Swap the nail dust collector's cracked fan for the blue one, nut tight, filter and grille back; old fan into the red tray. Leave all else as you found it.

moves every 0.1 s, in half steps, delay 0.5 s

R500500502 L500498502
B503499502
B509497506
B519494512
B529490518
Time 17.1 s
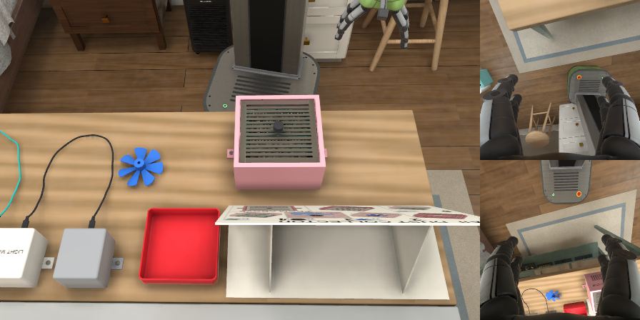C559 R475658485500600500597500476126t518426647i518574647m482574647r482426647e455623554 L569685444500600500403500524126t518574647i518426647m482426647r482574647e554641517

B538487524
B545486528
B551484532
B555483535
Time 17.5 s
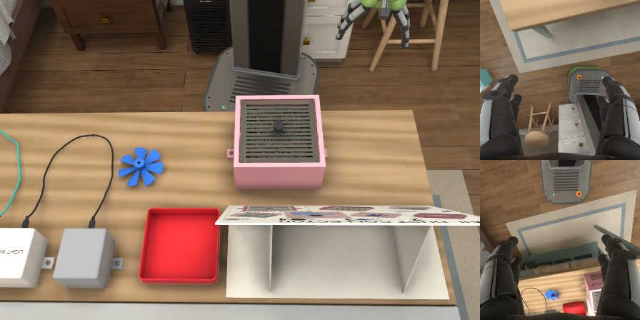C559 R475658482500600499598500478126t518426647i518574647m482574647r482426647e453623550 L569685443500600500402500522126t518574647i518426647m482426647r482574647e553641515

B557482537
B558482537
B557482536
B555483535
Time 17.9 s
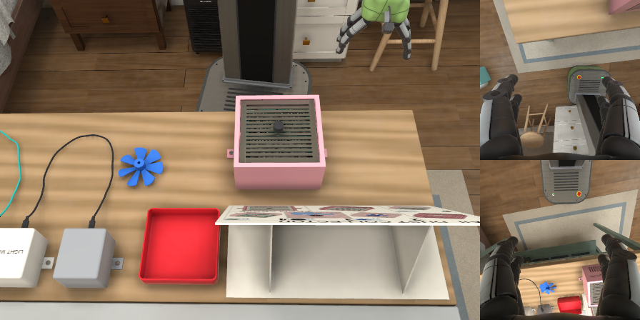C559 R470658462500600500599500486126t518426647i518574647m482574647r482426647e444623528 L567685430500600500401500514126t518574647i518426647m482426647r482574647e546641501

B551485533
B545486529
B537488524
B529490519
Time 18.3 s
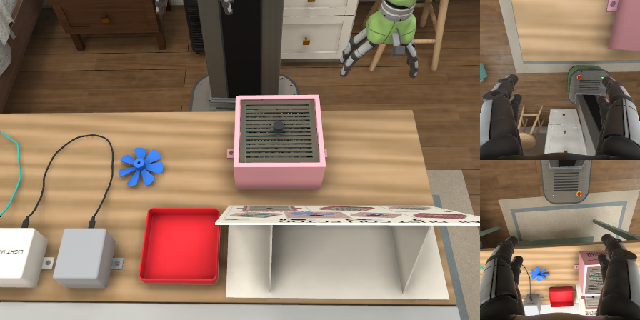C559 R468658436500600500600500497126t518426647i518574647m482574647r482426647e434623499 L568685415500600500400500503126t518574647i518426647m482426647r482574647e539641484

B520493513
L501498507 B510496506
hold
hold
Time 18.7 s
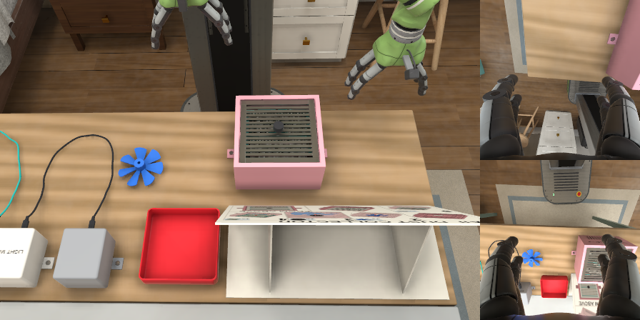C559 R469658414500600500600500506126t518426647i518574647m482574647r482426647e429623475 L570685402500600501400500494126t518574647i518426647m482426647r482574647e535641469

hold
hold
hold
hold
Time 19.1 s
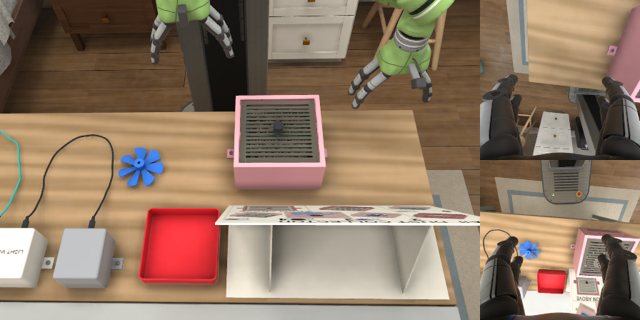C559 R469658409500600500600500508126t518426647i518574647m482574647r482426647e428623469 L571685399500600500400500492126t518574647i518426647m482426647r482574647e534641465

hold
R498498504
hold
hold
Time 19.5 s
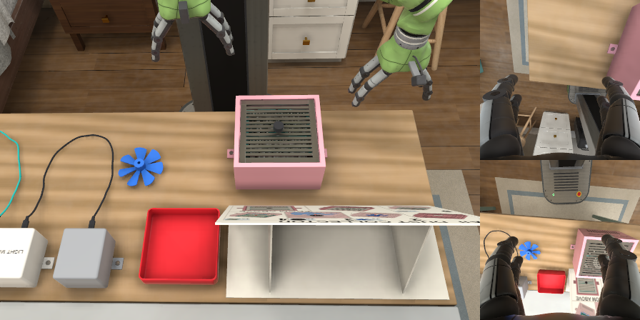C559 R469658410500600500600500508126t518426647i518574647m482574647r482426647e428623469 L571685400500600500400500492126t518574647i518426647m482426647r482574647e534641465

R490520484500502500500t500503500i500497500m500497500r500503500 L480494490500532500500t500497500i500504500m500504500r500496500
R481544462500504500500t500509500i500491500m500491500r500509500 L460488478500566500500t500491500i500509500m500509500r500491500
R472564444500508500500t500512500i500488500m500488500r500512500e515538479 L449484472500584500500t500488500i500512500m500512500r500488500e498498495
R468574435500508500500t500510500i500489500m500489500r500511500e508518488 L447482471500590500500t500490500i500511500m500511500r500489500e497502487
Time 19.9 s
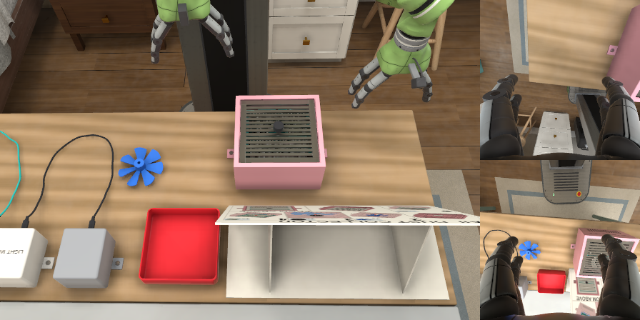C559 R469658409500600500600500508126t518426647i518574647m482574647r482426647e428623469 L571685399500600500400500492126t518574647i518426647m482426647r482574647e534641465

R467578432498508499500t500507500i500489500m500489500r500511500 L446482473500590500500t500492500i500511500m500511500r500489500e498496486
R468574435496510498500t500506500i500489500m500489500r500511500e507520486 L446482473499590502500t500494500i500511500m500511500r500489500e497486487
R473560446496508500500t500505500i500489500m500489500r500511500 L446484478501590503500t500495500i500511500m500511500r500489500e496480489
R480544463497506501500t500506500i500489500m500489500r500511500 L445482480499590502500t500494500i500511500m500511500r500489500e495480488
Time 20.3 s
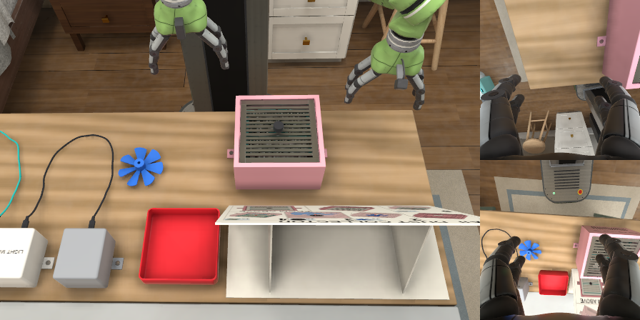C559 R466666402500600501600500505115t518435647i518565647m482565647r482435647e431628466 L564683396500600500405500531115t518566647i518435647m482435647r482565647e534641464

R491522482t500507500i500489500m500489500r500511500 L445484481499590502500t500493500i500511500m500511500r500489500
R496506496t500508500i500489500m500489500r500511500e501536494 L443482480500592500500t500492500i500511500m500511500r500489500e493480487
Rt500509500i500489500m500489500r500511500e502536496 L444482483500592500500t500492500i500512500m500512500r500488500e493476487
Rt500509500i500495500m500495500r500505500 L445482486499590502500t500491500i500512500m500512500r500488500e492480489
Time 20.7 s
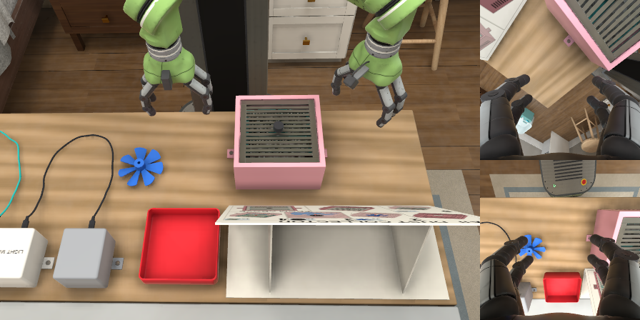C559 R459682389500600501600500499092t518444647i518552647m482552647r482448647e433631460 L553680390500600500445500584093t518556647i518448647m482448647r482552647e533638461

Rt500509500i500495500m500495500r500505500 L442482487499590502500t500491500i500512500m500512500r500488500e493486487
Rt500508500e500500500 L441484488500590500500t500491500i500510500m500510500r500490500e491484487
Rt500503500i500492499m500492499r500508499 L443484489500590500500t500489500i500506500m500506500r500494500
Rt500515497i500475494m500475494r500525494 L443482489502590501500t500488500i500504500m500504500r500496500
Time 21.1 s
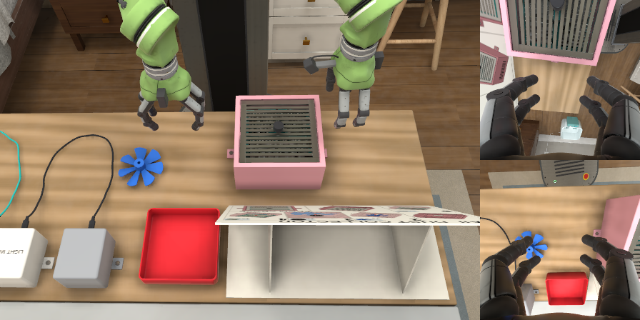C559 R458685386500600500600500497070t518453647i518539647m482539647r482461647e434637458 L541676385501600500510500600071t518547647i518461647m482461647r482539647e531635459

Rt500504500i500500499m500500499r500500499 L441482493502590501500t500497499i500506498m500506498r500494498
Rt500501500i500506501m500506501r500494501 L440484495499588502500t500486496i500523492m500523492r500478492
L446486496499580502500t500496500i500499500m500499500r500501500
L457486496500566500500t500489498i500510497m500510497r500490497
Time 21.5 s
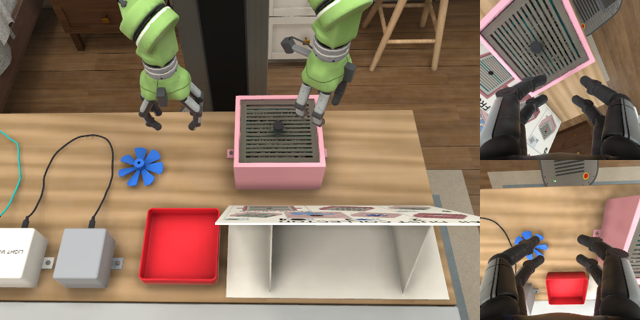C559 R458685386500600500600500498056t518462647i518534647m482534647r482466647e434637458 L528673382501600500570500572047t518536647i518473647m482473647r482527647e529632456

L476490499500540500500t500502502i500488504m500488504r500511504
Ri500501500m500501500r500499500 L490496502i500492502
hold
hold
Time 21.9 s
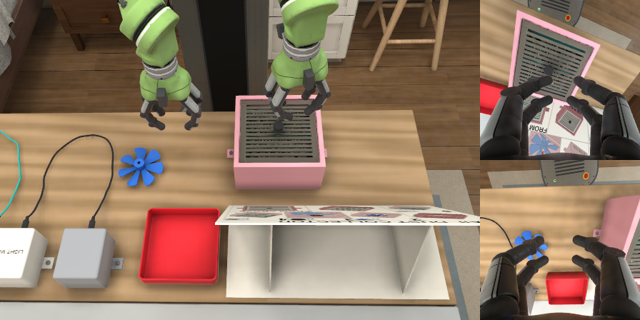C559 R458685386500600500600500498049t518467647i518532646m482532646r482468646e434637458 L516670380500600500599500516020t518523645i518487643m482487643r482514643e527631453

Lr500502500
hold
hold
L501498503
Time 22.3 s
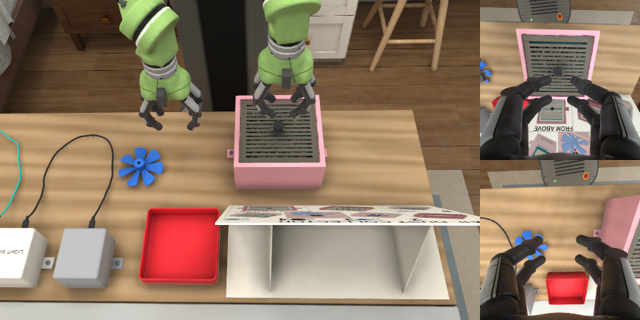C559 R458685386500600500600500498051t518466647i518533647m482533647r482467647e434637458 L513669380500600500600500498032t518524647i518476646m482476647r482523647e526631452

R501498503
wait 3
L496518496499502502500
L491540487e497516492
L491558487
L495566493
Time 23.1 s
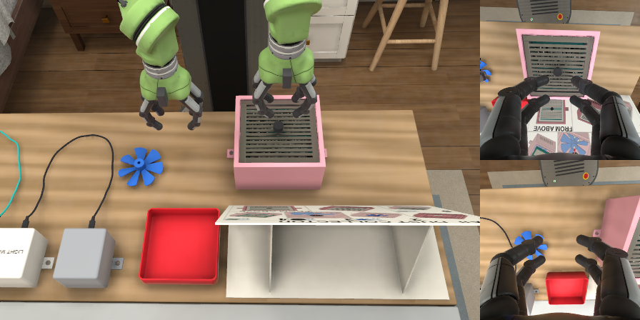C559 R458684386500600500600500498052t518466647i518534647m482534647r482466647e434636458 L513668380500600500600500498034t518525647i518475646m482475647r482525647e526631452

L498558499
L499542502
L498530504
L500524504
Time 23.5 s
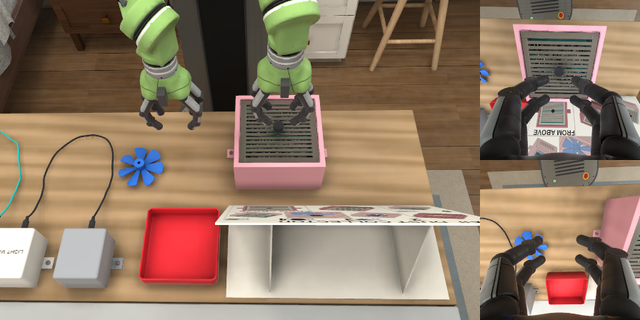C559 R458684386500600500600500498052t518466647i518534647m482534647r482466647e434637458 L512676378500600501600500497034t518525647i518475646m482475647r482525647e526634451

L501514503
hold
hold
L499498502
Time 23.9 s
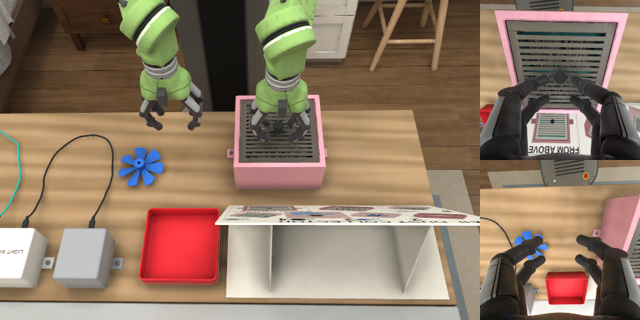C559 R458684386500600500600500498052t518466647i518534647m482534647r482466647e434636458 L511686378500600500600500497034t518525647i518475646m482475647r482525647e526639452

Lt500497500i500502500m500503500r500497500
Lt500491500i500508500m500509500r500492500
Lt500487500i500512500m500513500r500488500
Lt500494500i500511500m500508500r500489500
Lt500500499i500501500m500506500r500495500
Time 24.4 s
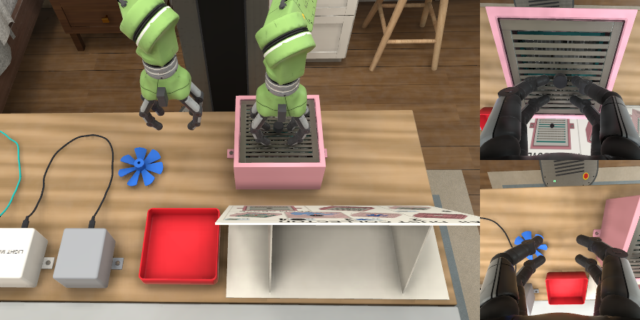C559 R458685386500600500600500498052t518466647i518534647m482534647r482466647e434637458 L511688378500600500600500497034t518525647i518475646m482475647r482525647e526639452

Lt500495498i500505498m500504498r500497498
Lt500487495i500514494m500512494r500490495
Lt500482493i500522490m500519490r500482491
Lt500482492i500524489m500519491r500482491
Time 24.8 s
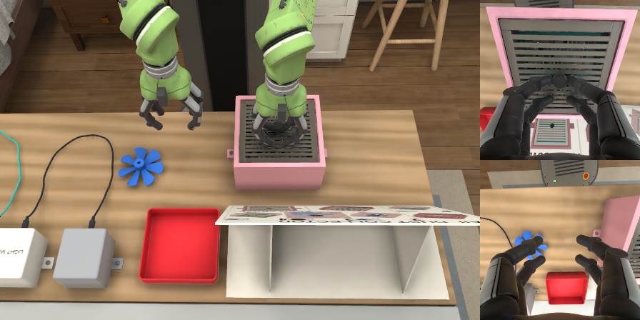C559 R458684386500600500600500498052t518466647i518534647m482534647r482466647e434636458 L511688378500600500600500497018t518516648i518482647m482485647r482515647e526639452

L499496502i500524489m500513493r500487493
R504498502 L499494502m500513494r500487494
R522492500 L499486502t500483493
R548484497 L502478501
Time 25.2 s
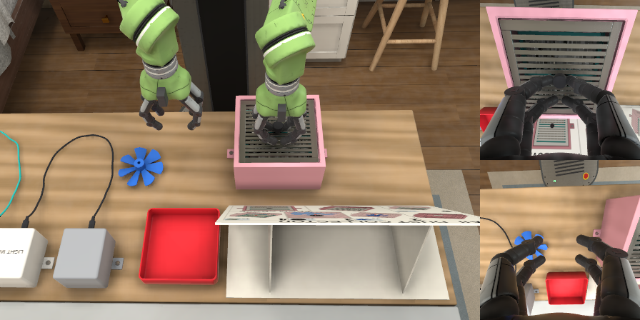C559 R458685386500600500600500498052t518466647i518534647m482534647r482466647e434637458 L511688378500600500600500497017t518515647i518483647m482495643r482507643e526639452

R575474493 L512462499
R591470492 L530456497
R598472491 L564466492
R601474490 L592486486
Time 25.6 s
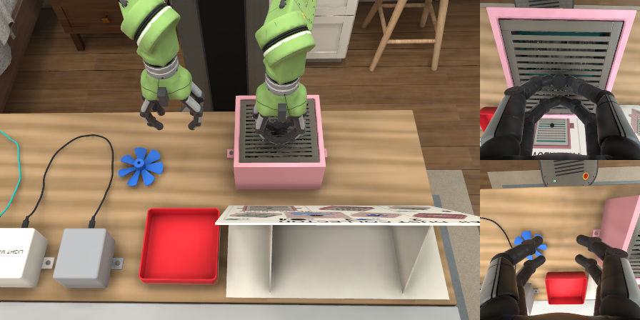C559 R460684386500600500600500498052t518466647i518534647m482534647r482466647e434636457 L511687378500600500600500497016t518515646i518483646m482495643r482506643e526639452

R601476490 L606496484
R601478490 L609498483
R598480491 L608498485
R591480492 L606502486
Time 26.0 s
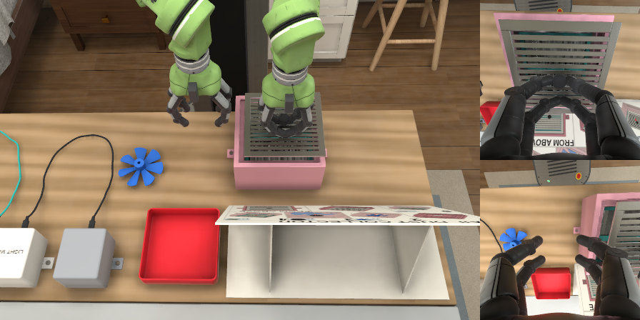C559 R478679384499600500600501498052t518466647i518534647m482534647r482466647e441634449 L518680377499600500600500497016t518514647i518483646m482495643r482506643e527636451

R572484494 L601516486
R549490495 L591534487
R523494498 L570562490
L548584493
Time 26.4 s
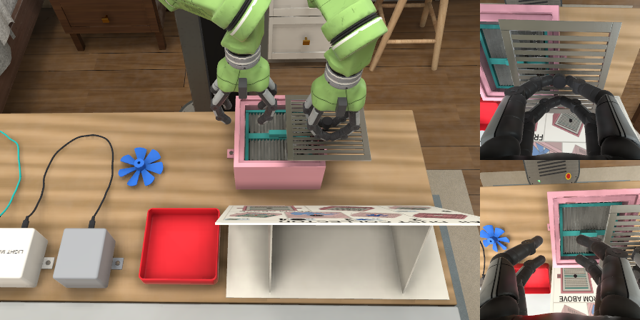C559 R500674381499600500600501498052t518466647i518534647m482534647r482466647e453631439 L541680372499600500600501497016t518514647i518483646m482495643r482506643e533636447

R496498503 L526594497
L511590501
L504568502
Re501498498 L499546502e497518501
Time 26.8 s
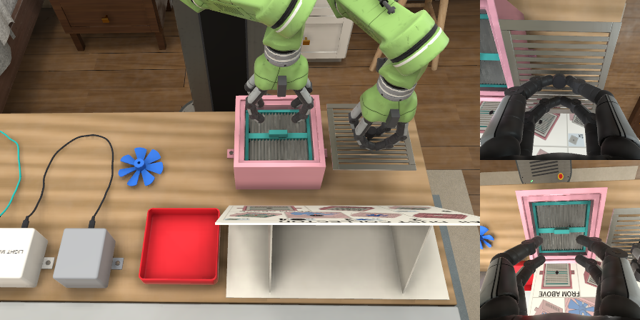C559 R512672380499600500600501497052t518466647i518534647m482534647r482466647e460628434 L561688369498600500600502497016t518514647i518483646m482495643r482506643e539638442

L497530501
L496522503499500497500
L497508501
hold
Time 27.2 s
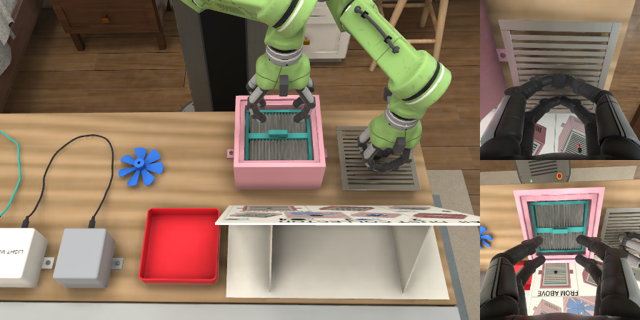C559 R512672380500600500600500498052t518466647i518534647m482534647r482466647e460628435 L565706369499600501600501497016t518514647i518483646m482495643r482506643e540642442

hold
hold
hold
L496498503
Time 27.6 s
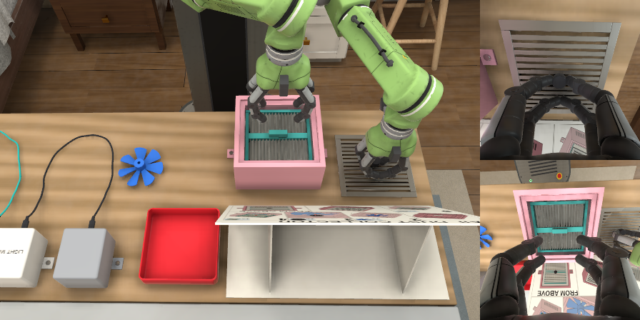C559 R512672380500600500600500498052t518466647i518534647m482534647r482466647e460628435 L565711369500600500600500497016t518514647i518483646m482495643r482506643e540644442

L495498502
R495498502
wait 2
R499500502
R499502502 Lt500487495i500519492m500510495r500490495
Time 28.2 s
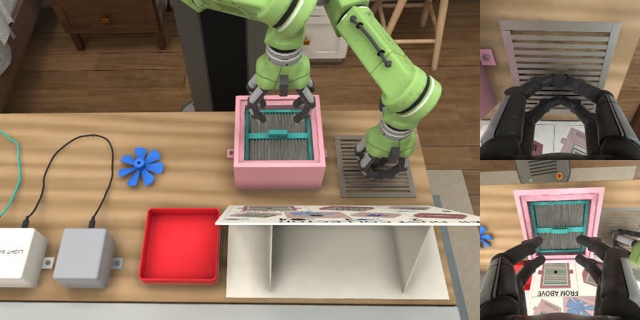C559 R512672380500600500600500498052t518466647i518534647m482534647r482466647e460628435 L565711369500600500600500497016t518514647i518483646m482495643r482506643e540644442

R498520495 Lt500496499i500507498m500503499r500497499
R499542488501500498500 Lt500501500i500499500m500499500r500501500
R498562490 L499496502t500501500m500499500r500501500
R496570494 Lt500502500i500498500m500498500r500502500
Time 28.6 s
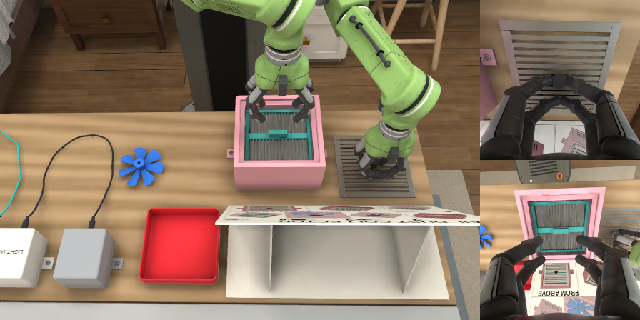C559 R511672380500600500600500498052t518466647i518534647m482534647r482466647e460628435 L565711369500600500600500497016t518514647i518483646m482495643r482506643e540644442

R496562498 L497494501i500498500m500498500r500502500
R497546501 L497490501t500505500i500495500m500492501r500507501
R499532502 L498480504t500508500i500492500m500486502r500513502
R498524504 L498468504500504500500t500507499i500495499m500486502r500513502
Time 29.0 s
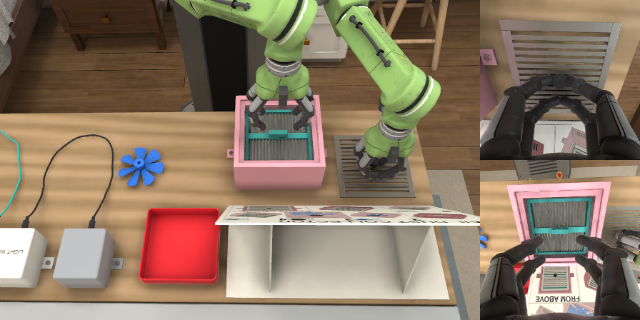C559 R512680378500600501600500498052t518466647i518534647m482534647r482466647e460631434 L565711369500600500600500497020t518516647i518481647m482494643r482508644e540644442

R496514503 L499456502500530500500i500499499m500489502
L497452501500558500500i500501500r500505501
L497448501500574500500m500496501r500503501
L497446501500580500500
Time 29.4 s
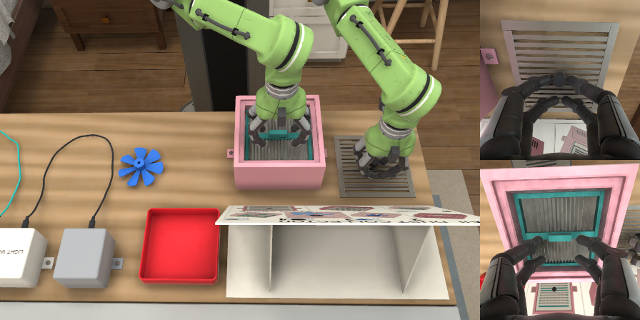C559 R512691378500600501600500498052t518466647i518534647m482534647r482466647e459635434 L565709369500600500600500497029t518521647i518476647m482487644r482514645e540644442

L499446502502582501500
L499446502503582499500r500501500
L499448502501576498500
L497454501500566500500
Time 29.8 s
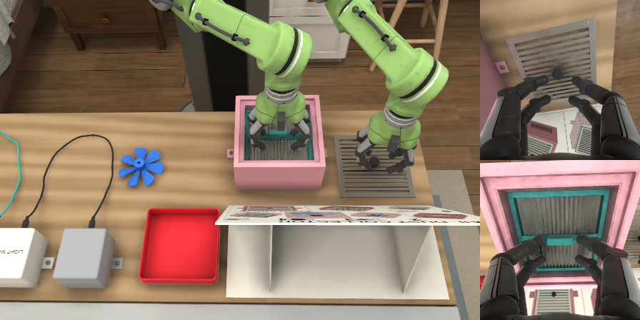C559 R512693378500600500600500498052t518466647i518534647m482534647r482466647e459636434 L565699369500600500593500462035t518525646i518475647m482476646r482524646e540642442

L497472501500540500500
L499490502500514500500
hold
hold
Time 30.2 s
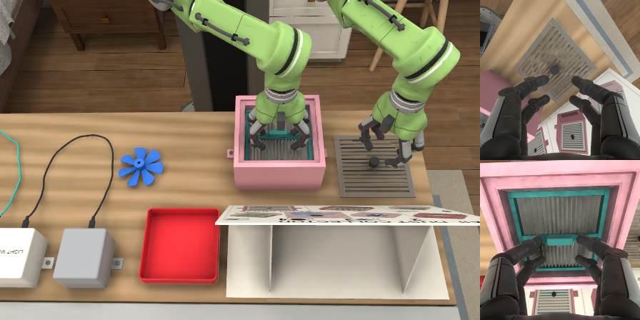C559 R512693378500600500600500498052t518466647i518534647m482534647r482466647e459636434 L565688369500600500556500417035t518525646i518475647m482475646r482525647e540640441

Rt500503500i500497500m500497500r500503500 Lt500498500i500503500m500502500r500497500
Rt500508500i500491500m500491500r500509500 L497498501500500500500t500499500i500503500
Rt500512500i500488500m500488500r500512500 Lt500494498i500511497m500510497r500490497
Rt500512500i500488500m500488500r500512500 Lt500497500i500502500m500503500r500498500
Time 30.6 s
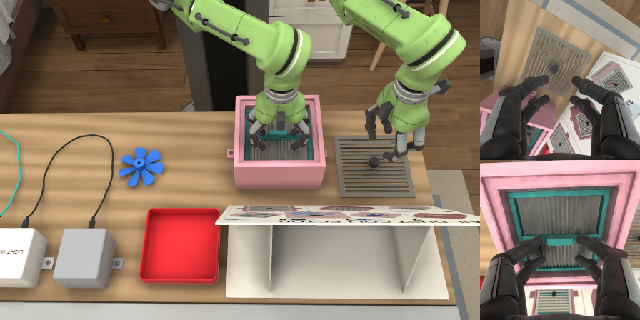C559 R512693378500600500600500498052t518466647i518534647m482534647r482466647e459636434 L565685369500600500539500408035t518525646i518475647m482475646r482525647e541640440

Rt500503499i500495499m500495499r500505499 Lt500495499i500508498m500507498r500493498
Rt500508497i500486495m500490496r500510496 Lt500501501i500497501m500498501r500503501
Rt500514494i500477491m500483492r500517492 Lt500498500i500504499m500504499r500496499
R499498502t500516494i500477491m500484493r500516493 Lt500501501i500496501m500497501r500504501
Rt500519494i500475491m500487495r500513495 Lm500497501
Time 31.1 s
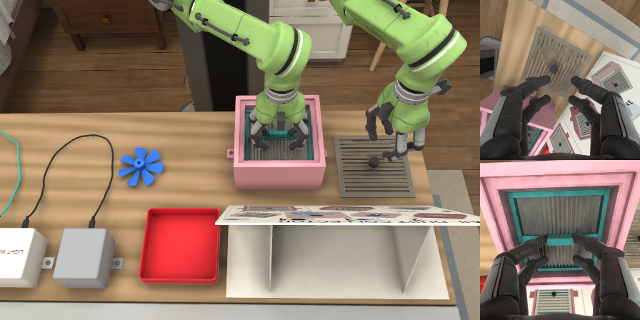C559 R512693378500600500600500498037t518474647i518527647m482525647r482475647e459636434 L565685369500600500539500408025t518522645i518481646m482480645r482519645e541640440

Lr500503501
R497494501m500495499r500505499 Lm500498501
R497486501
R497476501
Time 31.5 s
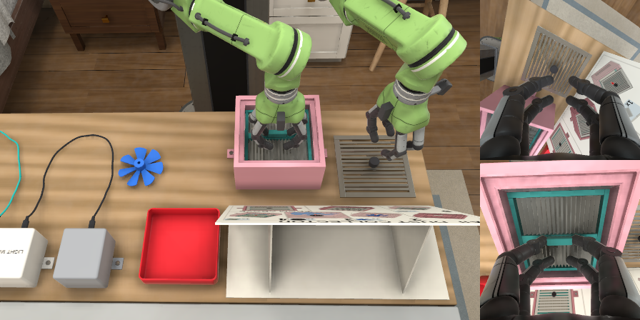C559 R512693378500600500600500498035t518474646i518525646m482511642r482489642e459636434 L565685369500600500540500408021t518520646i518483645m482483645r482518645e541640440

R499458502e504482497
R496444504e501476498 L494498504500502500500e499502497
R475436514 L470492510500518500500e491512504
R447442525e487494507 L440488517500534500500e479512516
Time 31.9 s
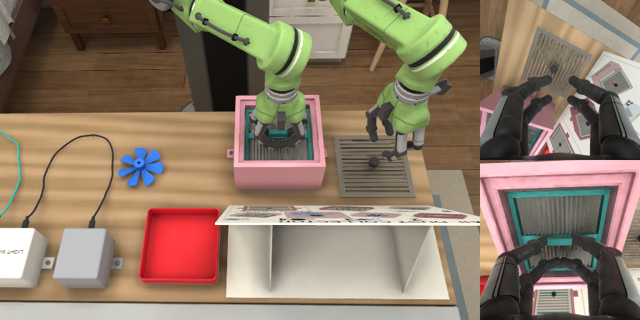C559 R512693378500600500600500498034t518475646i518525646m482506640r482494640e459636434 L565685369500600500540500408025t518521646i518480646m482479646r482521646e541640440

R425460534 L412486523500550500500
R410486542 L396486529500560500500
R401500547e434502561 L389488530500566500500e480506517
R401500547 L387490529500568500500
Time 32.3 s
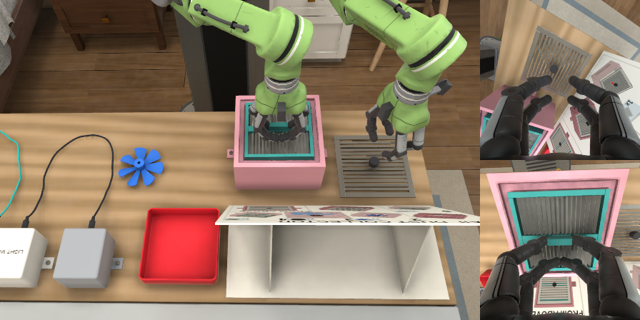C559 R511683378501600500600499498034t518475647i518525646m482506641r482494641e458632435 L564685369500600500538500407025t518521646i518479646m482479647r482521646e540641441

R403500546 L390494528502566501500
R406506545 L392502529502566501500
R412522543 L395514526501566503500
R420544539 L405530524501560503500e483510516
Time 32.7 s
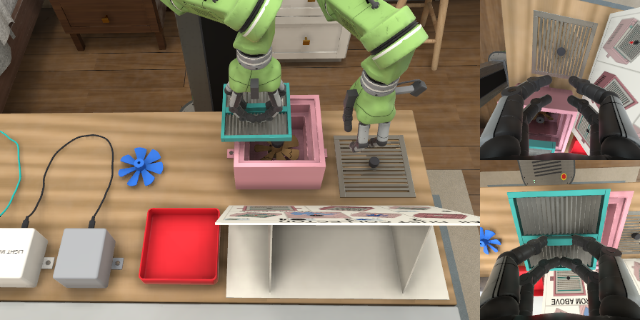C559 R495677385501600500600499498034t518475647i518525646m482506641r482494641e446634446 L545682374500600500500500400025t518521646i518479646m482479647r482521646e533643447

R444572528 L438556516502536501500e491514518
R470590516 L474576507499514502500
R488594505e491522518 L495570502499502502500
R499586502 L503548499
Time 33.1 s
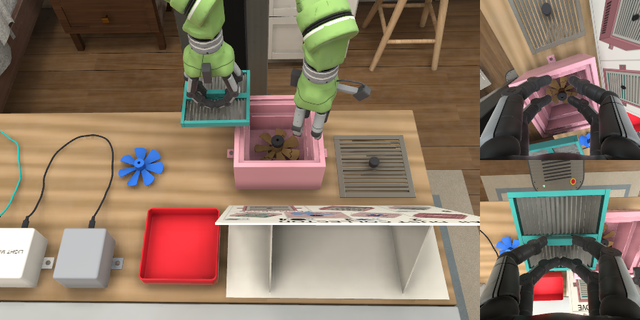C559 R475677394501600500600499498034t518475647i518525646m482506641r482494641e434636460 L522682379501600500452500412025t518521646i518479646m482479647r482521646e527644453

R501566503 L504538502
R501542503 L501528503
R498528504 L500516504
R498520504
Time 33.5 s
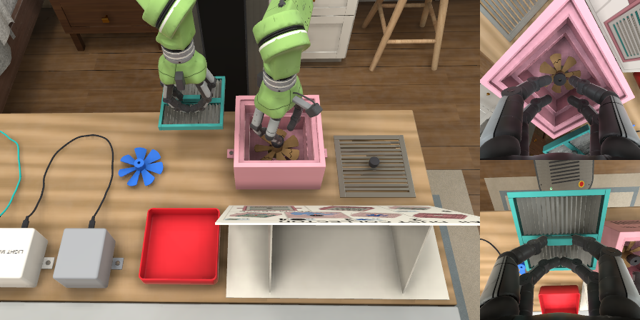C559 R465691399501600500600499498034t518475647i518525646m482506641r482494641e430641467 L511693382501600501434501425025t518521646i518479646m482479647r482521646e526647455

R499510502
L500498500
R501500503
hold
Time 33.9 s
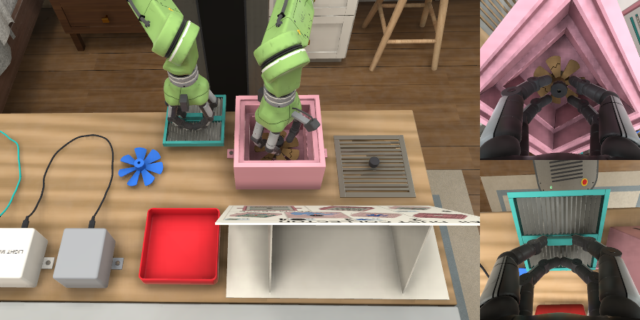C559 R464706399500600501600500498034t518475647i518525646m482506641r482494641e430644468 L511702382500600501434501425025t518521646i518479646m482479647r482521646e526649457

hold
hold
L501500503
R502498501
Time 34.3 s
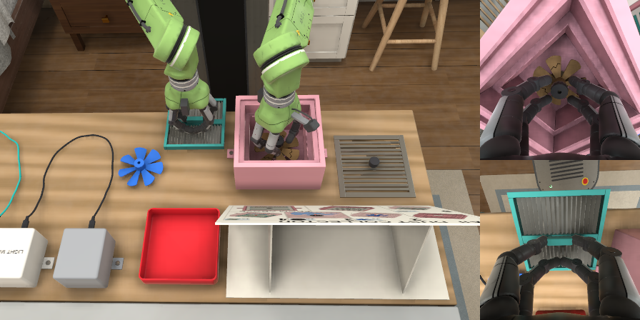C559 R464708399500600500600500498034t518475647i518525646m482506641r482494641e429645468 L511702382500600500434500425025t518521646i518479646m482479647r482521646e526650457

hold
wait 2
Rt500509497i500487496m500498499r500502499 L501498503500498500500t500495500i500504500m500505500r500496500
Rt499500500i500499500m500499500r500501500 L501498503500496500500
R499496502t500499500i500501500m500501500r500499500 L499498502500496500500i500504500m500505500r500496500
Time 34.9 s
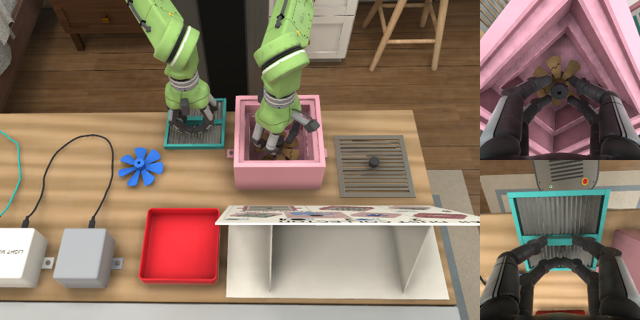C559 R465708399500600500600500498034t518475647i518525646m482506641r482494641e429645468 L511702382500600500434500425025t518521646i518479646m482479647r482521646e527650457

Rt500499500i500501500m500502500r500498500 L499498502500496500500t500495500i500504500m500505500r500496500
R501496503t501498500i500502500m500502500r500498500 L500498500500496500500i500504500m500505500r500496500
R501492503t500498500i500502500m500503500r500497500 L502500501500494500500t500495500i500504500m500505500r500496500
R499480502t500492500i500508500m500516503r500484503 Lt500495500i500504500m500505500r500496500
R500466500t500492500m500521504r500479504 L501500503500488500500t500495500i500504500m500505500r500496500
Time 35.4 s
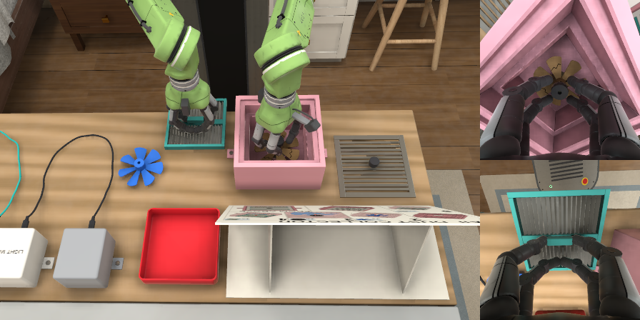C559 R465708399500600500600500498037t518474647i518526647m482507641r482493641e429644468 L511702382500600500435500424018t518516646i518482646m482483647r482518646e527649457

R497450496t500495500i500504500m500520504r500480504 L499498502500448500500t500495500i500504500m500505500r500496500
R490438488t500500499m500513503r500487503 L499498502500406500500t500501500i500505500m500500499r500496500
R477430471t500501500 L499498502500386500500i500505500r500496500
R467428454m500504501r500496501 L499500502500382500500i500499500m500499499r500496500
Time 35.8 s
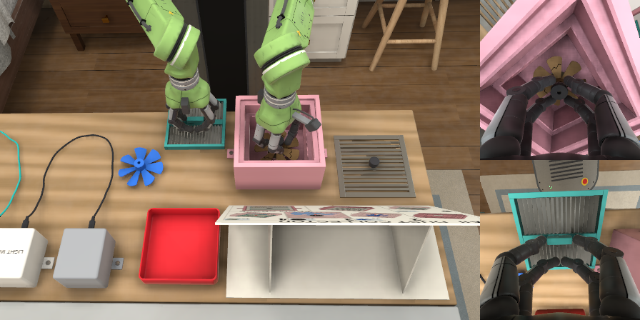C559 R465707399500600500600500498041t518471647i518529647m482510641r482490641e429644468 L512702382500600500438500421009t518511646i518487646m482488647r482513646e527649457

R469440455 L499500502500380500500r500496500e501498503
R475456465 L499498502500380500500t500486494i500517491m500519491r500483491
R487476482 L498498504500380500500t500474485i500534477m500536477r500467477
L498498504500380500500t500467477i500544464m500545464r500458463
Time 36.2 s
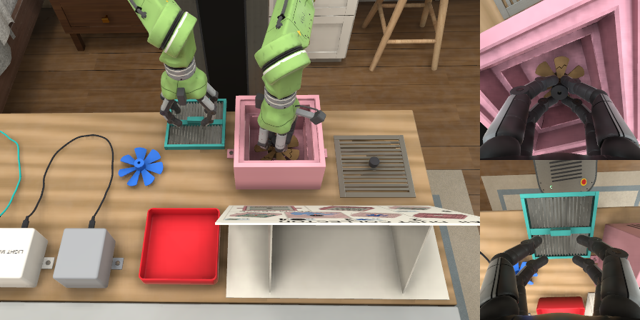C559 R463696397501600500600499498052t518466646i518534647m482531646r482469646e431641466 L512702382500600501480501402002t519509647i518491646m482490647r482509646e527648457

L499496502498382499500i500540466m500539468r500462467
R498500504 L500496500498382499500i500539467
L500494500500382500500m500538469
L500496500500380500500t498471479
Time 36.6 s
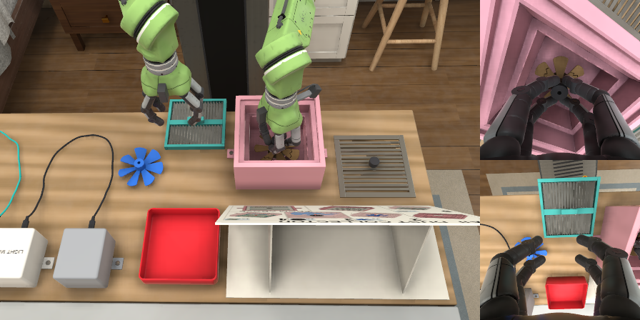C559 R457685389501600500600499498052t518466647i518534647m482534647r482467647e433638461 L512702382500600501554501416000t519508646i518494645m482491646r482505646e527648457

L502496501500382500500
L501496503499382502500
L501496503499380502500
L499496502500380500500
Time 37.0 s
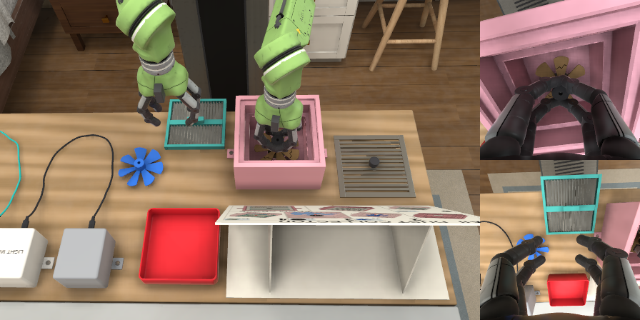C559 R457684388500600500600500498052t518466647i518534647m482534647r482466647e433637460 L511703382500600500600500499000t520504644i518498644m482497643r482502644e527645457

L499496502500382500500i500539467
L498496504500382500500
L498496504500380500500
L498496504500380500500
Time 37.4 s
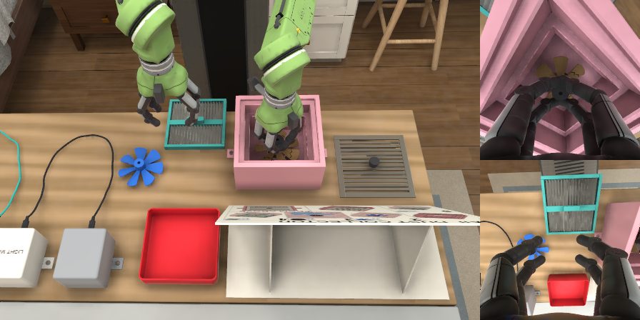C559 R457684388500600500600500498052t518466647i518534647m482534647r482466647e433637460 L511703382500600500565500576000t520504645i518498644m482497643r482503644e527643458

L498496504498380499500
L496496503498380499500
L496496503500382500500
L497496501499380502500
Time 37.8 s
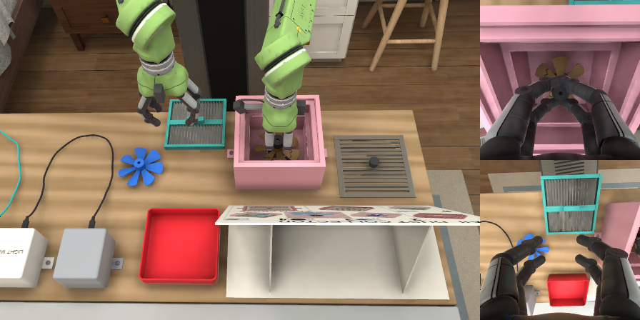C559 R457684388500600500600500498052t518466647i518534647m482534647r482466647e433637460 L512703382500600500483500599000t520504644i518498644m482497643r482502644e527640457

L497496501498380499500
L497496501500388500500
L497496501500430500500
hold
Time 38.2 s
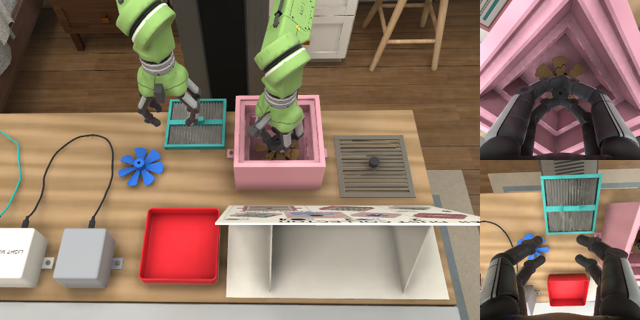C559 R457684388500600500600500498052t518466647i518534647m482534647r482466647e433637460 L512703382501600500413500550000t520504644i518498644m482497643r482503644e527637458

hold
hold
Lt498474482i500536471m500535474r500464471
L497496501500504500500t499488492i500519487m500518489r500481487
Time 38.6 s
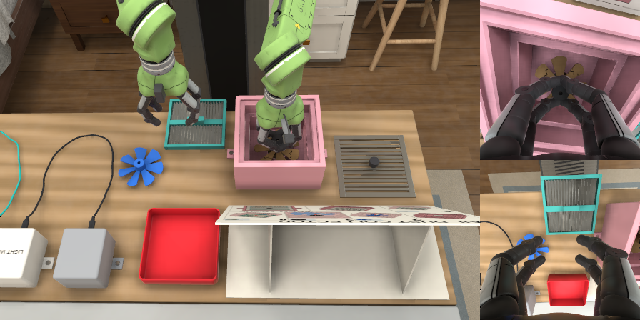C559 R457684388500600500600500498052t518466647i518534647m482534647r482466647e433637460 L512703382500600501404500471000t520504644i518498644m482497643r482503644e527634457

L497496501500506500500t499506500i500495500m500495501r500505500
L497496501500506500500t499513502i500486502m500486503r500514502
L497496501497506501500t499514503i500484503m500484504r500516503
L500496500498514499500t499512503i500484503m500484504r500516503
L502500501500554500500t499504501i500489502m500488503r500508502
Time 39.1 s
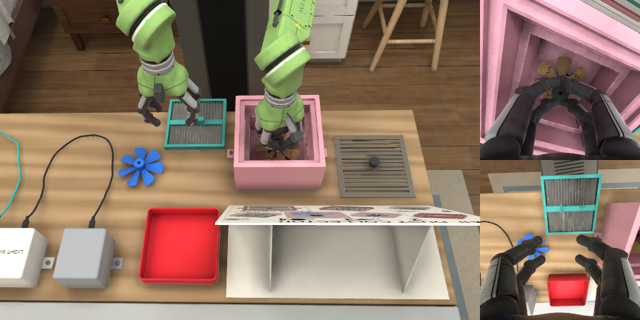C559 R457684388500600500600500498052t518466647i518534647m482534647r482466647e433637460 L512702382500600501406501467000t520504644i518497644m482497643r482503644e527634457

L502500501500596500500i500498501m500498501r500502501
L501500503500616500500t500499500i500502500m500502500r500498500
L499500502500620500500i500504500m500504499
L499498502500622500500
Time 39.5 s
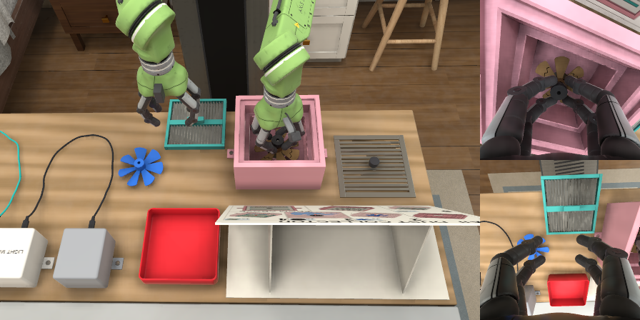C559 R457684388500600500600500498052t518466647i518534647m482534647r482466647e433637460 L511702382500600500404500473018t519517646i518483646m482483646r482516646e527634458

L499498502500622500500
Re500498500 L500500504500620500500e500518500
L501498503500620500500
L501498503500620500500
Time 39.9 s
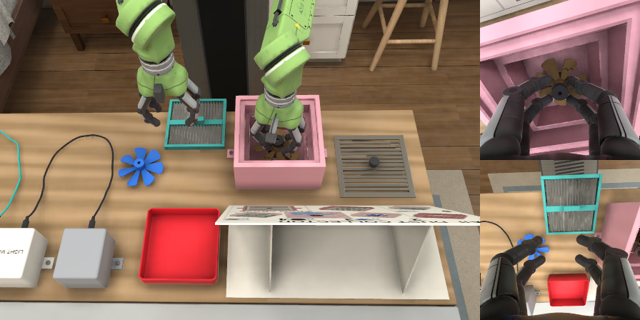C559 R457684388500600500600500498052t518466647i518534647m482534647r482466647e433637460 L511702382500600500412500548021t518518647i518481647m482481647r482518647e527636458

L500498500500620500500
L499502502500622500500
L500500500500622500500
L501500503500620500500
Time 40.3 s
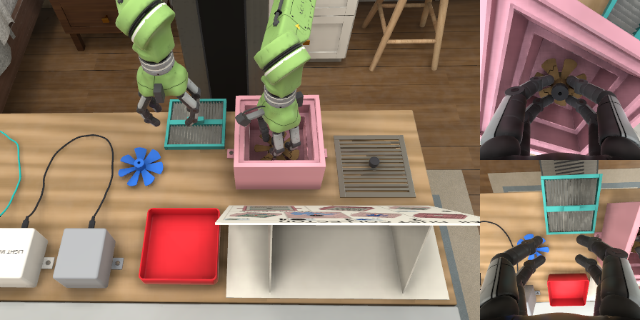C559 R457684388500600500600500498052t518466647i518534647m482534647r482466647e433637460 L511702382500600500483500599019t518517647i518483647m482483647r482517647e527639458

L501498503500620500500
L499498502498620499500
L499498502498620499500
L501500503500620500500
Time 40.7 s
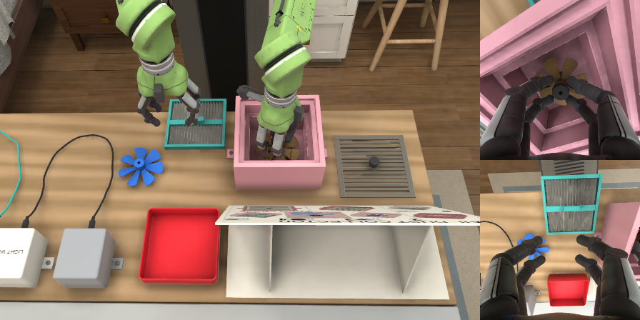C559 R457684388500600500600500498052t518466647i518534647m482534647r482466647e433637460 L511702382500600500566500575019t518517647i518483647m482483647r482517647e527641458

L499498502501622498500
L500498500500622500500
L499500502500622500500
L501498503500620500500
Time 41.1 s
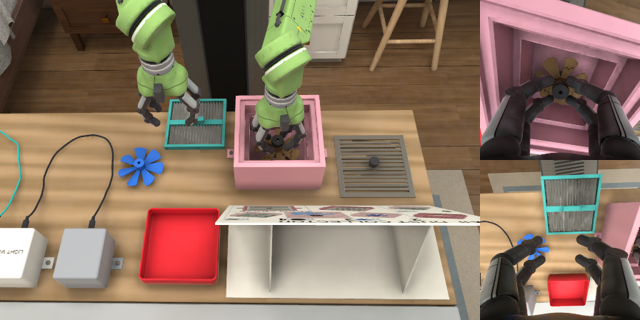C559 R457684388500600500600500498052t518466647i518534647m482534647r482466647e433637460 L511702382500600500600500497019t518517647i518483647m482483647r482517647e527643458

L499498502498620499500
L499500502498622499500
L499500502500620500500
L501500503500620500500
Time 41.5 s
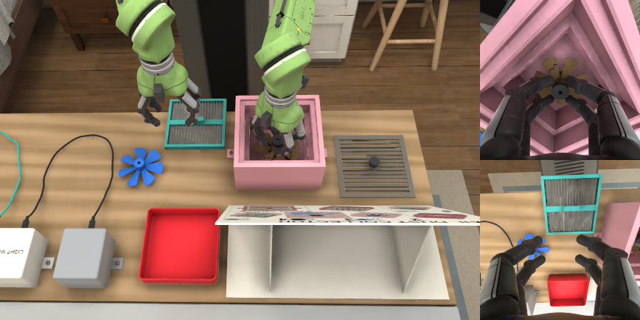C559 R457684388500600500600500498052t518466647i518534647m482534647r482466647e433637460 L511702382500600500560501420019t518517647i518483647m482483647r482517647e527645457

L502498501500612500500
L501498503500572500500
L499498502500528500500
hold
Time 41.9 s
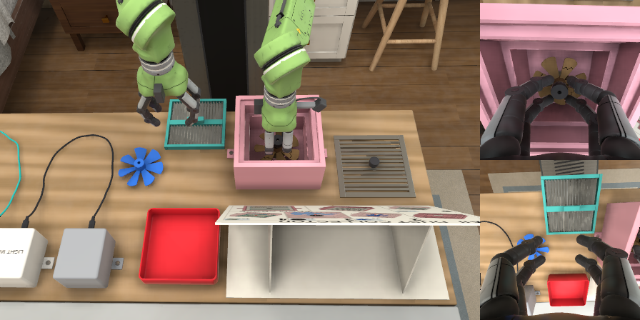C559 R457684388500600500600500498052t518466647i518534647m482534647r482466647e433637460 L511702382500600500475500403019t518517647i518483647m482483647r482517647e527647457

hold
L501500503500496500500t500497500i500504500m500503500r500497500
Lt500495500i500506500m500505500r500495500
L499498502500496500500t500495500i500506500m500505500r500495500
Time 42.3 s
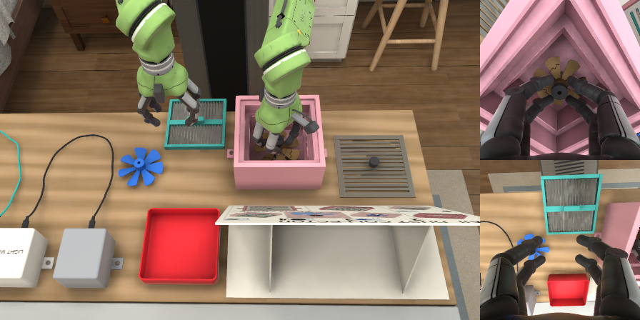C559 R457684388500600500600500498052t518466647i518534647m482534647r482466647e433637460 L511702382500600500429500430019t518517647i518483647m482483647r482517647e527648457

L499498502500494500500t500495500i500506500m500505500r500495500
L499498502500494500500t500495500i500506500m500505500r500495500
L501500503498496499500t500495500i500501499m500505500r500495500
L499500502498496499500t500497500m500506500r500495500
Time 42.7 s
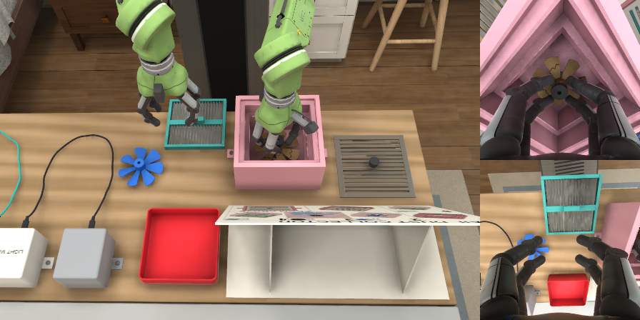C559 R457684388500600500600500498052t518466647i518534647m482534647r482466647e433637460 L511702382500600501430501429014t518515647i518486647m482485647r482515647e527648457

L499500502500488500500t500500499m500501500r500494500
L501498503500448500500t500493497i500512496m500509496r500491496
L501498503500404500500t500487494i500521491m500517491r500484491
L501498503500384500500t500484493i500524489m500521489r500481489
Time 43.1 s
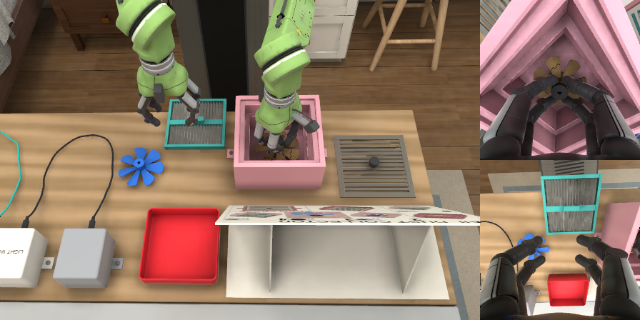C559 R457684388500600500600500498052t518466647i518534647m482534647r482466647e433637460 L512702382500600500432500426004t518510647i518490648m482490647r482510647e527647457

L499498502499380502500t500485492i500523488m500522488r500480488
L499498502499378502500
L500496500500380500500
L500496500500380500500
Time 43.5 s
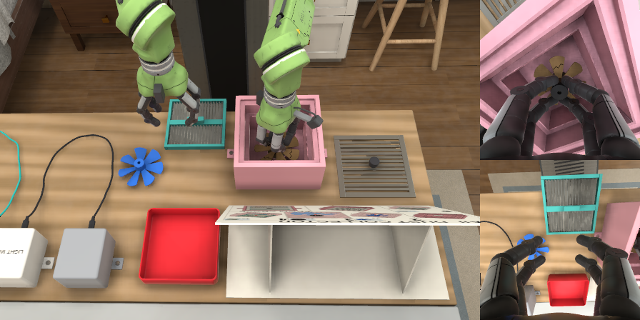C559 R457684388500600500600500498052t518466647i518534647m482534647r482466647e433637460 L512702382500600500464501407000t519507646i518493646m482493646r482505646e527647457

L499496502500380500500
L499496502500380500500
L500496500500380500500
L499496502500380500500
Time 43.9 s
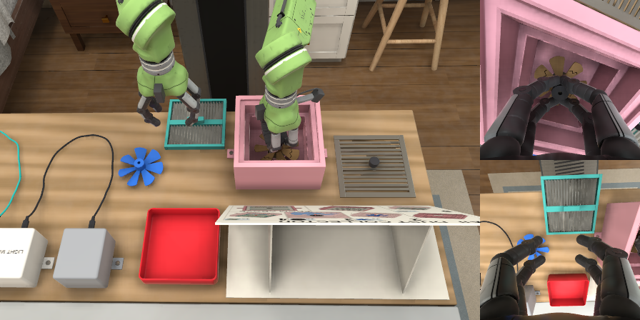C559 R457684388500600500600500498052t518466647i518534647m482534647r482466647e433637460 L512702382500600500549500413000t519505645i518494646m482494646r482505646e527644458

L499496502500378500500
L499498502500378500500
L499496502500380500500
L499496502500380500500
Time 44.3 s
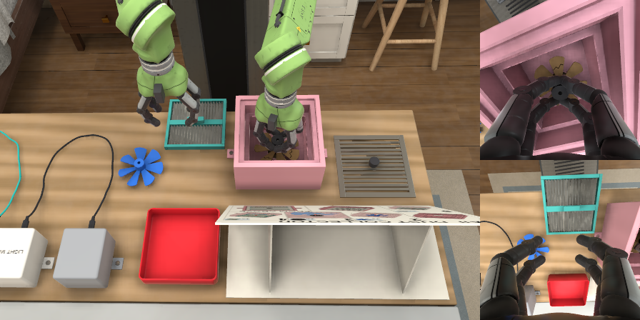C559 R457684388500600500600500498052t518466647i518534647m482534647r482466647e433637460 L512702382500600500599500483000t519505645i518494646m482494646r482505646e527642458

L499496502498380499500
L499496502498380499500
L499496502499380502500
L499496502499378502500
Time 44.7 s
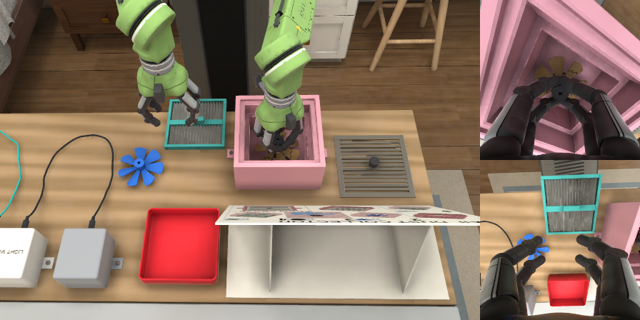C559 R457684388500600500600500498052t518466647i518534647m482534647r482466647e433637460 L512702382500600500575500566000t519505645i518494646m482494646r482505646e527639458

L499496502500378500500
L497496501500380500500
L497496501500380500500
L497496501500380500500
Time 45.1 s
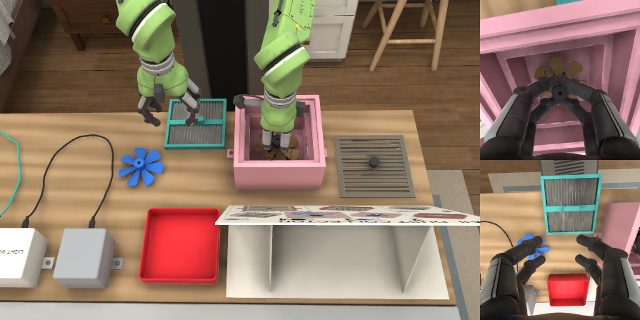C559 R457684388500600500600500498052t518466647i518534647m482534647r482466647e433637460 L512702382500600500497500600000t519505645i518494646m482494646r482505646e527636458

L497498501498380499500
L497496501498380499500
L497496501500386500500
L497496501500428500500
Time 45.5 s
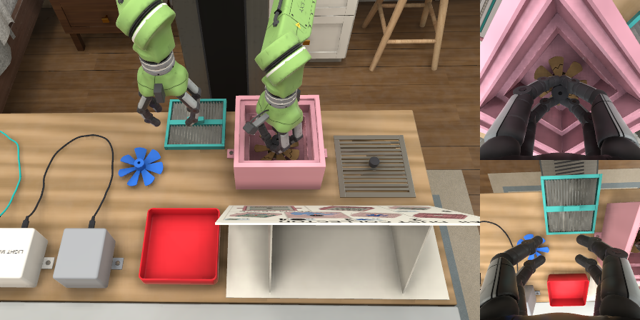C559 R457684388500600500600500498052t518466647i518534647m482534647r482466647e433637460 L512702382500600500420500560000t519505645i518494646m482494646r482505646e527632457

L497496501500474500500
hold
hold
Lt499489494i500520490m500518490r500483490
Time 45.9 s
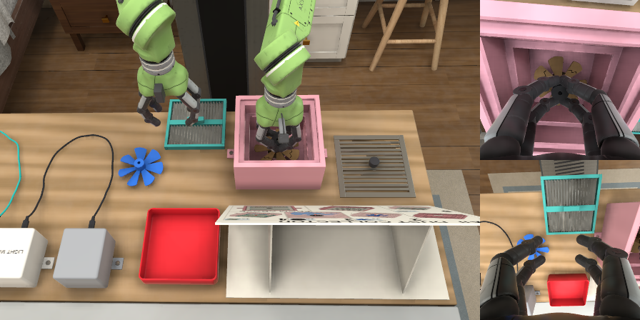C559 R457684388500600500600500498052t518466647i518534647m482534647r482466647e433637460 L512702382500600500403500478000t519505645i518494646m482494646r482505646e527629457

L498498499500504500500t499498498i500508496m500507496r500494496
L498498499500506500500t499508501i500494500m500494500r500507500
L497496501499506502500t499511501i500489501m500489501r500511501
L497496501499506502500t499512501i500489500m500488501r500512501
L501498503500514500500t500507501i500491501m500489501r500510501
L501500503500554500500t500502500i500496500m500495500r500503500
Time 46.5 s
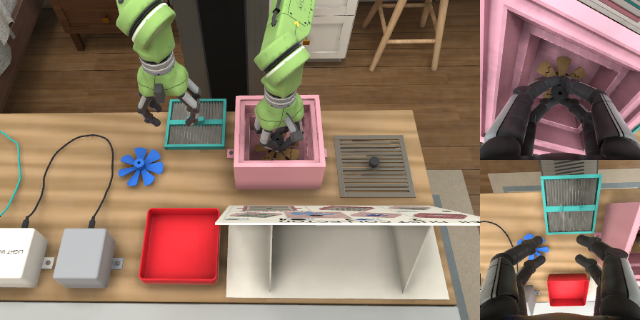C559 R457684388500600500600500498052t518466647i518534647m482534647r482466647e433637460 L512702382500600500406501466000t519505645i518494646m482494646r482505646e526628457

R501498503 L501500503500596500500i500500501m500499500
L501500503500616500500t500499500i500501500m500502500
L501500503498620499500r500499500
L501500503498622499500
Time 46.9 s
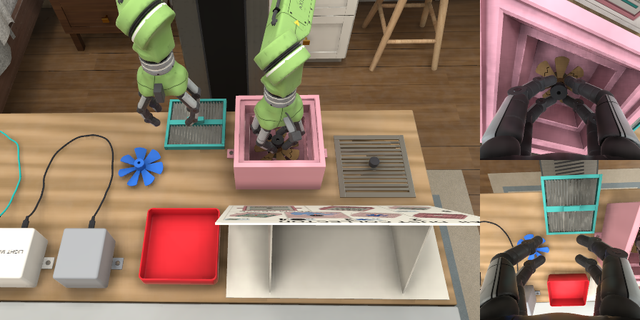C559 R457684388500600500600500498052t518466647i518534647m482534647r482466647e433637460 L511702382500600500404500471017t518517646i518484646m482484646r482516646e527628457

L501500503500622500500i500501500
L500498500500620500500
L500498500500620500500
Re500498500 L499500502500620500500e500520500
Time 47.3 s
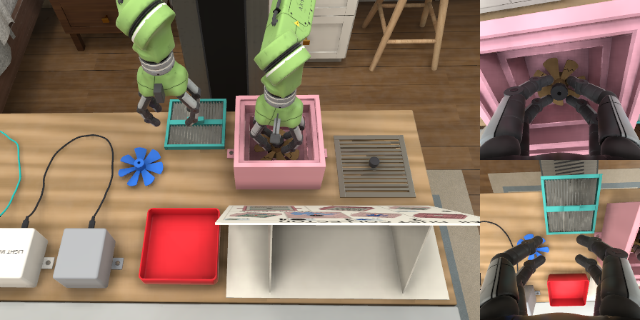C559 R457684388500600500600500498052t518466647i518534647m482534647r482466647e433637460 L511702382500600500408500538019t518517646i518482647m482482646r482518646e527631457

L501500503500622500500
L501498503500622500500
L499498502500620500500
L499500502501620498500
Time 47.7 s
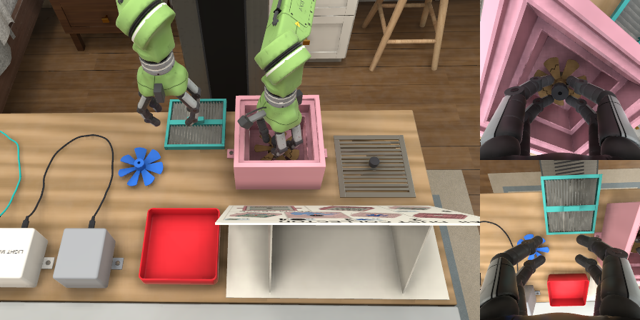C559 R457684388500600500600500498052t518466647i518534647m482534647r482466647e433637460 L511702382500600500472500596018t518517646i518483647m482483646r482517646e527633458

L499498502498620499500
L499498502500622500500
L501500503500622500500
L500498500500620500500
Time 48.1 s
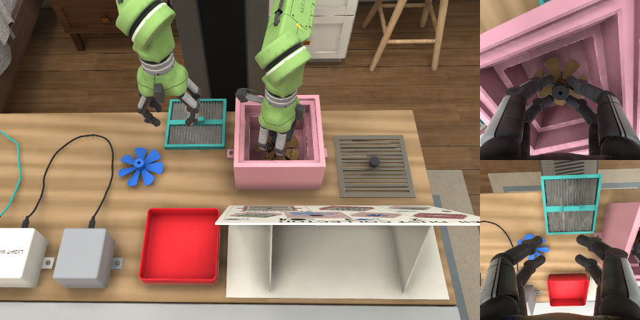C559 R457684388500600500600500498052t518466647i518534647m482534647r482466647e433637460 L511702382499600500557501582018t518517646i518483647m482483646r482517646e527637458

L502498501500620500500
L501500503500620500500
L499500502500620500500
L499498502498622499500
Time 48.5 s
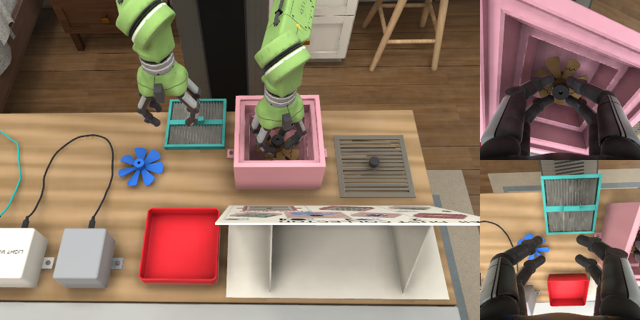C559 R457684388500600500600500498052t518466647i518534647m482534647r482466647e433637460 L511702382500600500600500507018t518517646i518483647m482483646r482517646e527639458

L499498502498620499500
L499500502500620500500
L501500503500620500500
L501498503500622500500
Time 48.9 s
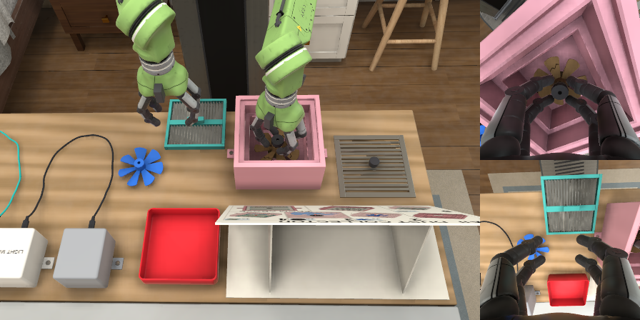C559 R457684388500600500600500498052t518466647i518534647m482534647r482466647e433637460 L512702382499600501568501427018t518517646i518483647m482483646r482517646e527641457

L499498502500614500500
L499498502500572500500
hold
L500498500498504499500
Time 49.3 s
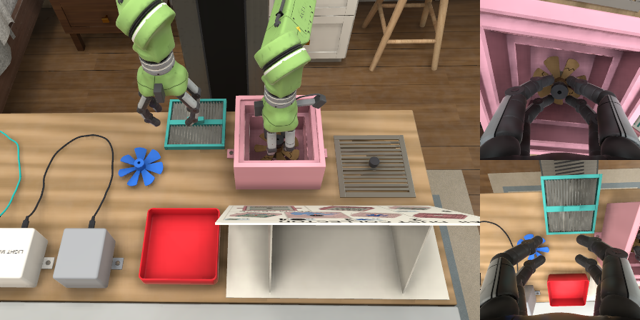C559 R457684388500600500600500498052t518466647i518534647m482534647r482466647e433637460 L511702382500600501486501401018t518517646i518483647m482483646r482517646e527644457

hold
L501500503
Lt500498500i500503500m500502500r500498500
L501500503500496500500t500495500i500505500m500505500r500496500
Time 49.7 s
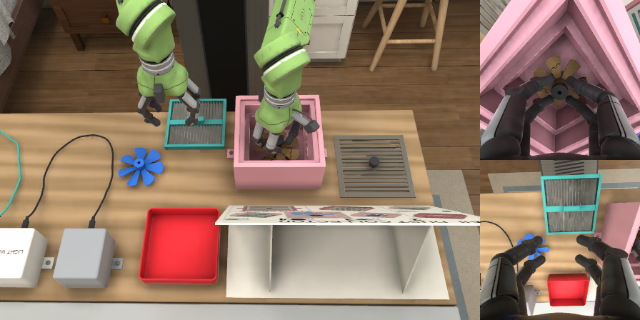C559 R457684388500600500600500498052t518466647i518534647m482534647r482466647e433637460 L511702382500600501429501430018t518517646i518483647m482483646r482517646e527645457

Li500505500r500496500
L499498502500496500500t500495500i500505500m500505500r500496500
L499498502500494500500t500495500i500505500m500505500r500496500
Lt500495500i500506500m500505500r500496500
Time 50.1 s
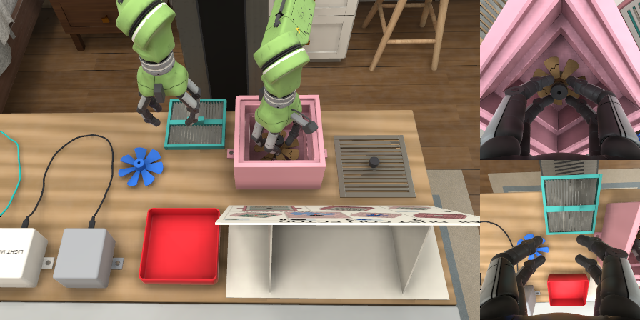C559 R457684388500600500600500498052t518466647i518534647m482534647r482466647e433637460 L511702382500600500429500430018t518517646i518483647m482483646r482517646e527645457

L499500502500496500500t500495500i500501499m500505500r500496500
L499500502500496500500t500495500i500500499m500505500r500496500
L499498502499488502500m500505500r500495500
L499498502499448502500t500496499r500498500
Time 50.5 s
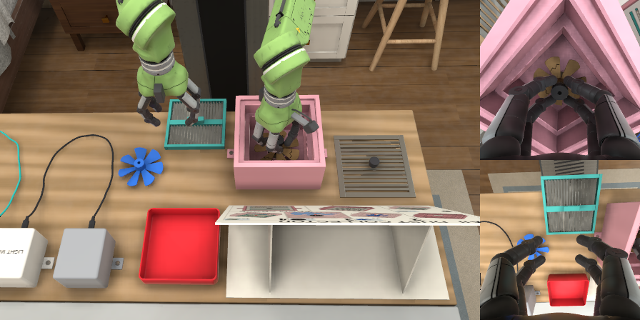C559 R457684388500600500600500498052t518466647i518534647m482534647r482466647e433637460 L511702382500600500431501428007t518511647i518488647m482488646r482513646e527645457

L501500503500404500500t500493496i500510496m500510495r500492496
L501500503500384500500t500487493i500518492m500518490r500485492
Re500498500 L499498502500380500500t500484491i500524488m500524486r500479488e500496500
L499498502500380500500t500484492
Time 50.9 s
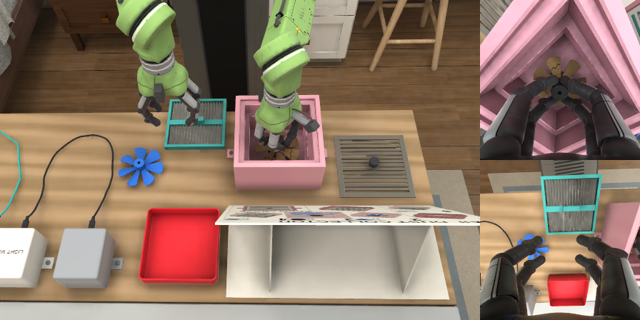C559 R457684388500600500600500498052t518466647i518534647m482534647r482466647e433637460 L511702382500600500433501425003t518508648i518489647m482491647r482509647e527645457

L499496502500378500500t499485492
L499496502500378500500
L500496500500380500500
L499496502500380500500
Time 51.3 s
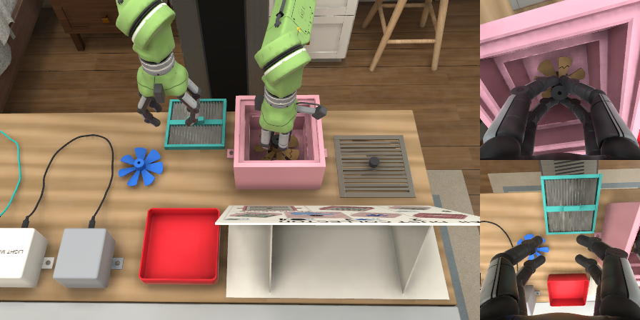C559 R457684388500600500600500498052t518466647i518534647m482534647r482466647e433637460 L512702382500600500496500400000t519505646i518492646m482494646r482506646e527643458

L499496502500378500500
L499496502500380500500
L499496502500380500500
L499496502500380500500
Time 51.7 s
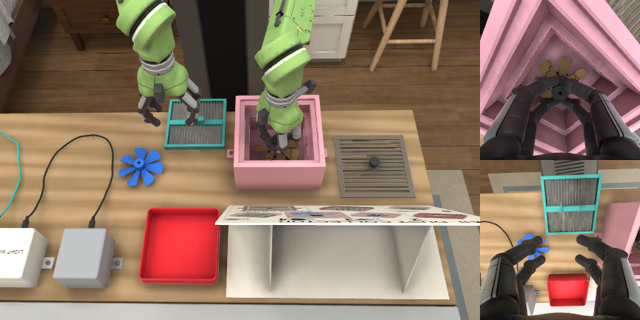C559 R457684388500600500600500498052t518466647i518534647m482534647r482466647e433636460 L512702382500600500575500434000t519504646i518493646m482495646r482506645e527641458

Re500498500 L499496502497378501500e500494500
L499496502498378499500
L499496502500380500500
L499496502499380502500
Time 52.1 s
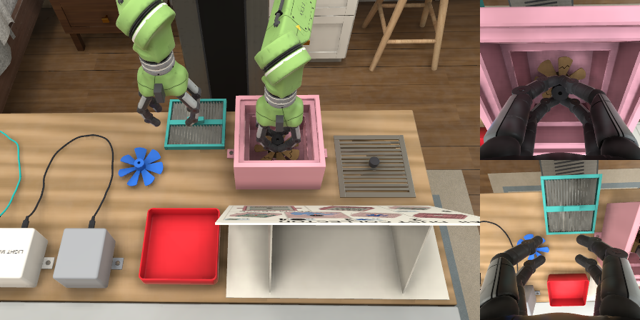C559 R457684388500600500600500498052t518466647i518534647m482534647r482466647e433636460 L512702382500600500599500516000t519504646i518493646m482495646r482506645e527638458

L499496502499380502500
L499496502500380500500
L497496501500380500500
L497496501500380500500
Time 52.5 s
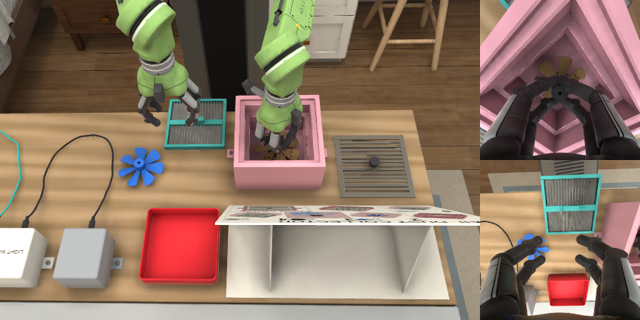C559 R457684388500600500600500498052t518466647i518534647m482534647r482466647e433636460 L512702382500600500549500587000t519504646i518493646m482495646r482506645e527636458

Re500498500 L497496501500380500500e499492497
L499496502498380499500
L497496501498378499500
L497496501500380500500
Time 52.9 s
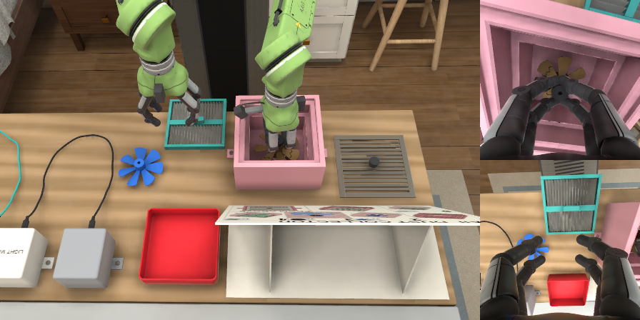C559 R457684388500600500600500498052t518466647i518534647m482534647r482466647e433636460 L512702382500600500464500593000t519504646i518493646m482495646r482506645e527632457

L500496500500388500500
L500496500500428500500
hold
L499496502500496500500t499488494i500518491m500518490r500483492
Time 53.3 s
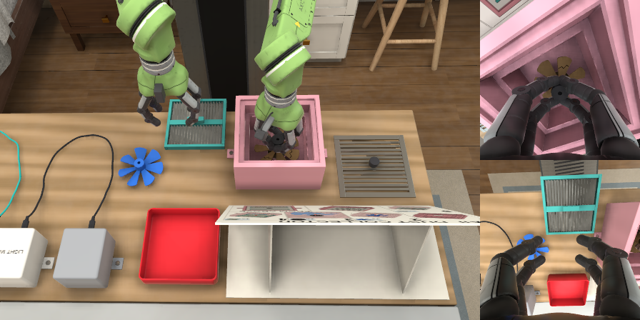C559 R457684388500600500600500498052t518466647i518534647m482534647r482466647e433636460 L512702382500600500405500531000t519504646i518493646m482495646r482506645e527630457

Lt499490495i500514493m500515492r500487493
hold
Li500515493
hold
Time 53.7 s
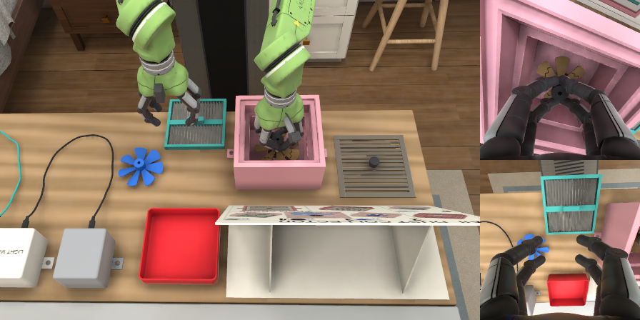C559 R457684388500600500600500498052t518466647i518534647m482534647r482466647e433636460 L512702382500600501406501467000t519504646i518493646m482495646r482506645e527628457

L498496499
hold
Lm500516492r500485493
Lt499488494i500518491m500519490r500483492
Lt499486493i500520490m500521489r500481490
Lt499486492i500521489m500522488r500480489
Lt499488493i500519490m500519489r500483490
L500494500497502501500t499498497i500508496m500507495r500494496
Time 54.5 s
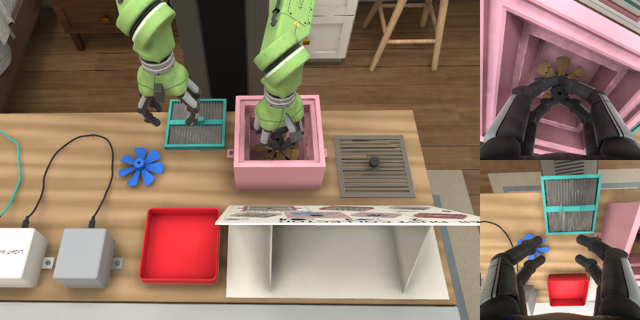C559 R457684388500600500600500498052t518466647i518534647m482534647r482466647e433636460 L512702382500600501406501467000t519504646i518492646m482495646r482506645e526628456

L500494500497504501500t499509500i500495500m500493499r500507500
L498494499500504500500t499513501i500491501m500489501r500511502
L498494499500504500500t499513502i500490501m500487501r500511502
L499498502500506500500t500508501i500492501m500489501r500509502
L501500503500530500500t500502500i500497500m500492500r500503500
L501500503500576500500m500499500
L501500503500608500500t500499500i500501500m500502500r500499500
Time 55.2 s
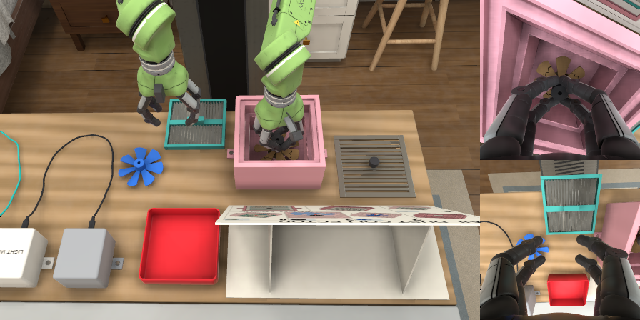C559 R457684388500600500600500498052t518466647i518534647m482534647r482466647e433636460 L512702382500600500405500468002t519508645i518491646m482492645r482509645e527628457

L501500503500618500500
L501500503500620500500m500502500
L501500503500620500500
L501500503500620500500m500501500
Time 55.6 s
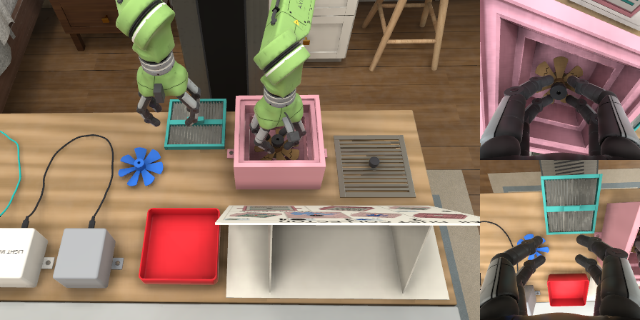C559 R457684388500600500600500498052t518466647i518534647m482534647r482466647e433636460 L511701382500600500401500485020t518518646i518482647m482480646r482518647e527628457

L499498502500620500500
L499498502500620500500
L499498502498620499500
L501500503500620500500
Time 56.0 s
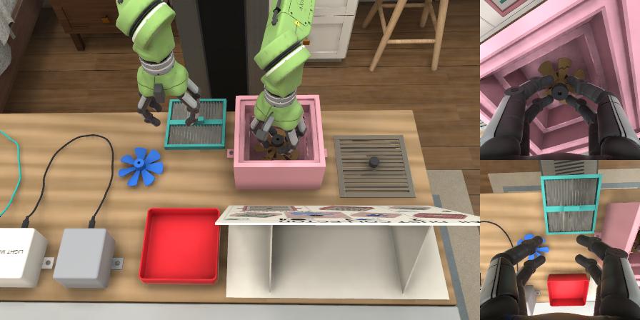C559 R457684388500600500600500498052t518466647i518534647m482534647r482466647e433636460 L511702382500600500425500566019t518517647i518483647m482482646r482517647e527631457

L501500503500620500500
L502498501500620500500
L499498502500620500500
L499500502500620500500
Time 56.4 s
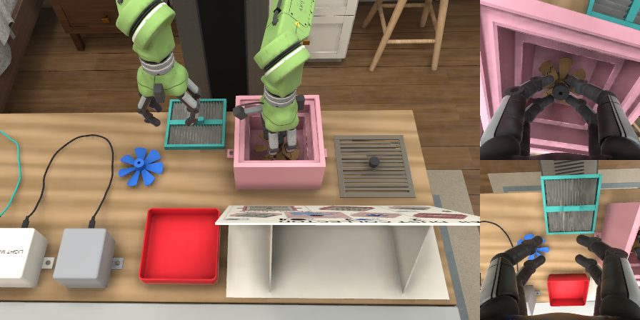C559 R457684388500600500600500498052t518466647i518534647m482534647r482466647e433636460 L511701382500600500504500600019t518517647i518483647m482483646r482517647e527634458

L499500502500620500500
L499498502500620500500
L501498503500620500500
L501500503498620499500
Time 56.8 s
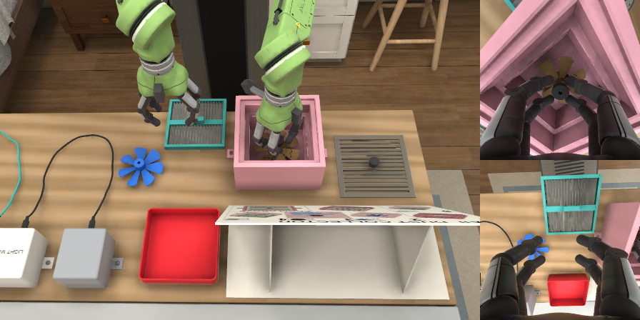C559 R457684388500600500600500498052t518466647i518534647m482534647r482466647e433636460 L511701382500600500580500560019t518517647i518483647m482483646r482517647e527636458

L500500500498620499500
L499498502500620500500
L499498502500620500500
L501500503500620500500
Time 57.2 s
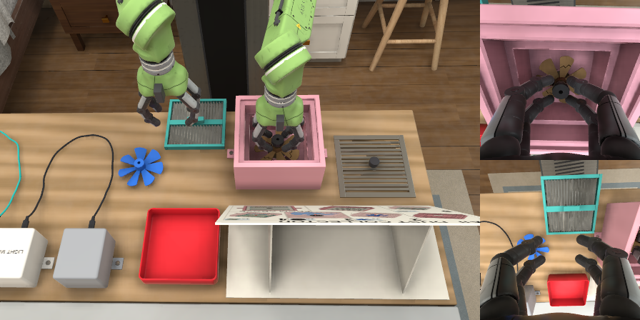C559 R457684388500600500600500498052t518466647i518534647m482534647r482466647e433636460 L511701382499600500597501476019t518517647i518483647m482483646r482517647e527638457

L501500503498620499500
L499498502498620499500
L499498502500620500500
L499498502500594500500
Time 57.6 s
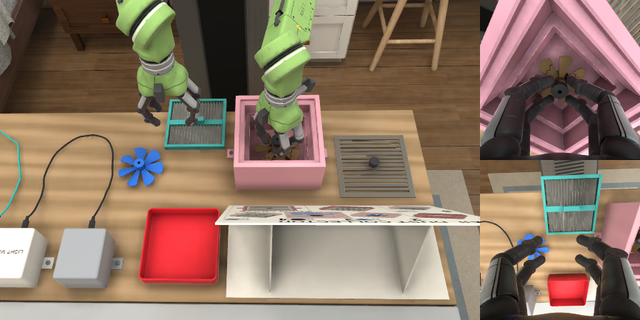C559 R457684388500600500600500498052t518466647i518534647m482534647r482466647e433636460 L511701382499600501543501410019t518517647i518483647m482483646r482517647e527641457

L501500503500546500500
L502498501500512500500
hold
hold
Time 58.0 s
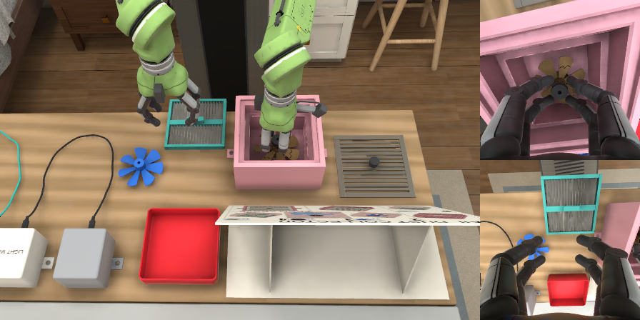C559 R457684388500600500600500498052t518466647i518534647m482534647r482466647e433636460 L511701382500600500457500410019t518517647i518483647m482483646r482517647e527643457

L499500502500498500500t500495500i500505500m500504500r500494500
L499500502500496500500
L499498502498494499500t500495500i500505500m500504500r500494500
L499498502498494499500t500495500i500505500m500504500r500494500
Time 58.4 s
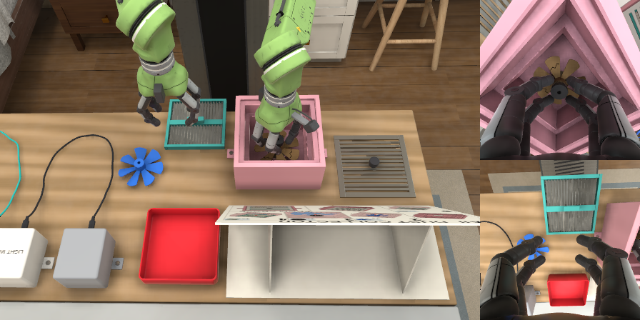C559 R457684388500600500600500498052t518466647i518534647m482534647r482466647e433636460 L511701382500600501431500428019t518517647i518483647m482483646r482517647e527644457

L499500502500496500500t500495500i500505500m500504500r500494500
L501500503500496500500t500495500i500501500m500504500r500494500
L501498503500494500500t501500500m500505500r500495499
L499498502500488500500t500501500m500505500r500499499
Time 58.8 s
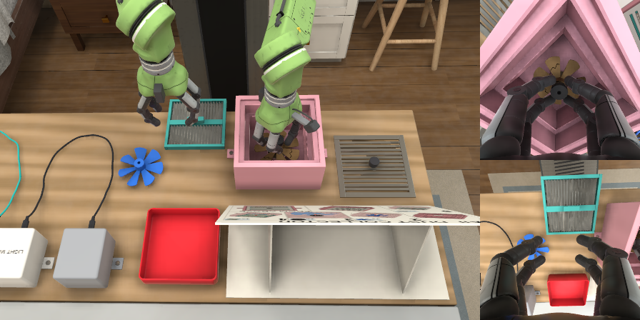C559 R457684388500600500600500498052t518466647i518534647m482534647r482466647e433636460 L511701382500600500433500426010t518512647i518487647m482486646r482512647e527644457

L499500502500448500500m500506500
L501500503500406500500t500496499i500505498m500505498r500494498
L501498503500384500500t500490496i500514494m500513493r500485494
L500498500500380500500t500484492i500521489m500520488r500478488
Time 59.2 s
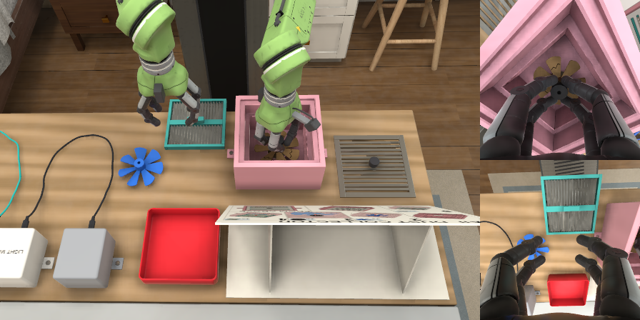C559 R457684388500600500600500498052t518466647i518534647m482534647r482466647e433636460 L511701382500600500435500424004t518509647i518489647m482490647r482508648e527644457

L500498500500380500500t500484492i500521489m500522488r500477487
L499496502500380500500i500520489m500522488r500478487
L497496501498378499500i500518490
L498496499498378499500r500478488
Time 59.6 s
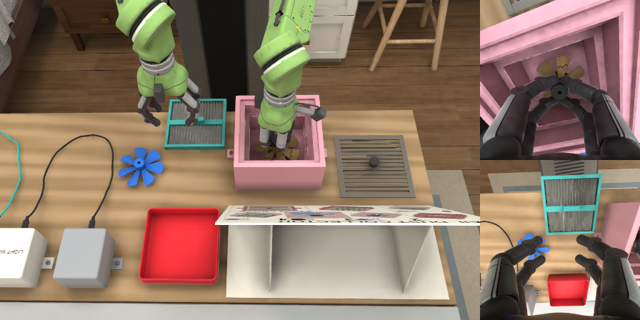C559 R457684388500600500600500498052t518466647i518534647m482534647r482466647e433636460 L511702382500600500488500401001t519508647i518491646m482493647r482506647e527642457

L500496500499380502500
L500496500499380502500
L498496499500380500500
L497496501500378500500
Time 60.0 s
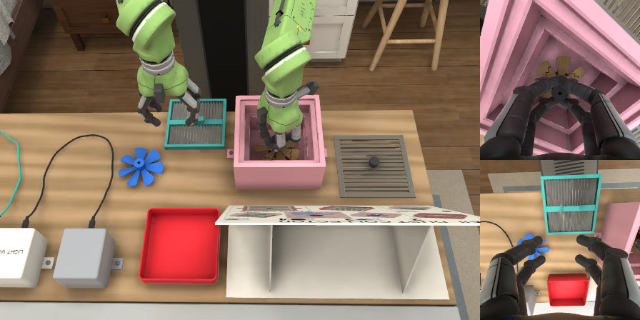C559 R457684388500600500600500498052t518466647i518534647m482534647r482466647e433636460 L512702382500600500570500428000t520502644i518496644m482493646r482504646e527639458

L499496502500380500500
L500496500500380500500t499489494
L499496502500378500500
L499496502499378502500e501492498
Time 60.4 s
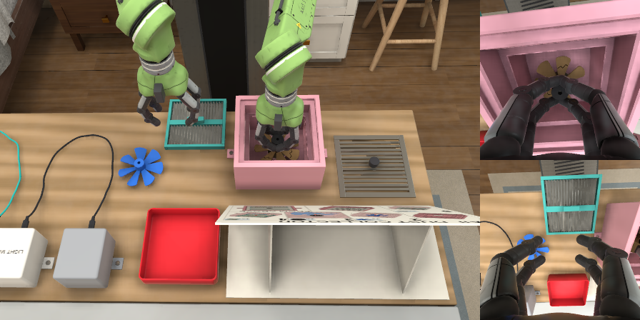C559 R457684388500600500600500498052t518466647i518534647m482534647r482466647e433636460 L512702382500600500600500508000t520503644i518496644m482493646r482504646e527636458

L499496502499380502500
L499496502500380500500
L497496501500380500500
L497496501499378502500
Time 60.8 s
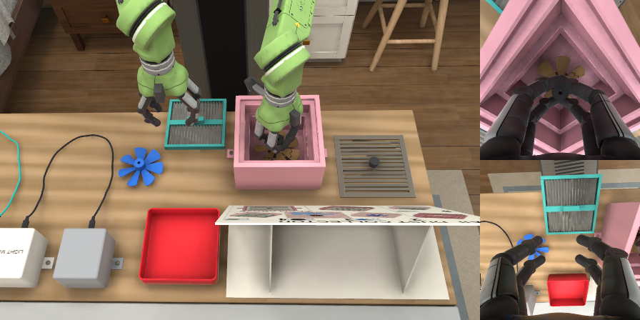C559 R457684388500600500600500498052t518466647i518534647m482534647r482466647e433636460 L512702382500600500556500583000t520503645i518496644m482493646r482504646e527633458

L497496501499378502500
L497496501500380500500
L497496501500380500500
L497496501498380499500
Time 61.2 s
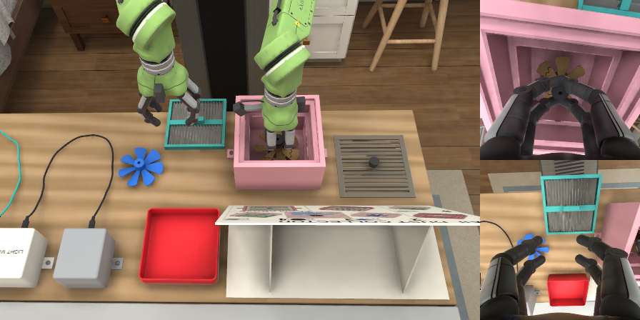C559 R457684388500600500600500498052t518466647i518534647m482534647r482466647e433636460 L512702382500600500472500596000t520503645i518496644m482493646r482504646e527630457

L498496499498378499500e499490497
L498496499500386500500
L498496499500428500500
L500496500498474499500i500518490
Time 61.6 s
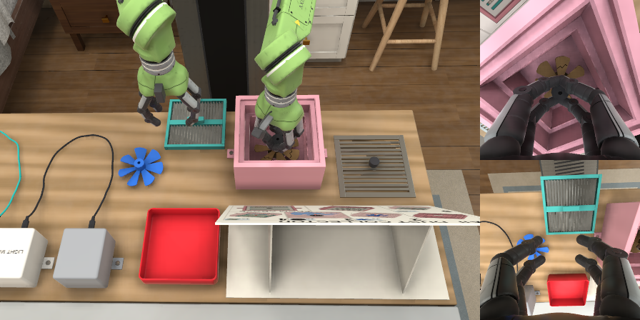C559 R457684388500600500600500498052t518466647i518534647m482534647r482466647e433636460 L512702382500600501413500548000t520502644i518496644m482493646r482504646e527628457

hold
hold
hold
hold
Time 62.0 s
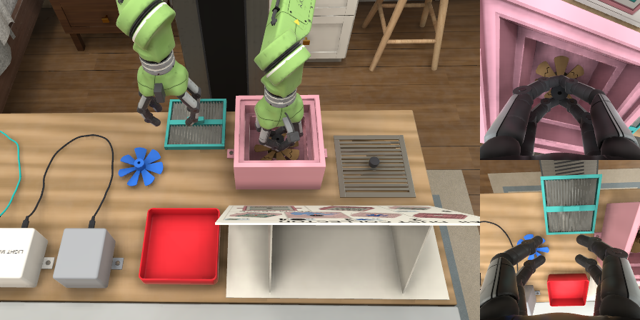C559 R457684388500600500600500498052t518466647i518534647m482534647r482466647e433636460 L511702382500600501406501465000t520502644i518495644m482496645r482502646e526625456

L498496499500502500500t499492496i500516492m500516491r500482490
L498496499500504500500t499501499i500505497m500505496r500495495
L500496500499506502500t499512502i500492501m500492501r500510500
L500496500499506502500t499516503i500488502m500487502r500515501
L498496499500506500500t499516503i500486503m500486503r500516502
L500498500499514497500i500487502m500487502r500514502
L503500504498552499500t500502500i500493501m500490501r500505500
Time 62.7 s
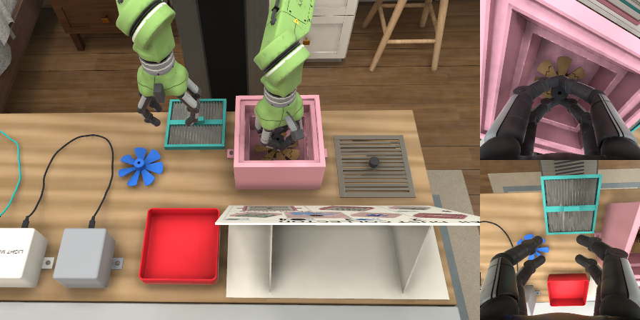C559 R457684388500600500600500498052t518466647i518534647m482534647r482466647e433636460 L511702382501600501407501464000t520501644i518495645m482496645r482502646e526625456

L502500505500596500500t500499500i500499500m500497500r500499500
L500500504500618500500t500498500i500502500m500502500
L499498502500620500500i500503500m500504500r500498500
L501500503501620498500
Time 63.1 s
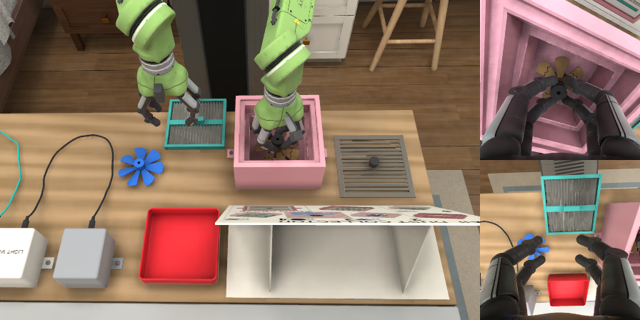C559 R457684388500600500600500498052t518466647i518534647m482534647r482466647e433636460 L511701382500600500405500468017t519517647i518484647m482485646r482516646e526625456

L501500503501620498500
Re500498500 L499500502500620500500e501522503
L499498502500620500500
L502498501500622500500
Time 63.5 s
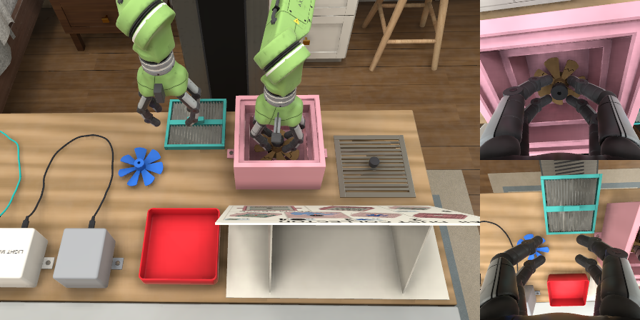C559 R457684388500600500600500498052t518466647i518534647m482534647r482466647e433636460 L511701382500600500403500525021t519518647i518481647m482480647r482518647e527627457

L502498501500622500500
L501500503500620500500
L499500502500620500500
L499500502500620500500
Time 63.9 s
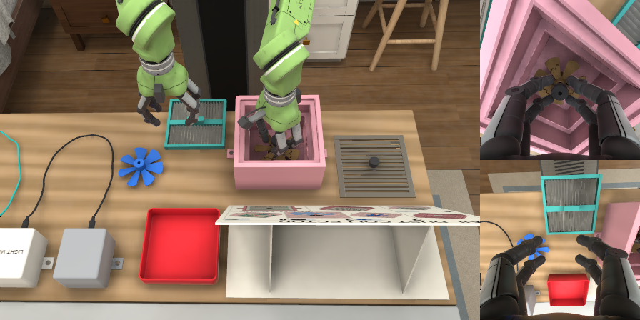C559 R457685388500600500600500498052t518466647i518534647m482534647r482466647e433636460 L511701382500600500469500595018t519517647i518483647m482483647r482517647e527631458

L499498502500620500500
L501498503501620498500
L499500502501622498500
L499500502500622500500
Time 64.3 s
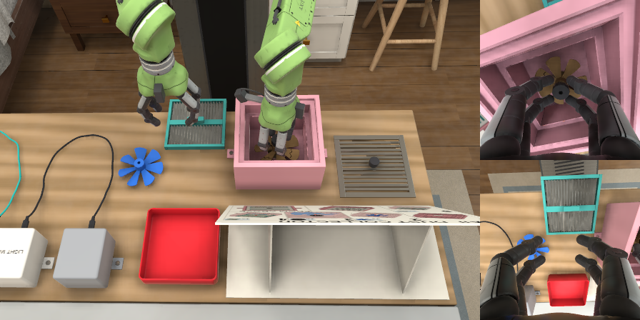C559 R457684388500600500600500498052t518466647i518534647m482534647r482466647e433636460 L511701382500600500555500584018t519517647i518483647m482483647r482517647e527634458

L499498502500620500500
L501498503500620500500
L500498500500622500500
L501500503500622500500
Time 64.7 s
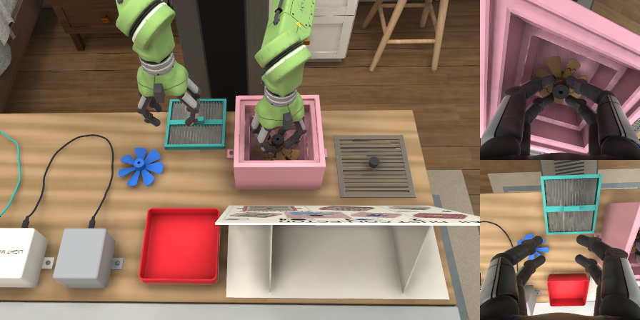C559 R457684388500600500600500498052t518466647i518534647m482534647r482466647e433636460 L511701382500600500599500511018t519517647i518483647m482483647r482517647e527636457

L501500503500612500500
L499498502500570500500
L499498502498526499500
hold
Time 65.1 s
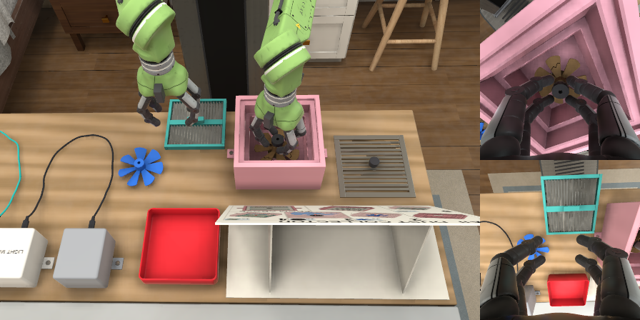C559 R457684388500600500600500498052t518466647i518534647m482534647r482466647e433636460 L511701382500600500570501429018t519517647i518483647m482483647r482517647e527639457

L501500503500500500500
hold
Lt500497500i500503500m500503500r500497500
L499498502500498500500t500495500i500506500m500505500r500495500
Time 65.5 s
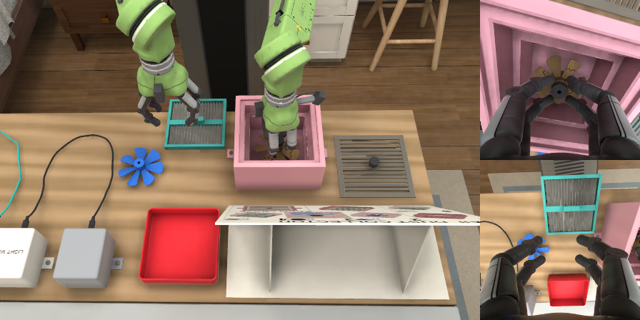C559 R457684388500600500600500498052t518466647i518534647m482534647r482466647e433636460 L511701382500600501513501401018t519517647i518483647m482483647r482517647e527641457

L499498502500496500500t500495500m500506500r500495500
L499500502500494500500t500495500i500506500m500506500r500495500
Lt500495500i500501500m500506500r500495500
L500498500500496500500t500495500m500506500r500495500
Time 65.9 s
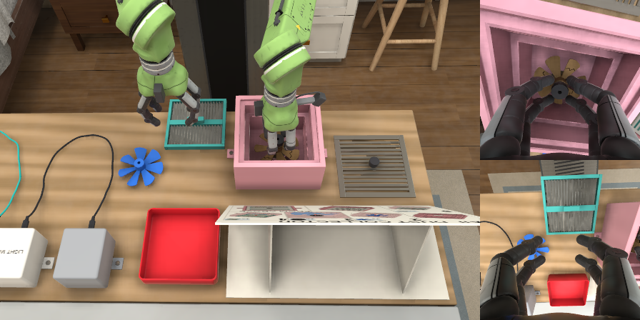C559 R457684388500600500600500498052t518466647i518534647m482534647r482466647e433636460 L511701382500600500512500401017t519516647i518484647m482483647r482517647e527641457

L500498500500494500500t500500499i500500499m500506500r500495500
L501500503500494500500t500501499r500495500
L501500503500488500500t500493497i500511496m500509496r500492497
L499498502498448499500t500487495i500517493m500515492r500486493
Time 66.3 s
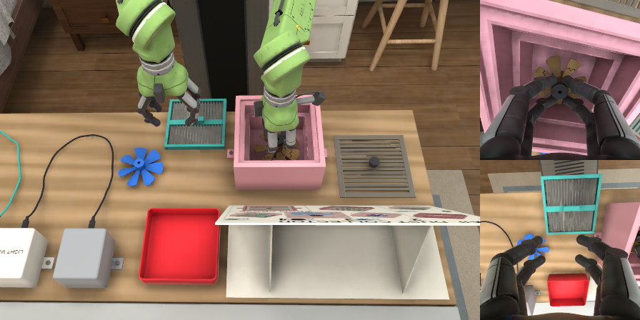C559 R457684388500600500600500498052t518466647i518534647m482534647r482466647e433636460 L511701382500600501515501401007t519511647i518488647m482490647r482511647e527640457

L499498502498406499500t500487495i500518492m500517490r500485491
L500498500499384502500t499489495i500517492m500517490r500485491
L500496500499380502500t499488495i500518491m500516491r500485492
L499496502500378500500t499487494i500520490m500518490r500483491
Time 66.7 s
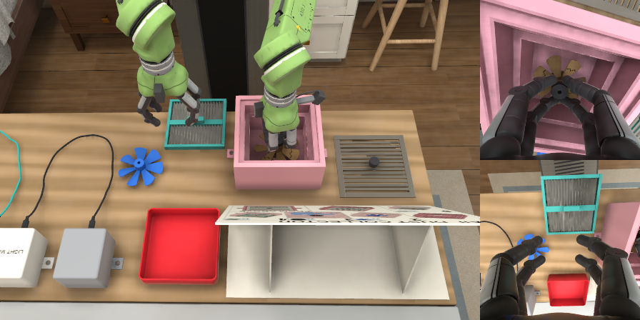C559 R457684388500600500600500498052t518466647i518534647m482534647r482466647e433636460 L511701382500600501521501402006t519510646i518488647m482493648r482507647e527640457

L499496502500380500500t499487493i500521489m500519489r500482490
L499496502500380500500t499486493m500519489
L499496502500380500500m500519489
L499496502498378499500
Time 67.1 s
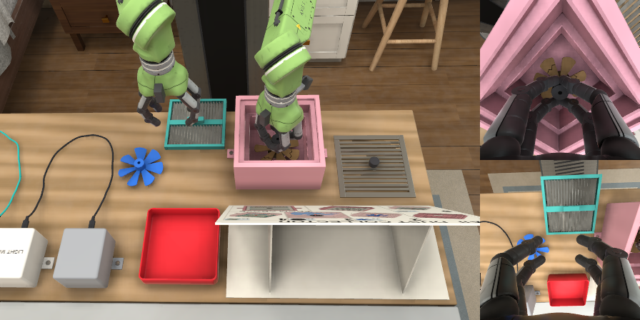C559 R457684388500600500600500498052t518466647i518534647m482534647r482466647e433636460 L512702382500600500584500445000t519505645i518493645m482497645r482503644e527638458

L499496502498378499500
L499496502499380502500
L499496502499380502500
L497498501500380500500
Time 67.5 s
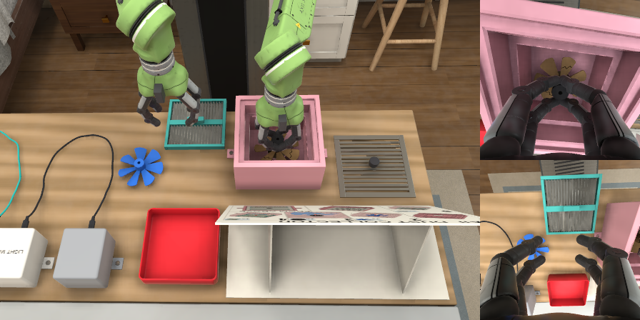C559 R457684388500600500600500498052t518466647i518534647m482534647r482466647e433636460 L512701382500600501595500530000t519505645i518493645m482497645r482503645e527634457

L497498501500380500500
L497496501500380500500m500519489
L497496501498378499500
L497496501498380499500
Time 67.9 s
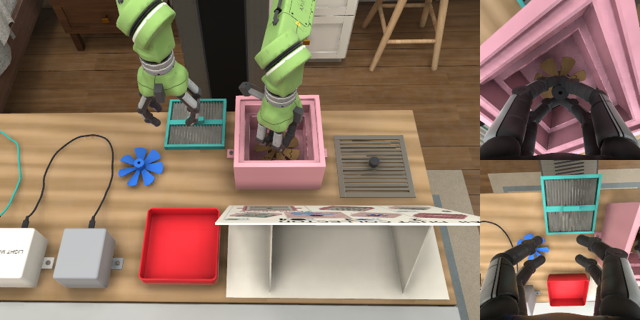C559 R457684388500600500600500498052t518466647i518534647m482534647r482466647e433636460 L512701382500600500536500593000t519504646i518493645m482497645r482503645e527631457

L497496501500380500500i500521489
L497496501500380500500
L498492499500380500500
L498490499498380499500
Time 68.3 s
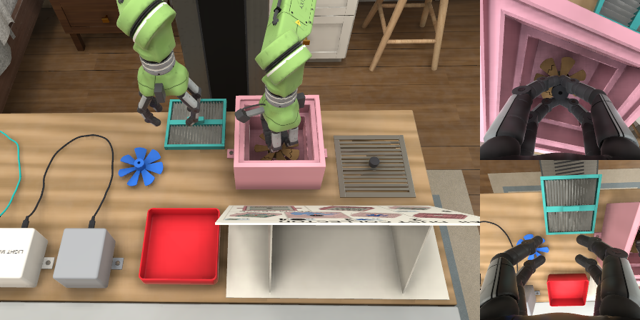C559 R457684388500600500600500498052t518466647i518534647m482534647r482466647e433636460 L512701382500600500451500587000t519504646i518493645m482498645r482503645e527628457

L499490502498386499500m500520489r500481490
L499494502500428500500
L501498503500472500500r500480489
Lt499490495i500516492m500516491r500483491
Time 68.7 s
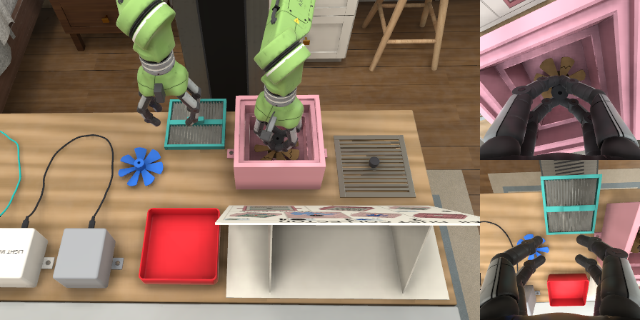C559 R457684388500600500600500498052t518466647i518534647m482534647r482466647e433636460 L512701382500600501401500517000t519502645i518496645m482498645r482504645e526624456

Lt499493496i500513494m500513493r500485493
hold
hold
L501500503
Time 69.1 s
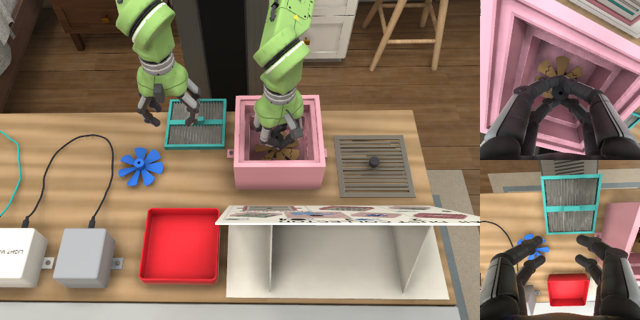C559 R457684388500600500600500498052t518466647i518534647m482534647r482466647e433636460 L511699382500600500407500463000t520502645i518496645m482499645r482505646e526621456

L501502503
hold
hold
hold
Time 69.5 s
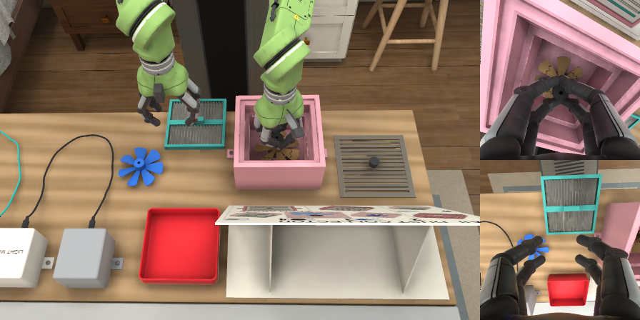C559 R457684388500600500600500498052t518466647i518534647m482534647r482466647e433636460 L511699382500600500407500463000t520502645i518496645m482499645r482505646e526621456

R525494499t500505500i500495500m500495500r500505500 L499472502e502500505
R553486493e505500489 L504444502e503502508
R579480490t500505500i500495500m500495500r500505500e508494484 L520422496t499491496i500514493m500513493r500483491e505504507
R596476487500500500500t500505500i500494500m500495500r500505500e533490452 L540418491500496500500t498490495i500517491m500516491r500481489
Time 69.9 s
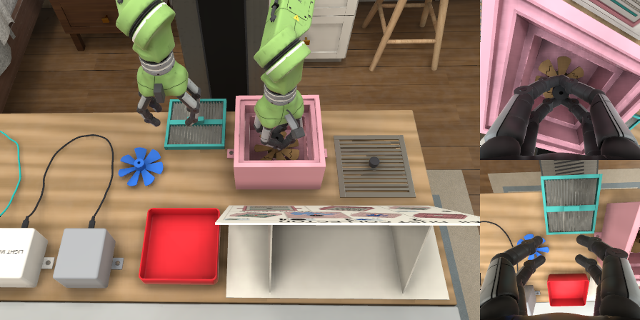C559 R457684388500600500600500498052t518466647i518534647m482534647r482466647e433636460 L512700382500600500407501463000t520502645i518496645m482499645r482505646e526622456

R604474485t500505498i500492498m500493498r500507498 L568438485502492501500t498488494i500519490m500518490r500479488
R606474486t500517495i500476492m500476492r500524492 L591468478502490501500i500520489m500519489r500478488
R605476487t500504499i500495499m500495499r500505499 L602490475500488500500
R603474486t500513497i500483495m500483495r500517495 L603498477501488498500t499489494i500518490m500516490r500480489
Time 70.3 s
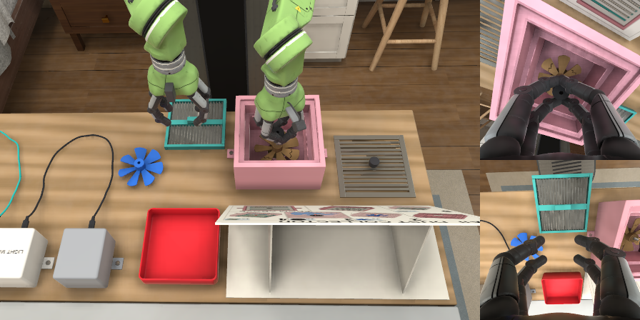C559 R466682387500600500600500498043t518470647i518530647m482529647r482471647e435635456 L513690382501600500407500463000t520502645i518495645m482499645r482505647e527622458

R600474487t500492503i500512504m500511504r500489504 L603502477501488498500t499487493i500521488m500518489r500477487
R593474488 L601506477498488499500
R574480490m500513504r500487504 L601508477498488499500
R550486494 L596510478499490497500
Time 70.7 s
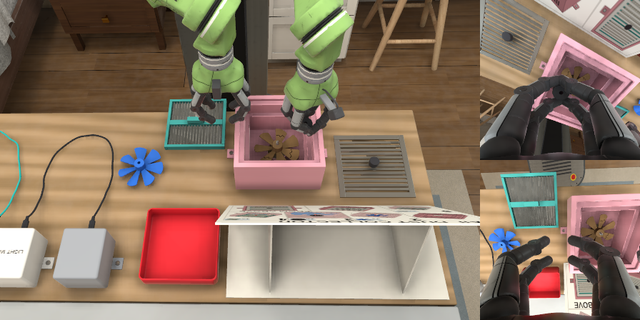C559 R489677384499600500600501498015t518483644i518513643m482514643r482486643e446632445 L531682377499600500410500457000t520502645i518495646m482500645r482506647e530620454

R523492498 L575508484499492497500
L552506490499494497500
L525502495
hold
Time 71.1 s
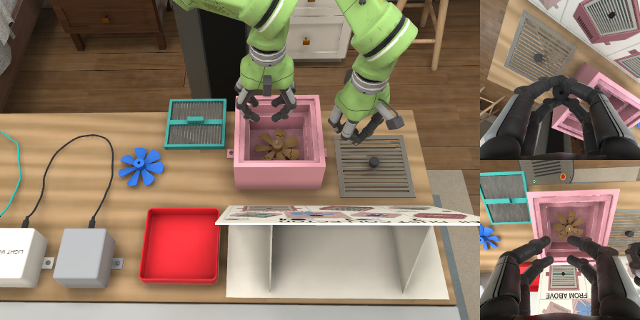C559 R509672381499600500600501498031t518476646i518523646m482523646r482477646e458628436 L553683372499600501414499449000t520502645i518495646m482500645r482506647e536621447

Lt498490495i500518491m500515492r500480489
R499500502 Lt498492496i500514493m500512494r500483491
L499498502
hold
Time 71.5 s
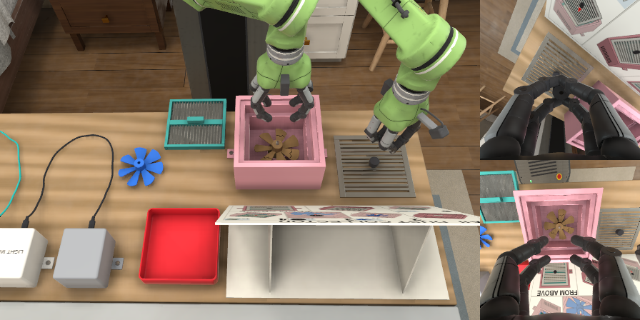C559 R512671380500600500600500498034t518475647i518525647m482524647r482476647e460627435 L565685369500600501416500445000t520502645i518495646m482500645r482506647e540621442

hold
R496498503
R495498502 L495498502
hold
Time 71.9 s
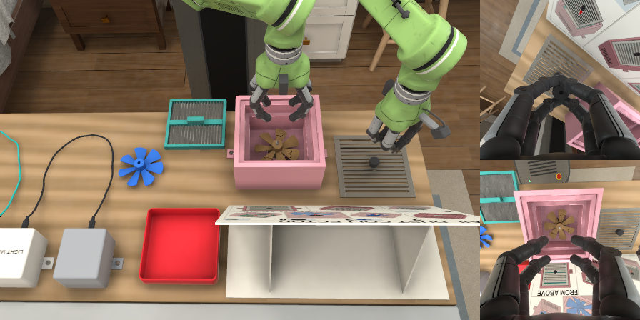C559 R512671380500600500600500498034t518475647i518525647m482525647r482476647e460627435 L565685369500600500416500445000t520502645i518495646m482500645r482506647e540621442

Li500515493
hold
hold
R498522499
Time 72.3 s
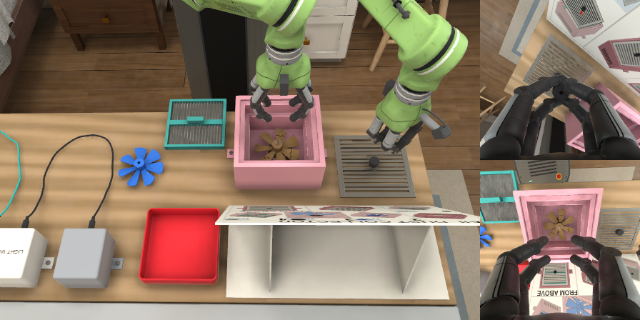C559 R512671380500600500600500498034t518475647i518525647m482525647r482476647e460627435 L565685369500600500416500445000t520502645i518495646m482500645r482506646e540621442

R498548495
R496572491
R496586489
R496592494
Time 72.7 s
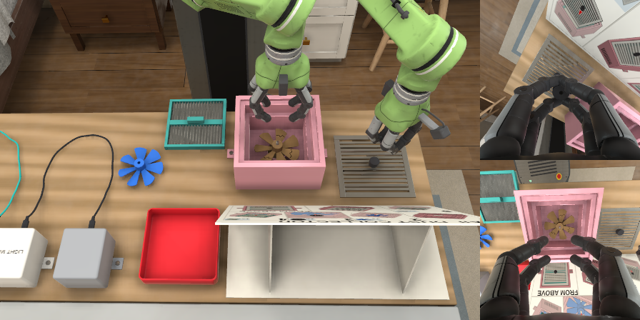C559 R512671380500600500600500498034t518475647i518525647m482525647r482476647e460627435 L565685369500600500416500445000t520502645i518495646m482500645r482506646e540621442

R498586499498498499500
R497568501
R496550503498500499500
R497536501
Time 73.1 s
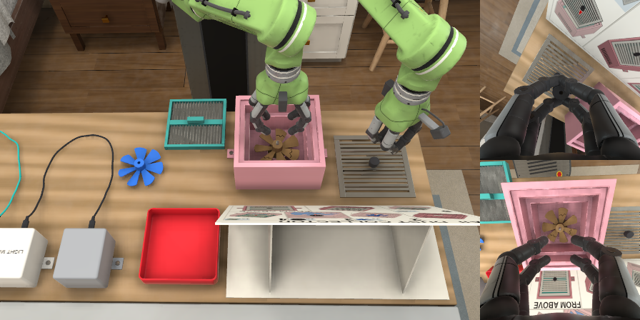C559 R512686378500600501600500498034t518475647i518525647m482525647r482475647e460634434 L565685369500600500416500445000t520502645i518495646m482500645r482506646e540621442

R498528504
R497516501
R499504502
hold
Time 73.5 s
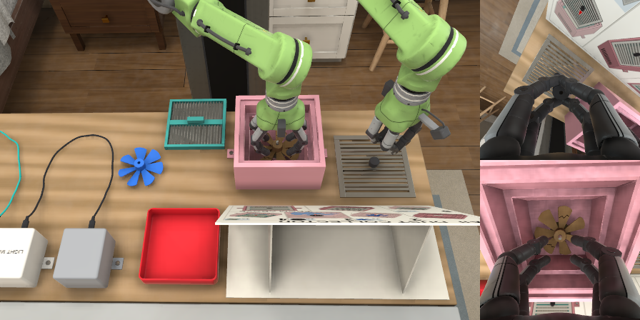C559 R512700378499600500600501499034t518475647i518525647m482525647r482475647e459638434 L565685369500600500416500445000t520502645i518495646m482500645r482506647e540621442

hold
Rt500503500i500497500m500497500r500503500
Rt500509500i500492500m500491500r500509500
Rt500512500i500488500m500488500r500512500
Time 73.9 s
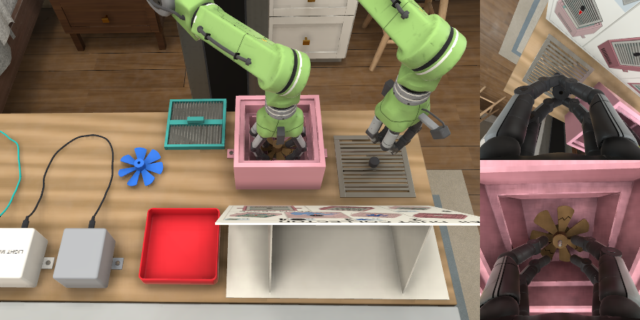C559 R512705378500600500600500498034t518475647i518525647m482525647r482475647e459640434 L565685369500600500416500445000t520502645i518495646m482500645r482506647e540621442

Rt500504500i500497500m500497500r500503500
Rt500503498i500495498m500494497r500506497
Rt500505496i500491495m500493496r500507496
R497498501t500510496i500486495m500487495r500512495
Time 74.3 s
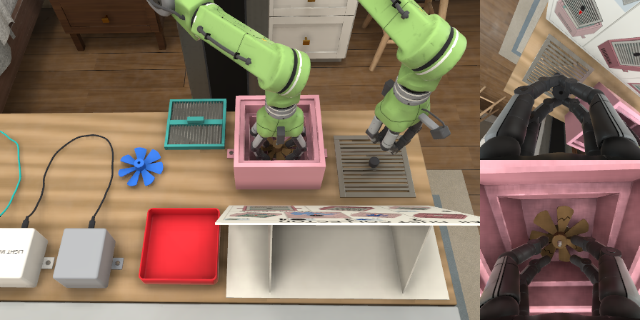C559 R512705378500600500600500498028t518478647i518522647m482522647r482478647e459640435 L565685369500600500416500445000t520502645i518495646m482500645r482506646e540621442

R497496501t500511497r500510497
R497494501t500511497i500486496m500492498r500508498
R497486501t500511496i500484494m500494498r500506498
R497476501t500512495i500483493m500493497r500507497
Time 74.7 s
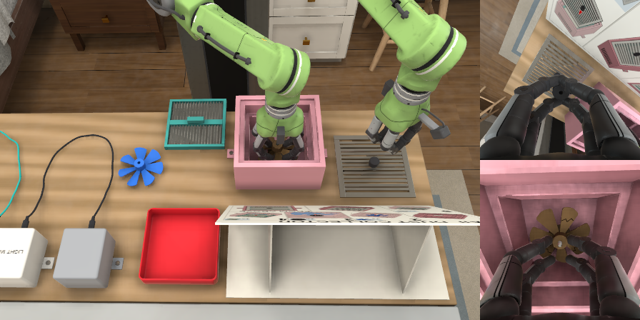C559 R512705378500600500600500498019t519482646i518517646m482514645r482487645e459640435 L565685369500600500416500445000t520502645i518495646m482500645r482506646e540621442

R500460500t500513495i500481492m500492496r500507496
R498444499i500480492m500491496r500509496
R496420500t500514494i500479491m500490495r500510495
R488408496t500515494i500478491m500489495r500511495
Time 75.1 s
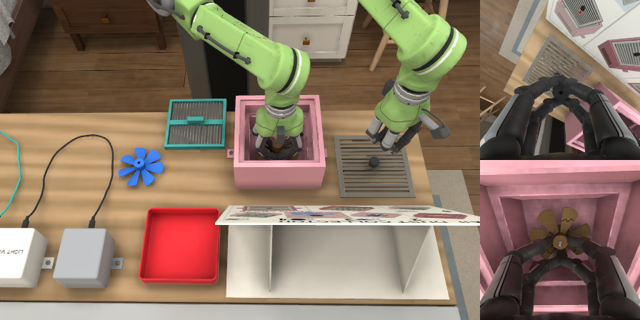C559 R511704378500600500600500498018t519484646i518517646m482507643r482494643e459639435 L565685369500600500416500445000t520502645i518495646m482500645r482506647e540621442

R465414485498498499500t500516493i500477490m500488494
R443430471496494500500
R423458462494492499500e468482497 Le501502498
R412482456494492499500
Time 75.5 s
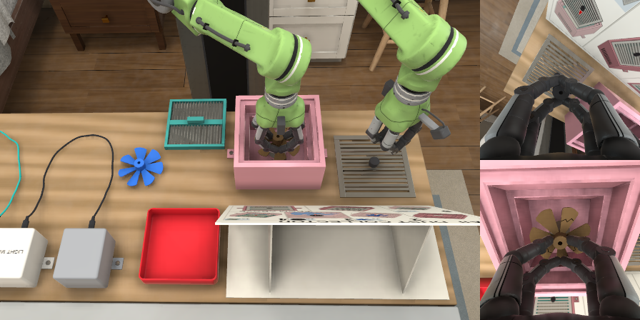C559 R511692377500600500600500498017t519484646i518517646m482506643r482494642e459637435 L565685369500600500416500445000t520502645i518495646m482500645r482506647e540621442

R408496452491492500500
R409502450491492500500
R412504443491490500500
R419508439490490502500t500514495i500480492m500491496r500509496
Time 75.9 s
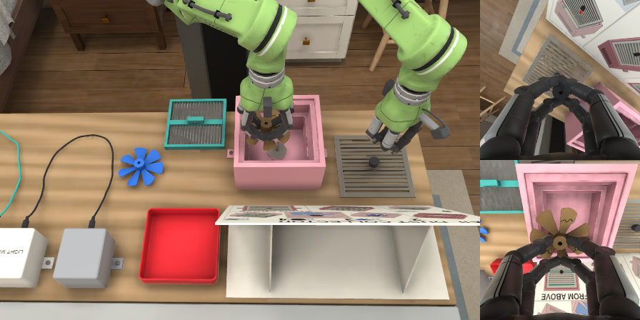C559 R501678372501600496600499502016t519484646i518516646m482506643r482495643e454632434 L565685369500600500416500445000t520502645i518495646m482500645r482506647e540621442

R427512432488492501500t500516493i500478490m500488494r500511494 L499498502
R436518426489492499500
R447522418489490499500
R458526414488490501500
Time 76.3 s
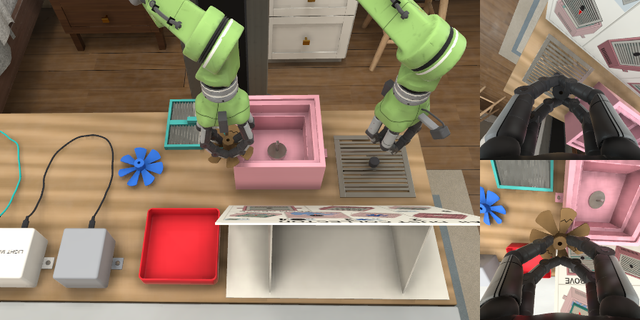C559 R482678360503600491600498508016t519484646i518516646m482506643r482495643e447633433 L565685369500600500416500445000t520502645i518495646m482500645r482506647e540621442

R469530411488492501500
R479530416489494499500
R486522433489494499500
R492514454
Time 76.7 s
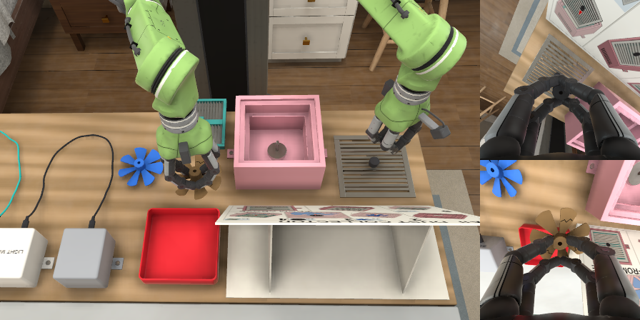C559 R468682344504599484599498516016t519484646i518516646m482506643r482495642e443634426 L565685369500600500416500445000t520502645i518495646m482500645r482506647e540621442

R497506479496498500500
hold
R501498503t499513495i501481492m500492496r500508496
Rt499508497i501488495m500498499r500501499
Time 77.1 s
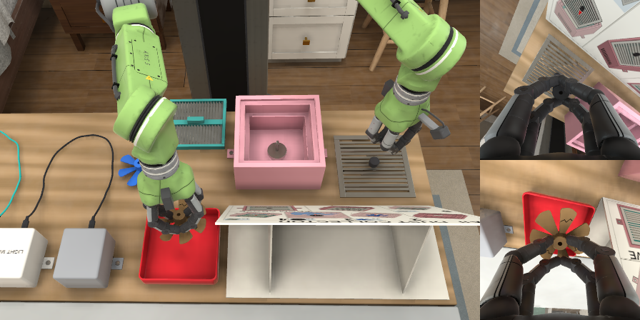C559 R463688327505598479598499520016t519484646i518516646m482506643r482495642e443632417 L565685368500600500416500445000t520502645i518495646m482500645r482506647e540621442

R499502502498500499500t500506498i501490497m500501500r500499501
R497520501i501490496
R496538503i501490497m500499500
R496544503i501490497
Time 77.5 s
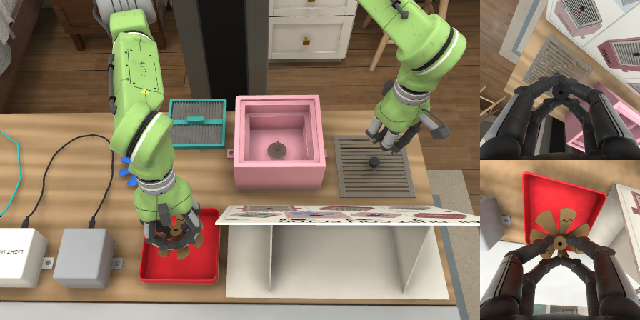C559 R463689323505597477598500522016t519484646i518516646m482506643r482495642e443630413 L565685369500600500416500445000t520502645i518495646m482500645r482506647e540621442

R498540504t500509497i501487496m500496499r500504499
R498538504t500508497i501488496m500498499r500502499
R499536502t500510496i501486494m500496498r500505497
R498534504t500508497i501489496m500498499r500502499
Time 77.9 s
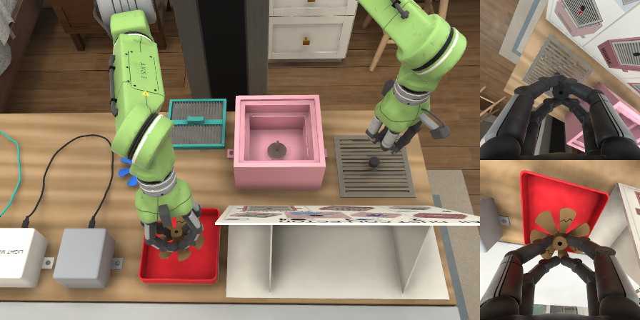C559 R462694322505597476598500522017t519483647i518517646m482507643r482493644e442631413 L565685369500600500416500445000t520502645i518495646m482500645r482506647e540621442

R500530504i501489496
R499518502t500507498i501490497m500499500r500501500
Ri501490497
Ri501490496r500501499
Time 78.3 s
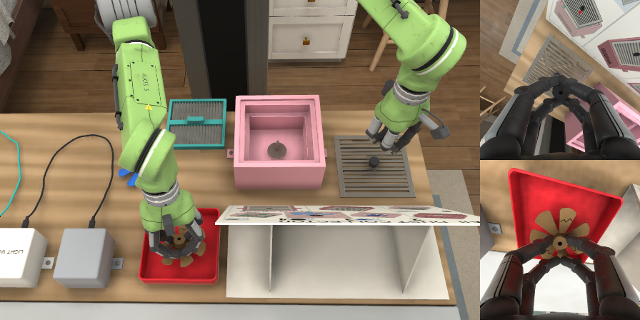C559 R462702322505597476598500522017t519484646i518517646m482507643r482493643e442633413 L565685369500600500416500445000t520502645i518495646m482500645r482506647e540621442

Ri501490496
hold
Ri501490496
Rt500504499i501495499m500499500r500501500
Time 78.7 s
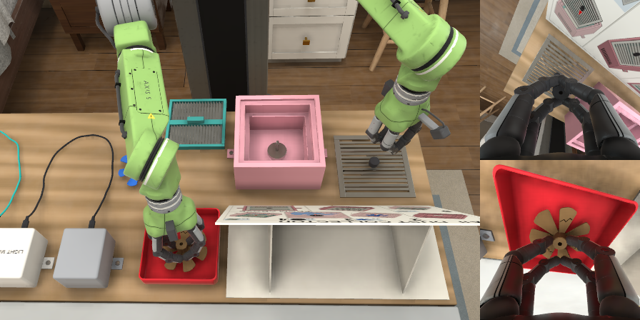C559 R462707322505597476598500522017t519483647i518517646m482507644r482493644e443633412 L565685369500600500416500445000t520502645i518495646m482500645r482506647e540621442

R499496502t500501500i500500501m500501500r500500501
Rt500499500i500501500r500499500
R498496504t500498500i500501500m500502500r500498500 Li500515492
R498496504t500497500i500502499m500503500r500497500
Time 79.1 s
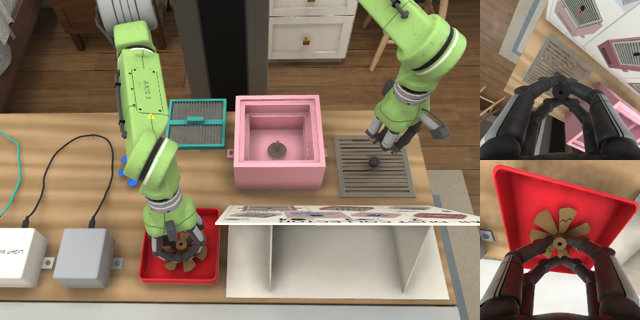C559 R462707323505597476598500522017t519483647i518516646m482507644r482493643e443634412 L565685369500600500416500445000t520502645i518495646m482500645r482506647e540621442

R498494504i500503499m500503500r500497500
R500486504t500493500i500508500m500512502r500488502
R498474508t500495499i500506500m500513502r500487502
R495460511502504501500m500512502r500488502
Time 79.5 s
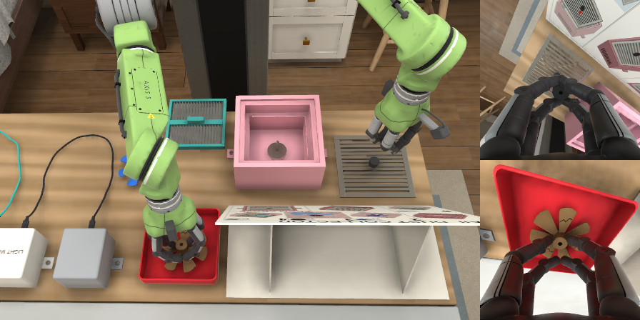C559 R462707323505597476598500522020t519482647i518518647m482508644r482492644e443633412 L565685369500600500416500445000t520502645i518495646m482500645r482506647e540621442

R489450517506508501500
R478454536511510501500m500504501r500496501
R461472565513510500500
R449490589513512500500
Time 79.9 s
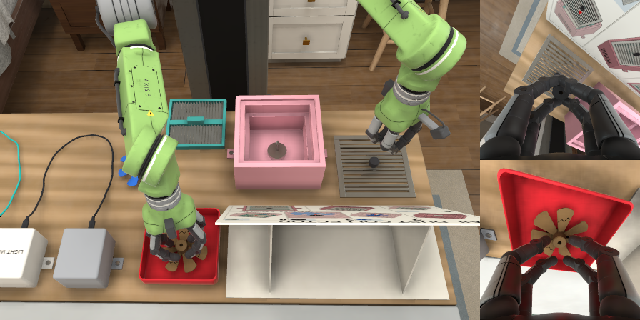C559 R462704323506597476598500522032t519476647i518524646m482517645r482483645e442634414 L565685369500600500416500445000t520502645i518495646m482500645r482506647e540621442

R445496598515512501500
R443498597515512501500
R446498596514512503500
R446498594514512503500
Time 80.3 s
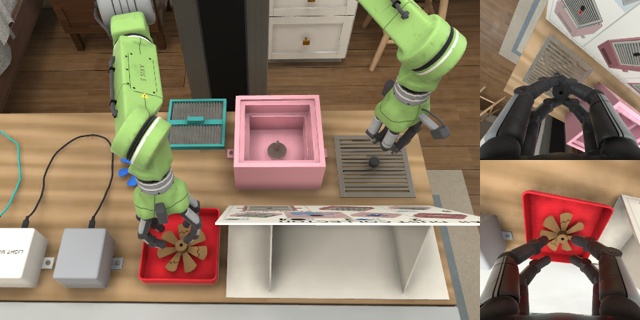C559 R457695331504598482599499515034t519475646i518525646m482524646r482476646e440635419 L565685368500600500416500445000t520502645i518495646m482500645r482506647e540621442

R447498592514512503500
R455500581514510503500
R465500561510508503500
R479500537508506502500
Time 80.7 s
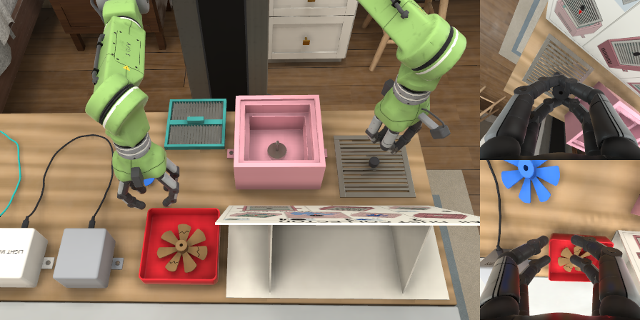C559 R446695351502599490600498507034t519475646i518525646m482524646r482475646e435640434 L565685369500600500416500445000t520502645i518495646m482500645r482506647e540621442

R489500517
R497500505502500501500
hold
hold
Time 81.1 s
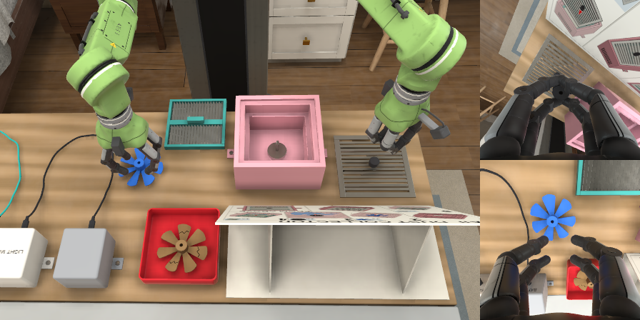C559 R436694368501600498600499499034t519475646i518525646m482524646r482475646e432641446 L565685369500600500416500445000t520502645i518495646m482500645r482506647e540621442

R495524502
R493548501
R493554501
R496546500
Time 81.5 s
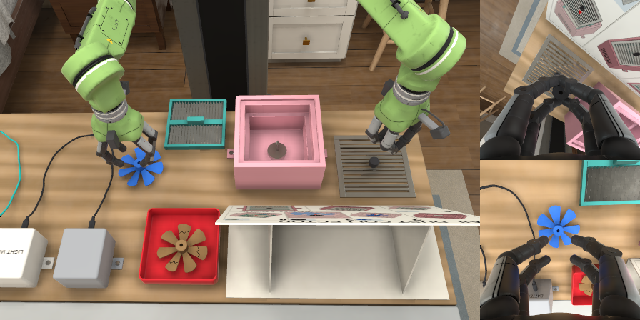C559 R435694370500600499600500498034t519475646i518525646m482524646r482475646e432641447 L565685368500600500416500445000t520502645i518495646m482500645r482506647e540621442

R499538502
R501528503
R501516503
hold
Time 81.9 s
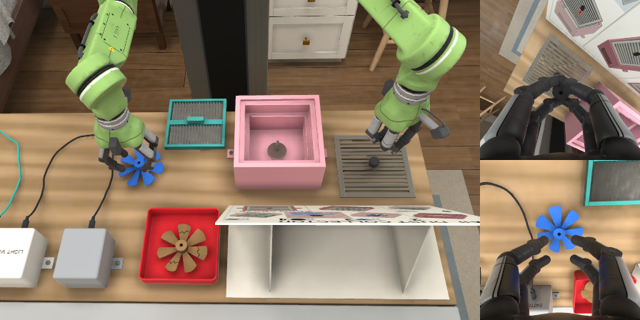C559 R434702370500600500600500498034t519475646i518525646m482524646r482475646e432643447 L565685369500600500416500445000t520502645i518495646m482500645r482506647e540621442

hold
hold
Rt500505500i500495500m500495500r500505500
Rt500510500i500490500m500489500r500511500
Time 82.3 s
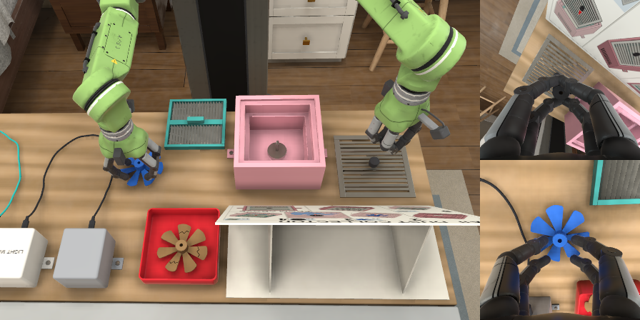C559 R434709370500600500600500498034t519475646i518525646m482524646r482475646e432645447 L565685369500600500416500445000t520502645i518495646m482500645r482506647e540621442

Rt500511500i500489500m500488500r500512500
Rt500502500i500498500m500499500r500502500
Rt500504498i500493497m500495497r500506497
Rt500510495i500484493m500488494r500512494
Rt500515493i500478490m500480490r500520490
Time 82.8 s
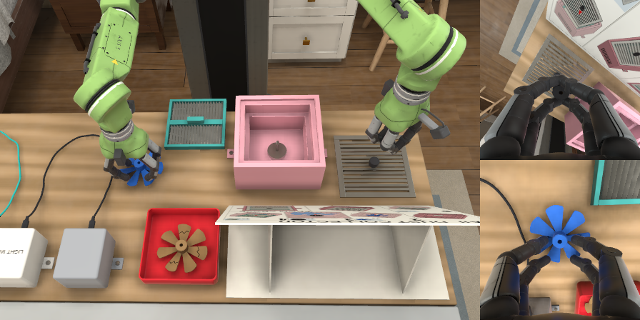C559 R434709370500600500600500498029t519478646i518523646m482523647r482477647e432645447 L565685369500600500416500445000t520502645i518495646m482500645r482506647e540621442

Rm500484493r500515493
R499498502t500515494i500478491m500489495r500511495
R499496502
R499490502
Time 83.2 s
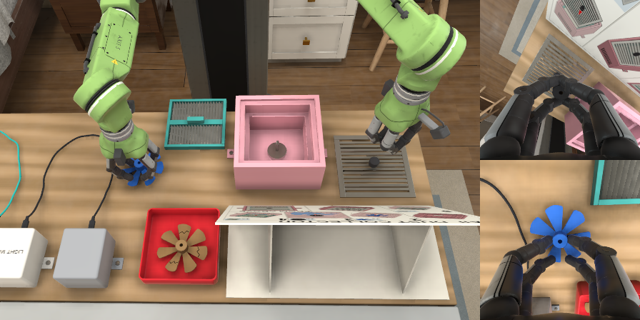C559 R434709370500600500600500498019t519483646i518518646m482514645r482486645e432645447 L565685369500600500416500445000t520502645i518495646m482500645r482506647e540621442

R499484502
R501470503
R505452503
R522436504
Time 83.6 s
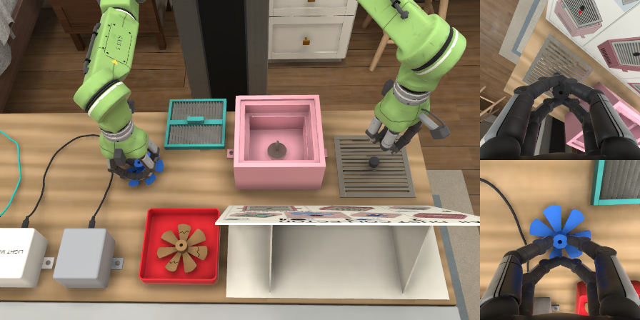C559 R434709370500600500600500498017t519484645i518517645m482506642r482494642e432645447 L565685369500600500416500445000t520502645i518495646m482500645r482506647e540621442

R547430505
R572434509
R587444510
R593452511
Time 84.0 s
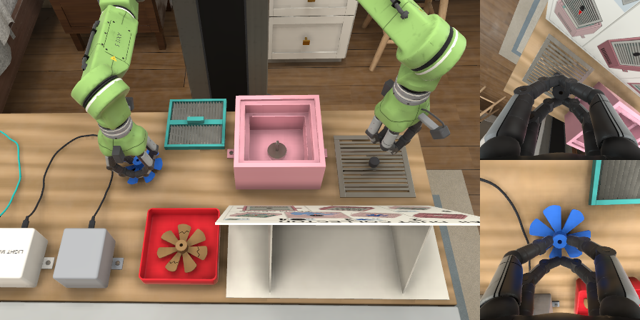C559 R434704370500600499600500498017t519484646i518517646m482506642r482495642e432644448 L565685369500600500416500445000t520502645i518495646m482500645r482506647e540621442

R595456511
R597460512
R599466511
R601472512
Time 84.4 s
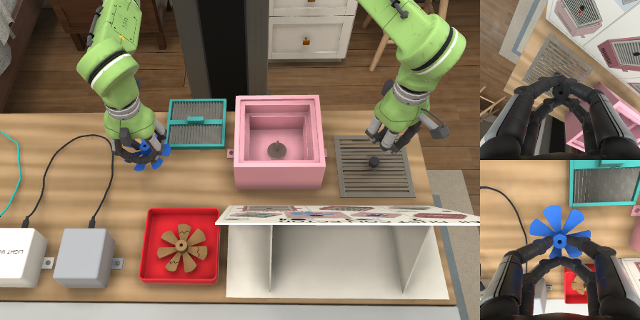C559 R446690371500600499600500498017t519484646i518517646m482506642r482495642e435640447 L565685369500600500416500445000t520502645i518495646m482500645r482506647e540621442

R601478512
R604484511
R604492511
R603500513
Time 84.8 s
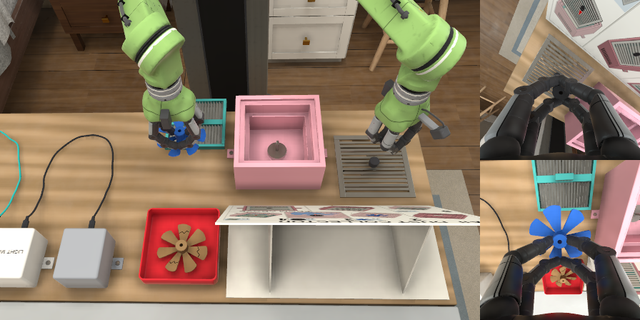C559 R466681373499600499600501498017t519484646i518517646m482506642r482495642e440637443 L565685369500600500416500445000t520502645i518495646m482500645r482506647e540621442

R601510512
R584532511
R561560508
R535572506
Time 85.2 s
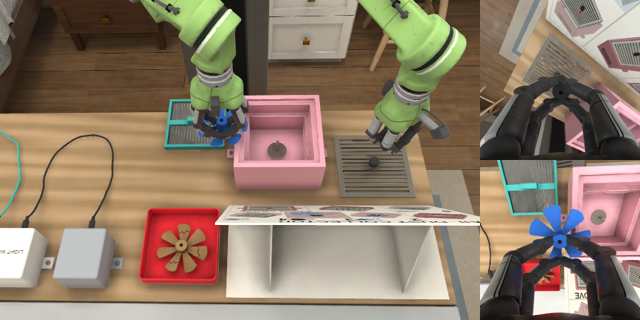C559 R489678375499600500600501498017t519484646i518517646m482506642r482495642e450635437 L565685369500600500416500445000t520502645i518495646m482500645r482506647e540621442

R512564504
R499542502
R495518502
hold
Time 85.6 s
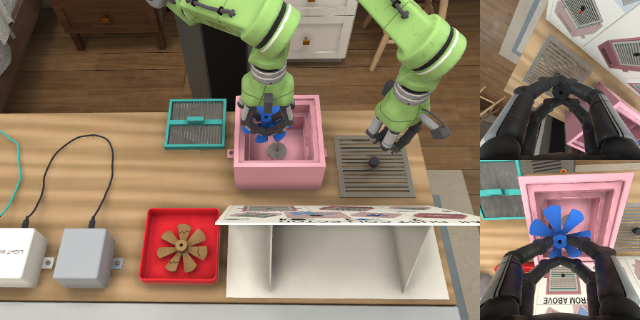C559 R509682377499600500600501498017t519484646i518517646m482506642r482495642e459636434 L565685369500600500416500445000t520502645i518495646m482500645r482506647e540621442

hold
hold
R497502501
R497504501
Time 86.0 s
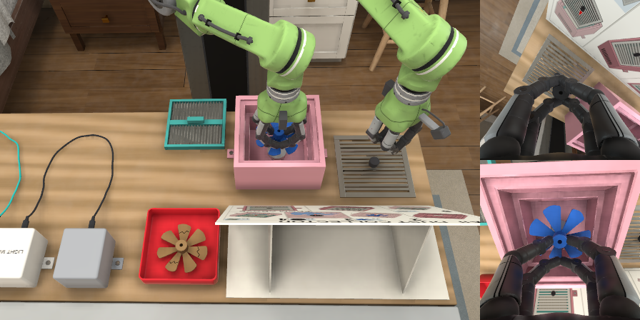C559 R512694378499600500600501498017t519484646i518517646m482506642r482495642e460639434 L565685369500600500416500445000t520502645i518495646m482500645r482506647e540621442

R496506503
R496508503
R496510503
R499510502
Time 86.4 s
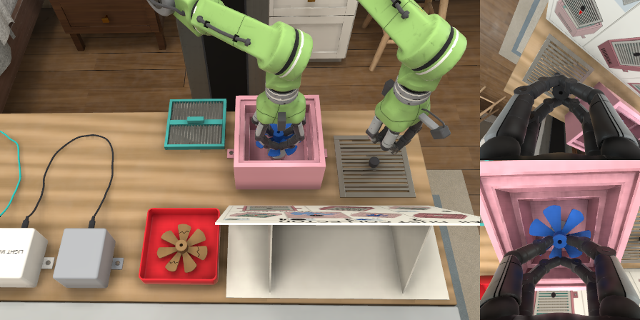C559 R512694378500600500600500498017t519484646i518517646m482506642r482495642e459639434 L565685369500600500416500445000t520502645i518495646m482500645r482506647e540621442

R499512502
R499512502
R496510503
R496510503
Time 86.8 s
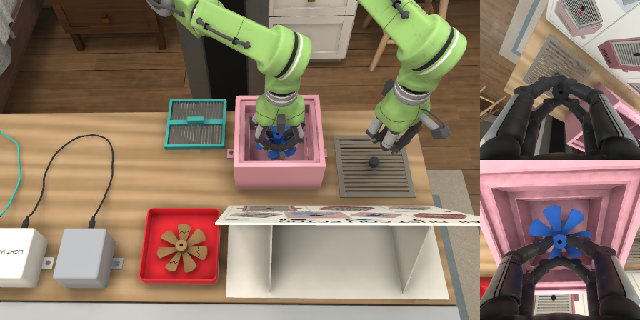C559 R512696378500600500600500498017t519484646i518517646m482506642r482495642e459640435 L565685369500600500416500445000t520502645i518495646m482500645r482506647e540621442

R496510503
R499510502
R499510502
R498510504
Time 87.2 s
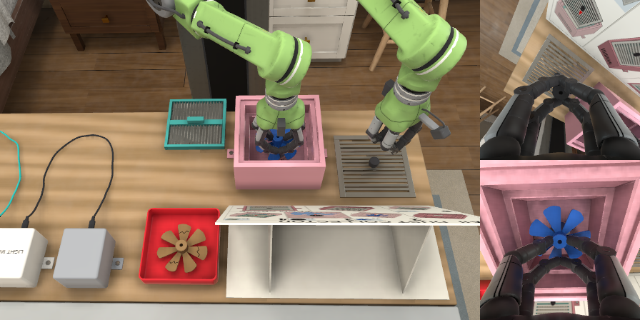C559 R512699378500600500600500498017t519484646i518517646m482506642r482495642e459641435 L565685369500600500416500445000t520502645i518495646m482500645r482506647e540621442

R498510504
R498510504
R498510504
R498510504
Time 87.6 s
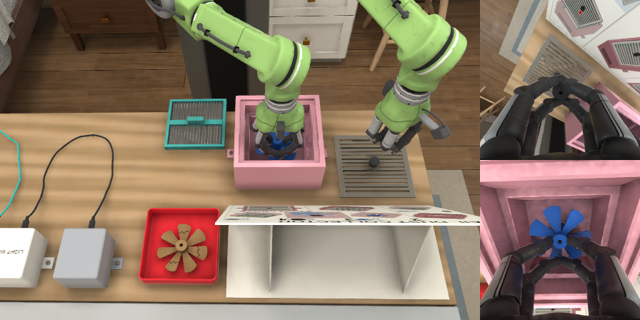C559 R512702378500600500600500498017t519484646i518517646m482506642r482495642e459641435 L565685369500600500416500445000t520502645i518495646m482500645r482506647e540621442

R498508504
hold
hold
hold
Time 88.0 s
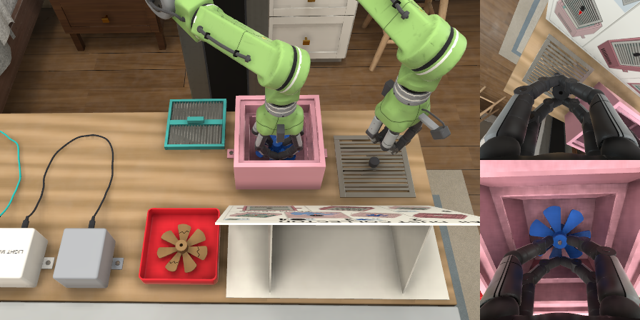C559 R512704378500600500600500498017t519484646i518517646m482506642r482495642e459642435 L565685369500600500416500445000t520502645i518495646m482500645r482506647e540621442

R496498503t500509497i500488496m500494498r500506498
Rt500501500i500499500m500499500r500501500
R498496504t500499500i500501500m500501500r500499500
Rt500499500i500501500m500501500r500499500
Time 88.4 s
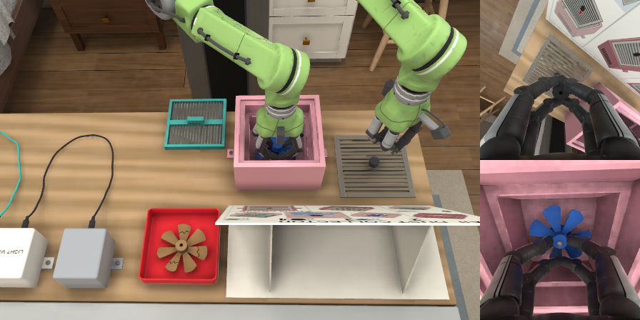C559 R512705378500600499600500498017t518484646i518517646m482506642r482495642e459642435 L565685369500600500416500445000t520502645i518495646m482500645r482506647e540621442

R497496501t500498499i500501499m500502499r500498499
R497492501t500498500i500502500m500502500r500498500
R497480501t500492500i500508500m500512502r500487502
R499466502t500487501i500514501m500520504r500479504 L494496504
R499448502t500487500i500513500m500522503r500478503 L473494509500504500500
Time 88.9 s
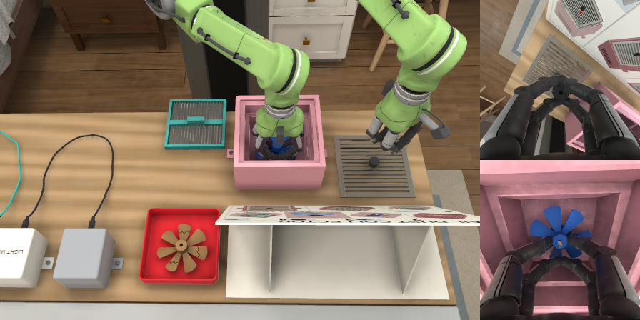C559 R512705378500600500600500498021t518482646i518519646m482507643r482493643e459642435 L565685369500600500416500445000t520502645i518495646m482500645r482506647e540621442

R496436503t500492500m500516502r500484502 L446490513500508500500
R486420506i500504500e503488495 L420486521500514500500e472508529
R469412513 L404484526500518500500t499491496i500516492m500513493r500482491e470522534
R439434528m500502500e491488504 L396488529500518500500t499489494i500518490m500515491r500480489e471522535
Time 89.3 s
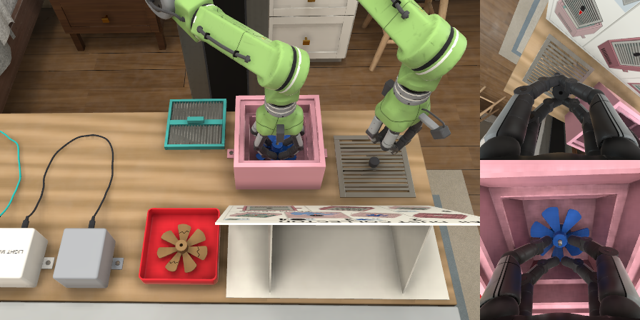C559 R511702378500600500600500498030t518477646i518523646m482514643r482486643e459641435 L565685369500600500416500445000t520502645i518495646m482500645r482506647e540621442

R415468540502500501500r500499500e480502513 L395492528500518500500t499488494i500520489m500517490r500477488e474512530
R401494547 L395496528502518501500t498487493i500521488m500518489r500476487e479516525
R398504548e460516536 L397498527501520503500e480512521
R398516548 L400512526501520503500e482510518
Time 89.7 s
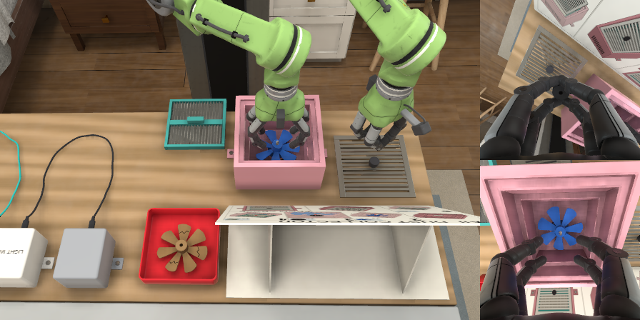C559 R510687378500600499600500498051t518466646i518534646m482532646r482468646e457639436 L553683372500600500412500452000t520502645i518495646m482500645r482506647e534623448

R403528546 L408526523501520503500
R407542543 L428548520502514501500t498488493
R416550539 L453564514i500521489m500517490r500476487
R436546530 L477564506499502502500
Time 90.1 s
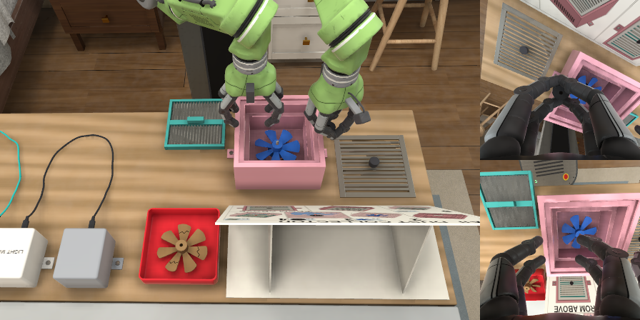C559 R492681387501600499600499498052t518466646i518534646m482534646r482467646e445643446 L531681377501600500407501464000t520501645i518495646m482500644r482507647e529626455

R456536521 L492552503i500522488m500518489r500476486
R478520513 L499528502i500522488m500518490
L501510503
Lt499492496i500515492m500512494r500482491
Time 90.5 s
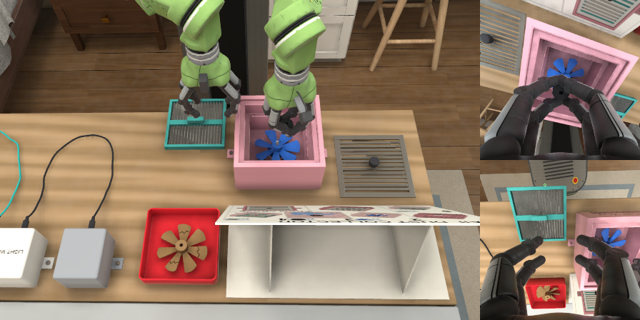C559 R472687395501600499600499498052t518466646i518534646m482534646r482467646e433649461 L513689382501600500403501476000t520502645i518494646m482500644r482507647e527629457

hold
hold
hold
R500500500
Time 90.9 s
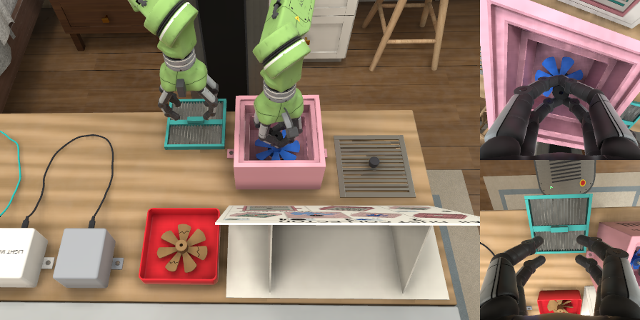C559 R464694399501600500600499498052t518466646i518534646m482534646r482467646e430650466 L511698382500600500403500476000t520502645i518494646m482500644r482507647e527632457

R502500501 L502500501
hold
hold
hold
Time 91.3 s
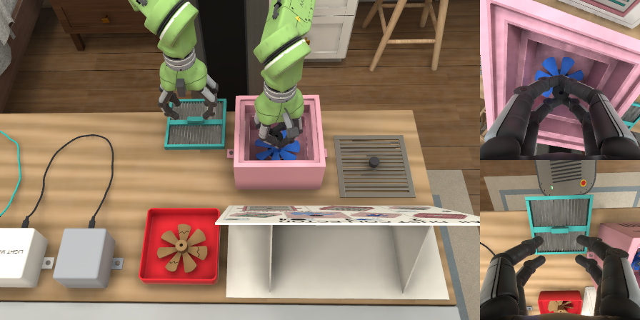C559 R464694399500600500600500498052t518466646i518534646m482534646r482467646e430650466 L511698382500600500403500476000t520502645i518495646m482500645r482507647e527632458

L501500503
L503502504
L503506504
L503510504
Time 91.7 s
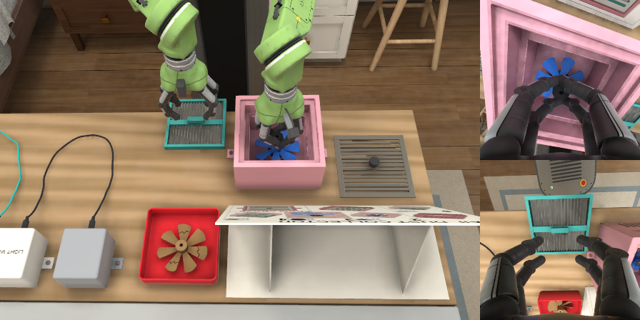C559 R465694399500600500600500498052t518466646i518534646m482534646r482467646e431650466 L512698382500600500403500476000t520502645i518495646m482500645r482507647e527632457

L501510503
L499510502
L499508502
hold
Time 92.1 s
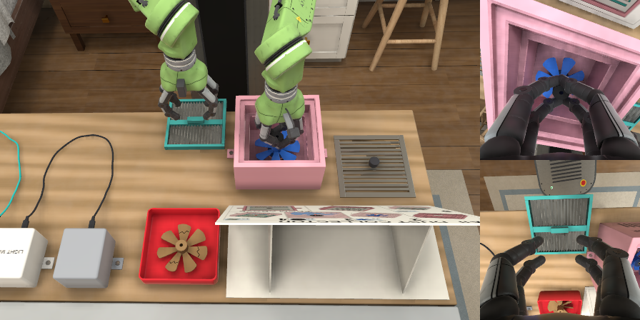C559 R465694399500600500600500498052t518466646i518534646m482534646r482467646e431650466 L512699382500600500403500476000t520502645i518495646m482500645r482507647e527632458

Lt498491495i500516492m500513493r500481490
Lt498489494i500518490m500515491r500479488
Lt498488493i500520489m500517490r500477487
L500500500500522500500t498487493i500522488m500518489r500476486
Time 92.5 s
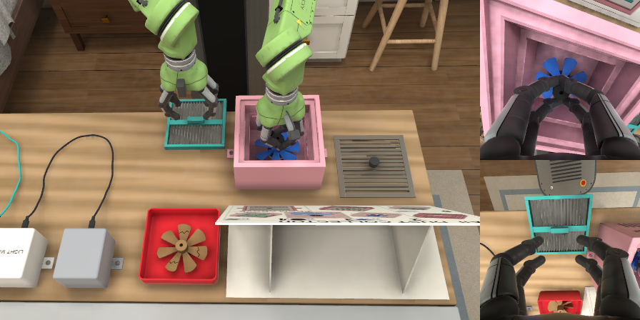C559 R465694399500600500600500498052t518466646i518534646m482534646r482467646e431650466 L512701382500600500403500476000t520502645i518495646m482500645r482507647e527633458

L501502498500568500500t499489494i500520490m500516491r500478488
L501502498500606500500t499490495i500518491m500514492r500480489
L499502497498620499500t499489494i500520489m500516491r500477488
R500500500 L499502497500622500500t498487493i500522488m500518490r500475486
L499502497500622500500
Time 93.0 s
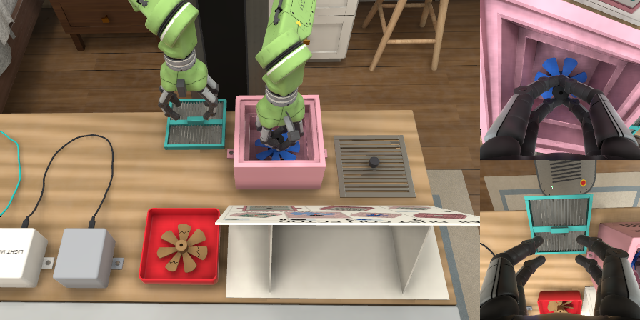C559 R465694399500600500600500498052t518466646i518534646m482534646r482467646e431650466 L512701382500600500402500482000t520502645i518494646m482500644r482507647e527633458

L498502499500620500500
Re500498500 L496502498500620500500e498520499
L496502498500622500500
L496502500500624500500r500475486
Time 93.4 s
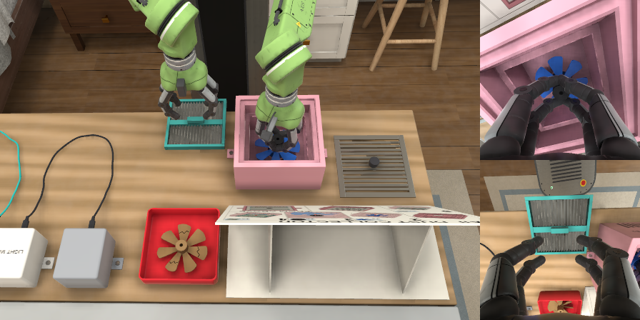C559 R465694399500600500600500498052t518466646i518534646m482534646r482467646e431650466 L512702382500600500420500559000t520501645i518494646m482500644r482507647e527635457

L496502500500622500500m500517490
L497502501500620500500
L496502503500622500500
L496502503500622500500
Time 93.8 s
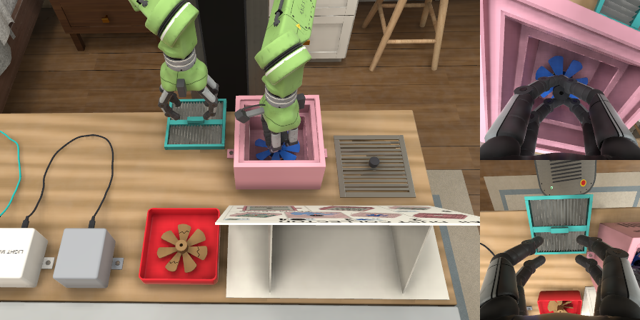C559 R465694399500600500600500498052t518466646i518534646m482534646r482467646e431650466 L512702382500600500495500600000t520502645i518494646m482501644r482508648e527639457

L496502503500622500500
L498502504500622500500m500517490
L498502504500622500500
L498502504501622498500
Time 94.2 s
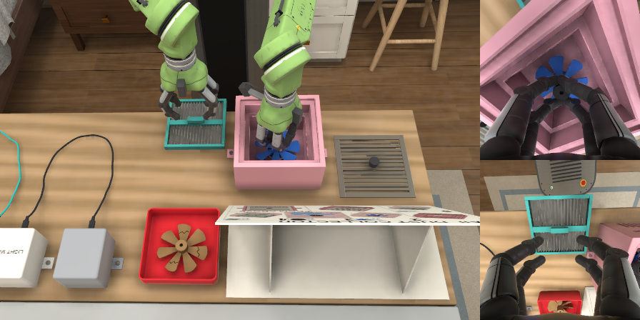C559 R465694399500600500600500498052t518466646i518534646m482534646r482467646e431650466 L511702382500600500574500567000t520502645i518493647m482501644r482508648e527641457

Re500498500 L500502504501622498500e500518500
L501502503500622500500
L501502503500622500500
L501502503500622500500
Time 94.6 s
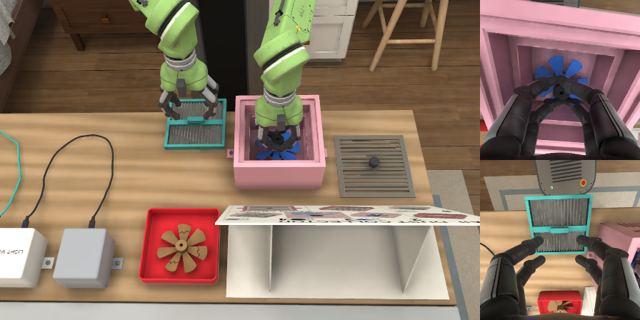C559 R465694399500600500600500498052t518466646i518534646m482534646r482467646e431650466 L511702382500600500599500484000t520502645i518492647m482501644r482509648e527643458

L501502503500620500500
L502502501500620500500
L502502501500622500500
L502502501500622500500
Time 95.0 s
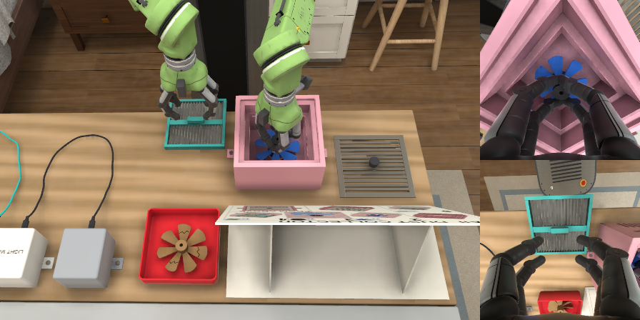C559 R465694399500600500600500498052t518466646i518534646m482534646r482467646e431650466 L511702383500600500550500413000t520502645i518492647m482501644r482509648e527646458

L502502501500600500500
L500502500500552500500
L500502500500516500500
hold
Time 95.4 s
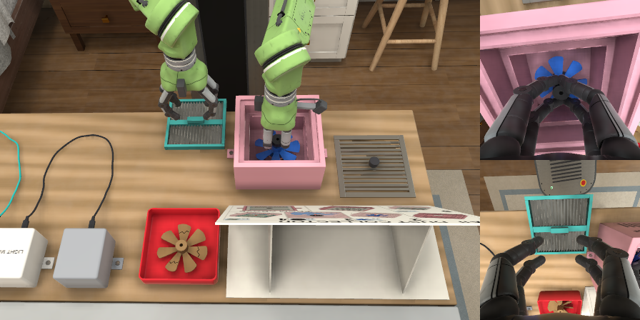C559 R465694399500600500600500498052t518466646i518534646m482534646r482467646e431650466 L512702383500600500475500403000t520502645i518492647m482501644r482508648e527648458

hold
L500500500
hold
hold
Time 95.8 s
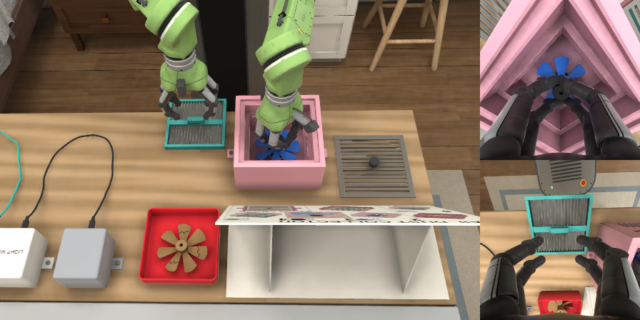C559 R465694399500600500600500498052t518466646i518534646m482534646r482467646e431650466 L512702383500600500427500432000t520502645i518492647m482501644r482509648e527649457

hold
L499500502500498500500t499488493i500523487m500516491r500474485
L500502500500496500500t499496497i500514492m500506496r500483491
L500502500500496500500t499508500i500499498m500491501r500499496
L500500500500496500500t499515501i500490500m500481503r500510499
L500500500500494500500t499515501m500480503r500513500
L501500503500486500500t499512501i500489501m500480503r500514501
L501500503500448500500t499504501i500495501m500490502r500506501
L501498503500406500500t499500500i500499500m500499500r500501500
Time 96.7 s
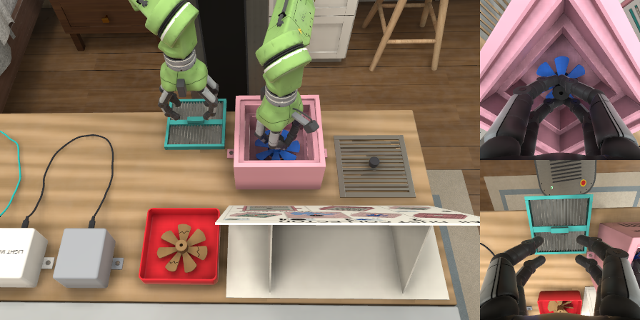C559 R465694399500600500600500498052t518466646i518534646m482534646r482467646e431650466 L512702383500600500428500430000t520504645i518492646m482499644r482506646e527649457

L499498502500384500500t500498500m500503500r500498500
L497498501500380500500
L497498501500380500500
L500498500500380500500m500502500r500499500
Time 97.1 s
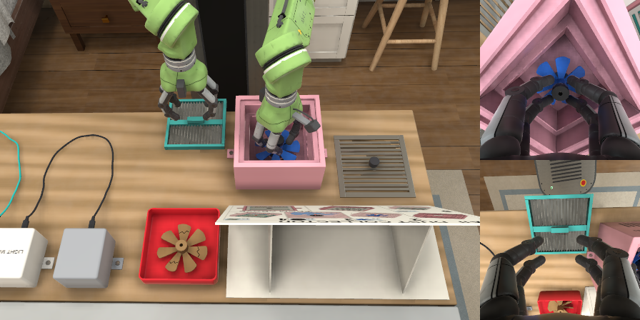C559 R465694399500600500600500498052t518466646i518534646m482534646r482467646e431650466 L512702382500600500442500419022t519519646i518482647m482479647r482520646e527649457

L500500500500378500500i500501500r500499500
L499500502500380500500r500499500
L499498502500380500500
L499498502500378500500
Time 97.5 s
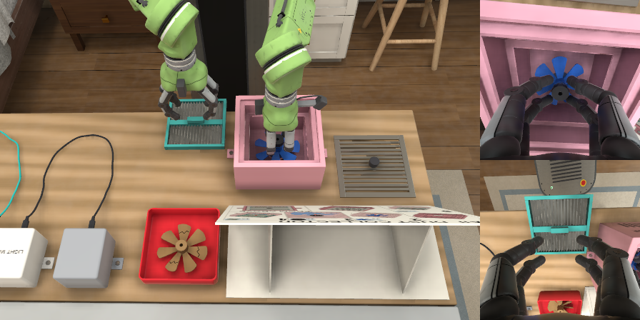C559 R465694399500600500600500498052t518466646i518534646m482534646r482467646e431650466 L512702382500600500525500403020t519517646i518482647m482481647r482518646e527646457

L500498500500380500500
L499498502500380500500e500494500
L499498502500380500500
L499500502500378500500
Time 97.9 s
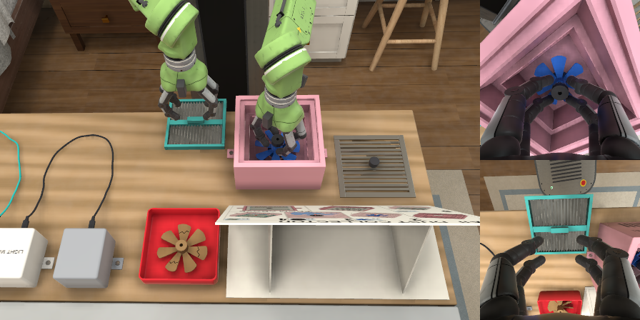C559 R465694399500600500600500498052t518466646i518534646m482534646r482467646e431650466 L512702382500600500591500458019t519517646i518483647m482483647r482517646e527643458

L502498501500378500500
L501498503500380500500
L499498502498380499500
L499500502498380499500
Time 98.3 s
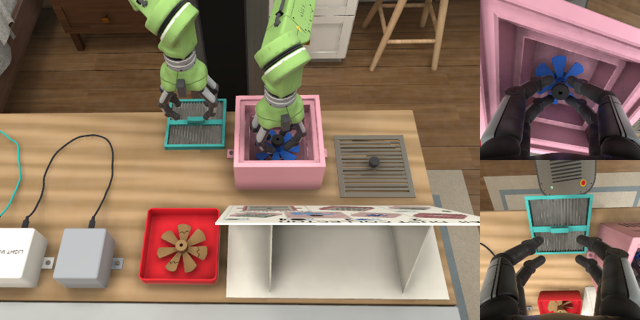C559 R465694399500600500600500498052t518466646i518534646m482534646r482467646e431650466 L511702382500600500590500544019t519517646i518483647m482483647r482517646e527641457

L499498502499378502500
L501498503499378502500
L502498501500380500500e500490500
L499498502500380500500
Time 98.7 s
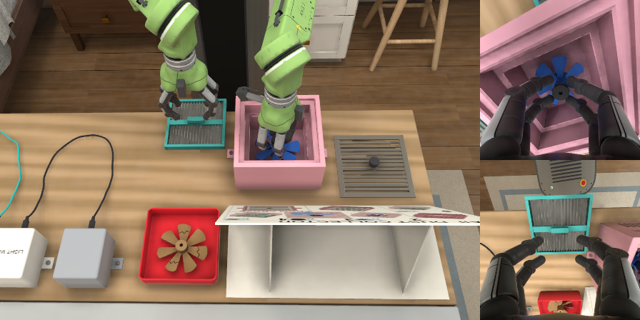C559 R465694399500600500600500498052t518466646i518534646m482534646r482467646e431650466 L512702382500600500532499595019t519517646i518483647m482483647r482517646e527639457

L499498502500378500500
L499500502500380500500
L499500502500380500500
L501498503500388500500e500490500
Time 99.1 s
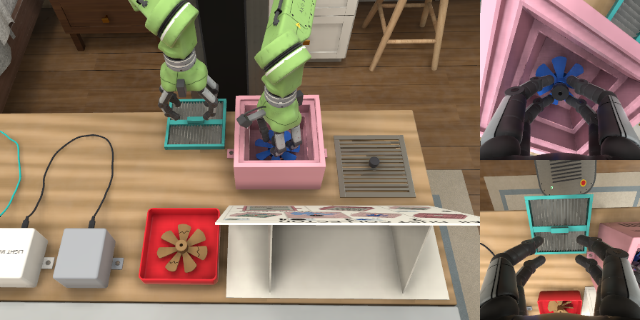C559 R465694399500600500600500498052t518466646i518534646m482534646r482467646e431650466 L512702382500600500438500578019t519517646i518483647m482483647r482517646e527635457

L501498503500430500500
L499498502498472499500
hold
hold
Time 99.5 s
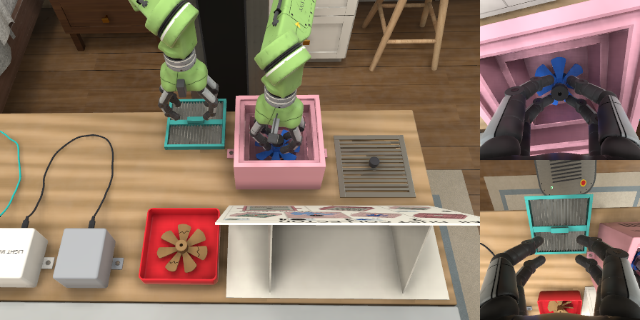C559 R465694399500600500600500498052t518466646i518534646m482534646r482467646e431650466 L511702382500600500400500500019t519517646i518483647m482483647r482517646e527632457

L500498500500504500500t500498501i500503500m500503500r500498500
L500500500500506500500t500496501i500505500m500505500r500495500
L501500503500506500500t500496500i500506500m500505500
L501498503500504500500t500494500i500506500m500505500r500495500
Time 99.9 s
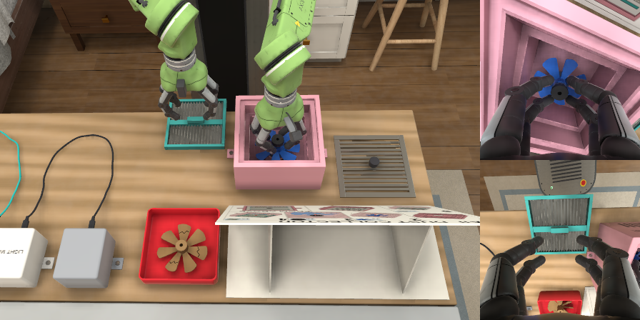C559 R465694399500600500600500498052t518466646i518534646m482534646r482467646e431650466 L511702382500600500405500468019t519517646i518483647m482483647r482517646e527631457

L499498502500504500500t500494500i500506500m500505500r500495500
L499498502500504500500i500506500m500505500r500495500
L499500502500506500500t500495500i500506500m500501500r500495500
L499500502500512500500t500497499i500505498m500506498r500496499
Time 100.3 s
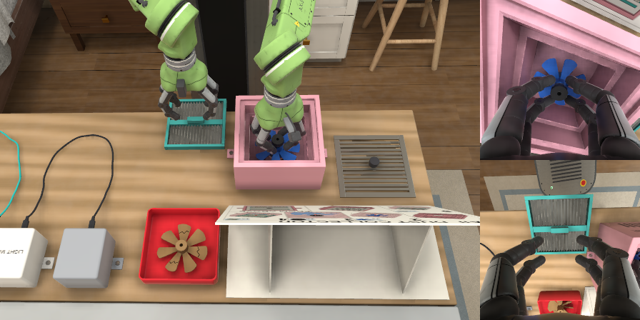C559 R465694399500600500600500498052t518466646i518534646m482534646r482467646e431650466 L511702382500600500404500472011t519514647i518487647m482487647r482514647e527631457

L499500502500552500500t500492495i500513493m500514493r500488494
L499500502500594500500t500487493i500520488m500522489r500480489
L499498502500616500500t500488493
L499496502500620500500t499486493i500522488m500520489r500480489
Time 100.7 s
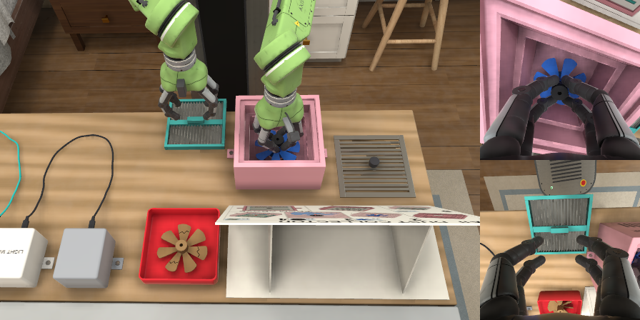C559 R465694399500600500600500498052t518466646i518534646m482534646r482467646e431650466 L512702382500600500403500475000t519508647i518492648m482489648r482510647e527631457

Re500498500 L497496501500620500500m500520489e500520500
L497496501500620500500
L497496501499622502500
L499496502500620500500
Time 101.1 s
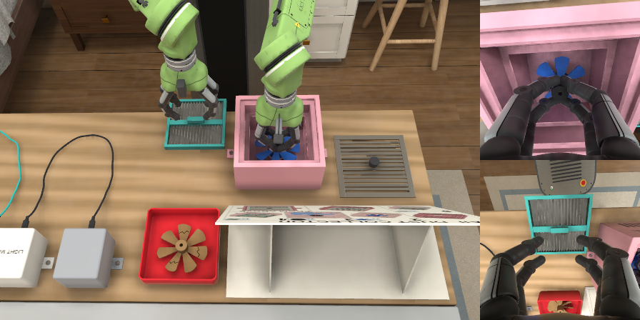C559 R465694399500600500600500498052t518466646i518534646m482534646r482467646e431650466 L512702382500600500405500532000t519506645i518494646m482494645r482507645e527633457

L499496502500620500500
L499496502500620500500
L499496502500620500500
L499496502500620500500
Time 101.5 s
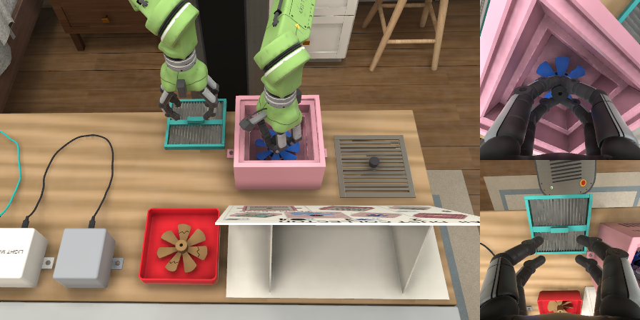C559 R465694399500600500600500498052t518466646i518534646m482534646r482467646e431650466 L512702382500600500465500594000t519505645i518494646m482494645r482506645e527637458

L499496502500622500500
L499496502500622500500
L499496502498620499500
L500496500498620499500
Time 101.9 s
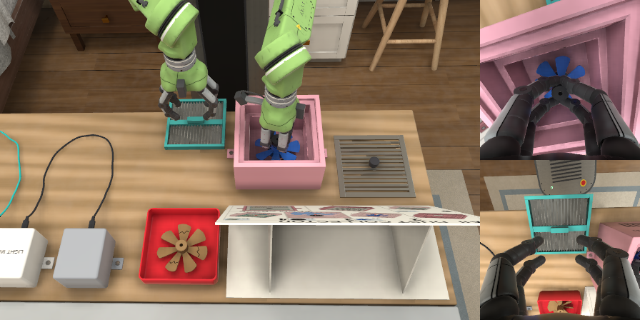C559 R465694399500600500600500498052t518466646i518534646m482534646r482467646e430650466 L512702382500600500550500586000t519505645i518494646m482494645r482506645e527639458

L500496500500620500500
L500496500500620500500
L500496500498620499500
L500496500498620499500
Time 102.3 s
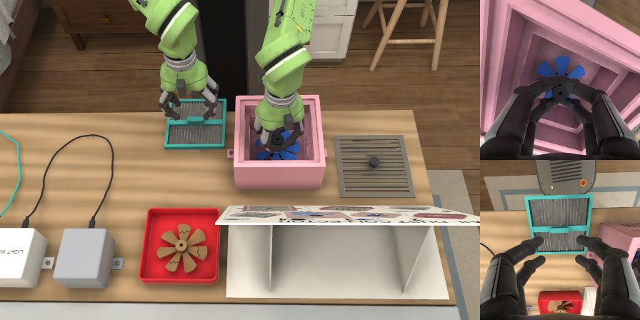C559 R465694399500600500600500498052t518466646i518534646m482534646r482467646e430650466 L511702382500600500599500515000t519505645i518494646m482494645r482506645e527642458

L500496500500622500500
L500496500500620500500
L500496500498620499500
L500496500498620499500
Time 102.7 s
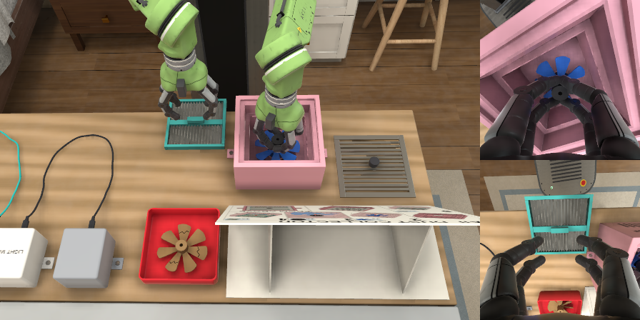C559 R465694399500600500600500498052t518466646i518534646m482534646r482467646e431650466 L512702382500600500581501442000t519505645i518494646m482494645r482506645e527643457

L500496500500620500500
L500496500500612500500
L498496499499572502500
L498496499499526502500
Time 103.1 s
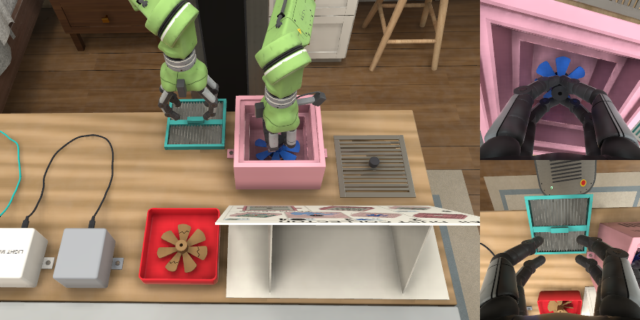C559 R465694399500600500600500498052t518466646i518534646m482534646r482467646e431650466 L512702382500600501495501400000t519505645i518494646m482494645r482506645e527646457

hold
L500496500498500499500
hold
hold
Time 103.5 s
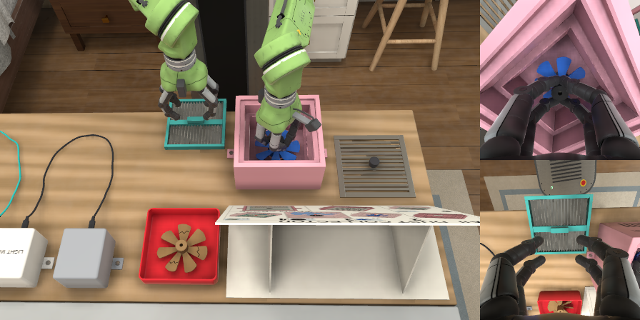C559 R465694399500600500600500498052t518466646i518534646m482534646r482467646e431650466 L512702382500600501429500430000t519505645i518494646m482494645r482506645e527648457

L498496499500496500500m500519490r500481490
L498496499500494500500t499493496i500514492m500513493r500488493
L498496499499494502500t499504500i500500498m500499499r500501499
L500496500499494502500t499511501i500490500m500490501r500510501
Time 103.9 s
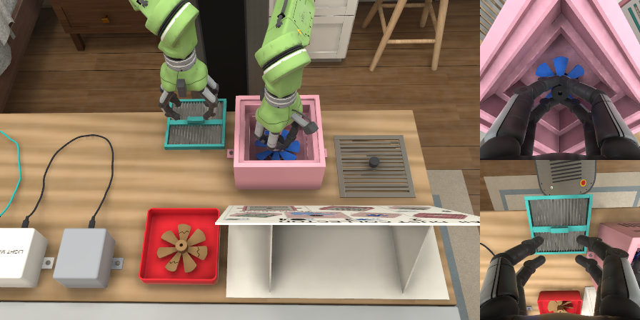C559 R465694399500600500600500498052t518466646i518534646m482534646r482467646e431650466 L512702382500600500427500432000t519505645i518494646m482494645r482506645e527648457

L500496500500494500500t499511502i500489501m500489502r500511502
L499498502500486500500t500510501i500488501m500490501r500512502
Re500498500 L498500504500446500500t500504501i500494501r500507502e500506500
L500500504500404500500t500501500i500499500m500499500r500502500
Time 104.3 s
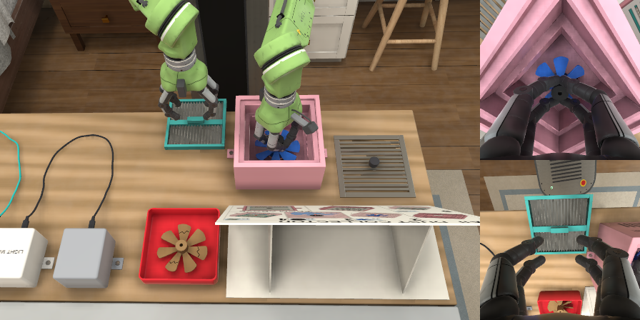C559 R465694399500600500600500498052t518466646i518534646m482534646r482467646e431650466 L512702382500600500428500430000t519506645i518494646m482493645r482506645e527648457

L501500503500384500500r500499500
L501500503500380500500
L499498502500378500500
L499498502500378500500
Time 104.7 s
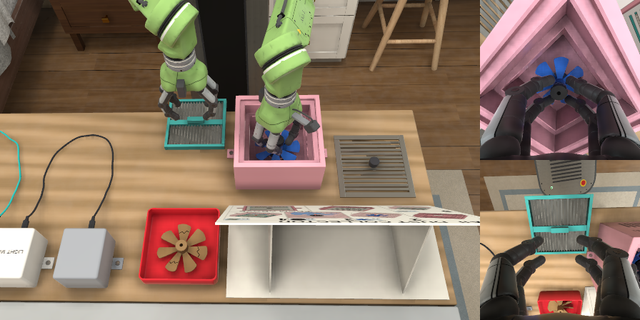C559 R464694399500600500600500498052t518466646i518534646m482534646r482467646e431649466 L511702382500600500442500418020t518518647i518482646m482482647r482518647e527648457

L499500502500380500500
L501500503500380500500
L501498503500380500500
L500498500500380500500
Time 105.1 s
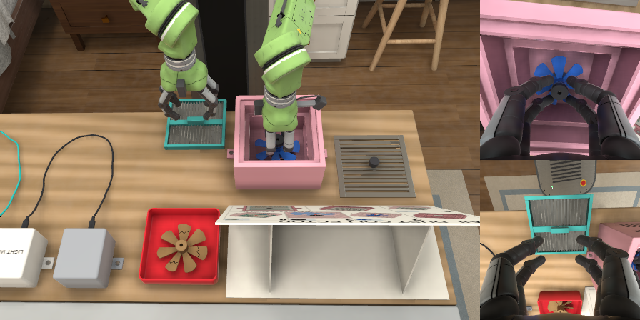C559 R465694399500600500600500498052t518466646i518534646m482534646r482467646e430649466 L511702382500600500526500403019t518518647i518483646m482483647r482517647e527646457

Re500498500 L500498500499380502500e500494500
L499498502500378500500
L501500503500380500500
L499500502500380500500
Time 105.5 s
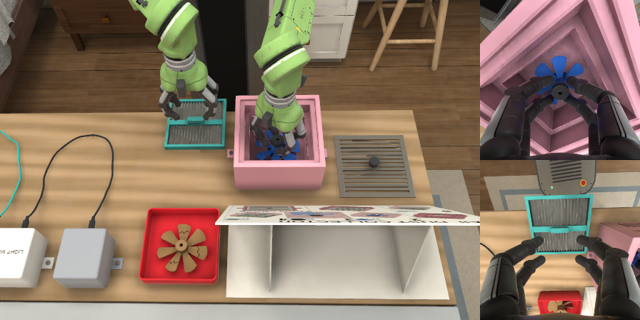C559 R465694399500600500600500498052t518466646i518534646m482534646r482467646e430649466 L512702382500600500591500459019t518517647i518483646m482483647r482517647e527643458

L499498502500380500500
L499498502500378500500
L501500503500380500500
L502498501498380499500
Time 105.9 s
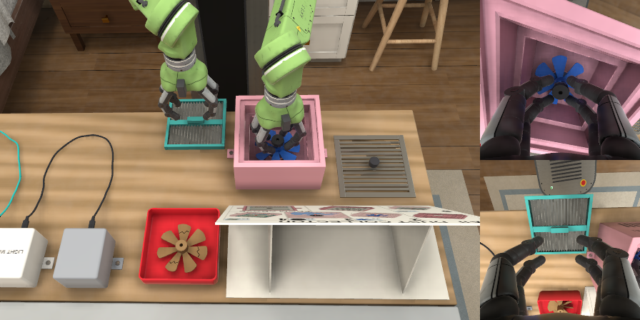C559 R465694399500600500600500498052t518466646i518534646m482534646r482467646e430649466 L511702382500600500589500545019t518517647i518483646m482483647r482517647e527641457

Re500498500 L499498502498378499500e501494503
L499498502499378502500
L499498502499380502500
L501498503500380500500
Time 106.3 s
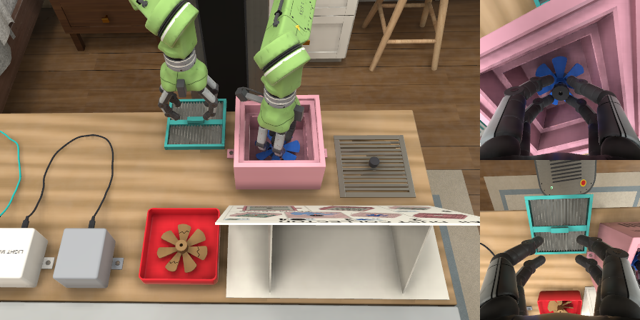C559 R465694399500600500600500498052t518466646i518534646m482534646r482467646e430649466 L511702382500600501521499598019t518517647i518483646m482483647r482517647e527638457

L501500503500380500500
L499500502500380500500
L499498502500380500500
L499498502500388500500
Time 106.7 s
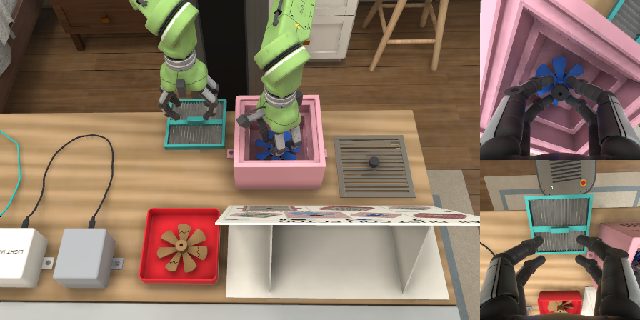C559 R465694399500600500600500498052t518466646i518534646m482534646r482467646e430649466 L511702382500600500437500578019t518517647i518483646m482483647r482517647e527636457

L499498502500428500500
L499498502498472499500
L501500503
hold
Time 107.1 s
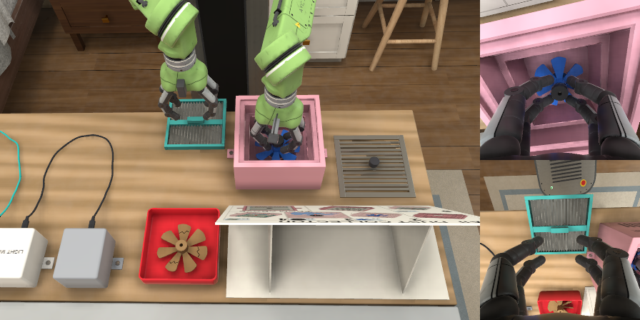C559 R465694399500600500600500498052t518466646i518534646m482534646r482467646e430649466 L511702382500600500400500500019t518517647i518483646m482483647r482517647e527632457

hold
hold
L500498500500504500500t500495500i500505500m500505500r500495500
hold
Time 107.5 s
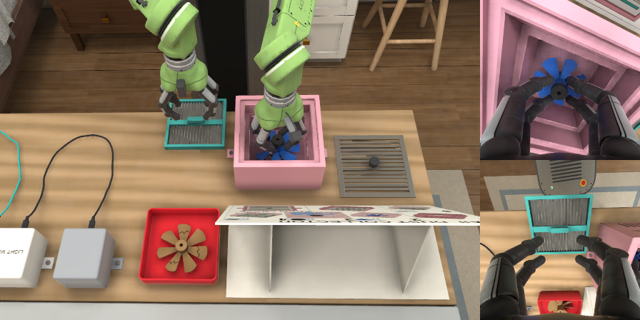C559 R465694399500600500600500498052t518466646i518534646m482534646r482467646e430649466 L511702382500600500405500468019t518517647i518483646m482483647r482517647e527631457

L499498502500504500500t500495500m500505500r500495500
L498500504500506500500t500495500i500505500m500505500r500494500
Re500498500 L499500502500506500500t500495500i500505500m500505500r500495500e500508500
L501498503500504500500t500495500i500505500m500506500r500494500
L502498501500504500500t500495500i500505500m500500499r500494500
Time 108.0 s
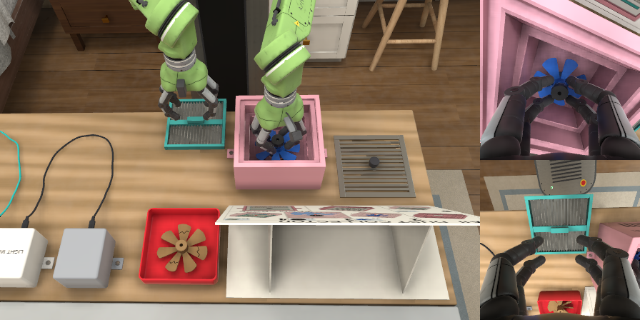C559 R465694399500600500600500498052t518466646i518534646m482534646r482467646e430649466 L512702382500600500405500470015t518515647i518485646m482485647r482515647e527631457

L500498500500512500500t500499500i500505500
L499498502500552500500t500494497i500507497m500510496r500491496
L499500502500594500500t500490494i500515492m500518492r500484491
L502500501500616500500t500486493i500519489m500522490r500480488
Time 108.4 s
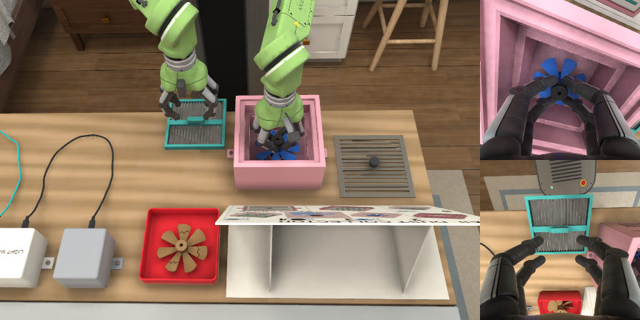C559 R465694399500600500600500498052t518466646i518534646m482534646r482467646e430649466 L511702382500600500404500473003t518509647i518490647m482489647r482510647e527632457

L500498500500620500500t500486493i500520489m500522489r500479488
L500496500500620500500t500486493i500521489m500522489r500479488
L500496500500620500500m500521489r500478488
L498496499500620500500i500521488
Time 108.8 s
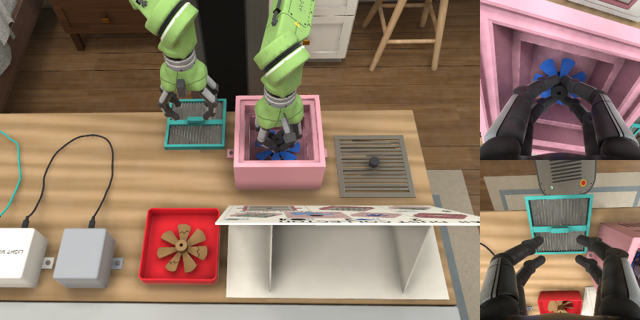C559 R464694399500600500600500498052t518466646i518534646m482534646r482467646e430649466 L511702382500600500400500499000t518507646i518493647m482491646r482507647e527633457

L497496501499620502500
L499496502499620502500t499486493
L499498502500620500500
L499498502498620499500
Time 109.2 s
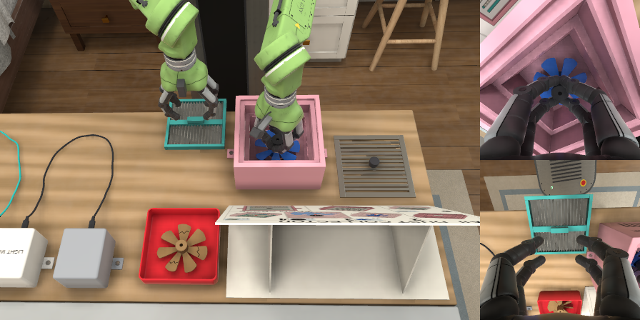C559 R465694399500600500600500498052t518466646i518534646m482534646r482467646e430649466 L512702382500600500435500576000t519505646i518494646m482494645r482506646e527635457

L499496502500620500500m500521489
L499496502500620500500
L499498502500620500500
L499498502500620500500
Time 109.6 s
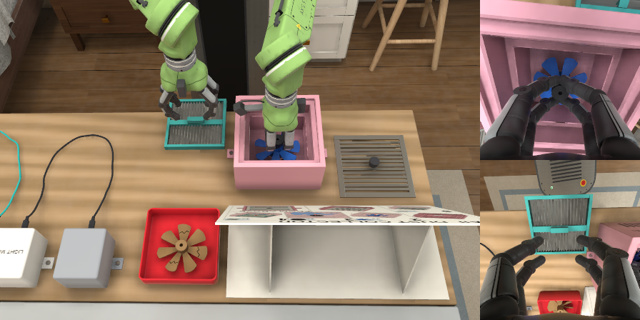C559 R465694399500600500600500498052t518466646i518534646m482534646r482467646e430649466 L512702382500600500507500600000t519505646i518494646m482494645r482506646e527637458

L499498502500620500500
L500498500500620500500
L500496500498620499500
L500496500498620499500
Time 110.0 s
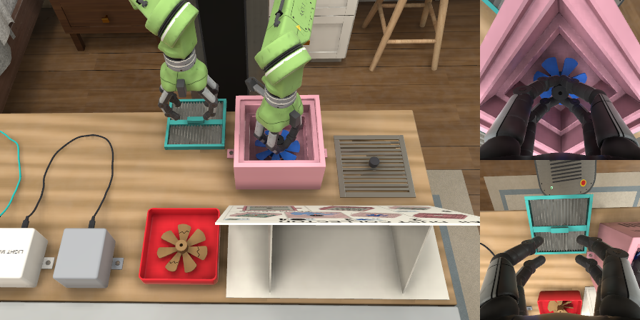C559 R465694399500600500600500498052t518466646i518534646m482534646r482467646e430649466 L512702382500600500588500548000t519505646i518494646m482495646r482506646e527640458

L500498500500620500500
L500498500500620500500
L500498500500620500500i500522488
L500498500498620499500
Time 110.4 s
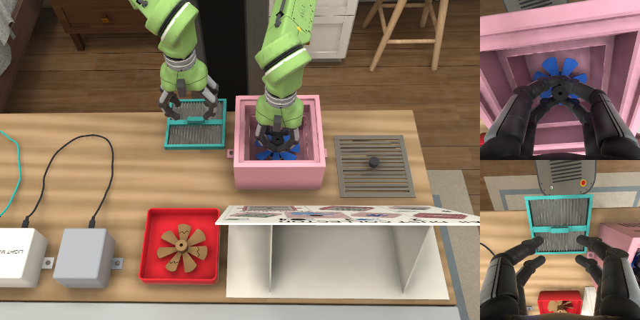C559 R465694399500600500600500498052t518466646i518534646m482534646r482467646e430649466 L512702382500600500593501463000t519504646i518494646m482495646r482506646e527643458

L499498502498620499500
L499496502500620500500
L500498500500612500500
L500498500500570500500
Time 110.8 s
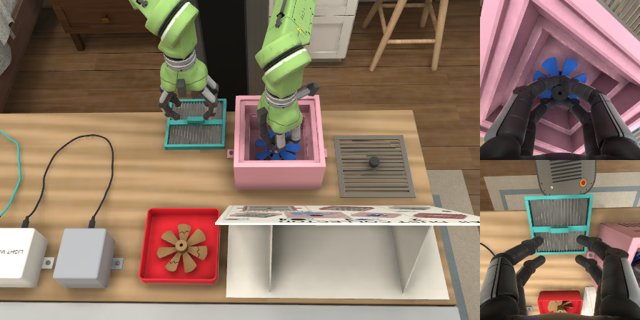C559 R465694399500600500600500498052t518466646i518534646m482534646r482467646e430649466 L512702382500600500530501405000t519504646i518493646m482494646r482506646e527645457

L500496500498526499500
hold
hold
L500498500500496500500
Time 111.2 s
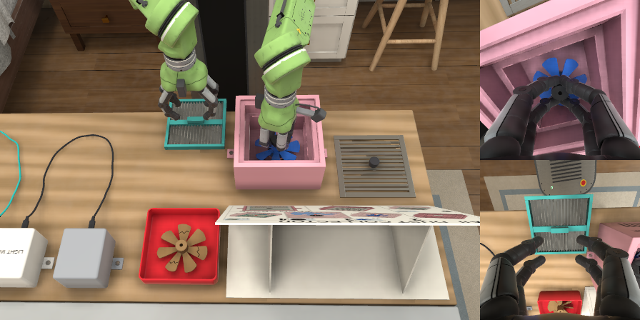C559 R465694399500600500600500498052t518466646i518534646m482534646r482467646e430649466 L512702382500600501446500416000t519504646i518493646m482494646r482506646e527647457

Lt499493495i500514492m500514492r500485492
L500496500500494500500t499504499i500501498m500500498r500500498
L500496500500494500500t499512501i500491500m500490500r500510500
L498498499500494500500i500489501m500489501r500511500
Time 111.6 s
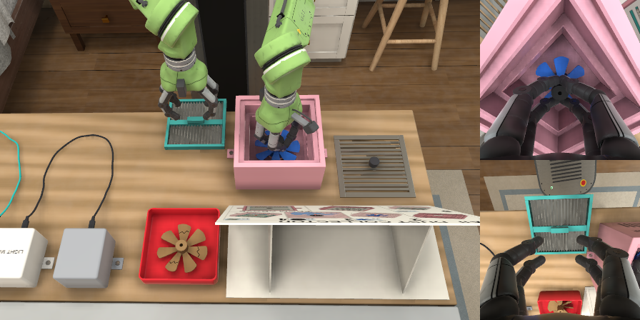C559 R465694399500600500600500498052t518466646i518534646m482534646r482467646e430649466 L512702382500600500429500430000t519504646i518493646m482494646r482506646e527648457

L499496502500486500500t500510502i500488502m500489502r500512501
L500500504500446500500t500504501i500494501m500492501r500506501
L501500503500404500500t500501500i500498500m500498500r500502500
L501500503500384500500i500501500m500501500r500499500
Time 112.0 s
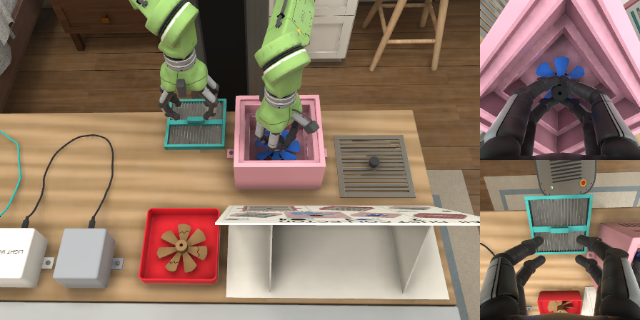C559 R465694399500600500600500498052t518466646i518534646m482534646r482467646e430649466 L512702382500600500431500428000t519507645i518493645m482493645r482507646e527647457

L501500503500380500500
L499498502500380500500
L499498502500378500500m500501500
L499498502500378500500
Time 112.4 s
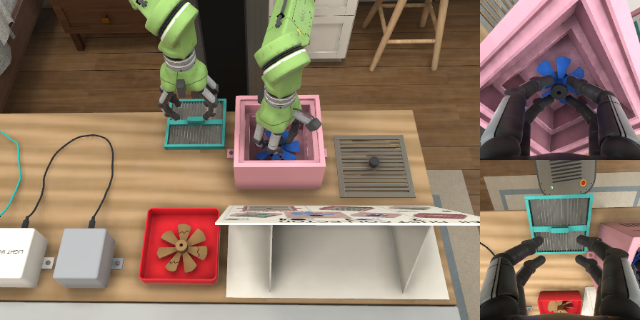C559 R465694399500600500600500498052t518466646i518534646m482534646r482467646e430649466 L511702382500600500453500412020t519518647i518482647m482481647r482518647e527646457

L501500503500380500500
L499498502500380500500
L499500502500380500500
L499498502500380500500
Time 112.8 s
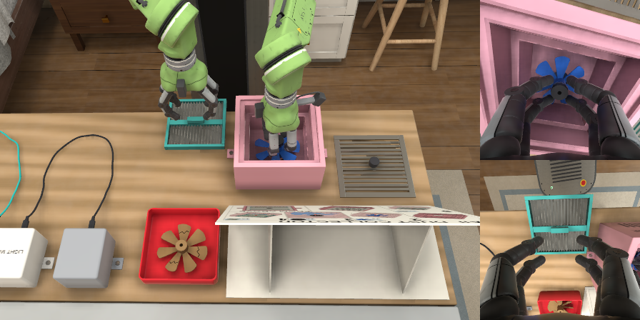C559 R465694399500600500600500498052t518466646i518534646m482534646r482467646e430649466 L511702382500600500539500408019t518517647i518483647m482482647r482517646e527643457

L501498503500380500500
L502500501500378500500e500492500
L500500500500378500500
L499498502500380500500
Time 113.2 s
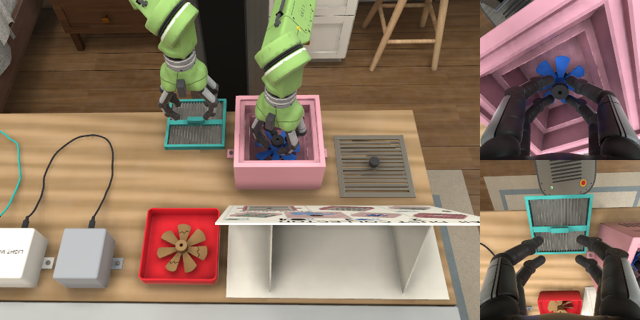C559 R465694399500600500600500498052t518466646i518534646m482534646r482467646e430649466 L511702382500600500596500472018t518517647i518483647m482483647r482517646e527640458

L499498502500380500500
L501498503500380500500
L501498503500380500500
L499500502498380499500
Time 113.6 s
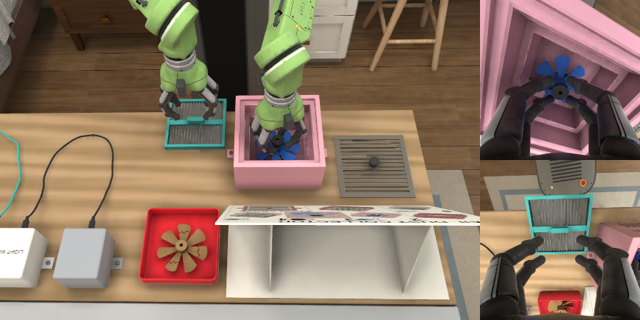C559 R465694399500600500600500498052t518466646i518534646m482534646r482467646e430649466 L512702382500600500582500558018t518517647i518483647m482483647r482517646e527638457

L499500502498378499500
L499498502499378502500e500492500
L501498503499380502500
L500498500500380500500
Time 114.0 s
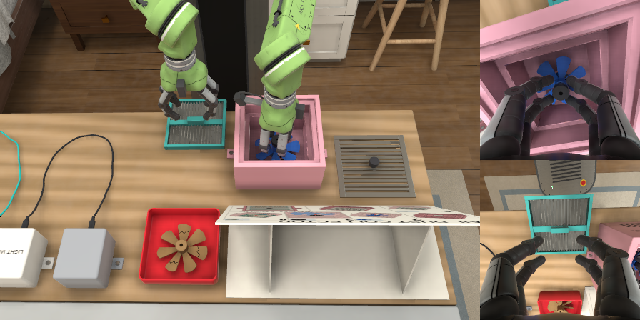C559 R465694399500600500600500498052t518466646i518534646m482534646r482467646e430649466 L512702382500600501507499600018t518517647i518483647m482483647r482517646e527634457

L499498502500380500500
L499498502500378500500
L501500503500388500500
L501500503500428500500
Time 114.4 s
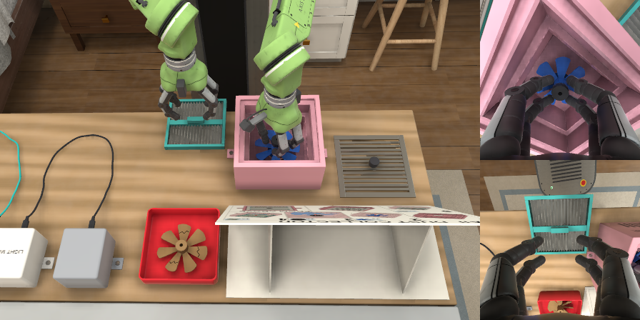C559 R465694399500600500600500498052t518466646i518534646m482534646r482467646e430649466 L511702382500600500427500568018t518517647i518483647m482483647r482517646e527632457

hold
hold
hold
Lt500495500i500506500m500505500r500495500
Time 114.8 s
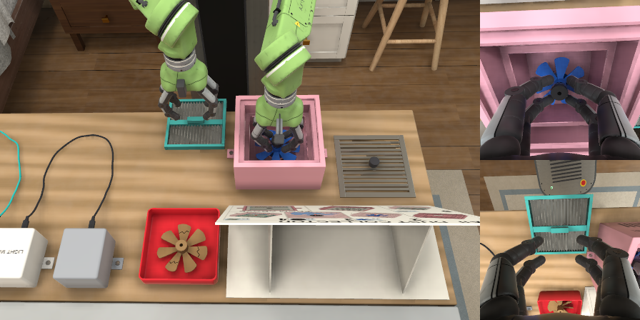C559 R465694399500600500600500498052t518466646i518534646m482534646r482467646e430649466 L511702382500600500401500486018t518517647i518483647m482483647r482517646e527628457

L499498502500504500500
L499498502500506500500t500495500i500506500m500505500r500495500
L499498502498506499500t500495500i500506500m500506500r500495500
L500498500498504499500t500495500i500506500m500505500r500495500
L500498500500504500500t500495500i500506500m500506500r500495500
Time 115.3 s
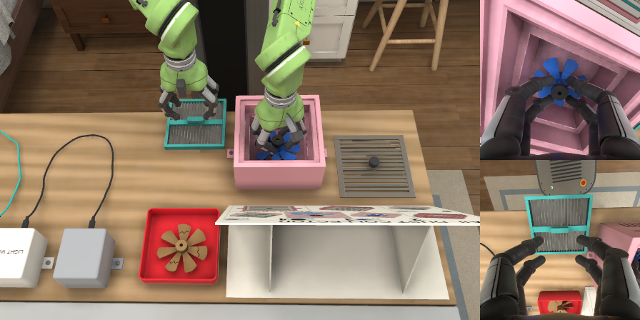C559 R465694399500600500600500498052t518466646i518534646m482534646r482467646e430649466 L512702382500600500406500466018t518517647i518483647m482483647r482517646e527628457

L499500502500504500500t500495500i500505499m500501499r500495500
L499500502500512500500t500499500i500503499m500503499r500498500
L499500502500552500500t500494497i500511495m500512495r500490495
L499500502500594500500t500490494i500519490m500519491r500484491
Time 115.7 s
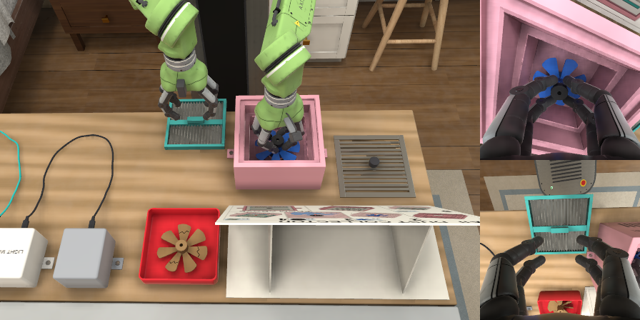C559 R465694399500600500600500498052t518466646i518534646m482534646r482467646e430649466 L511702382500600500405500469004t519510647i518490647m482489647r482511647e527628457

Re500498500 L499498502500616500500t500489494i500519490m500519491r500483491e501520503
L500498500500620500500t500489494i500521489m500519490r500482490
L500498500500620500500t499487493i500523487m500521489r500480489
L497496501500620500500i500524487m500520489r500479489
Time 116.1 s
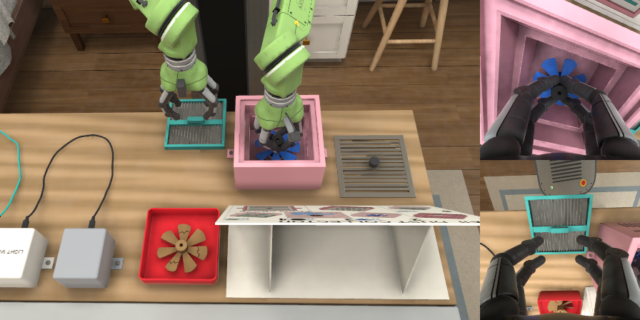C559 R465694399500600500600500498052t518466646i518534646m482534646r482467646e430649466 L511702382500600500402500478000t519507647i518492648m482490647r482509647e527629457

L497496501500620500500t499487493
L499496502500620500500
L499498502500620500500
L499498502500622500500
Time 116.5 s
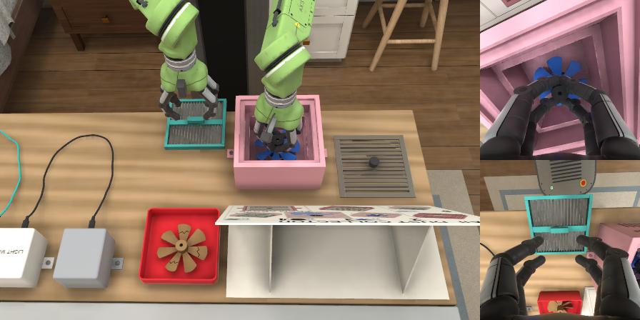C559 R465694399500600500600500498052t518466646i518534646m482534646r482467646e430648466 L512702382500600500418500558000t519505645i518494647m482495646r482507646e527632457

L499496502500620500500
L499496502500620500500
L499498502500620500500
L499498502500620500500
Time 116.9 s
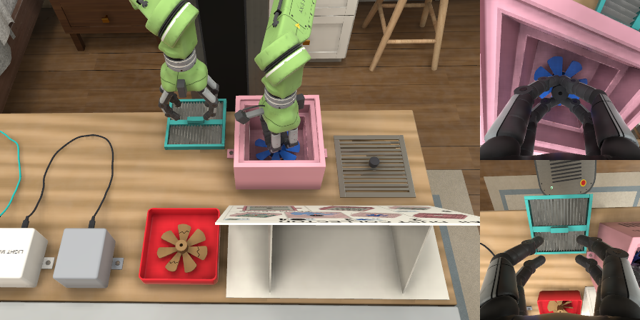C559 R465694399500600500600500498052t518466646i518534646m482534646r482467646e430648466 L512702382500600500493500600000t519505645i518494646m482496645r482505645e527635458

L499496502500620500500
L501498503500620500500
L501498503498620499500
L502496501498620499500
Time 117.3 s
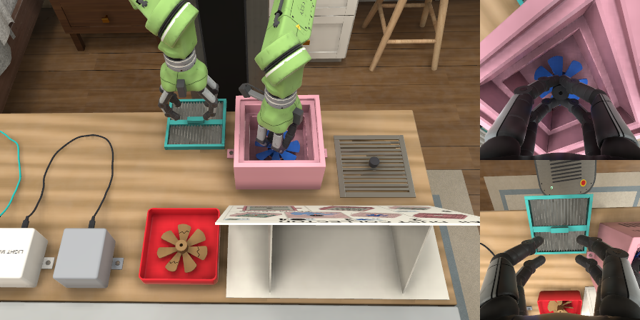C559 R465694399500600500600500498052t518466646i518534646m482534646r482467646e430648466 L512702382500600500573500568000t519505645i518494646m482498645r482504645e527638458

L500496500500620500500
L500498500500620500500
L500498500498620499500
L500496500498620499500
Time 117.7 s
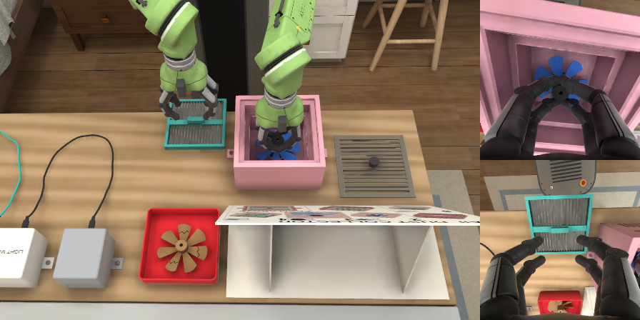C559 R465694399500600500600500498052t518466646i518534646m482534646r482467646e430648466 L511702382500600501600500498000t519505645i518494646m482498645r482504645e527640457

L500496500500620500500m500518490r500482490
L500496500500620500500
L500496500500620500500
L500496500500612500500t499489494
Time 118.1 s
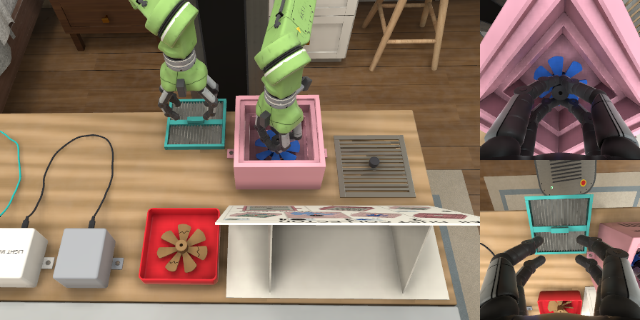C559 R465694399500600500600500498052t518466646i518534646m482534646r482467646e430648466 L512703382500600501553501415000t519502644i518496646m482498645r482503645e527643457

L500496500497572501500
Li500522487
L500498500500504500500
hold
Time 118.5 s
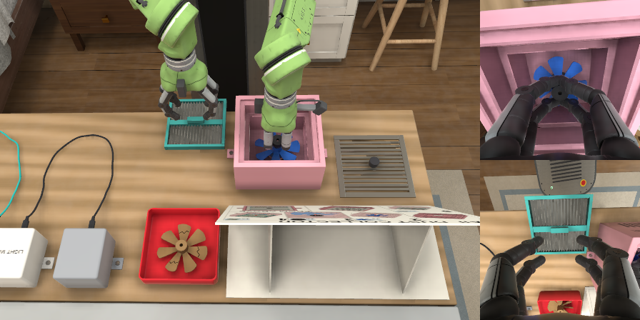C559 R465694399500600500600500498052t518466646i518534646m482534646r482467646e430648466 L512703382500600501468501405000t519502644i518496646m482498645r482503645e527645457

Le500510500
hold
hold
L499498502500500500500
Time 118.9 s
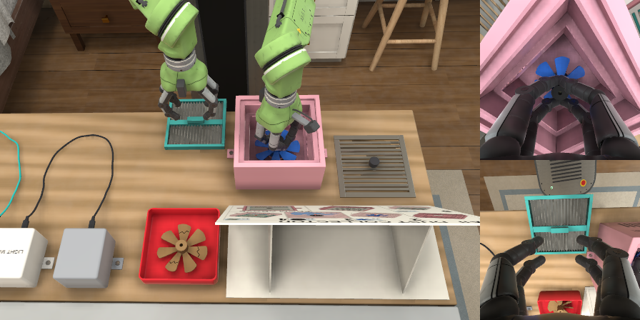C559 R465694399500600500600500498052t518466646i518534646m482534646r482467646e430648466 L512703382500600500431500428000t520502644i518495646m482498645r482503645e527646457

hold
hold
hold
L500498500500496500500
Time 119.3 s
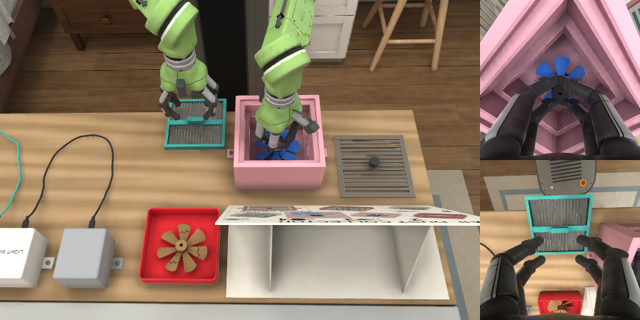C559 R465694399500600500600500498052t518466646i518534646m482534646r482467646e430648466 L512703382500600501431501428000t520502644i518496646m482498645r482503645e527647457

L500498500498494499500t499494496i500517490m500513492r500487492
L500496500498494499500t499505500i500502497m500499498r500501498
L500496500499494502500t499515502i500488501m500486502r500513502
L498496499499494502500t499517503i500484502m500483503r500516503
L498496499500486500500t499516502i500483502m500481503r500518503
L501500503500448500500t499506501i500487501m500485502r500510502
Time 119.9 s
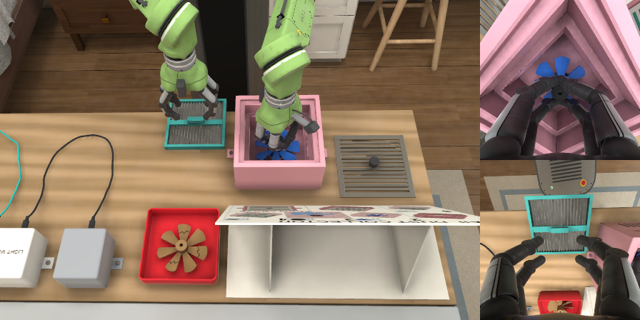C559 R465694399500600500600500498052t518466646i518534646m482534646r482467646e430648466 L512703382500600500432501427000t520502644i518496646m482498645r482503644e527647457

L500500504500406500500t499500500i500497500m500494500r500503500
L500500504500386500500t500497500i500502500m500502500r500498500
L501498503500382500500
L502498501500382500500i500503500m500504500
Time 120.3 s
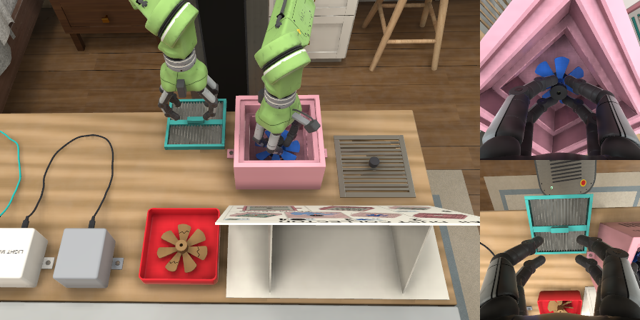C559 R465694399500600500600500498052t518466646i518534646m482534646r482467646e430648466 L511702382500600500437500423020t519519646i518483647m482484647r482517646e527647457

L501500503500380500500
L499500502500382500500m500502500r500499500
L499498502500382500500t500499500i500501500r500498500
L499498502500380500500
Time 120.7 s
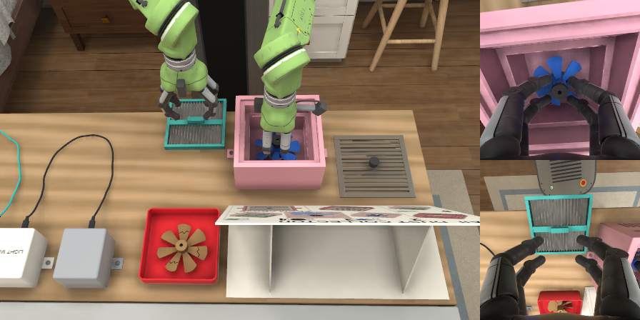C559 R465694399500600500600500498052t518466646i518534646m482534646r482467646e430648466 L511702382500600500508500400022t518518646i518481647m482480647r482519647e527644457

L499500502500380500500r500499500
L499500502500382500500
L501498503500382500500
L501498503499380502500
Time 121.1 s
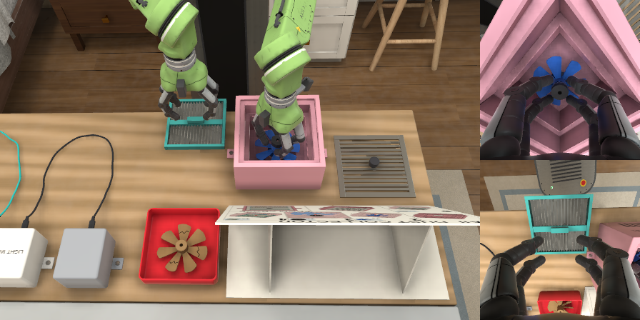C559 R465694399500600500600500498052t518466646i518534646m482534646r482467646e430648466 L512702382500600500582500443020t518518646i518482647m482482647r482518647e527641458

L501500503499380502500
L500498500500380500500e500492500
L499498502500382500500
L499498502500382500500
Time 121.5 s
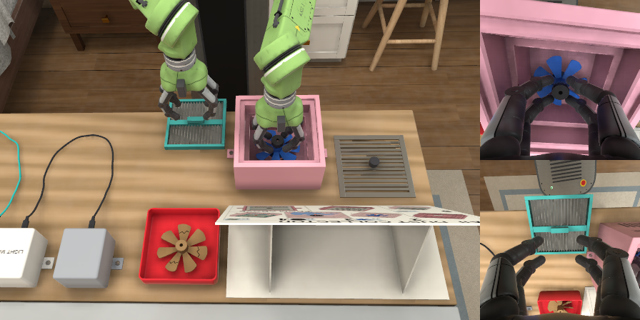C559 R465694399500600500600500498052t518466646i518534646m482534646r482467646e430648466 L511702382500600500597500526019t518517646i518483647m482483647r482517647e527638457

L499500502500380500500
L500498500500380500500
L499498502500380500500
L501498503500382500500
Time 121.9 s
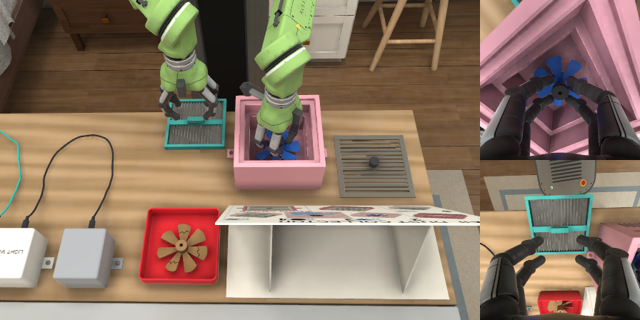C559 R465694399500600500600500498052t518466646i518534646m482534646r482467646e430648466 L512702382500600500541500591019t518517646i518483647m482483647r482517647e527636457

L501498503498382499500
L501498503498380499500
L499500502500380500500e500492500
L499500502500380500500
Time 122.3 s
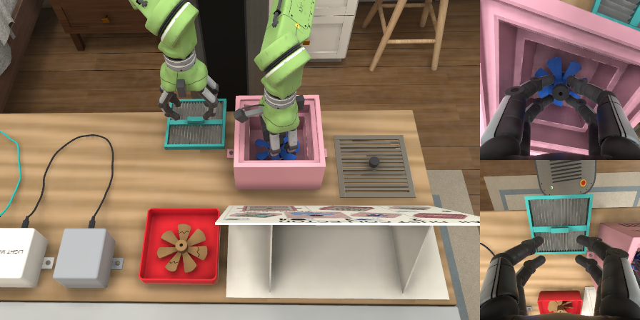C559 R465694399500600500600500498052t518466646i518534646m482534646r482467646e430648466 L511702382500600500455500590019t518517646i518483647m482483647r482517647e527632457

Re500498500 L499498502500390500500e500504500
L499498502500430500500
L500498500500474500500
hold
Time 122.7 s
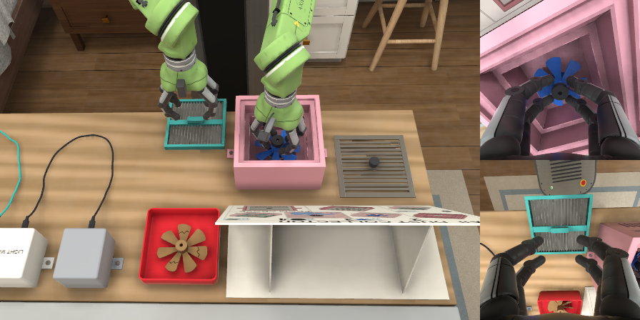C559 R465694399500600500600500498052t518466646i518534646m482534646r482467646e430649466 L512702382500600500403500523019t518517646i518483647m482483647r482517647e527629457

hold
L500500504500502500500t500498500i500504500m500504500r500497500
L501500503500504500500t500495500i500506500m500506500r500495500
L499500502498506499500i500506500r500495500
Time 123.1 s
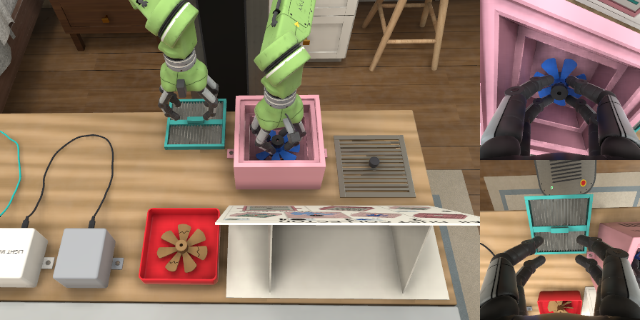C559 R465694399500600500600500498052t518466646i518534646m482534646r482467646e430648466 L511702382500600501405500470019t518517646i518483647m482483647r482517647e527630457

Lt500495500i500506500m500506500r500495500
L499498502500504500500t500495500i500506500m500506500r500495500
L499498502499506502500t500495500i500506499m500503499r500495499
Lt500495500i500506499m500501499r500497500
L499498502500512500500t500499500i500502499m500503499r500498499
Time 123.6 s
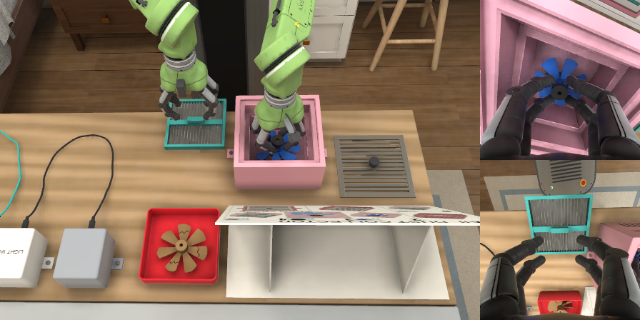C559 R465694399500600500600500498052t518466646i518534646m482534646r482467646e430648466 L512702382500600500404500472012t518514646i518486647m482486647r482514647e527630457

L499498502500552500500t500495497i500510495m500512495r500490496
L499500502500594500500t500489494i500518491m500521491r500482491
L500498500500614500500t500486492i500524487m500524487r500477488
L500496500500618500500
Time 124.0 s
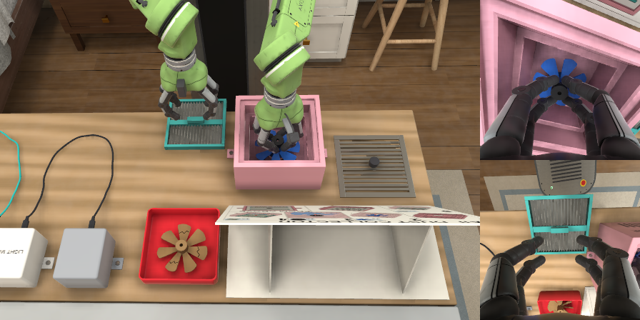C559 R465694399500600500600500498052t518466646i518534646m482534646r482467646e430648466 L511702382500600500403500475001t518508647i518492647m482489647r482510647e527630457

L497496501500618500500m500521488
L497496501500618500500
L497496501500618500500
Re500498500 L499496502500620500500e501520503
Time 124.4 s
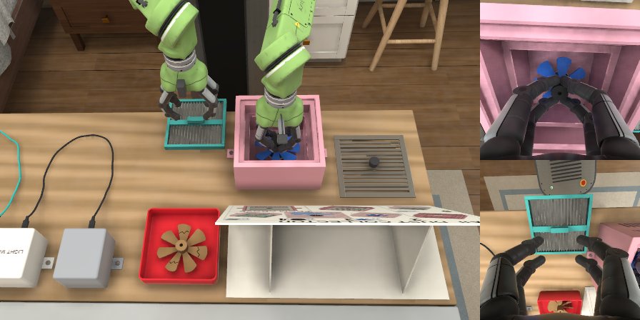C559 R465694399500600500600500498052t518466646i518534646m482534646r482467646e430648466 L512703382500600500402500522000t519506645i518494646m482493646r482507646e527632457

L499496502500620500500
L499496502500620500500
L499496502500620500500
L499496502500618500500
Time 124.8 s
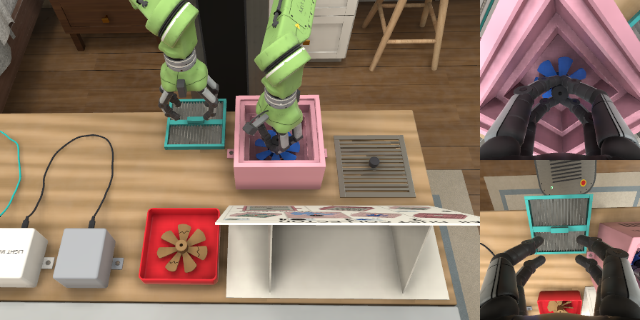C559 R465694399500600500600500498052t518466646i518534646m482534646r482467646e430648466 L512703382500600500454500589000t519505645i518495646m482494646r482506646e527634457

L499496502500618500500
L499496502500618500500
L499496502500620500500
L500496500500618500500
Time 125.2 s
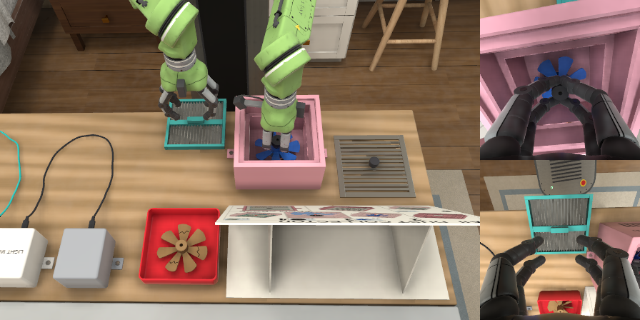C559 R465694399500600500600500498052t518466646i518534646m482534646r482467646e430648466 L512703382500600500539500592000t519505645i518495646m482494646r482506646e527638458

L500496500500618500500
L500496500498620499500m500520489
L502498501498620499500
R502504501 L503496499500620500500
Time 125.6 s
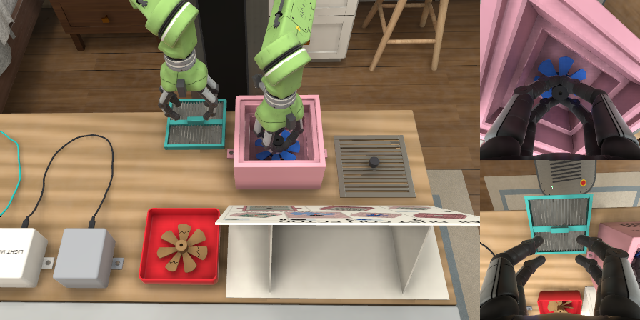C559 R465694399500600500600500498052t518466646i518534646m482534646r482467646e430648466 L511703382500600500596500529000t519505645i518495646m482495646r482506646e527641458

R500524500 L501496498500620500500r500478488
R499546502 L500498500500620500500i500524487
R499552502 L500496500498620499500t498493497
R499546502 L499498502498620499500
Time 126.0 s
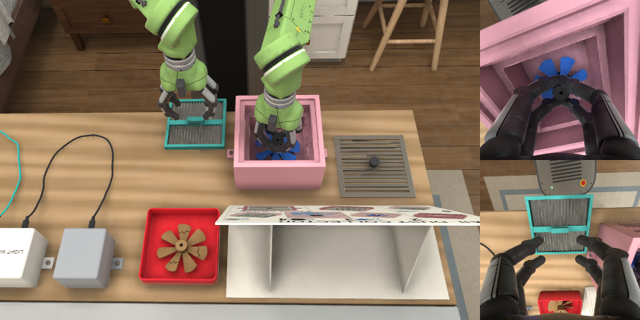C559 R464694399500600500600500498052t518466646i518534646m482534646r482467646e430648466 L511703382500600500583500444000t520502643i518496646m482499644r482506646e527643458

R499536502 L500498500500620500500m500514492
R501528503 L500498500500612500500i500527485r500475487
R501516503 L499498502500572500500
L499498502500528500500t498496498m500514492
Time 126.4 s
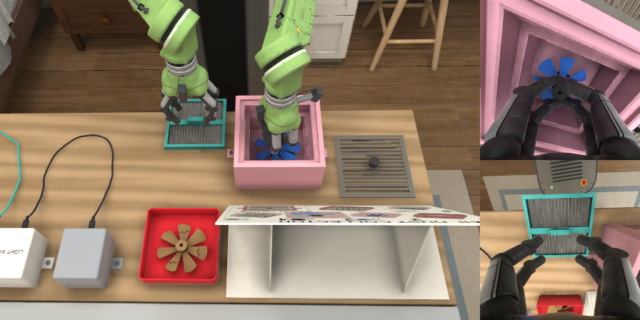C559 R465701399500600500600500498052t518466646i518534646m482534646r482467646e430651467 L512703382500600500511501401000t520499642i518492647m482500643r482509647e527646457

Lt498496498r500473486
hold
Rt500502500i500497500m500498500r500502500 Lt499496498m500513492
Rt500508500i500492500m500492500r500508500 Lt499504501i500519490m500504497r500482491
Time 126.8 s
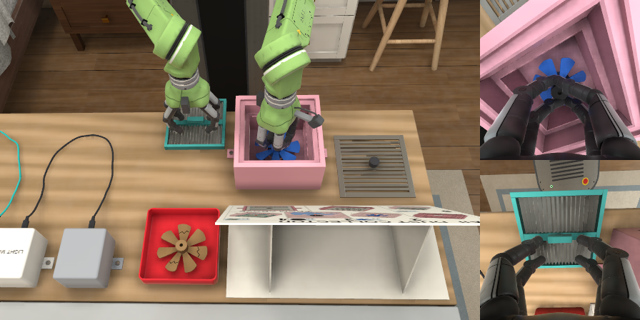C559 R465708399500600500600500498052t518466646i518534646m482534646r482467646e430652467 L512702382500600500436500423000t520496641i518490648m482503642r482510648e527648457

Rt500512500i500488500m500489500r500511500 Lt499518504i500500496m500486502r500500496
Rt500512500i500488500m500489500r500512500 L500500500t499527505i500487498m500474504r500512498
Rt500501500i500498500m500499500r500501500 Lt499526505i500485498m500474504r500514499
Rt500505498i500490497m500494498r500506498 Lt498516503i500485500m500474505
Rt500511496i500480493m500486495r500513495 Lt499506501i500492500
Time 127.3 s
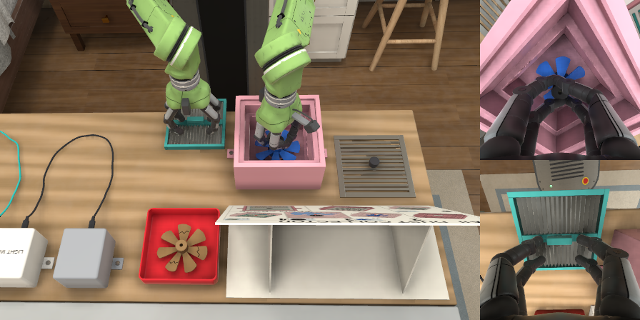C559 R465708399500600500600500498050t518467646i518533647m482533646r482467646e430652468 L512702382500600500432500427000t521496641i518490649m482503643r482511648e527648457

Rt500515494i500477491m500481493r500519493 Lt499501500i500498500m500496500
Ri500478492m500486495r500514495 L501496503m500501500
R499498502t500519494i500475492m500490497r500510497 L499480502
R499494502m500495499 L499460502500496500500
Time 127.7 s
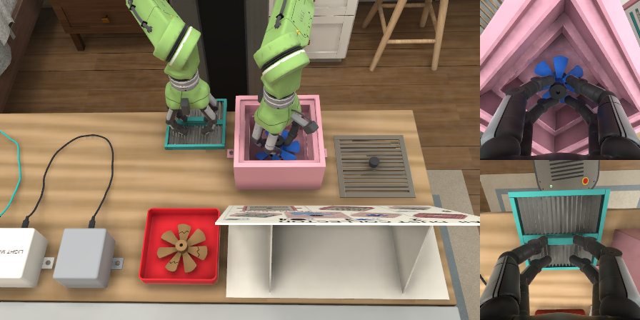C559 R464708399500600500600500498037t518474647i518527647m482524646r482477646e430652468 L511702382500600500431500427028t520522646i518479646m482481646r482521646e527648457

R500486500 L499446502500478500500m500501500
R500478500 L501440503500454500500e499480493
R499462502t500517494i500473490 L512434499500434500500
R501444503 L528434494500420500500
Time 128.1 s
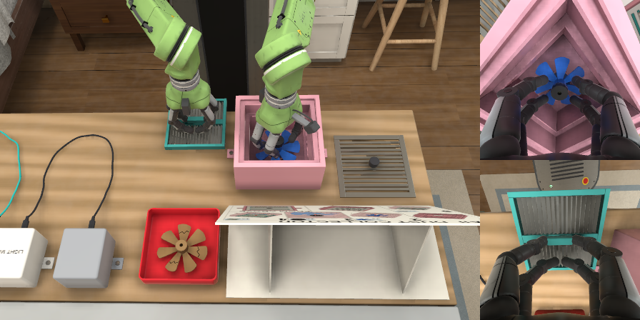C559 R465708399500600500600500498034t518475646i518525646m482507640r482493640e430652468 L512702382500600500431500427035t518525646i518474646m482474647r482525646e527647457

R502422501 L552454490502412501500
R505406498 L572472485502410501500
R522404491 L587488478501412498500
R542414483 L594500478501412498500
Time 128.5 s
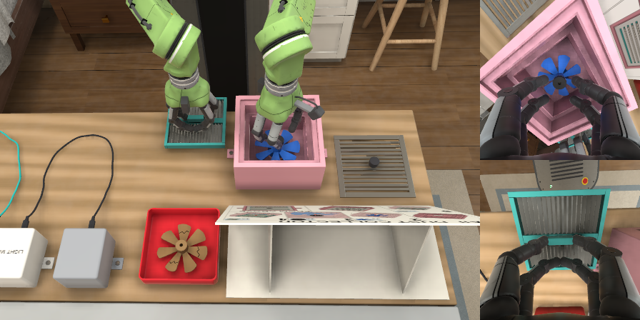C559 R464705399500600500600500498034t518476646i518526647m482506641r482494641e430651467 L512690382500600499450499413035t518525646i518475646m482475647r482525646e527642456

R565440472 L596510478500412500500
R581466462 L593516479500414500500
R589484460 L589524478499412497500
R594494460 L586534480499412497500
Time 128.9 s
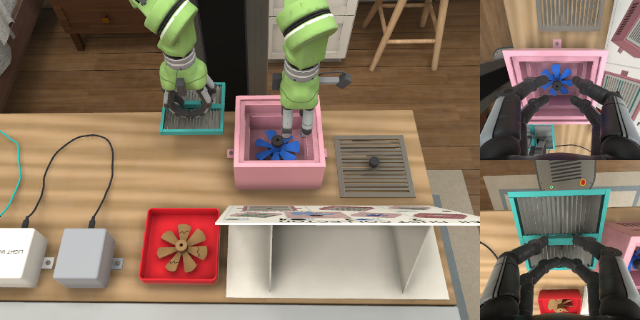C559 R465688399500600499600500498034t518476646i518526647m482506641r482494641e432645464 L524681379499600500512500401035t518525646i518475646m482475647r482525646e529636453

R594498460 L580544482499414497500
R594498460 L575548484498418499500
R591498461 L560542487498434499500
R585500464 L540530491499452497500
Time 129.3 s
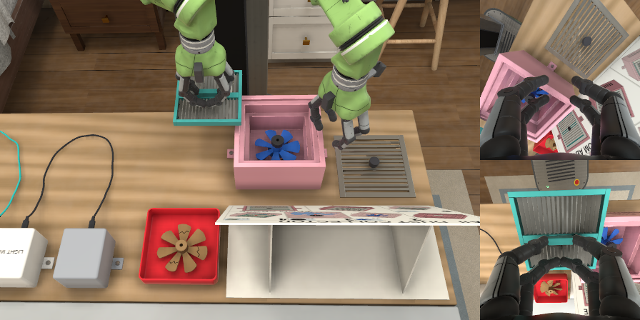C559 R477678393500600500600500498034t518476646i518526647m482506641r482494641e438640454 L542683375499600501563501423035t518525646i518475646m482475647r482525646e533635449

R560514474 L520514496499476497500
R532524485
R511520496 L496498503
L495498502498500499500
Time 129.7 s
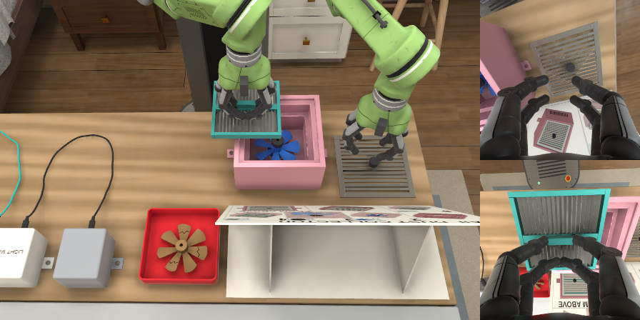C559 R500677383499600501600501498034t518476646i518526647m482506641r482494641e455638437 L561694370499600501598501482035t518525646i518475646m482475647r482525646e539635443

R496500503 L496498503
hold
hold
hold
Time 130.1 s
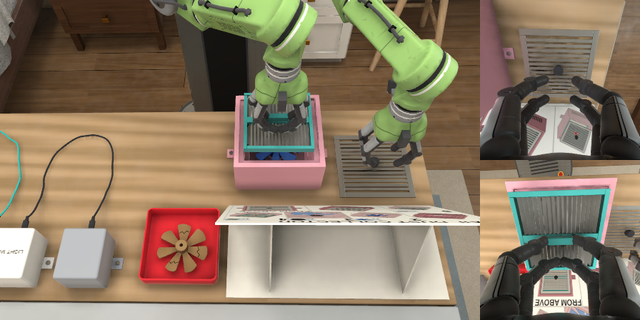C559 R512681378499600501600501498034t518476646i518526647m482506641r482494641e461638432 L565697369499600501600501498035t518525646i518475646m482475647r482525646e540635442

R497500501
R495504502499500497500
R494508504
R496510504
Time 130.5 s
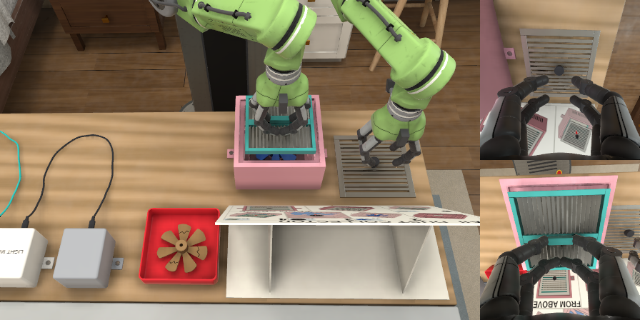C559 R512681378500600500600500498034t518476646i518526647m482506641r482494641e461638432 L565697369499600500600501498035t518525646i518475646m482475647r482525646e540635442

R499510502
R497510501
R497510501
R498510504
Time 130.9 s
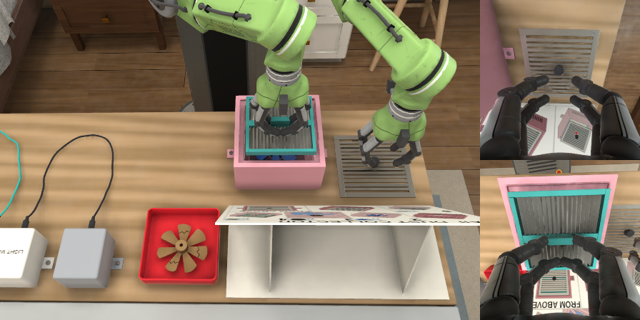C559 R512682377501600500600499498034t518476646i518526647m482506641r482494641e460639433 L565697369499600500600501498035t518525646i518475646m482475647r482525646e540635442

R498510504
R496510503
R497508501
R497510501
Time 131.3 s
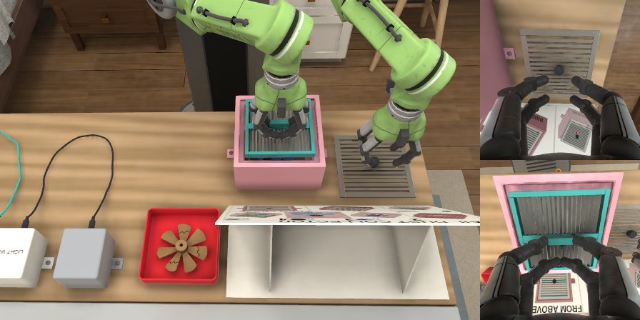C559 R511684378501600500600499498034t518476646i518526647m482506641r482494641e460640433 L565697369499600500600501498035t518525646i518475646m482475647r482525646e540635442

R499510502
R499510502
R499508502
R496510503
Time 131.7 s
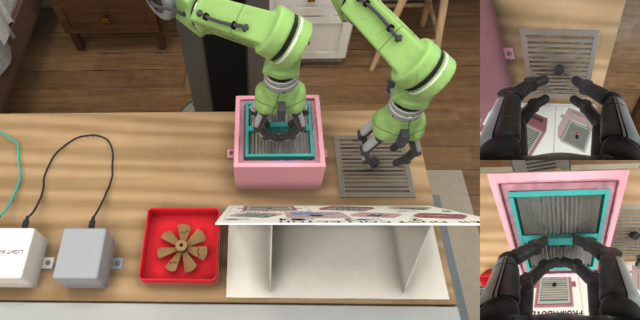C559 R511687378501600500600499498034t518476646i518526647m482506641r482494641e460641434 L565697369499600500600501498035t518525646i518475646m482475647r482525646e540635442

R496510503
R497510501
R499508502
R499510502
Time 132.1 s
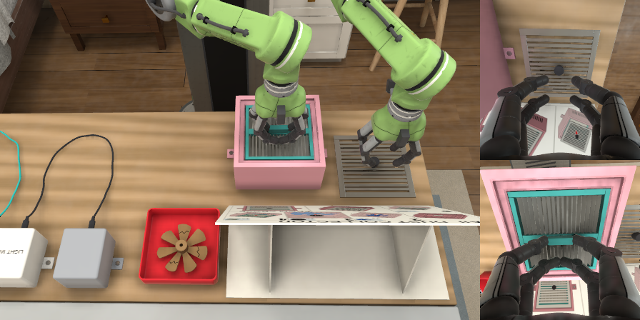C559 R512690378501600500600499498034t518476646i518526647m482506641r482494641e460642434 L565697369499600500600501498035t518525646i518475646m482475647r482525646e540635442

R497508501
hold
R496500503
hold
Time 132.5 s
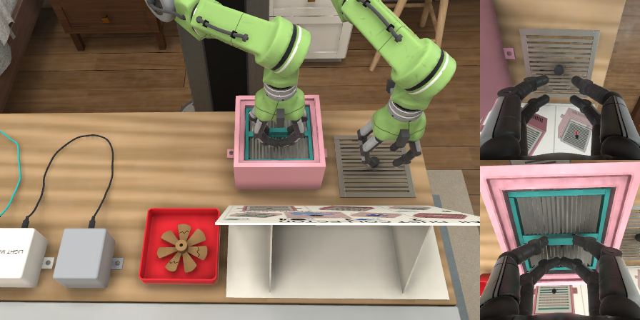C559 R511692378501600500600499498034t518476646i518526647m482506641r482494641e459643434 L565697369499600500600501498035t518525646i518475646m482475647r482525646e540635442

hold
L496522500
L494546499
L495554502
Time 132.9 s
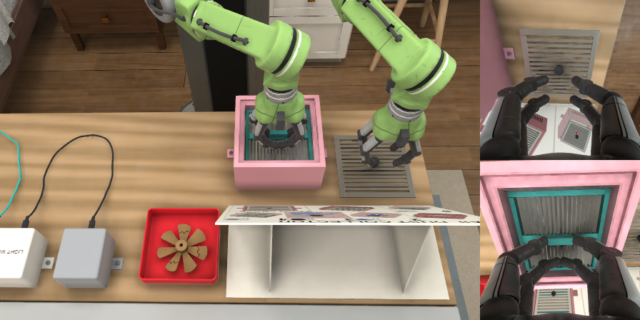C559 R511693378501600500600499498034t518476646i518526647m482506641r482494641e459643434 L565697369499600500600501498035t518525646i518475646m482475647r482525646e540635442

L497546501
L499538502499500497500
L497528501
L496514503
hold
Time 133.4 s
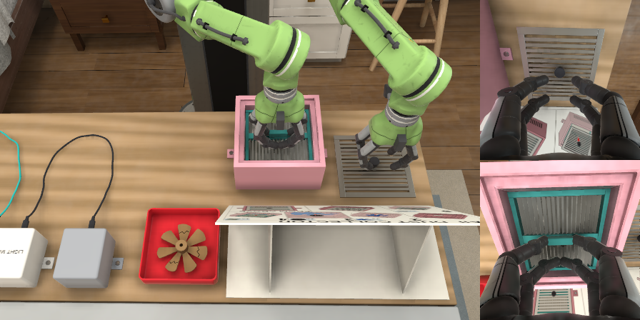C559 R511693378501600500600499498034t518476646i518526647m482506641r482494641e459643434 L565702368499600500600501498035t518525646i518475646m482475647r482525646e540637441

L499498502
hold
Rt500513496i500480494m500497499r500503499 Lt500498500i500502500m500503500r500498500
Rt500504499i500493499m500499500r500501500 Lt500492500i500508500m500509500r500492500
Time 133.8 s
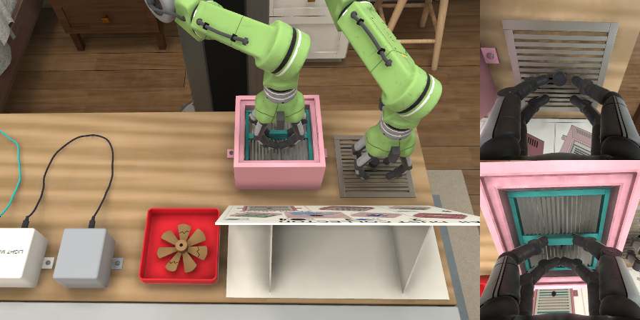C559 R511693378501600500600499498034t518476646i518526647m482506641r482494641e459643434 L565711368500600500600500498035t518525646i518475646m482475647r482525646e540640441

Rt500499500i500501500m500501500r500499500 Lt500489500i500511500m500512500r500488500
Rt500499500i500501500m500501500r500499500 Lt500489500i500511500m500511500r500488500
Rt500498500i500502500m500502500r500498500 Lt500497499i500504499m500505498r500496499
Rt500498500i500502500m500503500r500497500 Lt500493496i500512495m500510495r500491495
Rt500494500i500505500m500509502r500491502 Lt500487493i500520490m500517491r500484491
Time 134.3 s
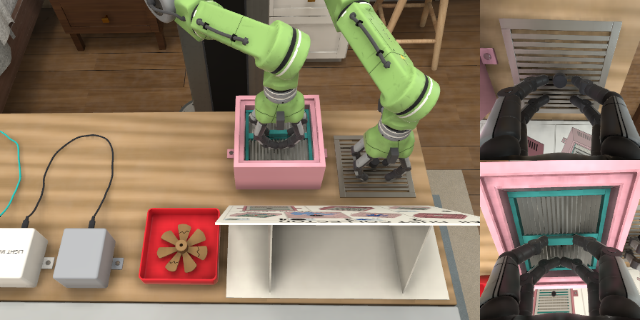C559 R511693378501600500600499498034t518476646i518526647m482507641r482494641e459643434 L565711368500600500600500498033t518524646i518475646m482476647r482524646e540640441

Rt500491500i500511500m500520504r500480504 Lt500485493i500522490m500517491r500483491
Rt500494500i500512499m500520504r500479504 Lt500484493i500522490m500513494r500487494
Ri500510499m500516503r500483503 Lt500485494i500522491
Ri500504500m500509502 Lr500489496
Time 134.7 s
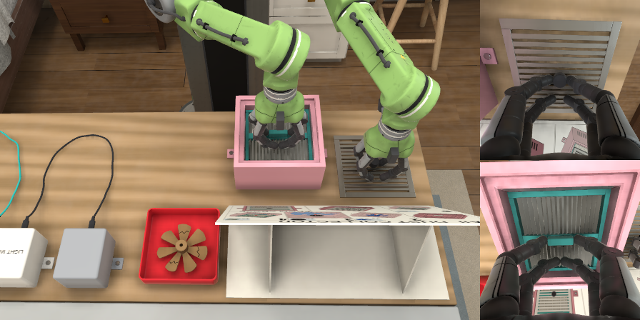C559 R511693378501600500600499498039t518473647i518529647m482508641r482492641e459643434 L565711368500600500600500498019t518517647i518482647m482487646r482513646e540640441

Ri500497500m500505501r500495501 Lr500489495
R499496502i500494500
R497480501i500494500
R495460502m500501500 L497492501
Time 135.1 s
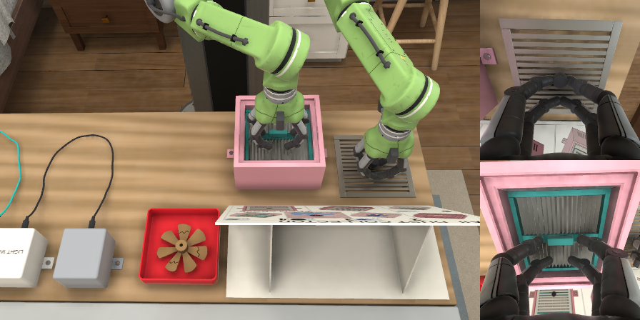C559 R511693378501600500600499498057t518466647i518538646m482527645r482473645e459644434 L565711368500600500600500498016t518516646i518484646m482495642r482506642e540640441

R487446504 L497484501
R474444507 L498476504
R439460514 L496460504
R407480521 L492440503
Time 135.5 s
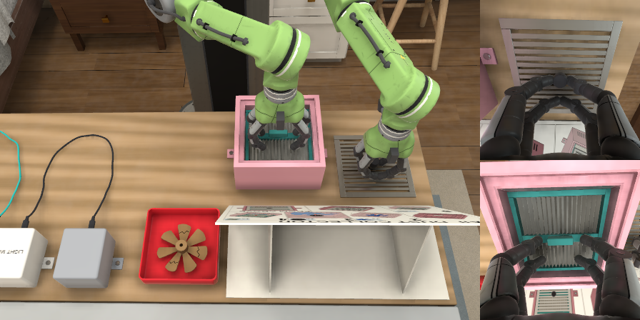C559 R511693378501600500600499498055t518466647i518537646m482533647r482467647e459643434 L565711368500600500600500498016t518516646i518484646m482495642r482506642e540640441

R390496523 L485420504
R386502523501500503500 L475406505
R386506523 L462406508
R388508523 L449414508
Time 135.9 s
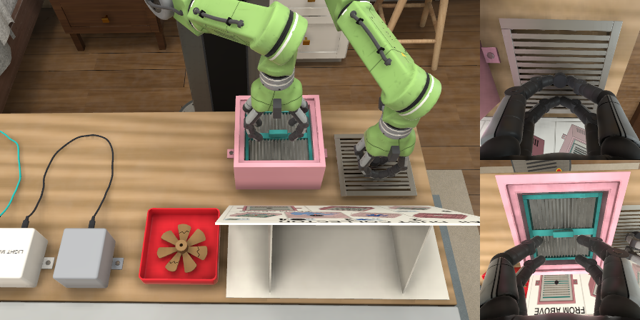C559 R508682378502600499600498498053t518466647i518534646m482533647r482466647e456641436 L565708369500600500600500498016t518516646i518484646m482495642r482506642e540639442

R391512522 L429438512
R397514523503500504500 L414462515
R414512520 L403484519
R437510514 L397494518
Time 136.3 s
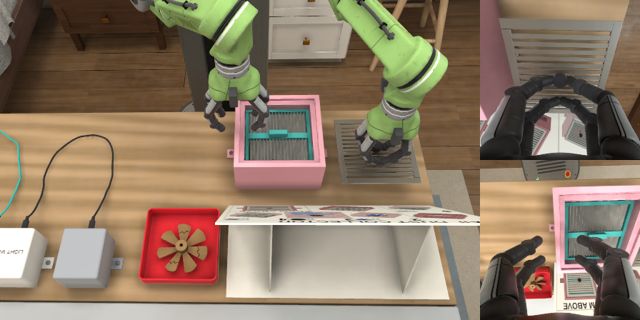C559 R485681383502600499600498498053t518466647i518534646m482534647r482466647e443644446 L561691369501600499600499498016t518516646i518484646m482495642r482506642e538633444

R465508507 L396500520
L399500519501500503500
L402500518
R501498503 L407502516
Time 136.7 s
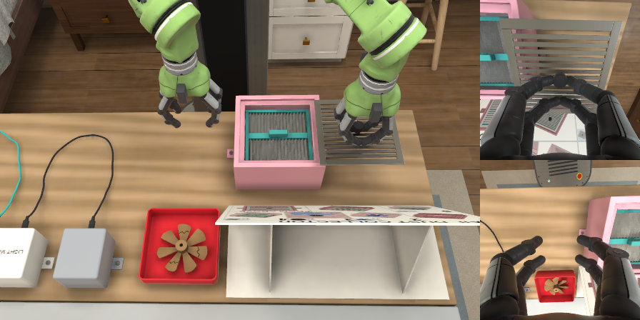C559 R463683387501600500600499498053t518466647i518534646m482534647r482466647e434645456 L546680372501600499600499498016t518516646i518484646m482495642r482506642e533629448

L430514514
L460526509
L484520505
hold
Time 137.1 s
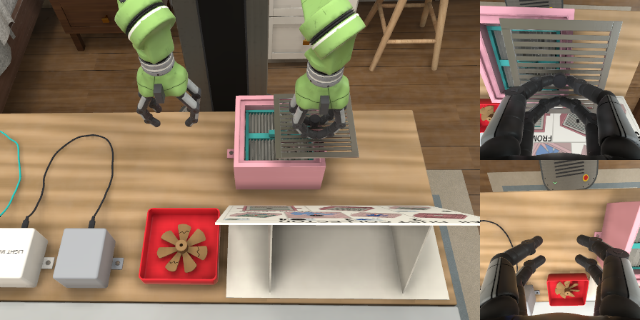C559 R457685388500600500600500498053t518466647i518534646m482534647r482466647e433645458 L524679375501600500600499498016t518516646i518484646m482495642r482506642e528628452

hold
hold
L499500502
L500504500502500501500
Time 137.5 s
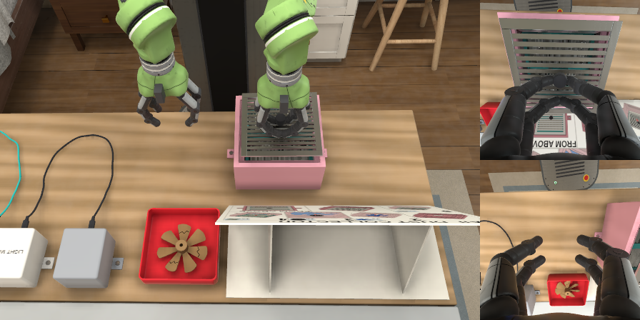C559 R457684388500600500600500498053t518466647i518534646m482534647r482466647e433645458 L511683377501600500600499498016t518516646i518484646m482495642r482506642e526629453

L500508500
L502510501
L501510503
L501510503
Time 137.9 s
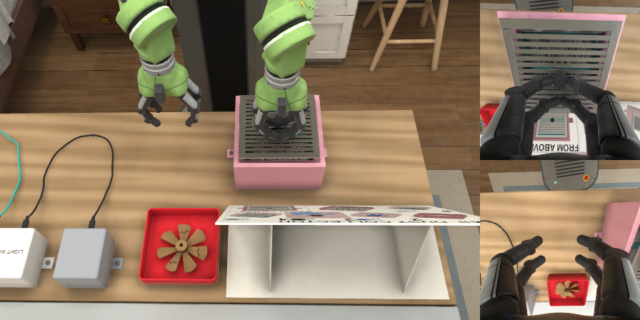C559 R457684388500600500600500498053t518466647i518534646m482534647r482466647e433645458 L511684377500600500600500498016t518516646i518484646m482495642r482506642e526629453

L499510502
L499510502
hold
hold
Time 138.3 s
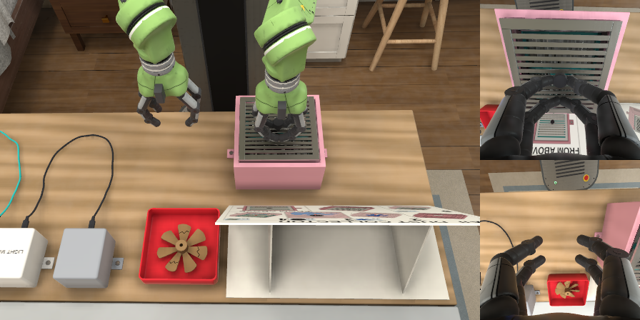C559 R457684388500600500600500498053t518466647i518534646m482534647r482466647e433645458 L511686377500600501600500498016t518516646i518484646m482495642r482506642e526630452

hold
Lt500487495i500519492m500510496r500490496
Lt500495498i500508497m500504498r500496498
L501496503t500501500i500499500m500499500r500501500
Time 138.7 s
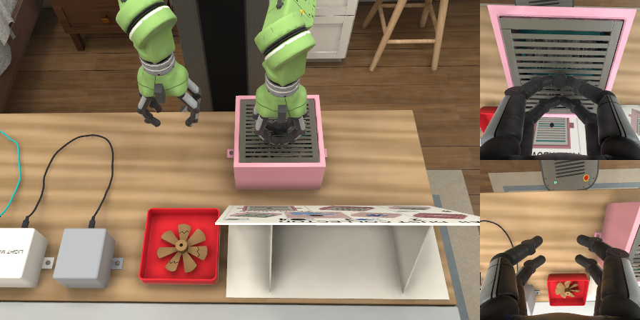C559 R457684388500600500600500498053t518466647i518534646m482534647r482466647e433645458 L511688377500600501600500498016t518516646i518484646m482495642r482506642e526631452

Lt500501500
L499494502t500501500i500498500m500499500r500502500
L499492502t500502500i500498500m500498500r500502500
L499480502t500504500i500496500m500495500r500505500
Re498486504 L501468503t500511500i500490500m500484502r500515502e499496497
L506456505t500515500i500486500m500477503r500522503
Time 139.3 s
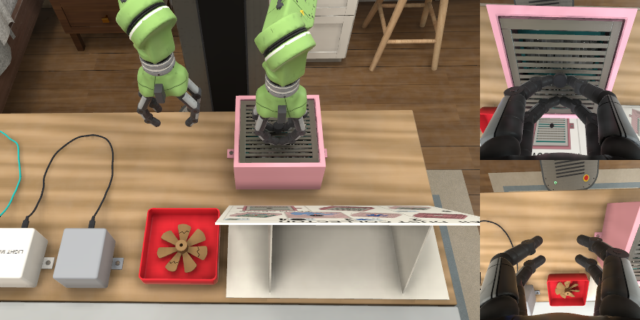C559 R457684388500600500600500498053t518466647i518534646m482534647r482466647e433645458 L512688377500600501600500498020t518517646i518482646m482493643r482508643e526631452

L518452509t500511500m500479503r500520503
L545458518t500506500e512496513
L570464526r500506501
L585470531m500497500e518504527
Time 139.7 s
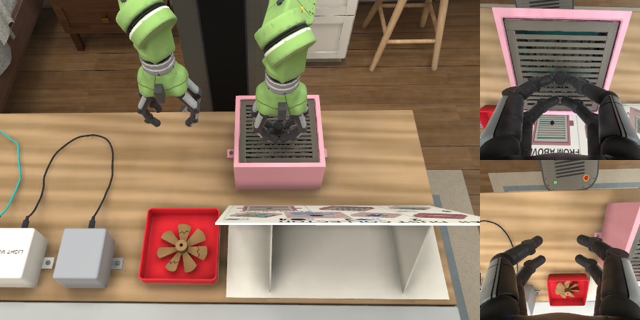C559 R457684388500600500600500498053t518466647i518534646m482534647r482466647e433645458 L511685377500600501600500498026t518521646i518479646m482490643r482511643e526630452

L589474533e515504523
L587478532r500501500
L581478529501500498500
L564484523
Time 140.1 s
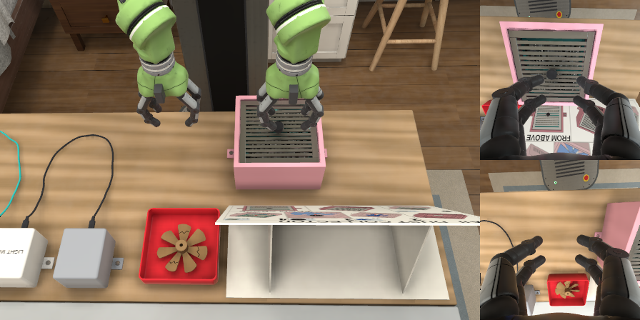C559 R457685388500600500600500498053t518466647i518534646m482534647r482466647e433644458 L520675380499600500600501498051t518534646i518466646m482468646r482532646e528628455

L543488517
L521494511
hold
hold
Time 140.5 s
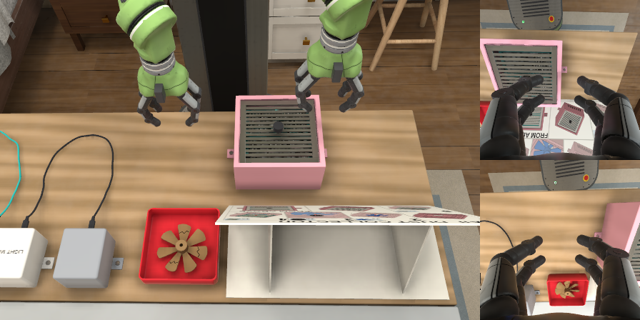C559 R457684388500600500600500498053t518466647i518534646m482534647r482466647e433644458 L538670387499600500600501498052t518534647i518466646m482466646r482533647e531628460

hold
hold
hold
hold
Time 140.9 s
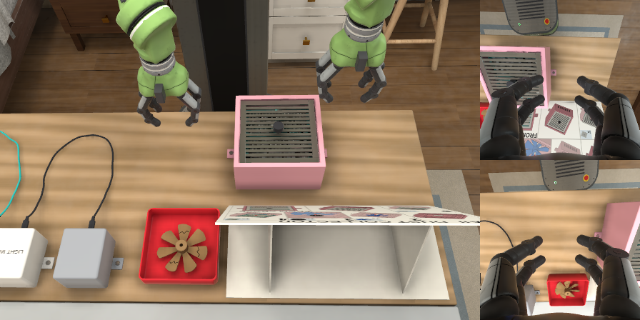C559 R457684388500600500600500498053t518466647i518534646m482534647r482466647e433644458 L544669389500600500600501498052t518534647i518466646m482466646r482534647e532628461

hold
hold
hold
hold
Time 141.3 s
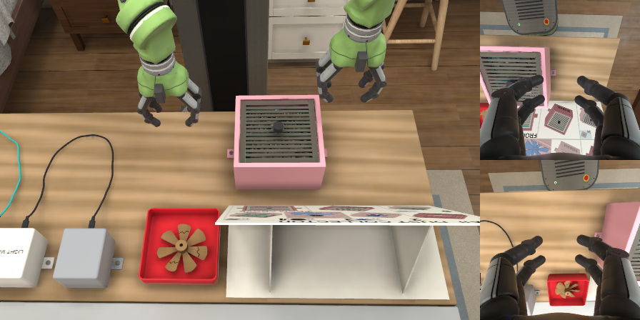C559 R457684388500600500600500498053t518466647i518534646m482534647r482466647e433644458 L544669389500600501600500498052t518534647i518466646m482466646r482534647e532628461

hold
hold
hold
hold
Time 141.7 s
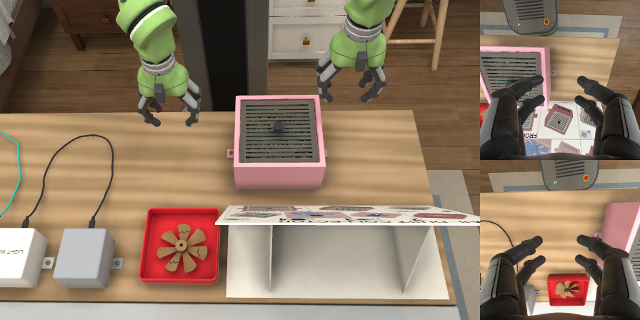C559 R457684388500600500600500498053t518466647i518534646m482534647r482466647e433644458 L544669389500600501600500498052t518534647i518466646m482466646r482534647e532628461

done
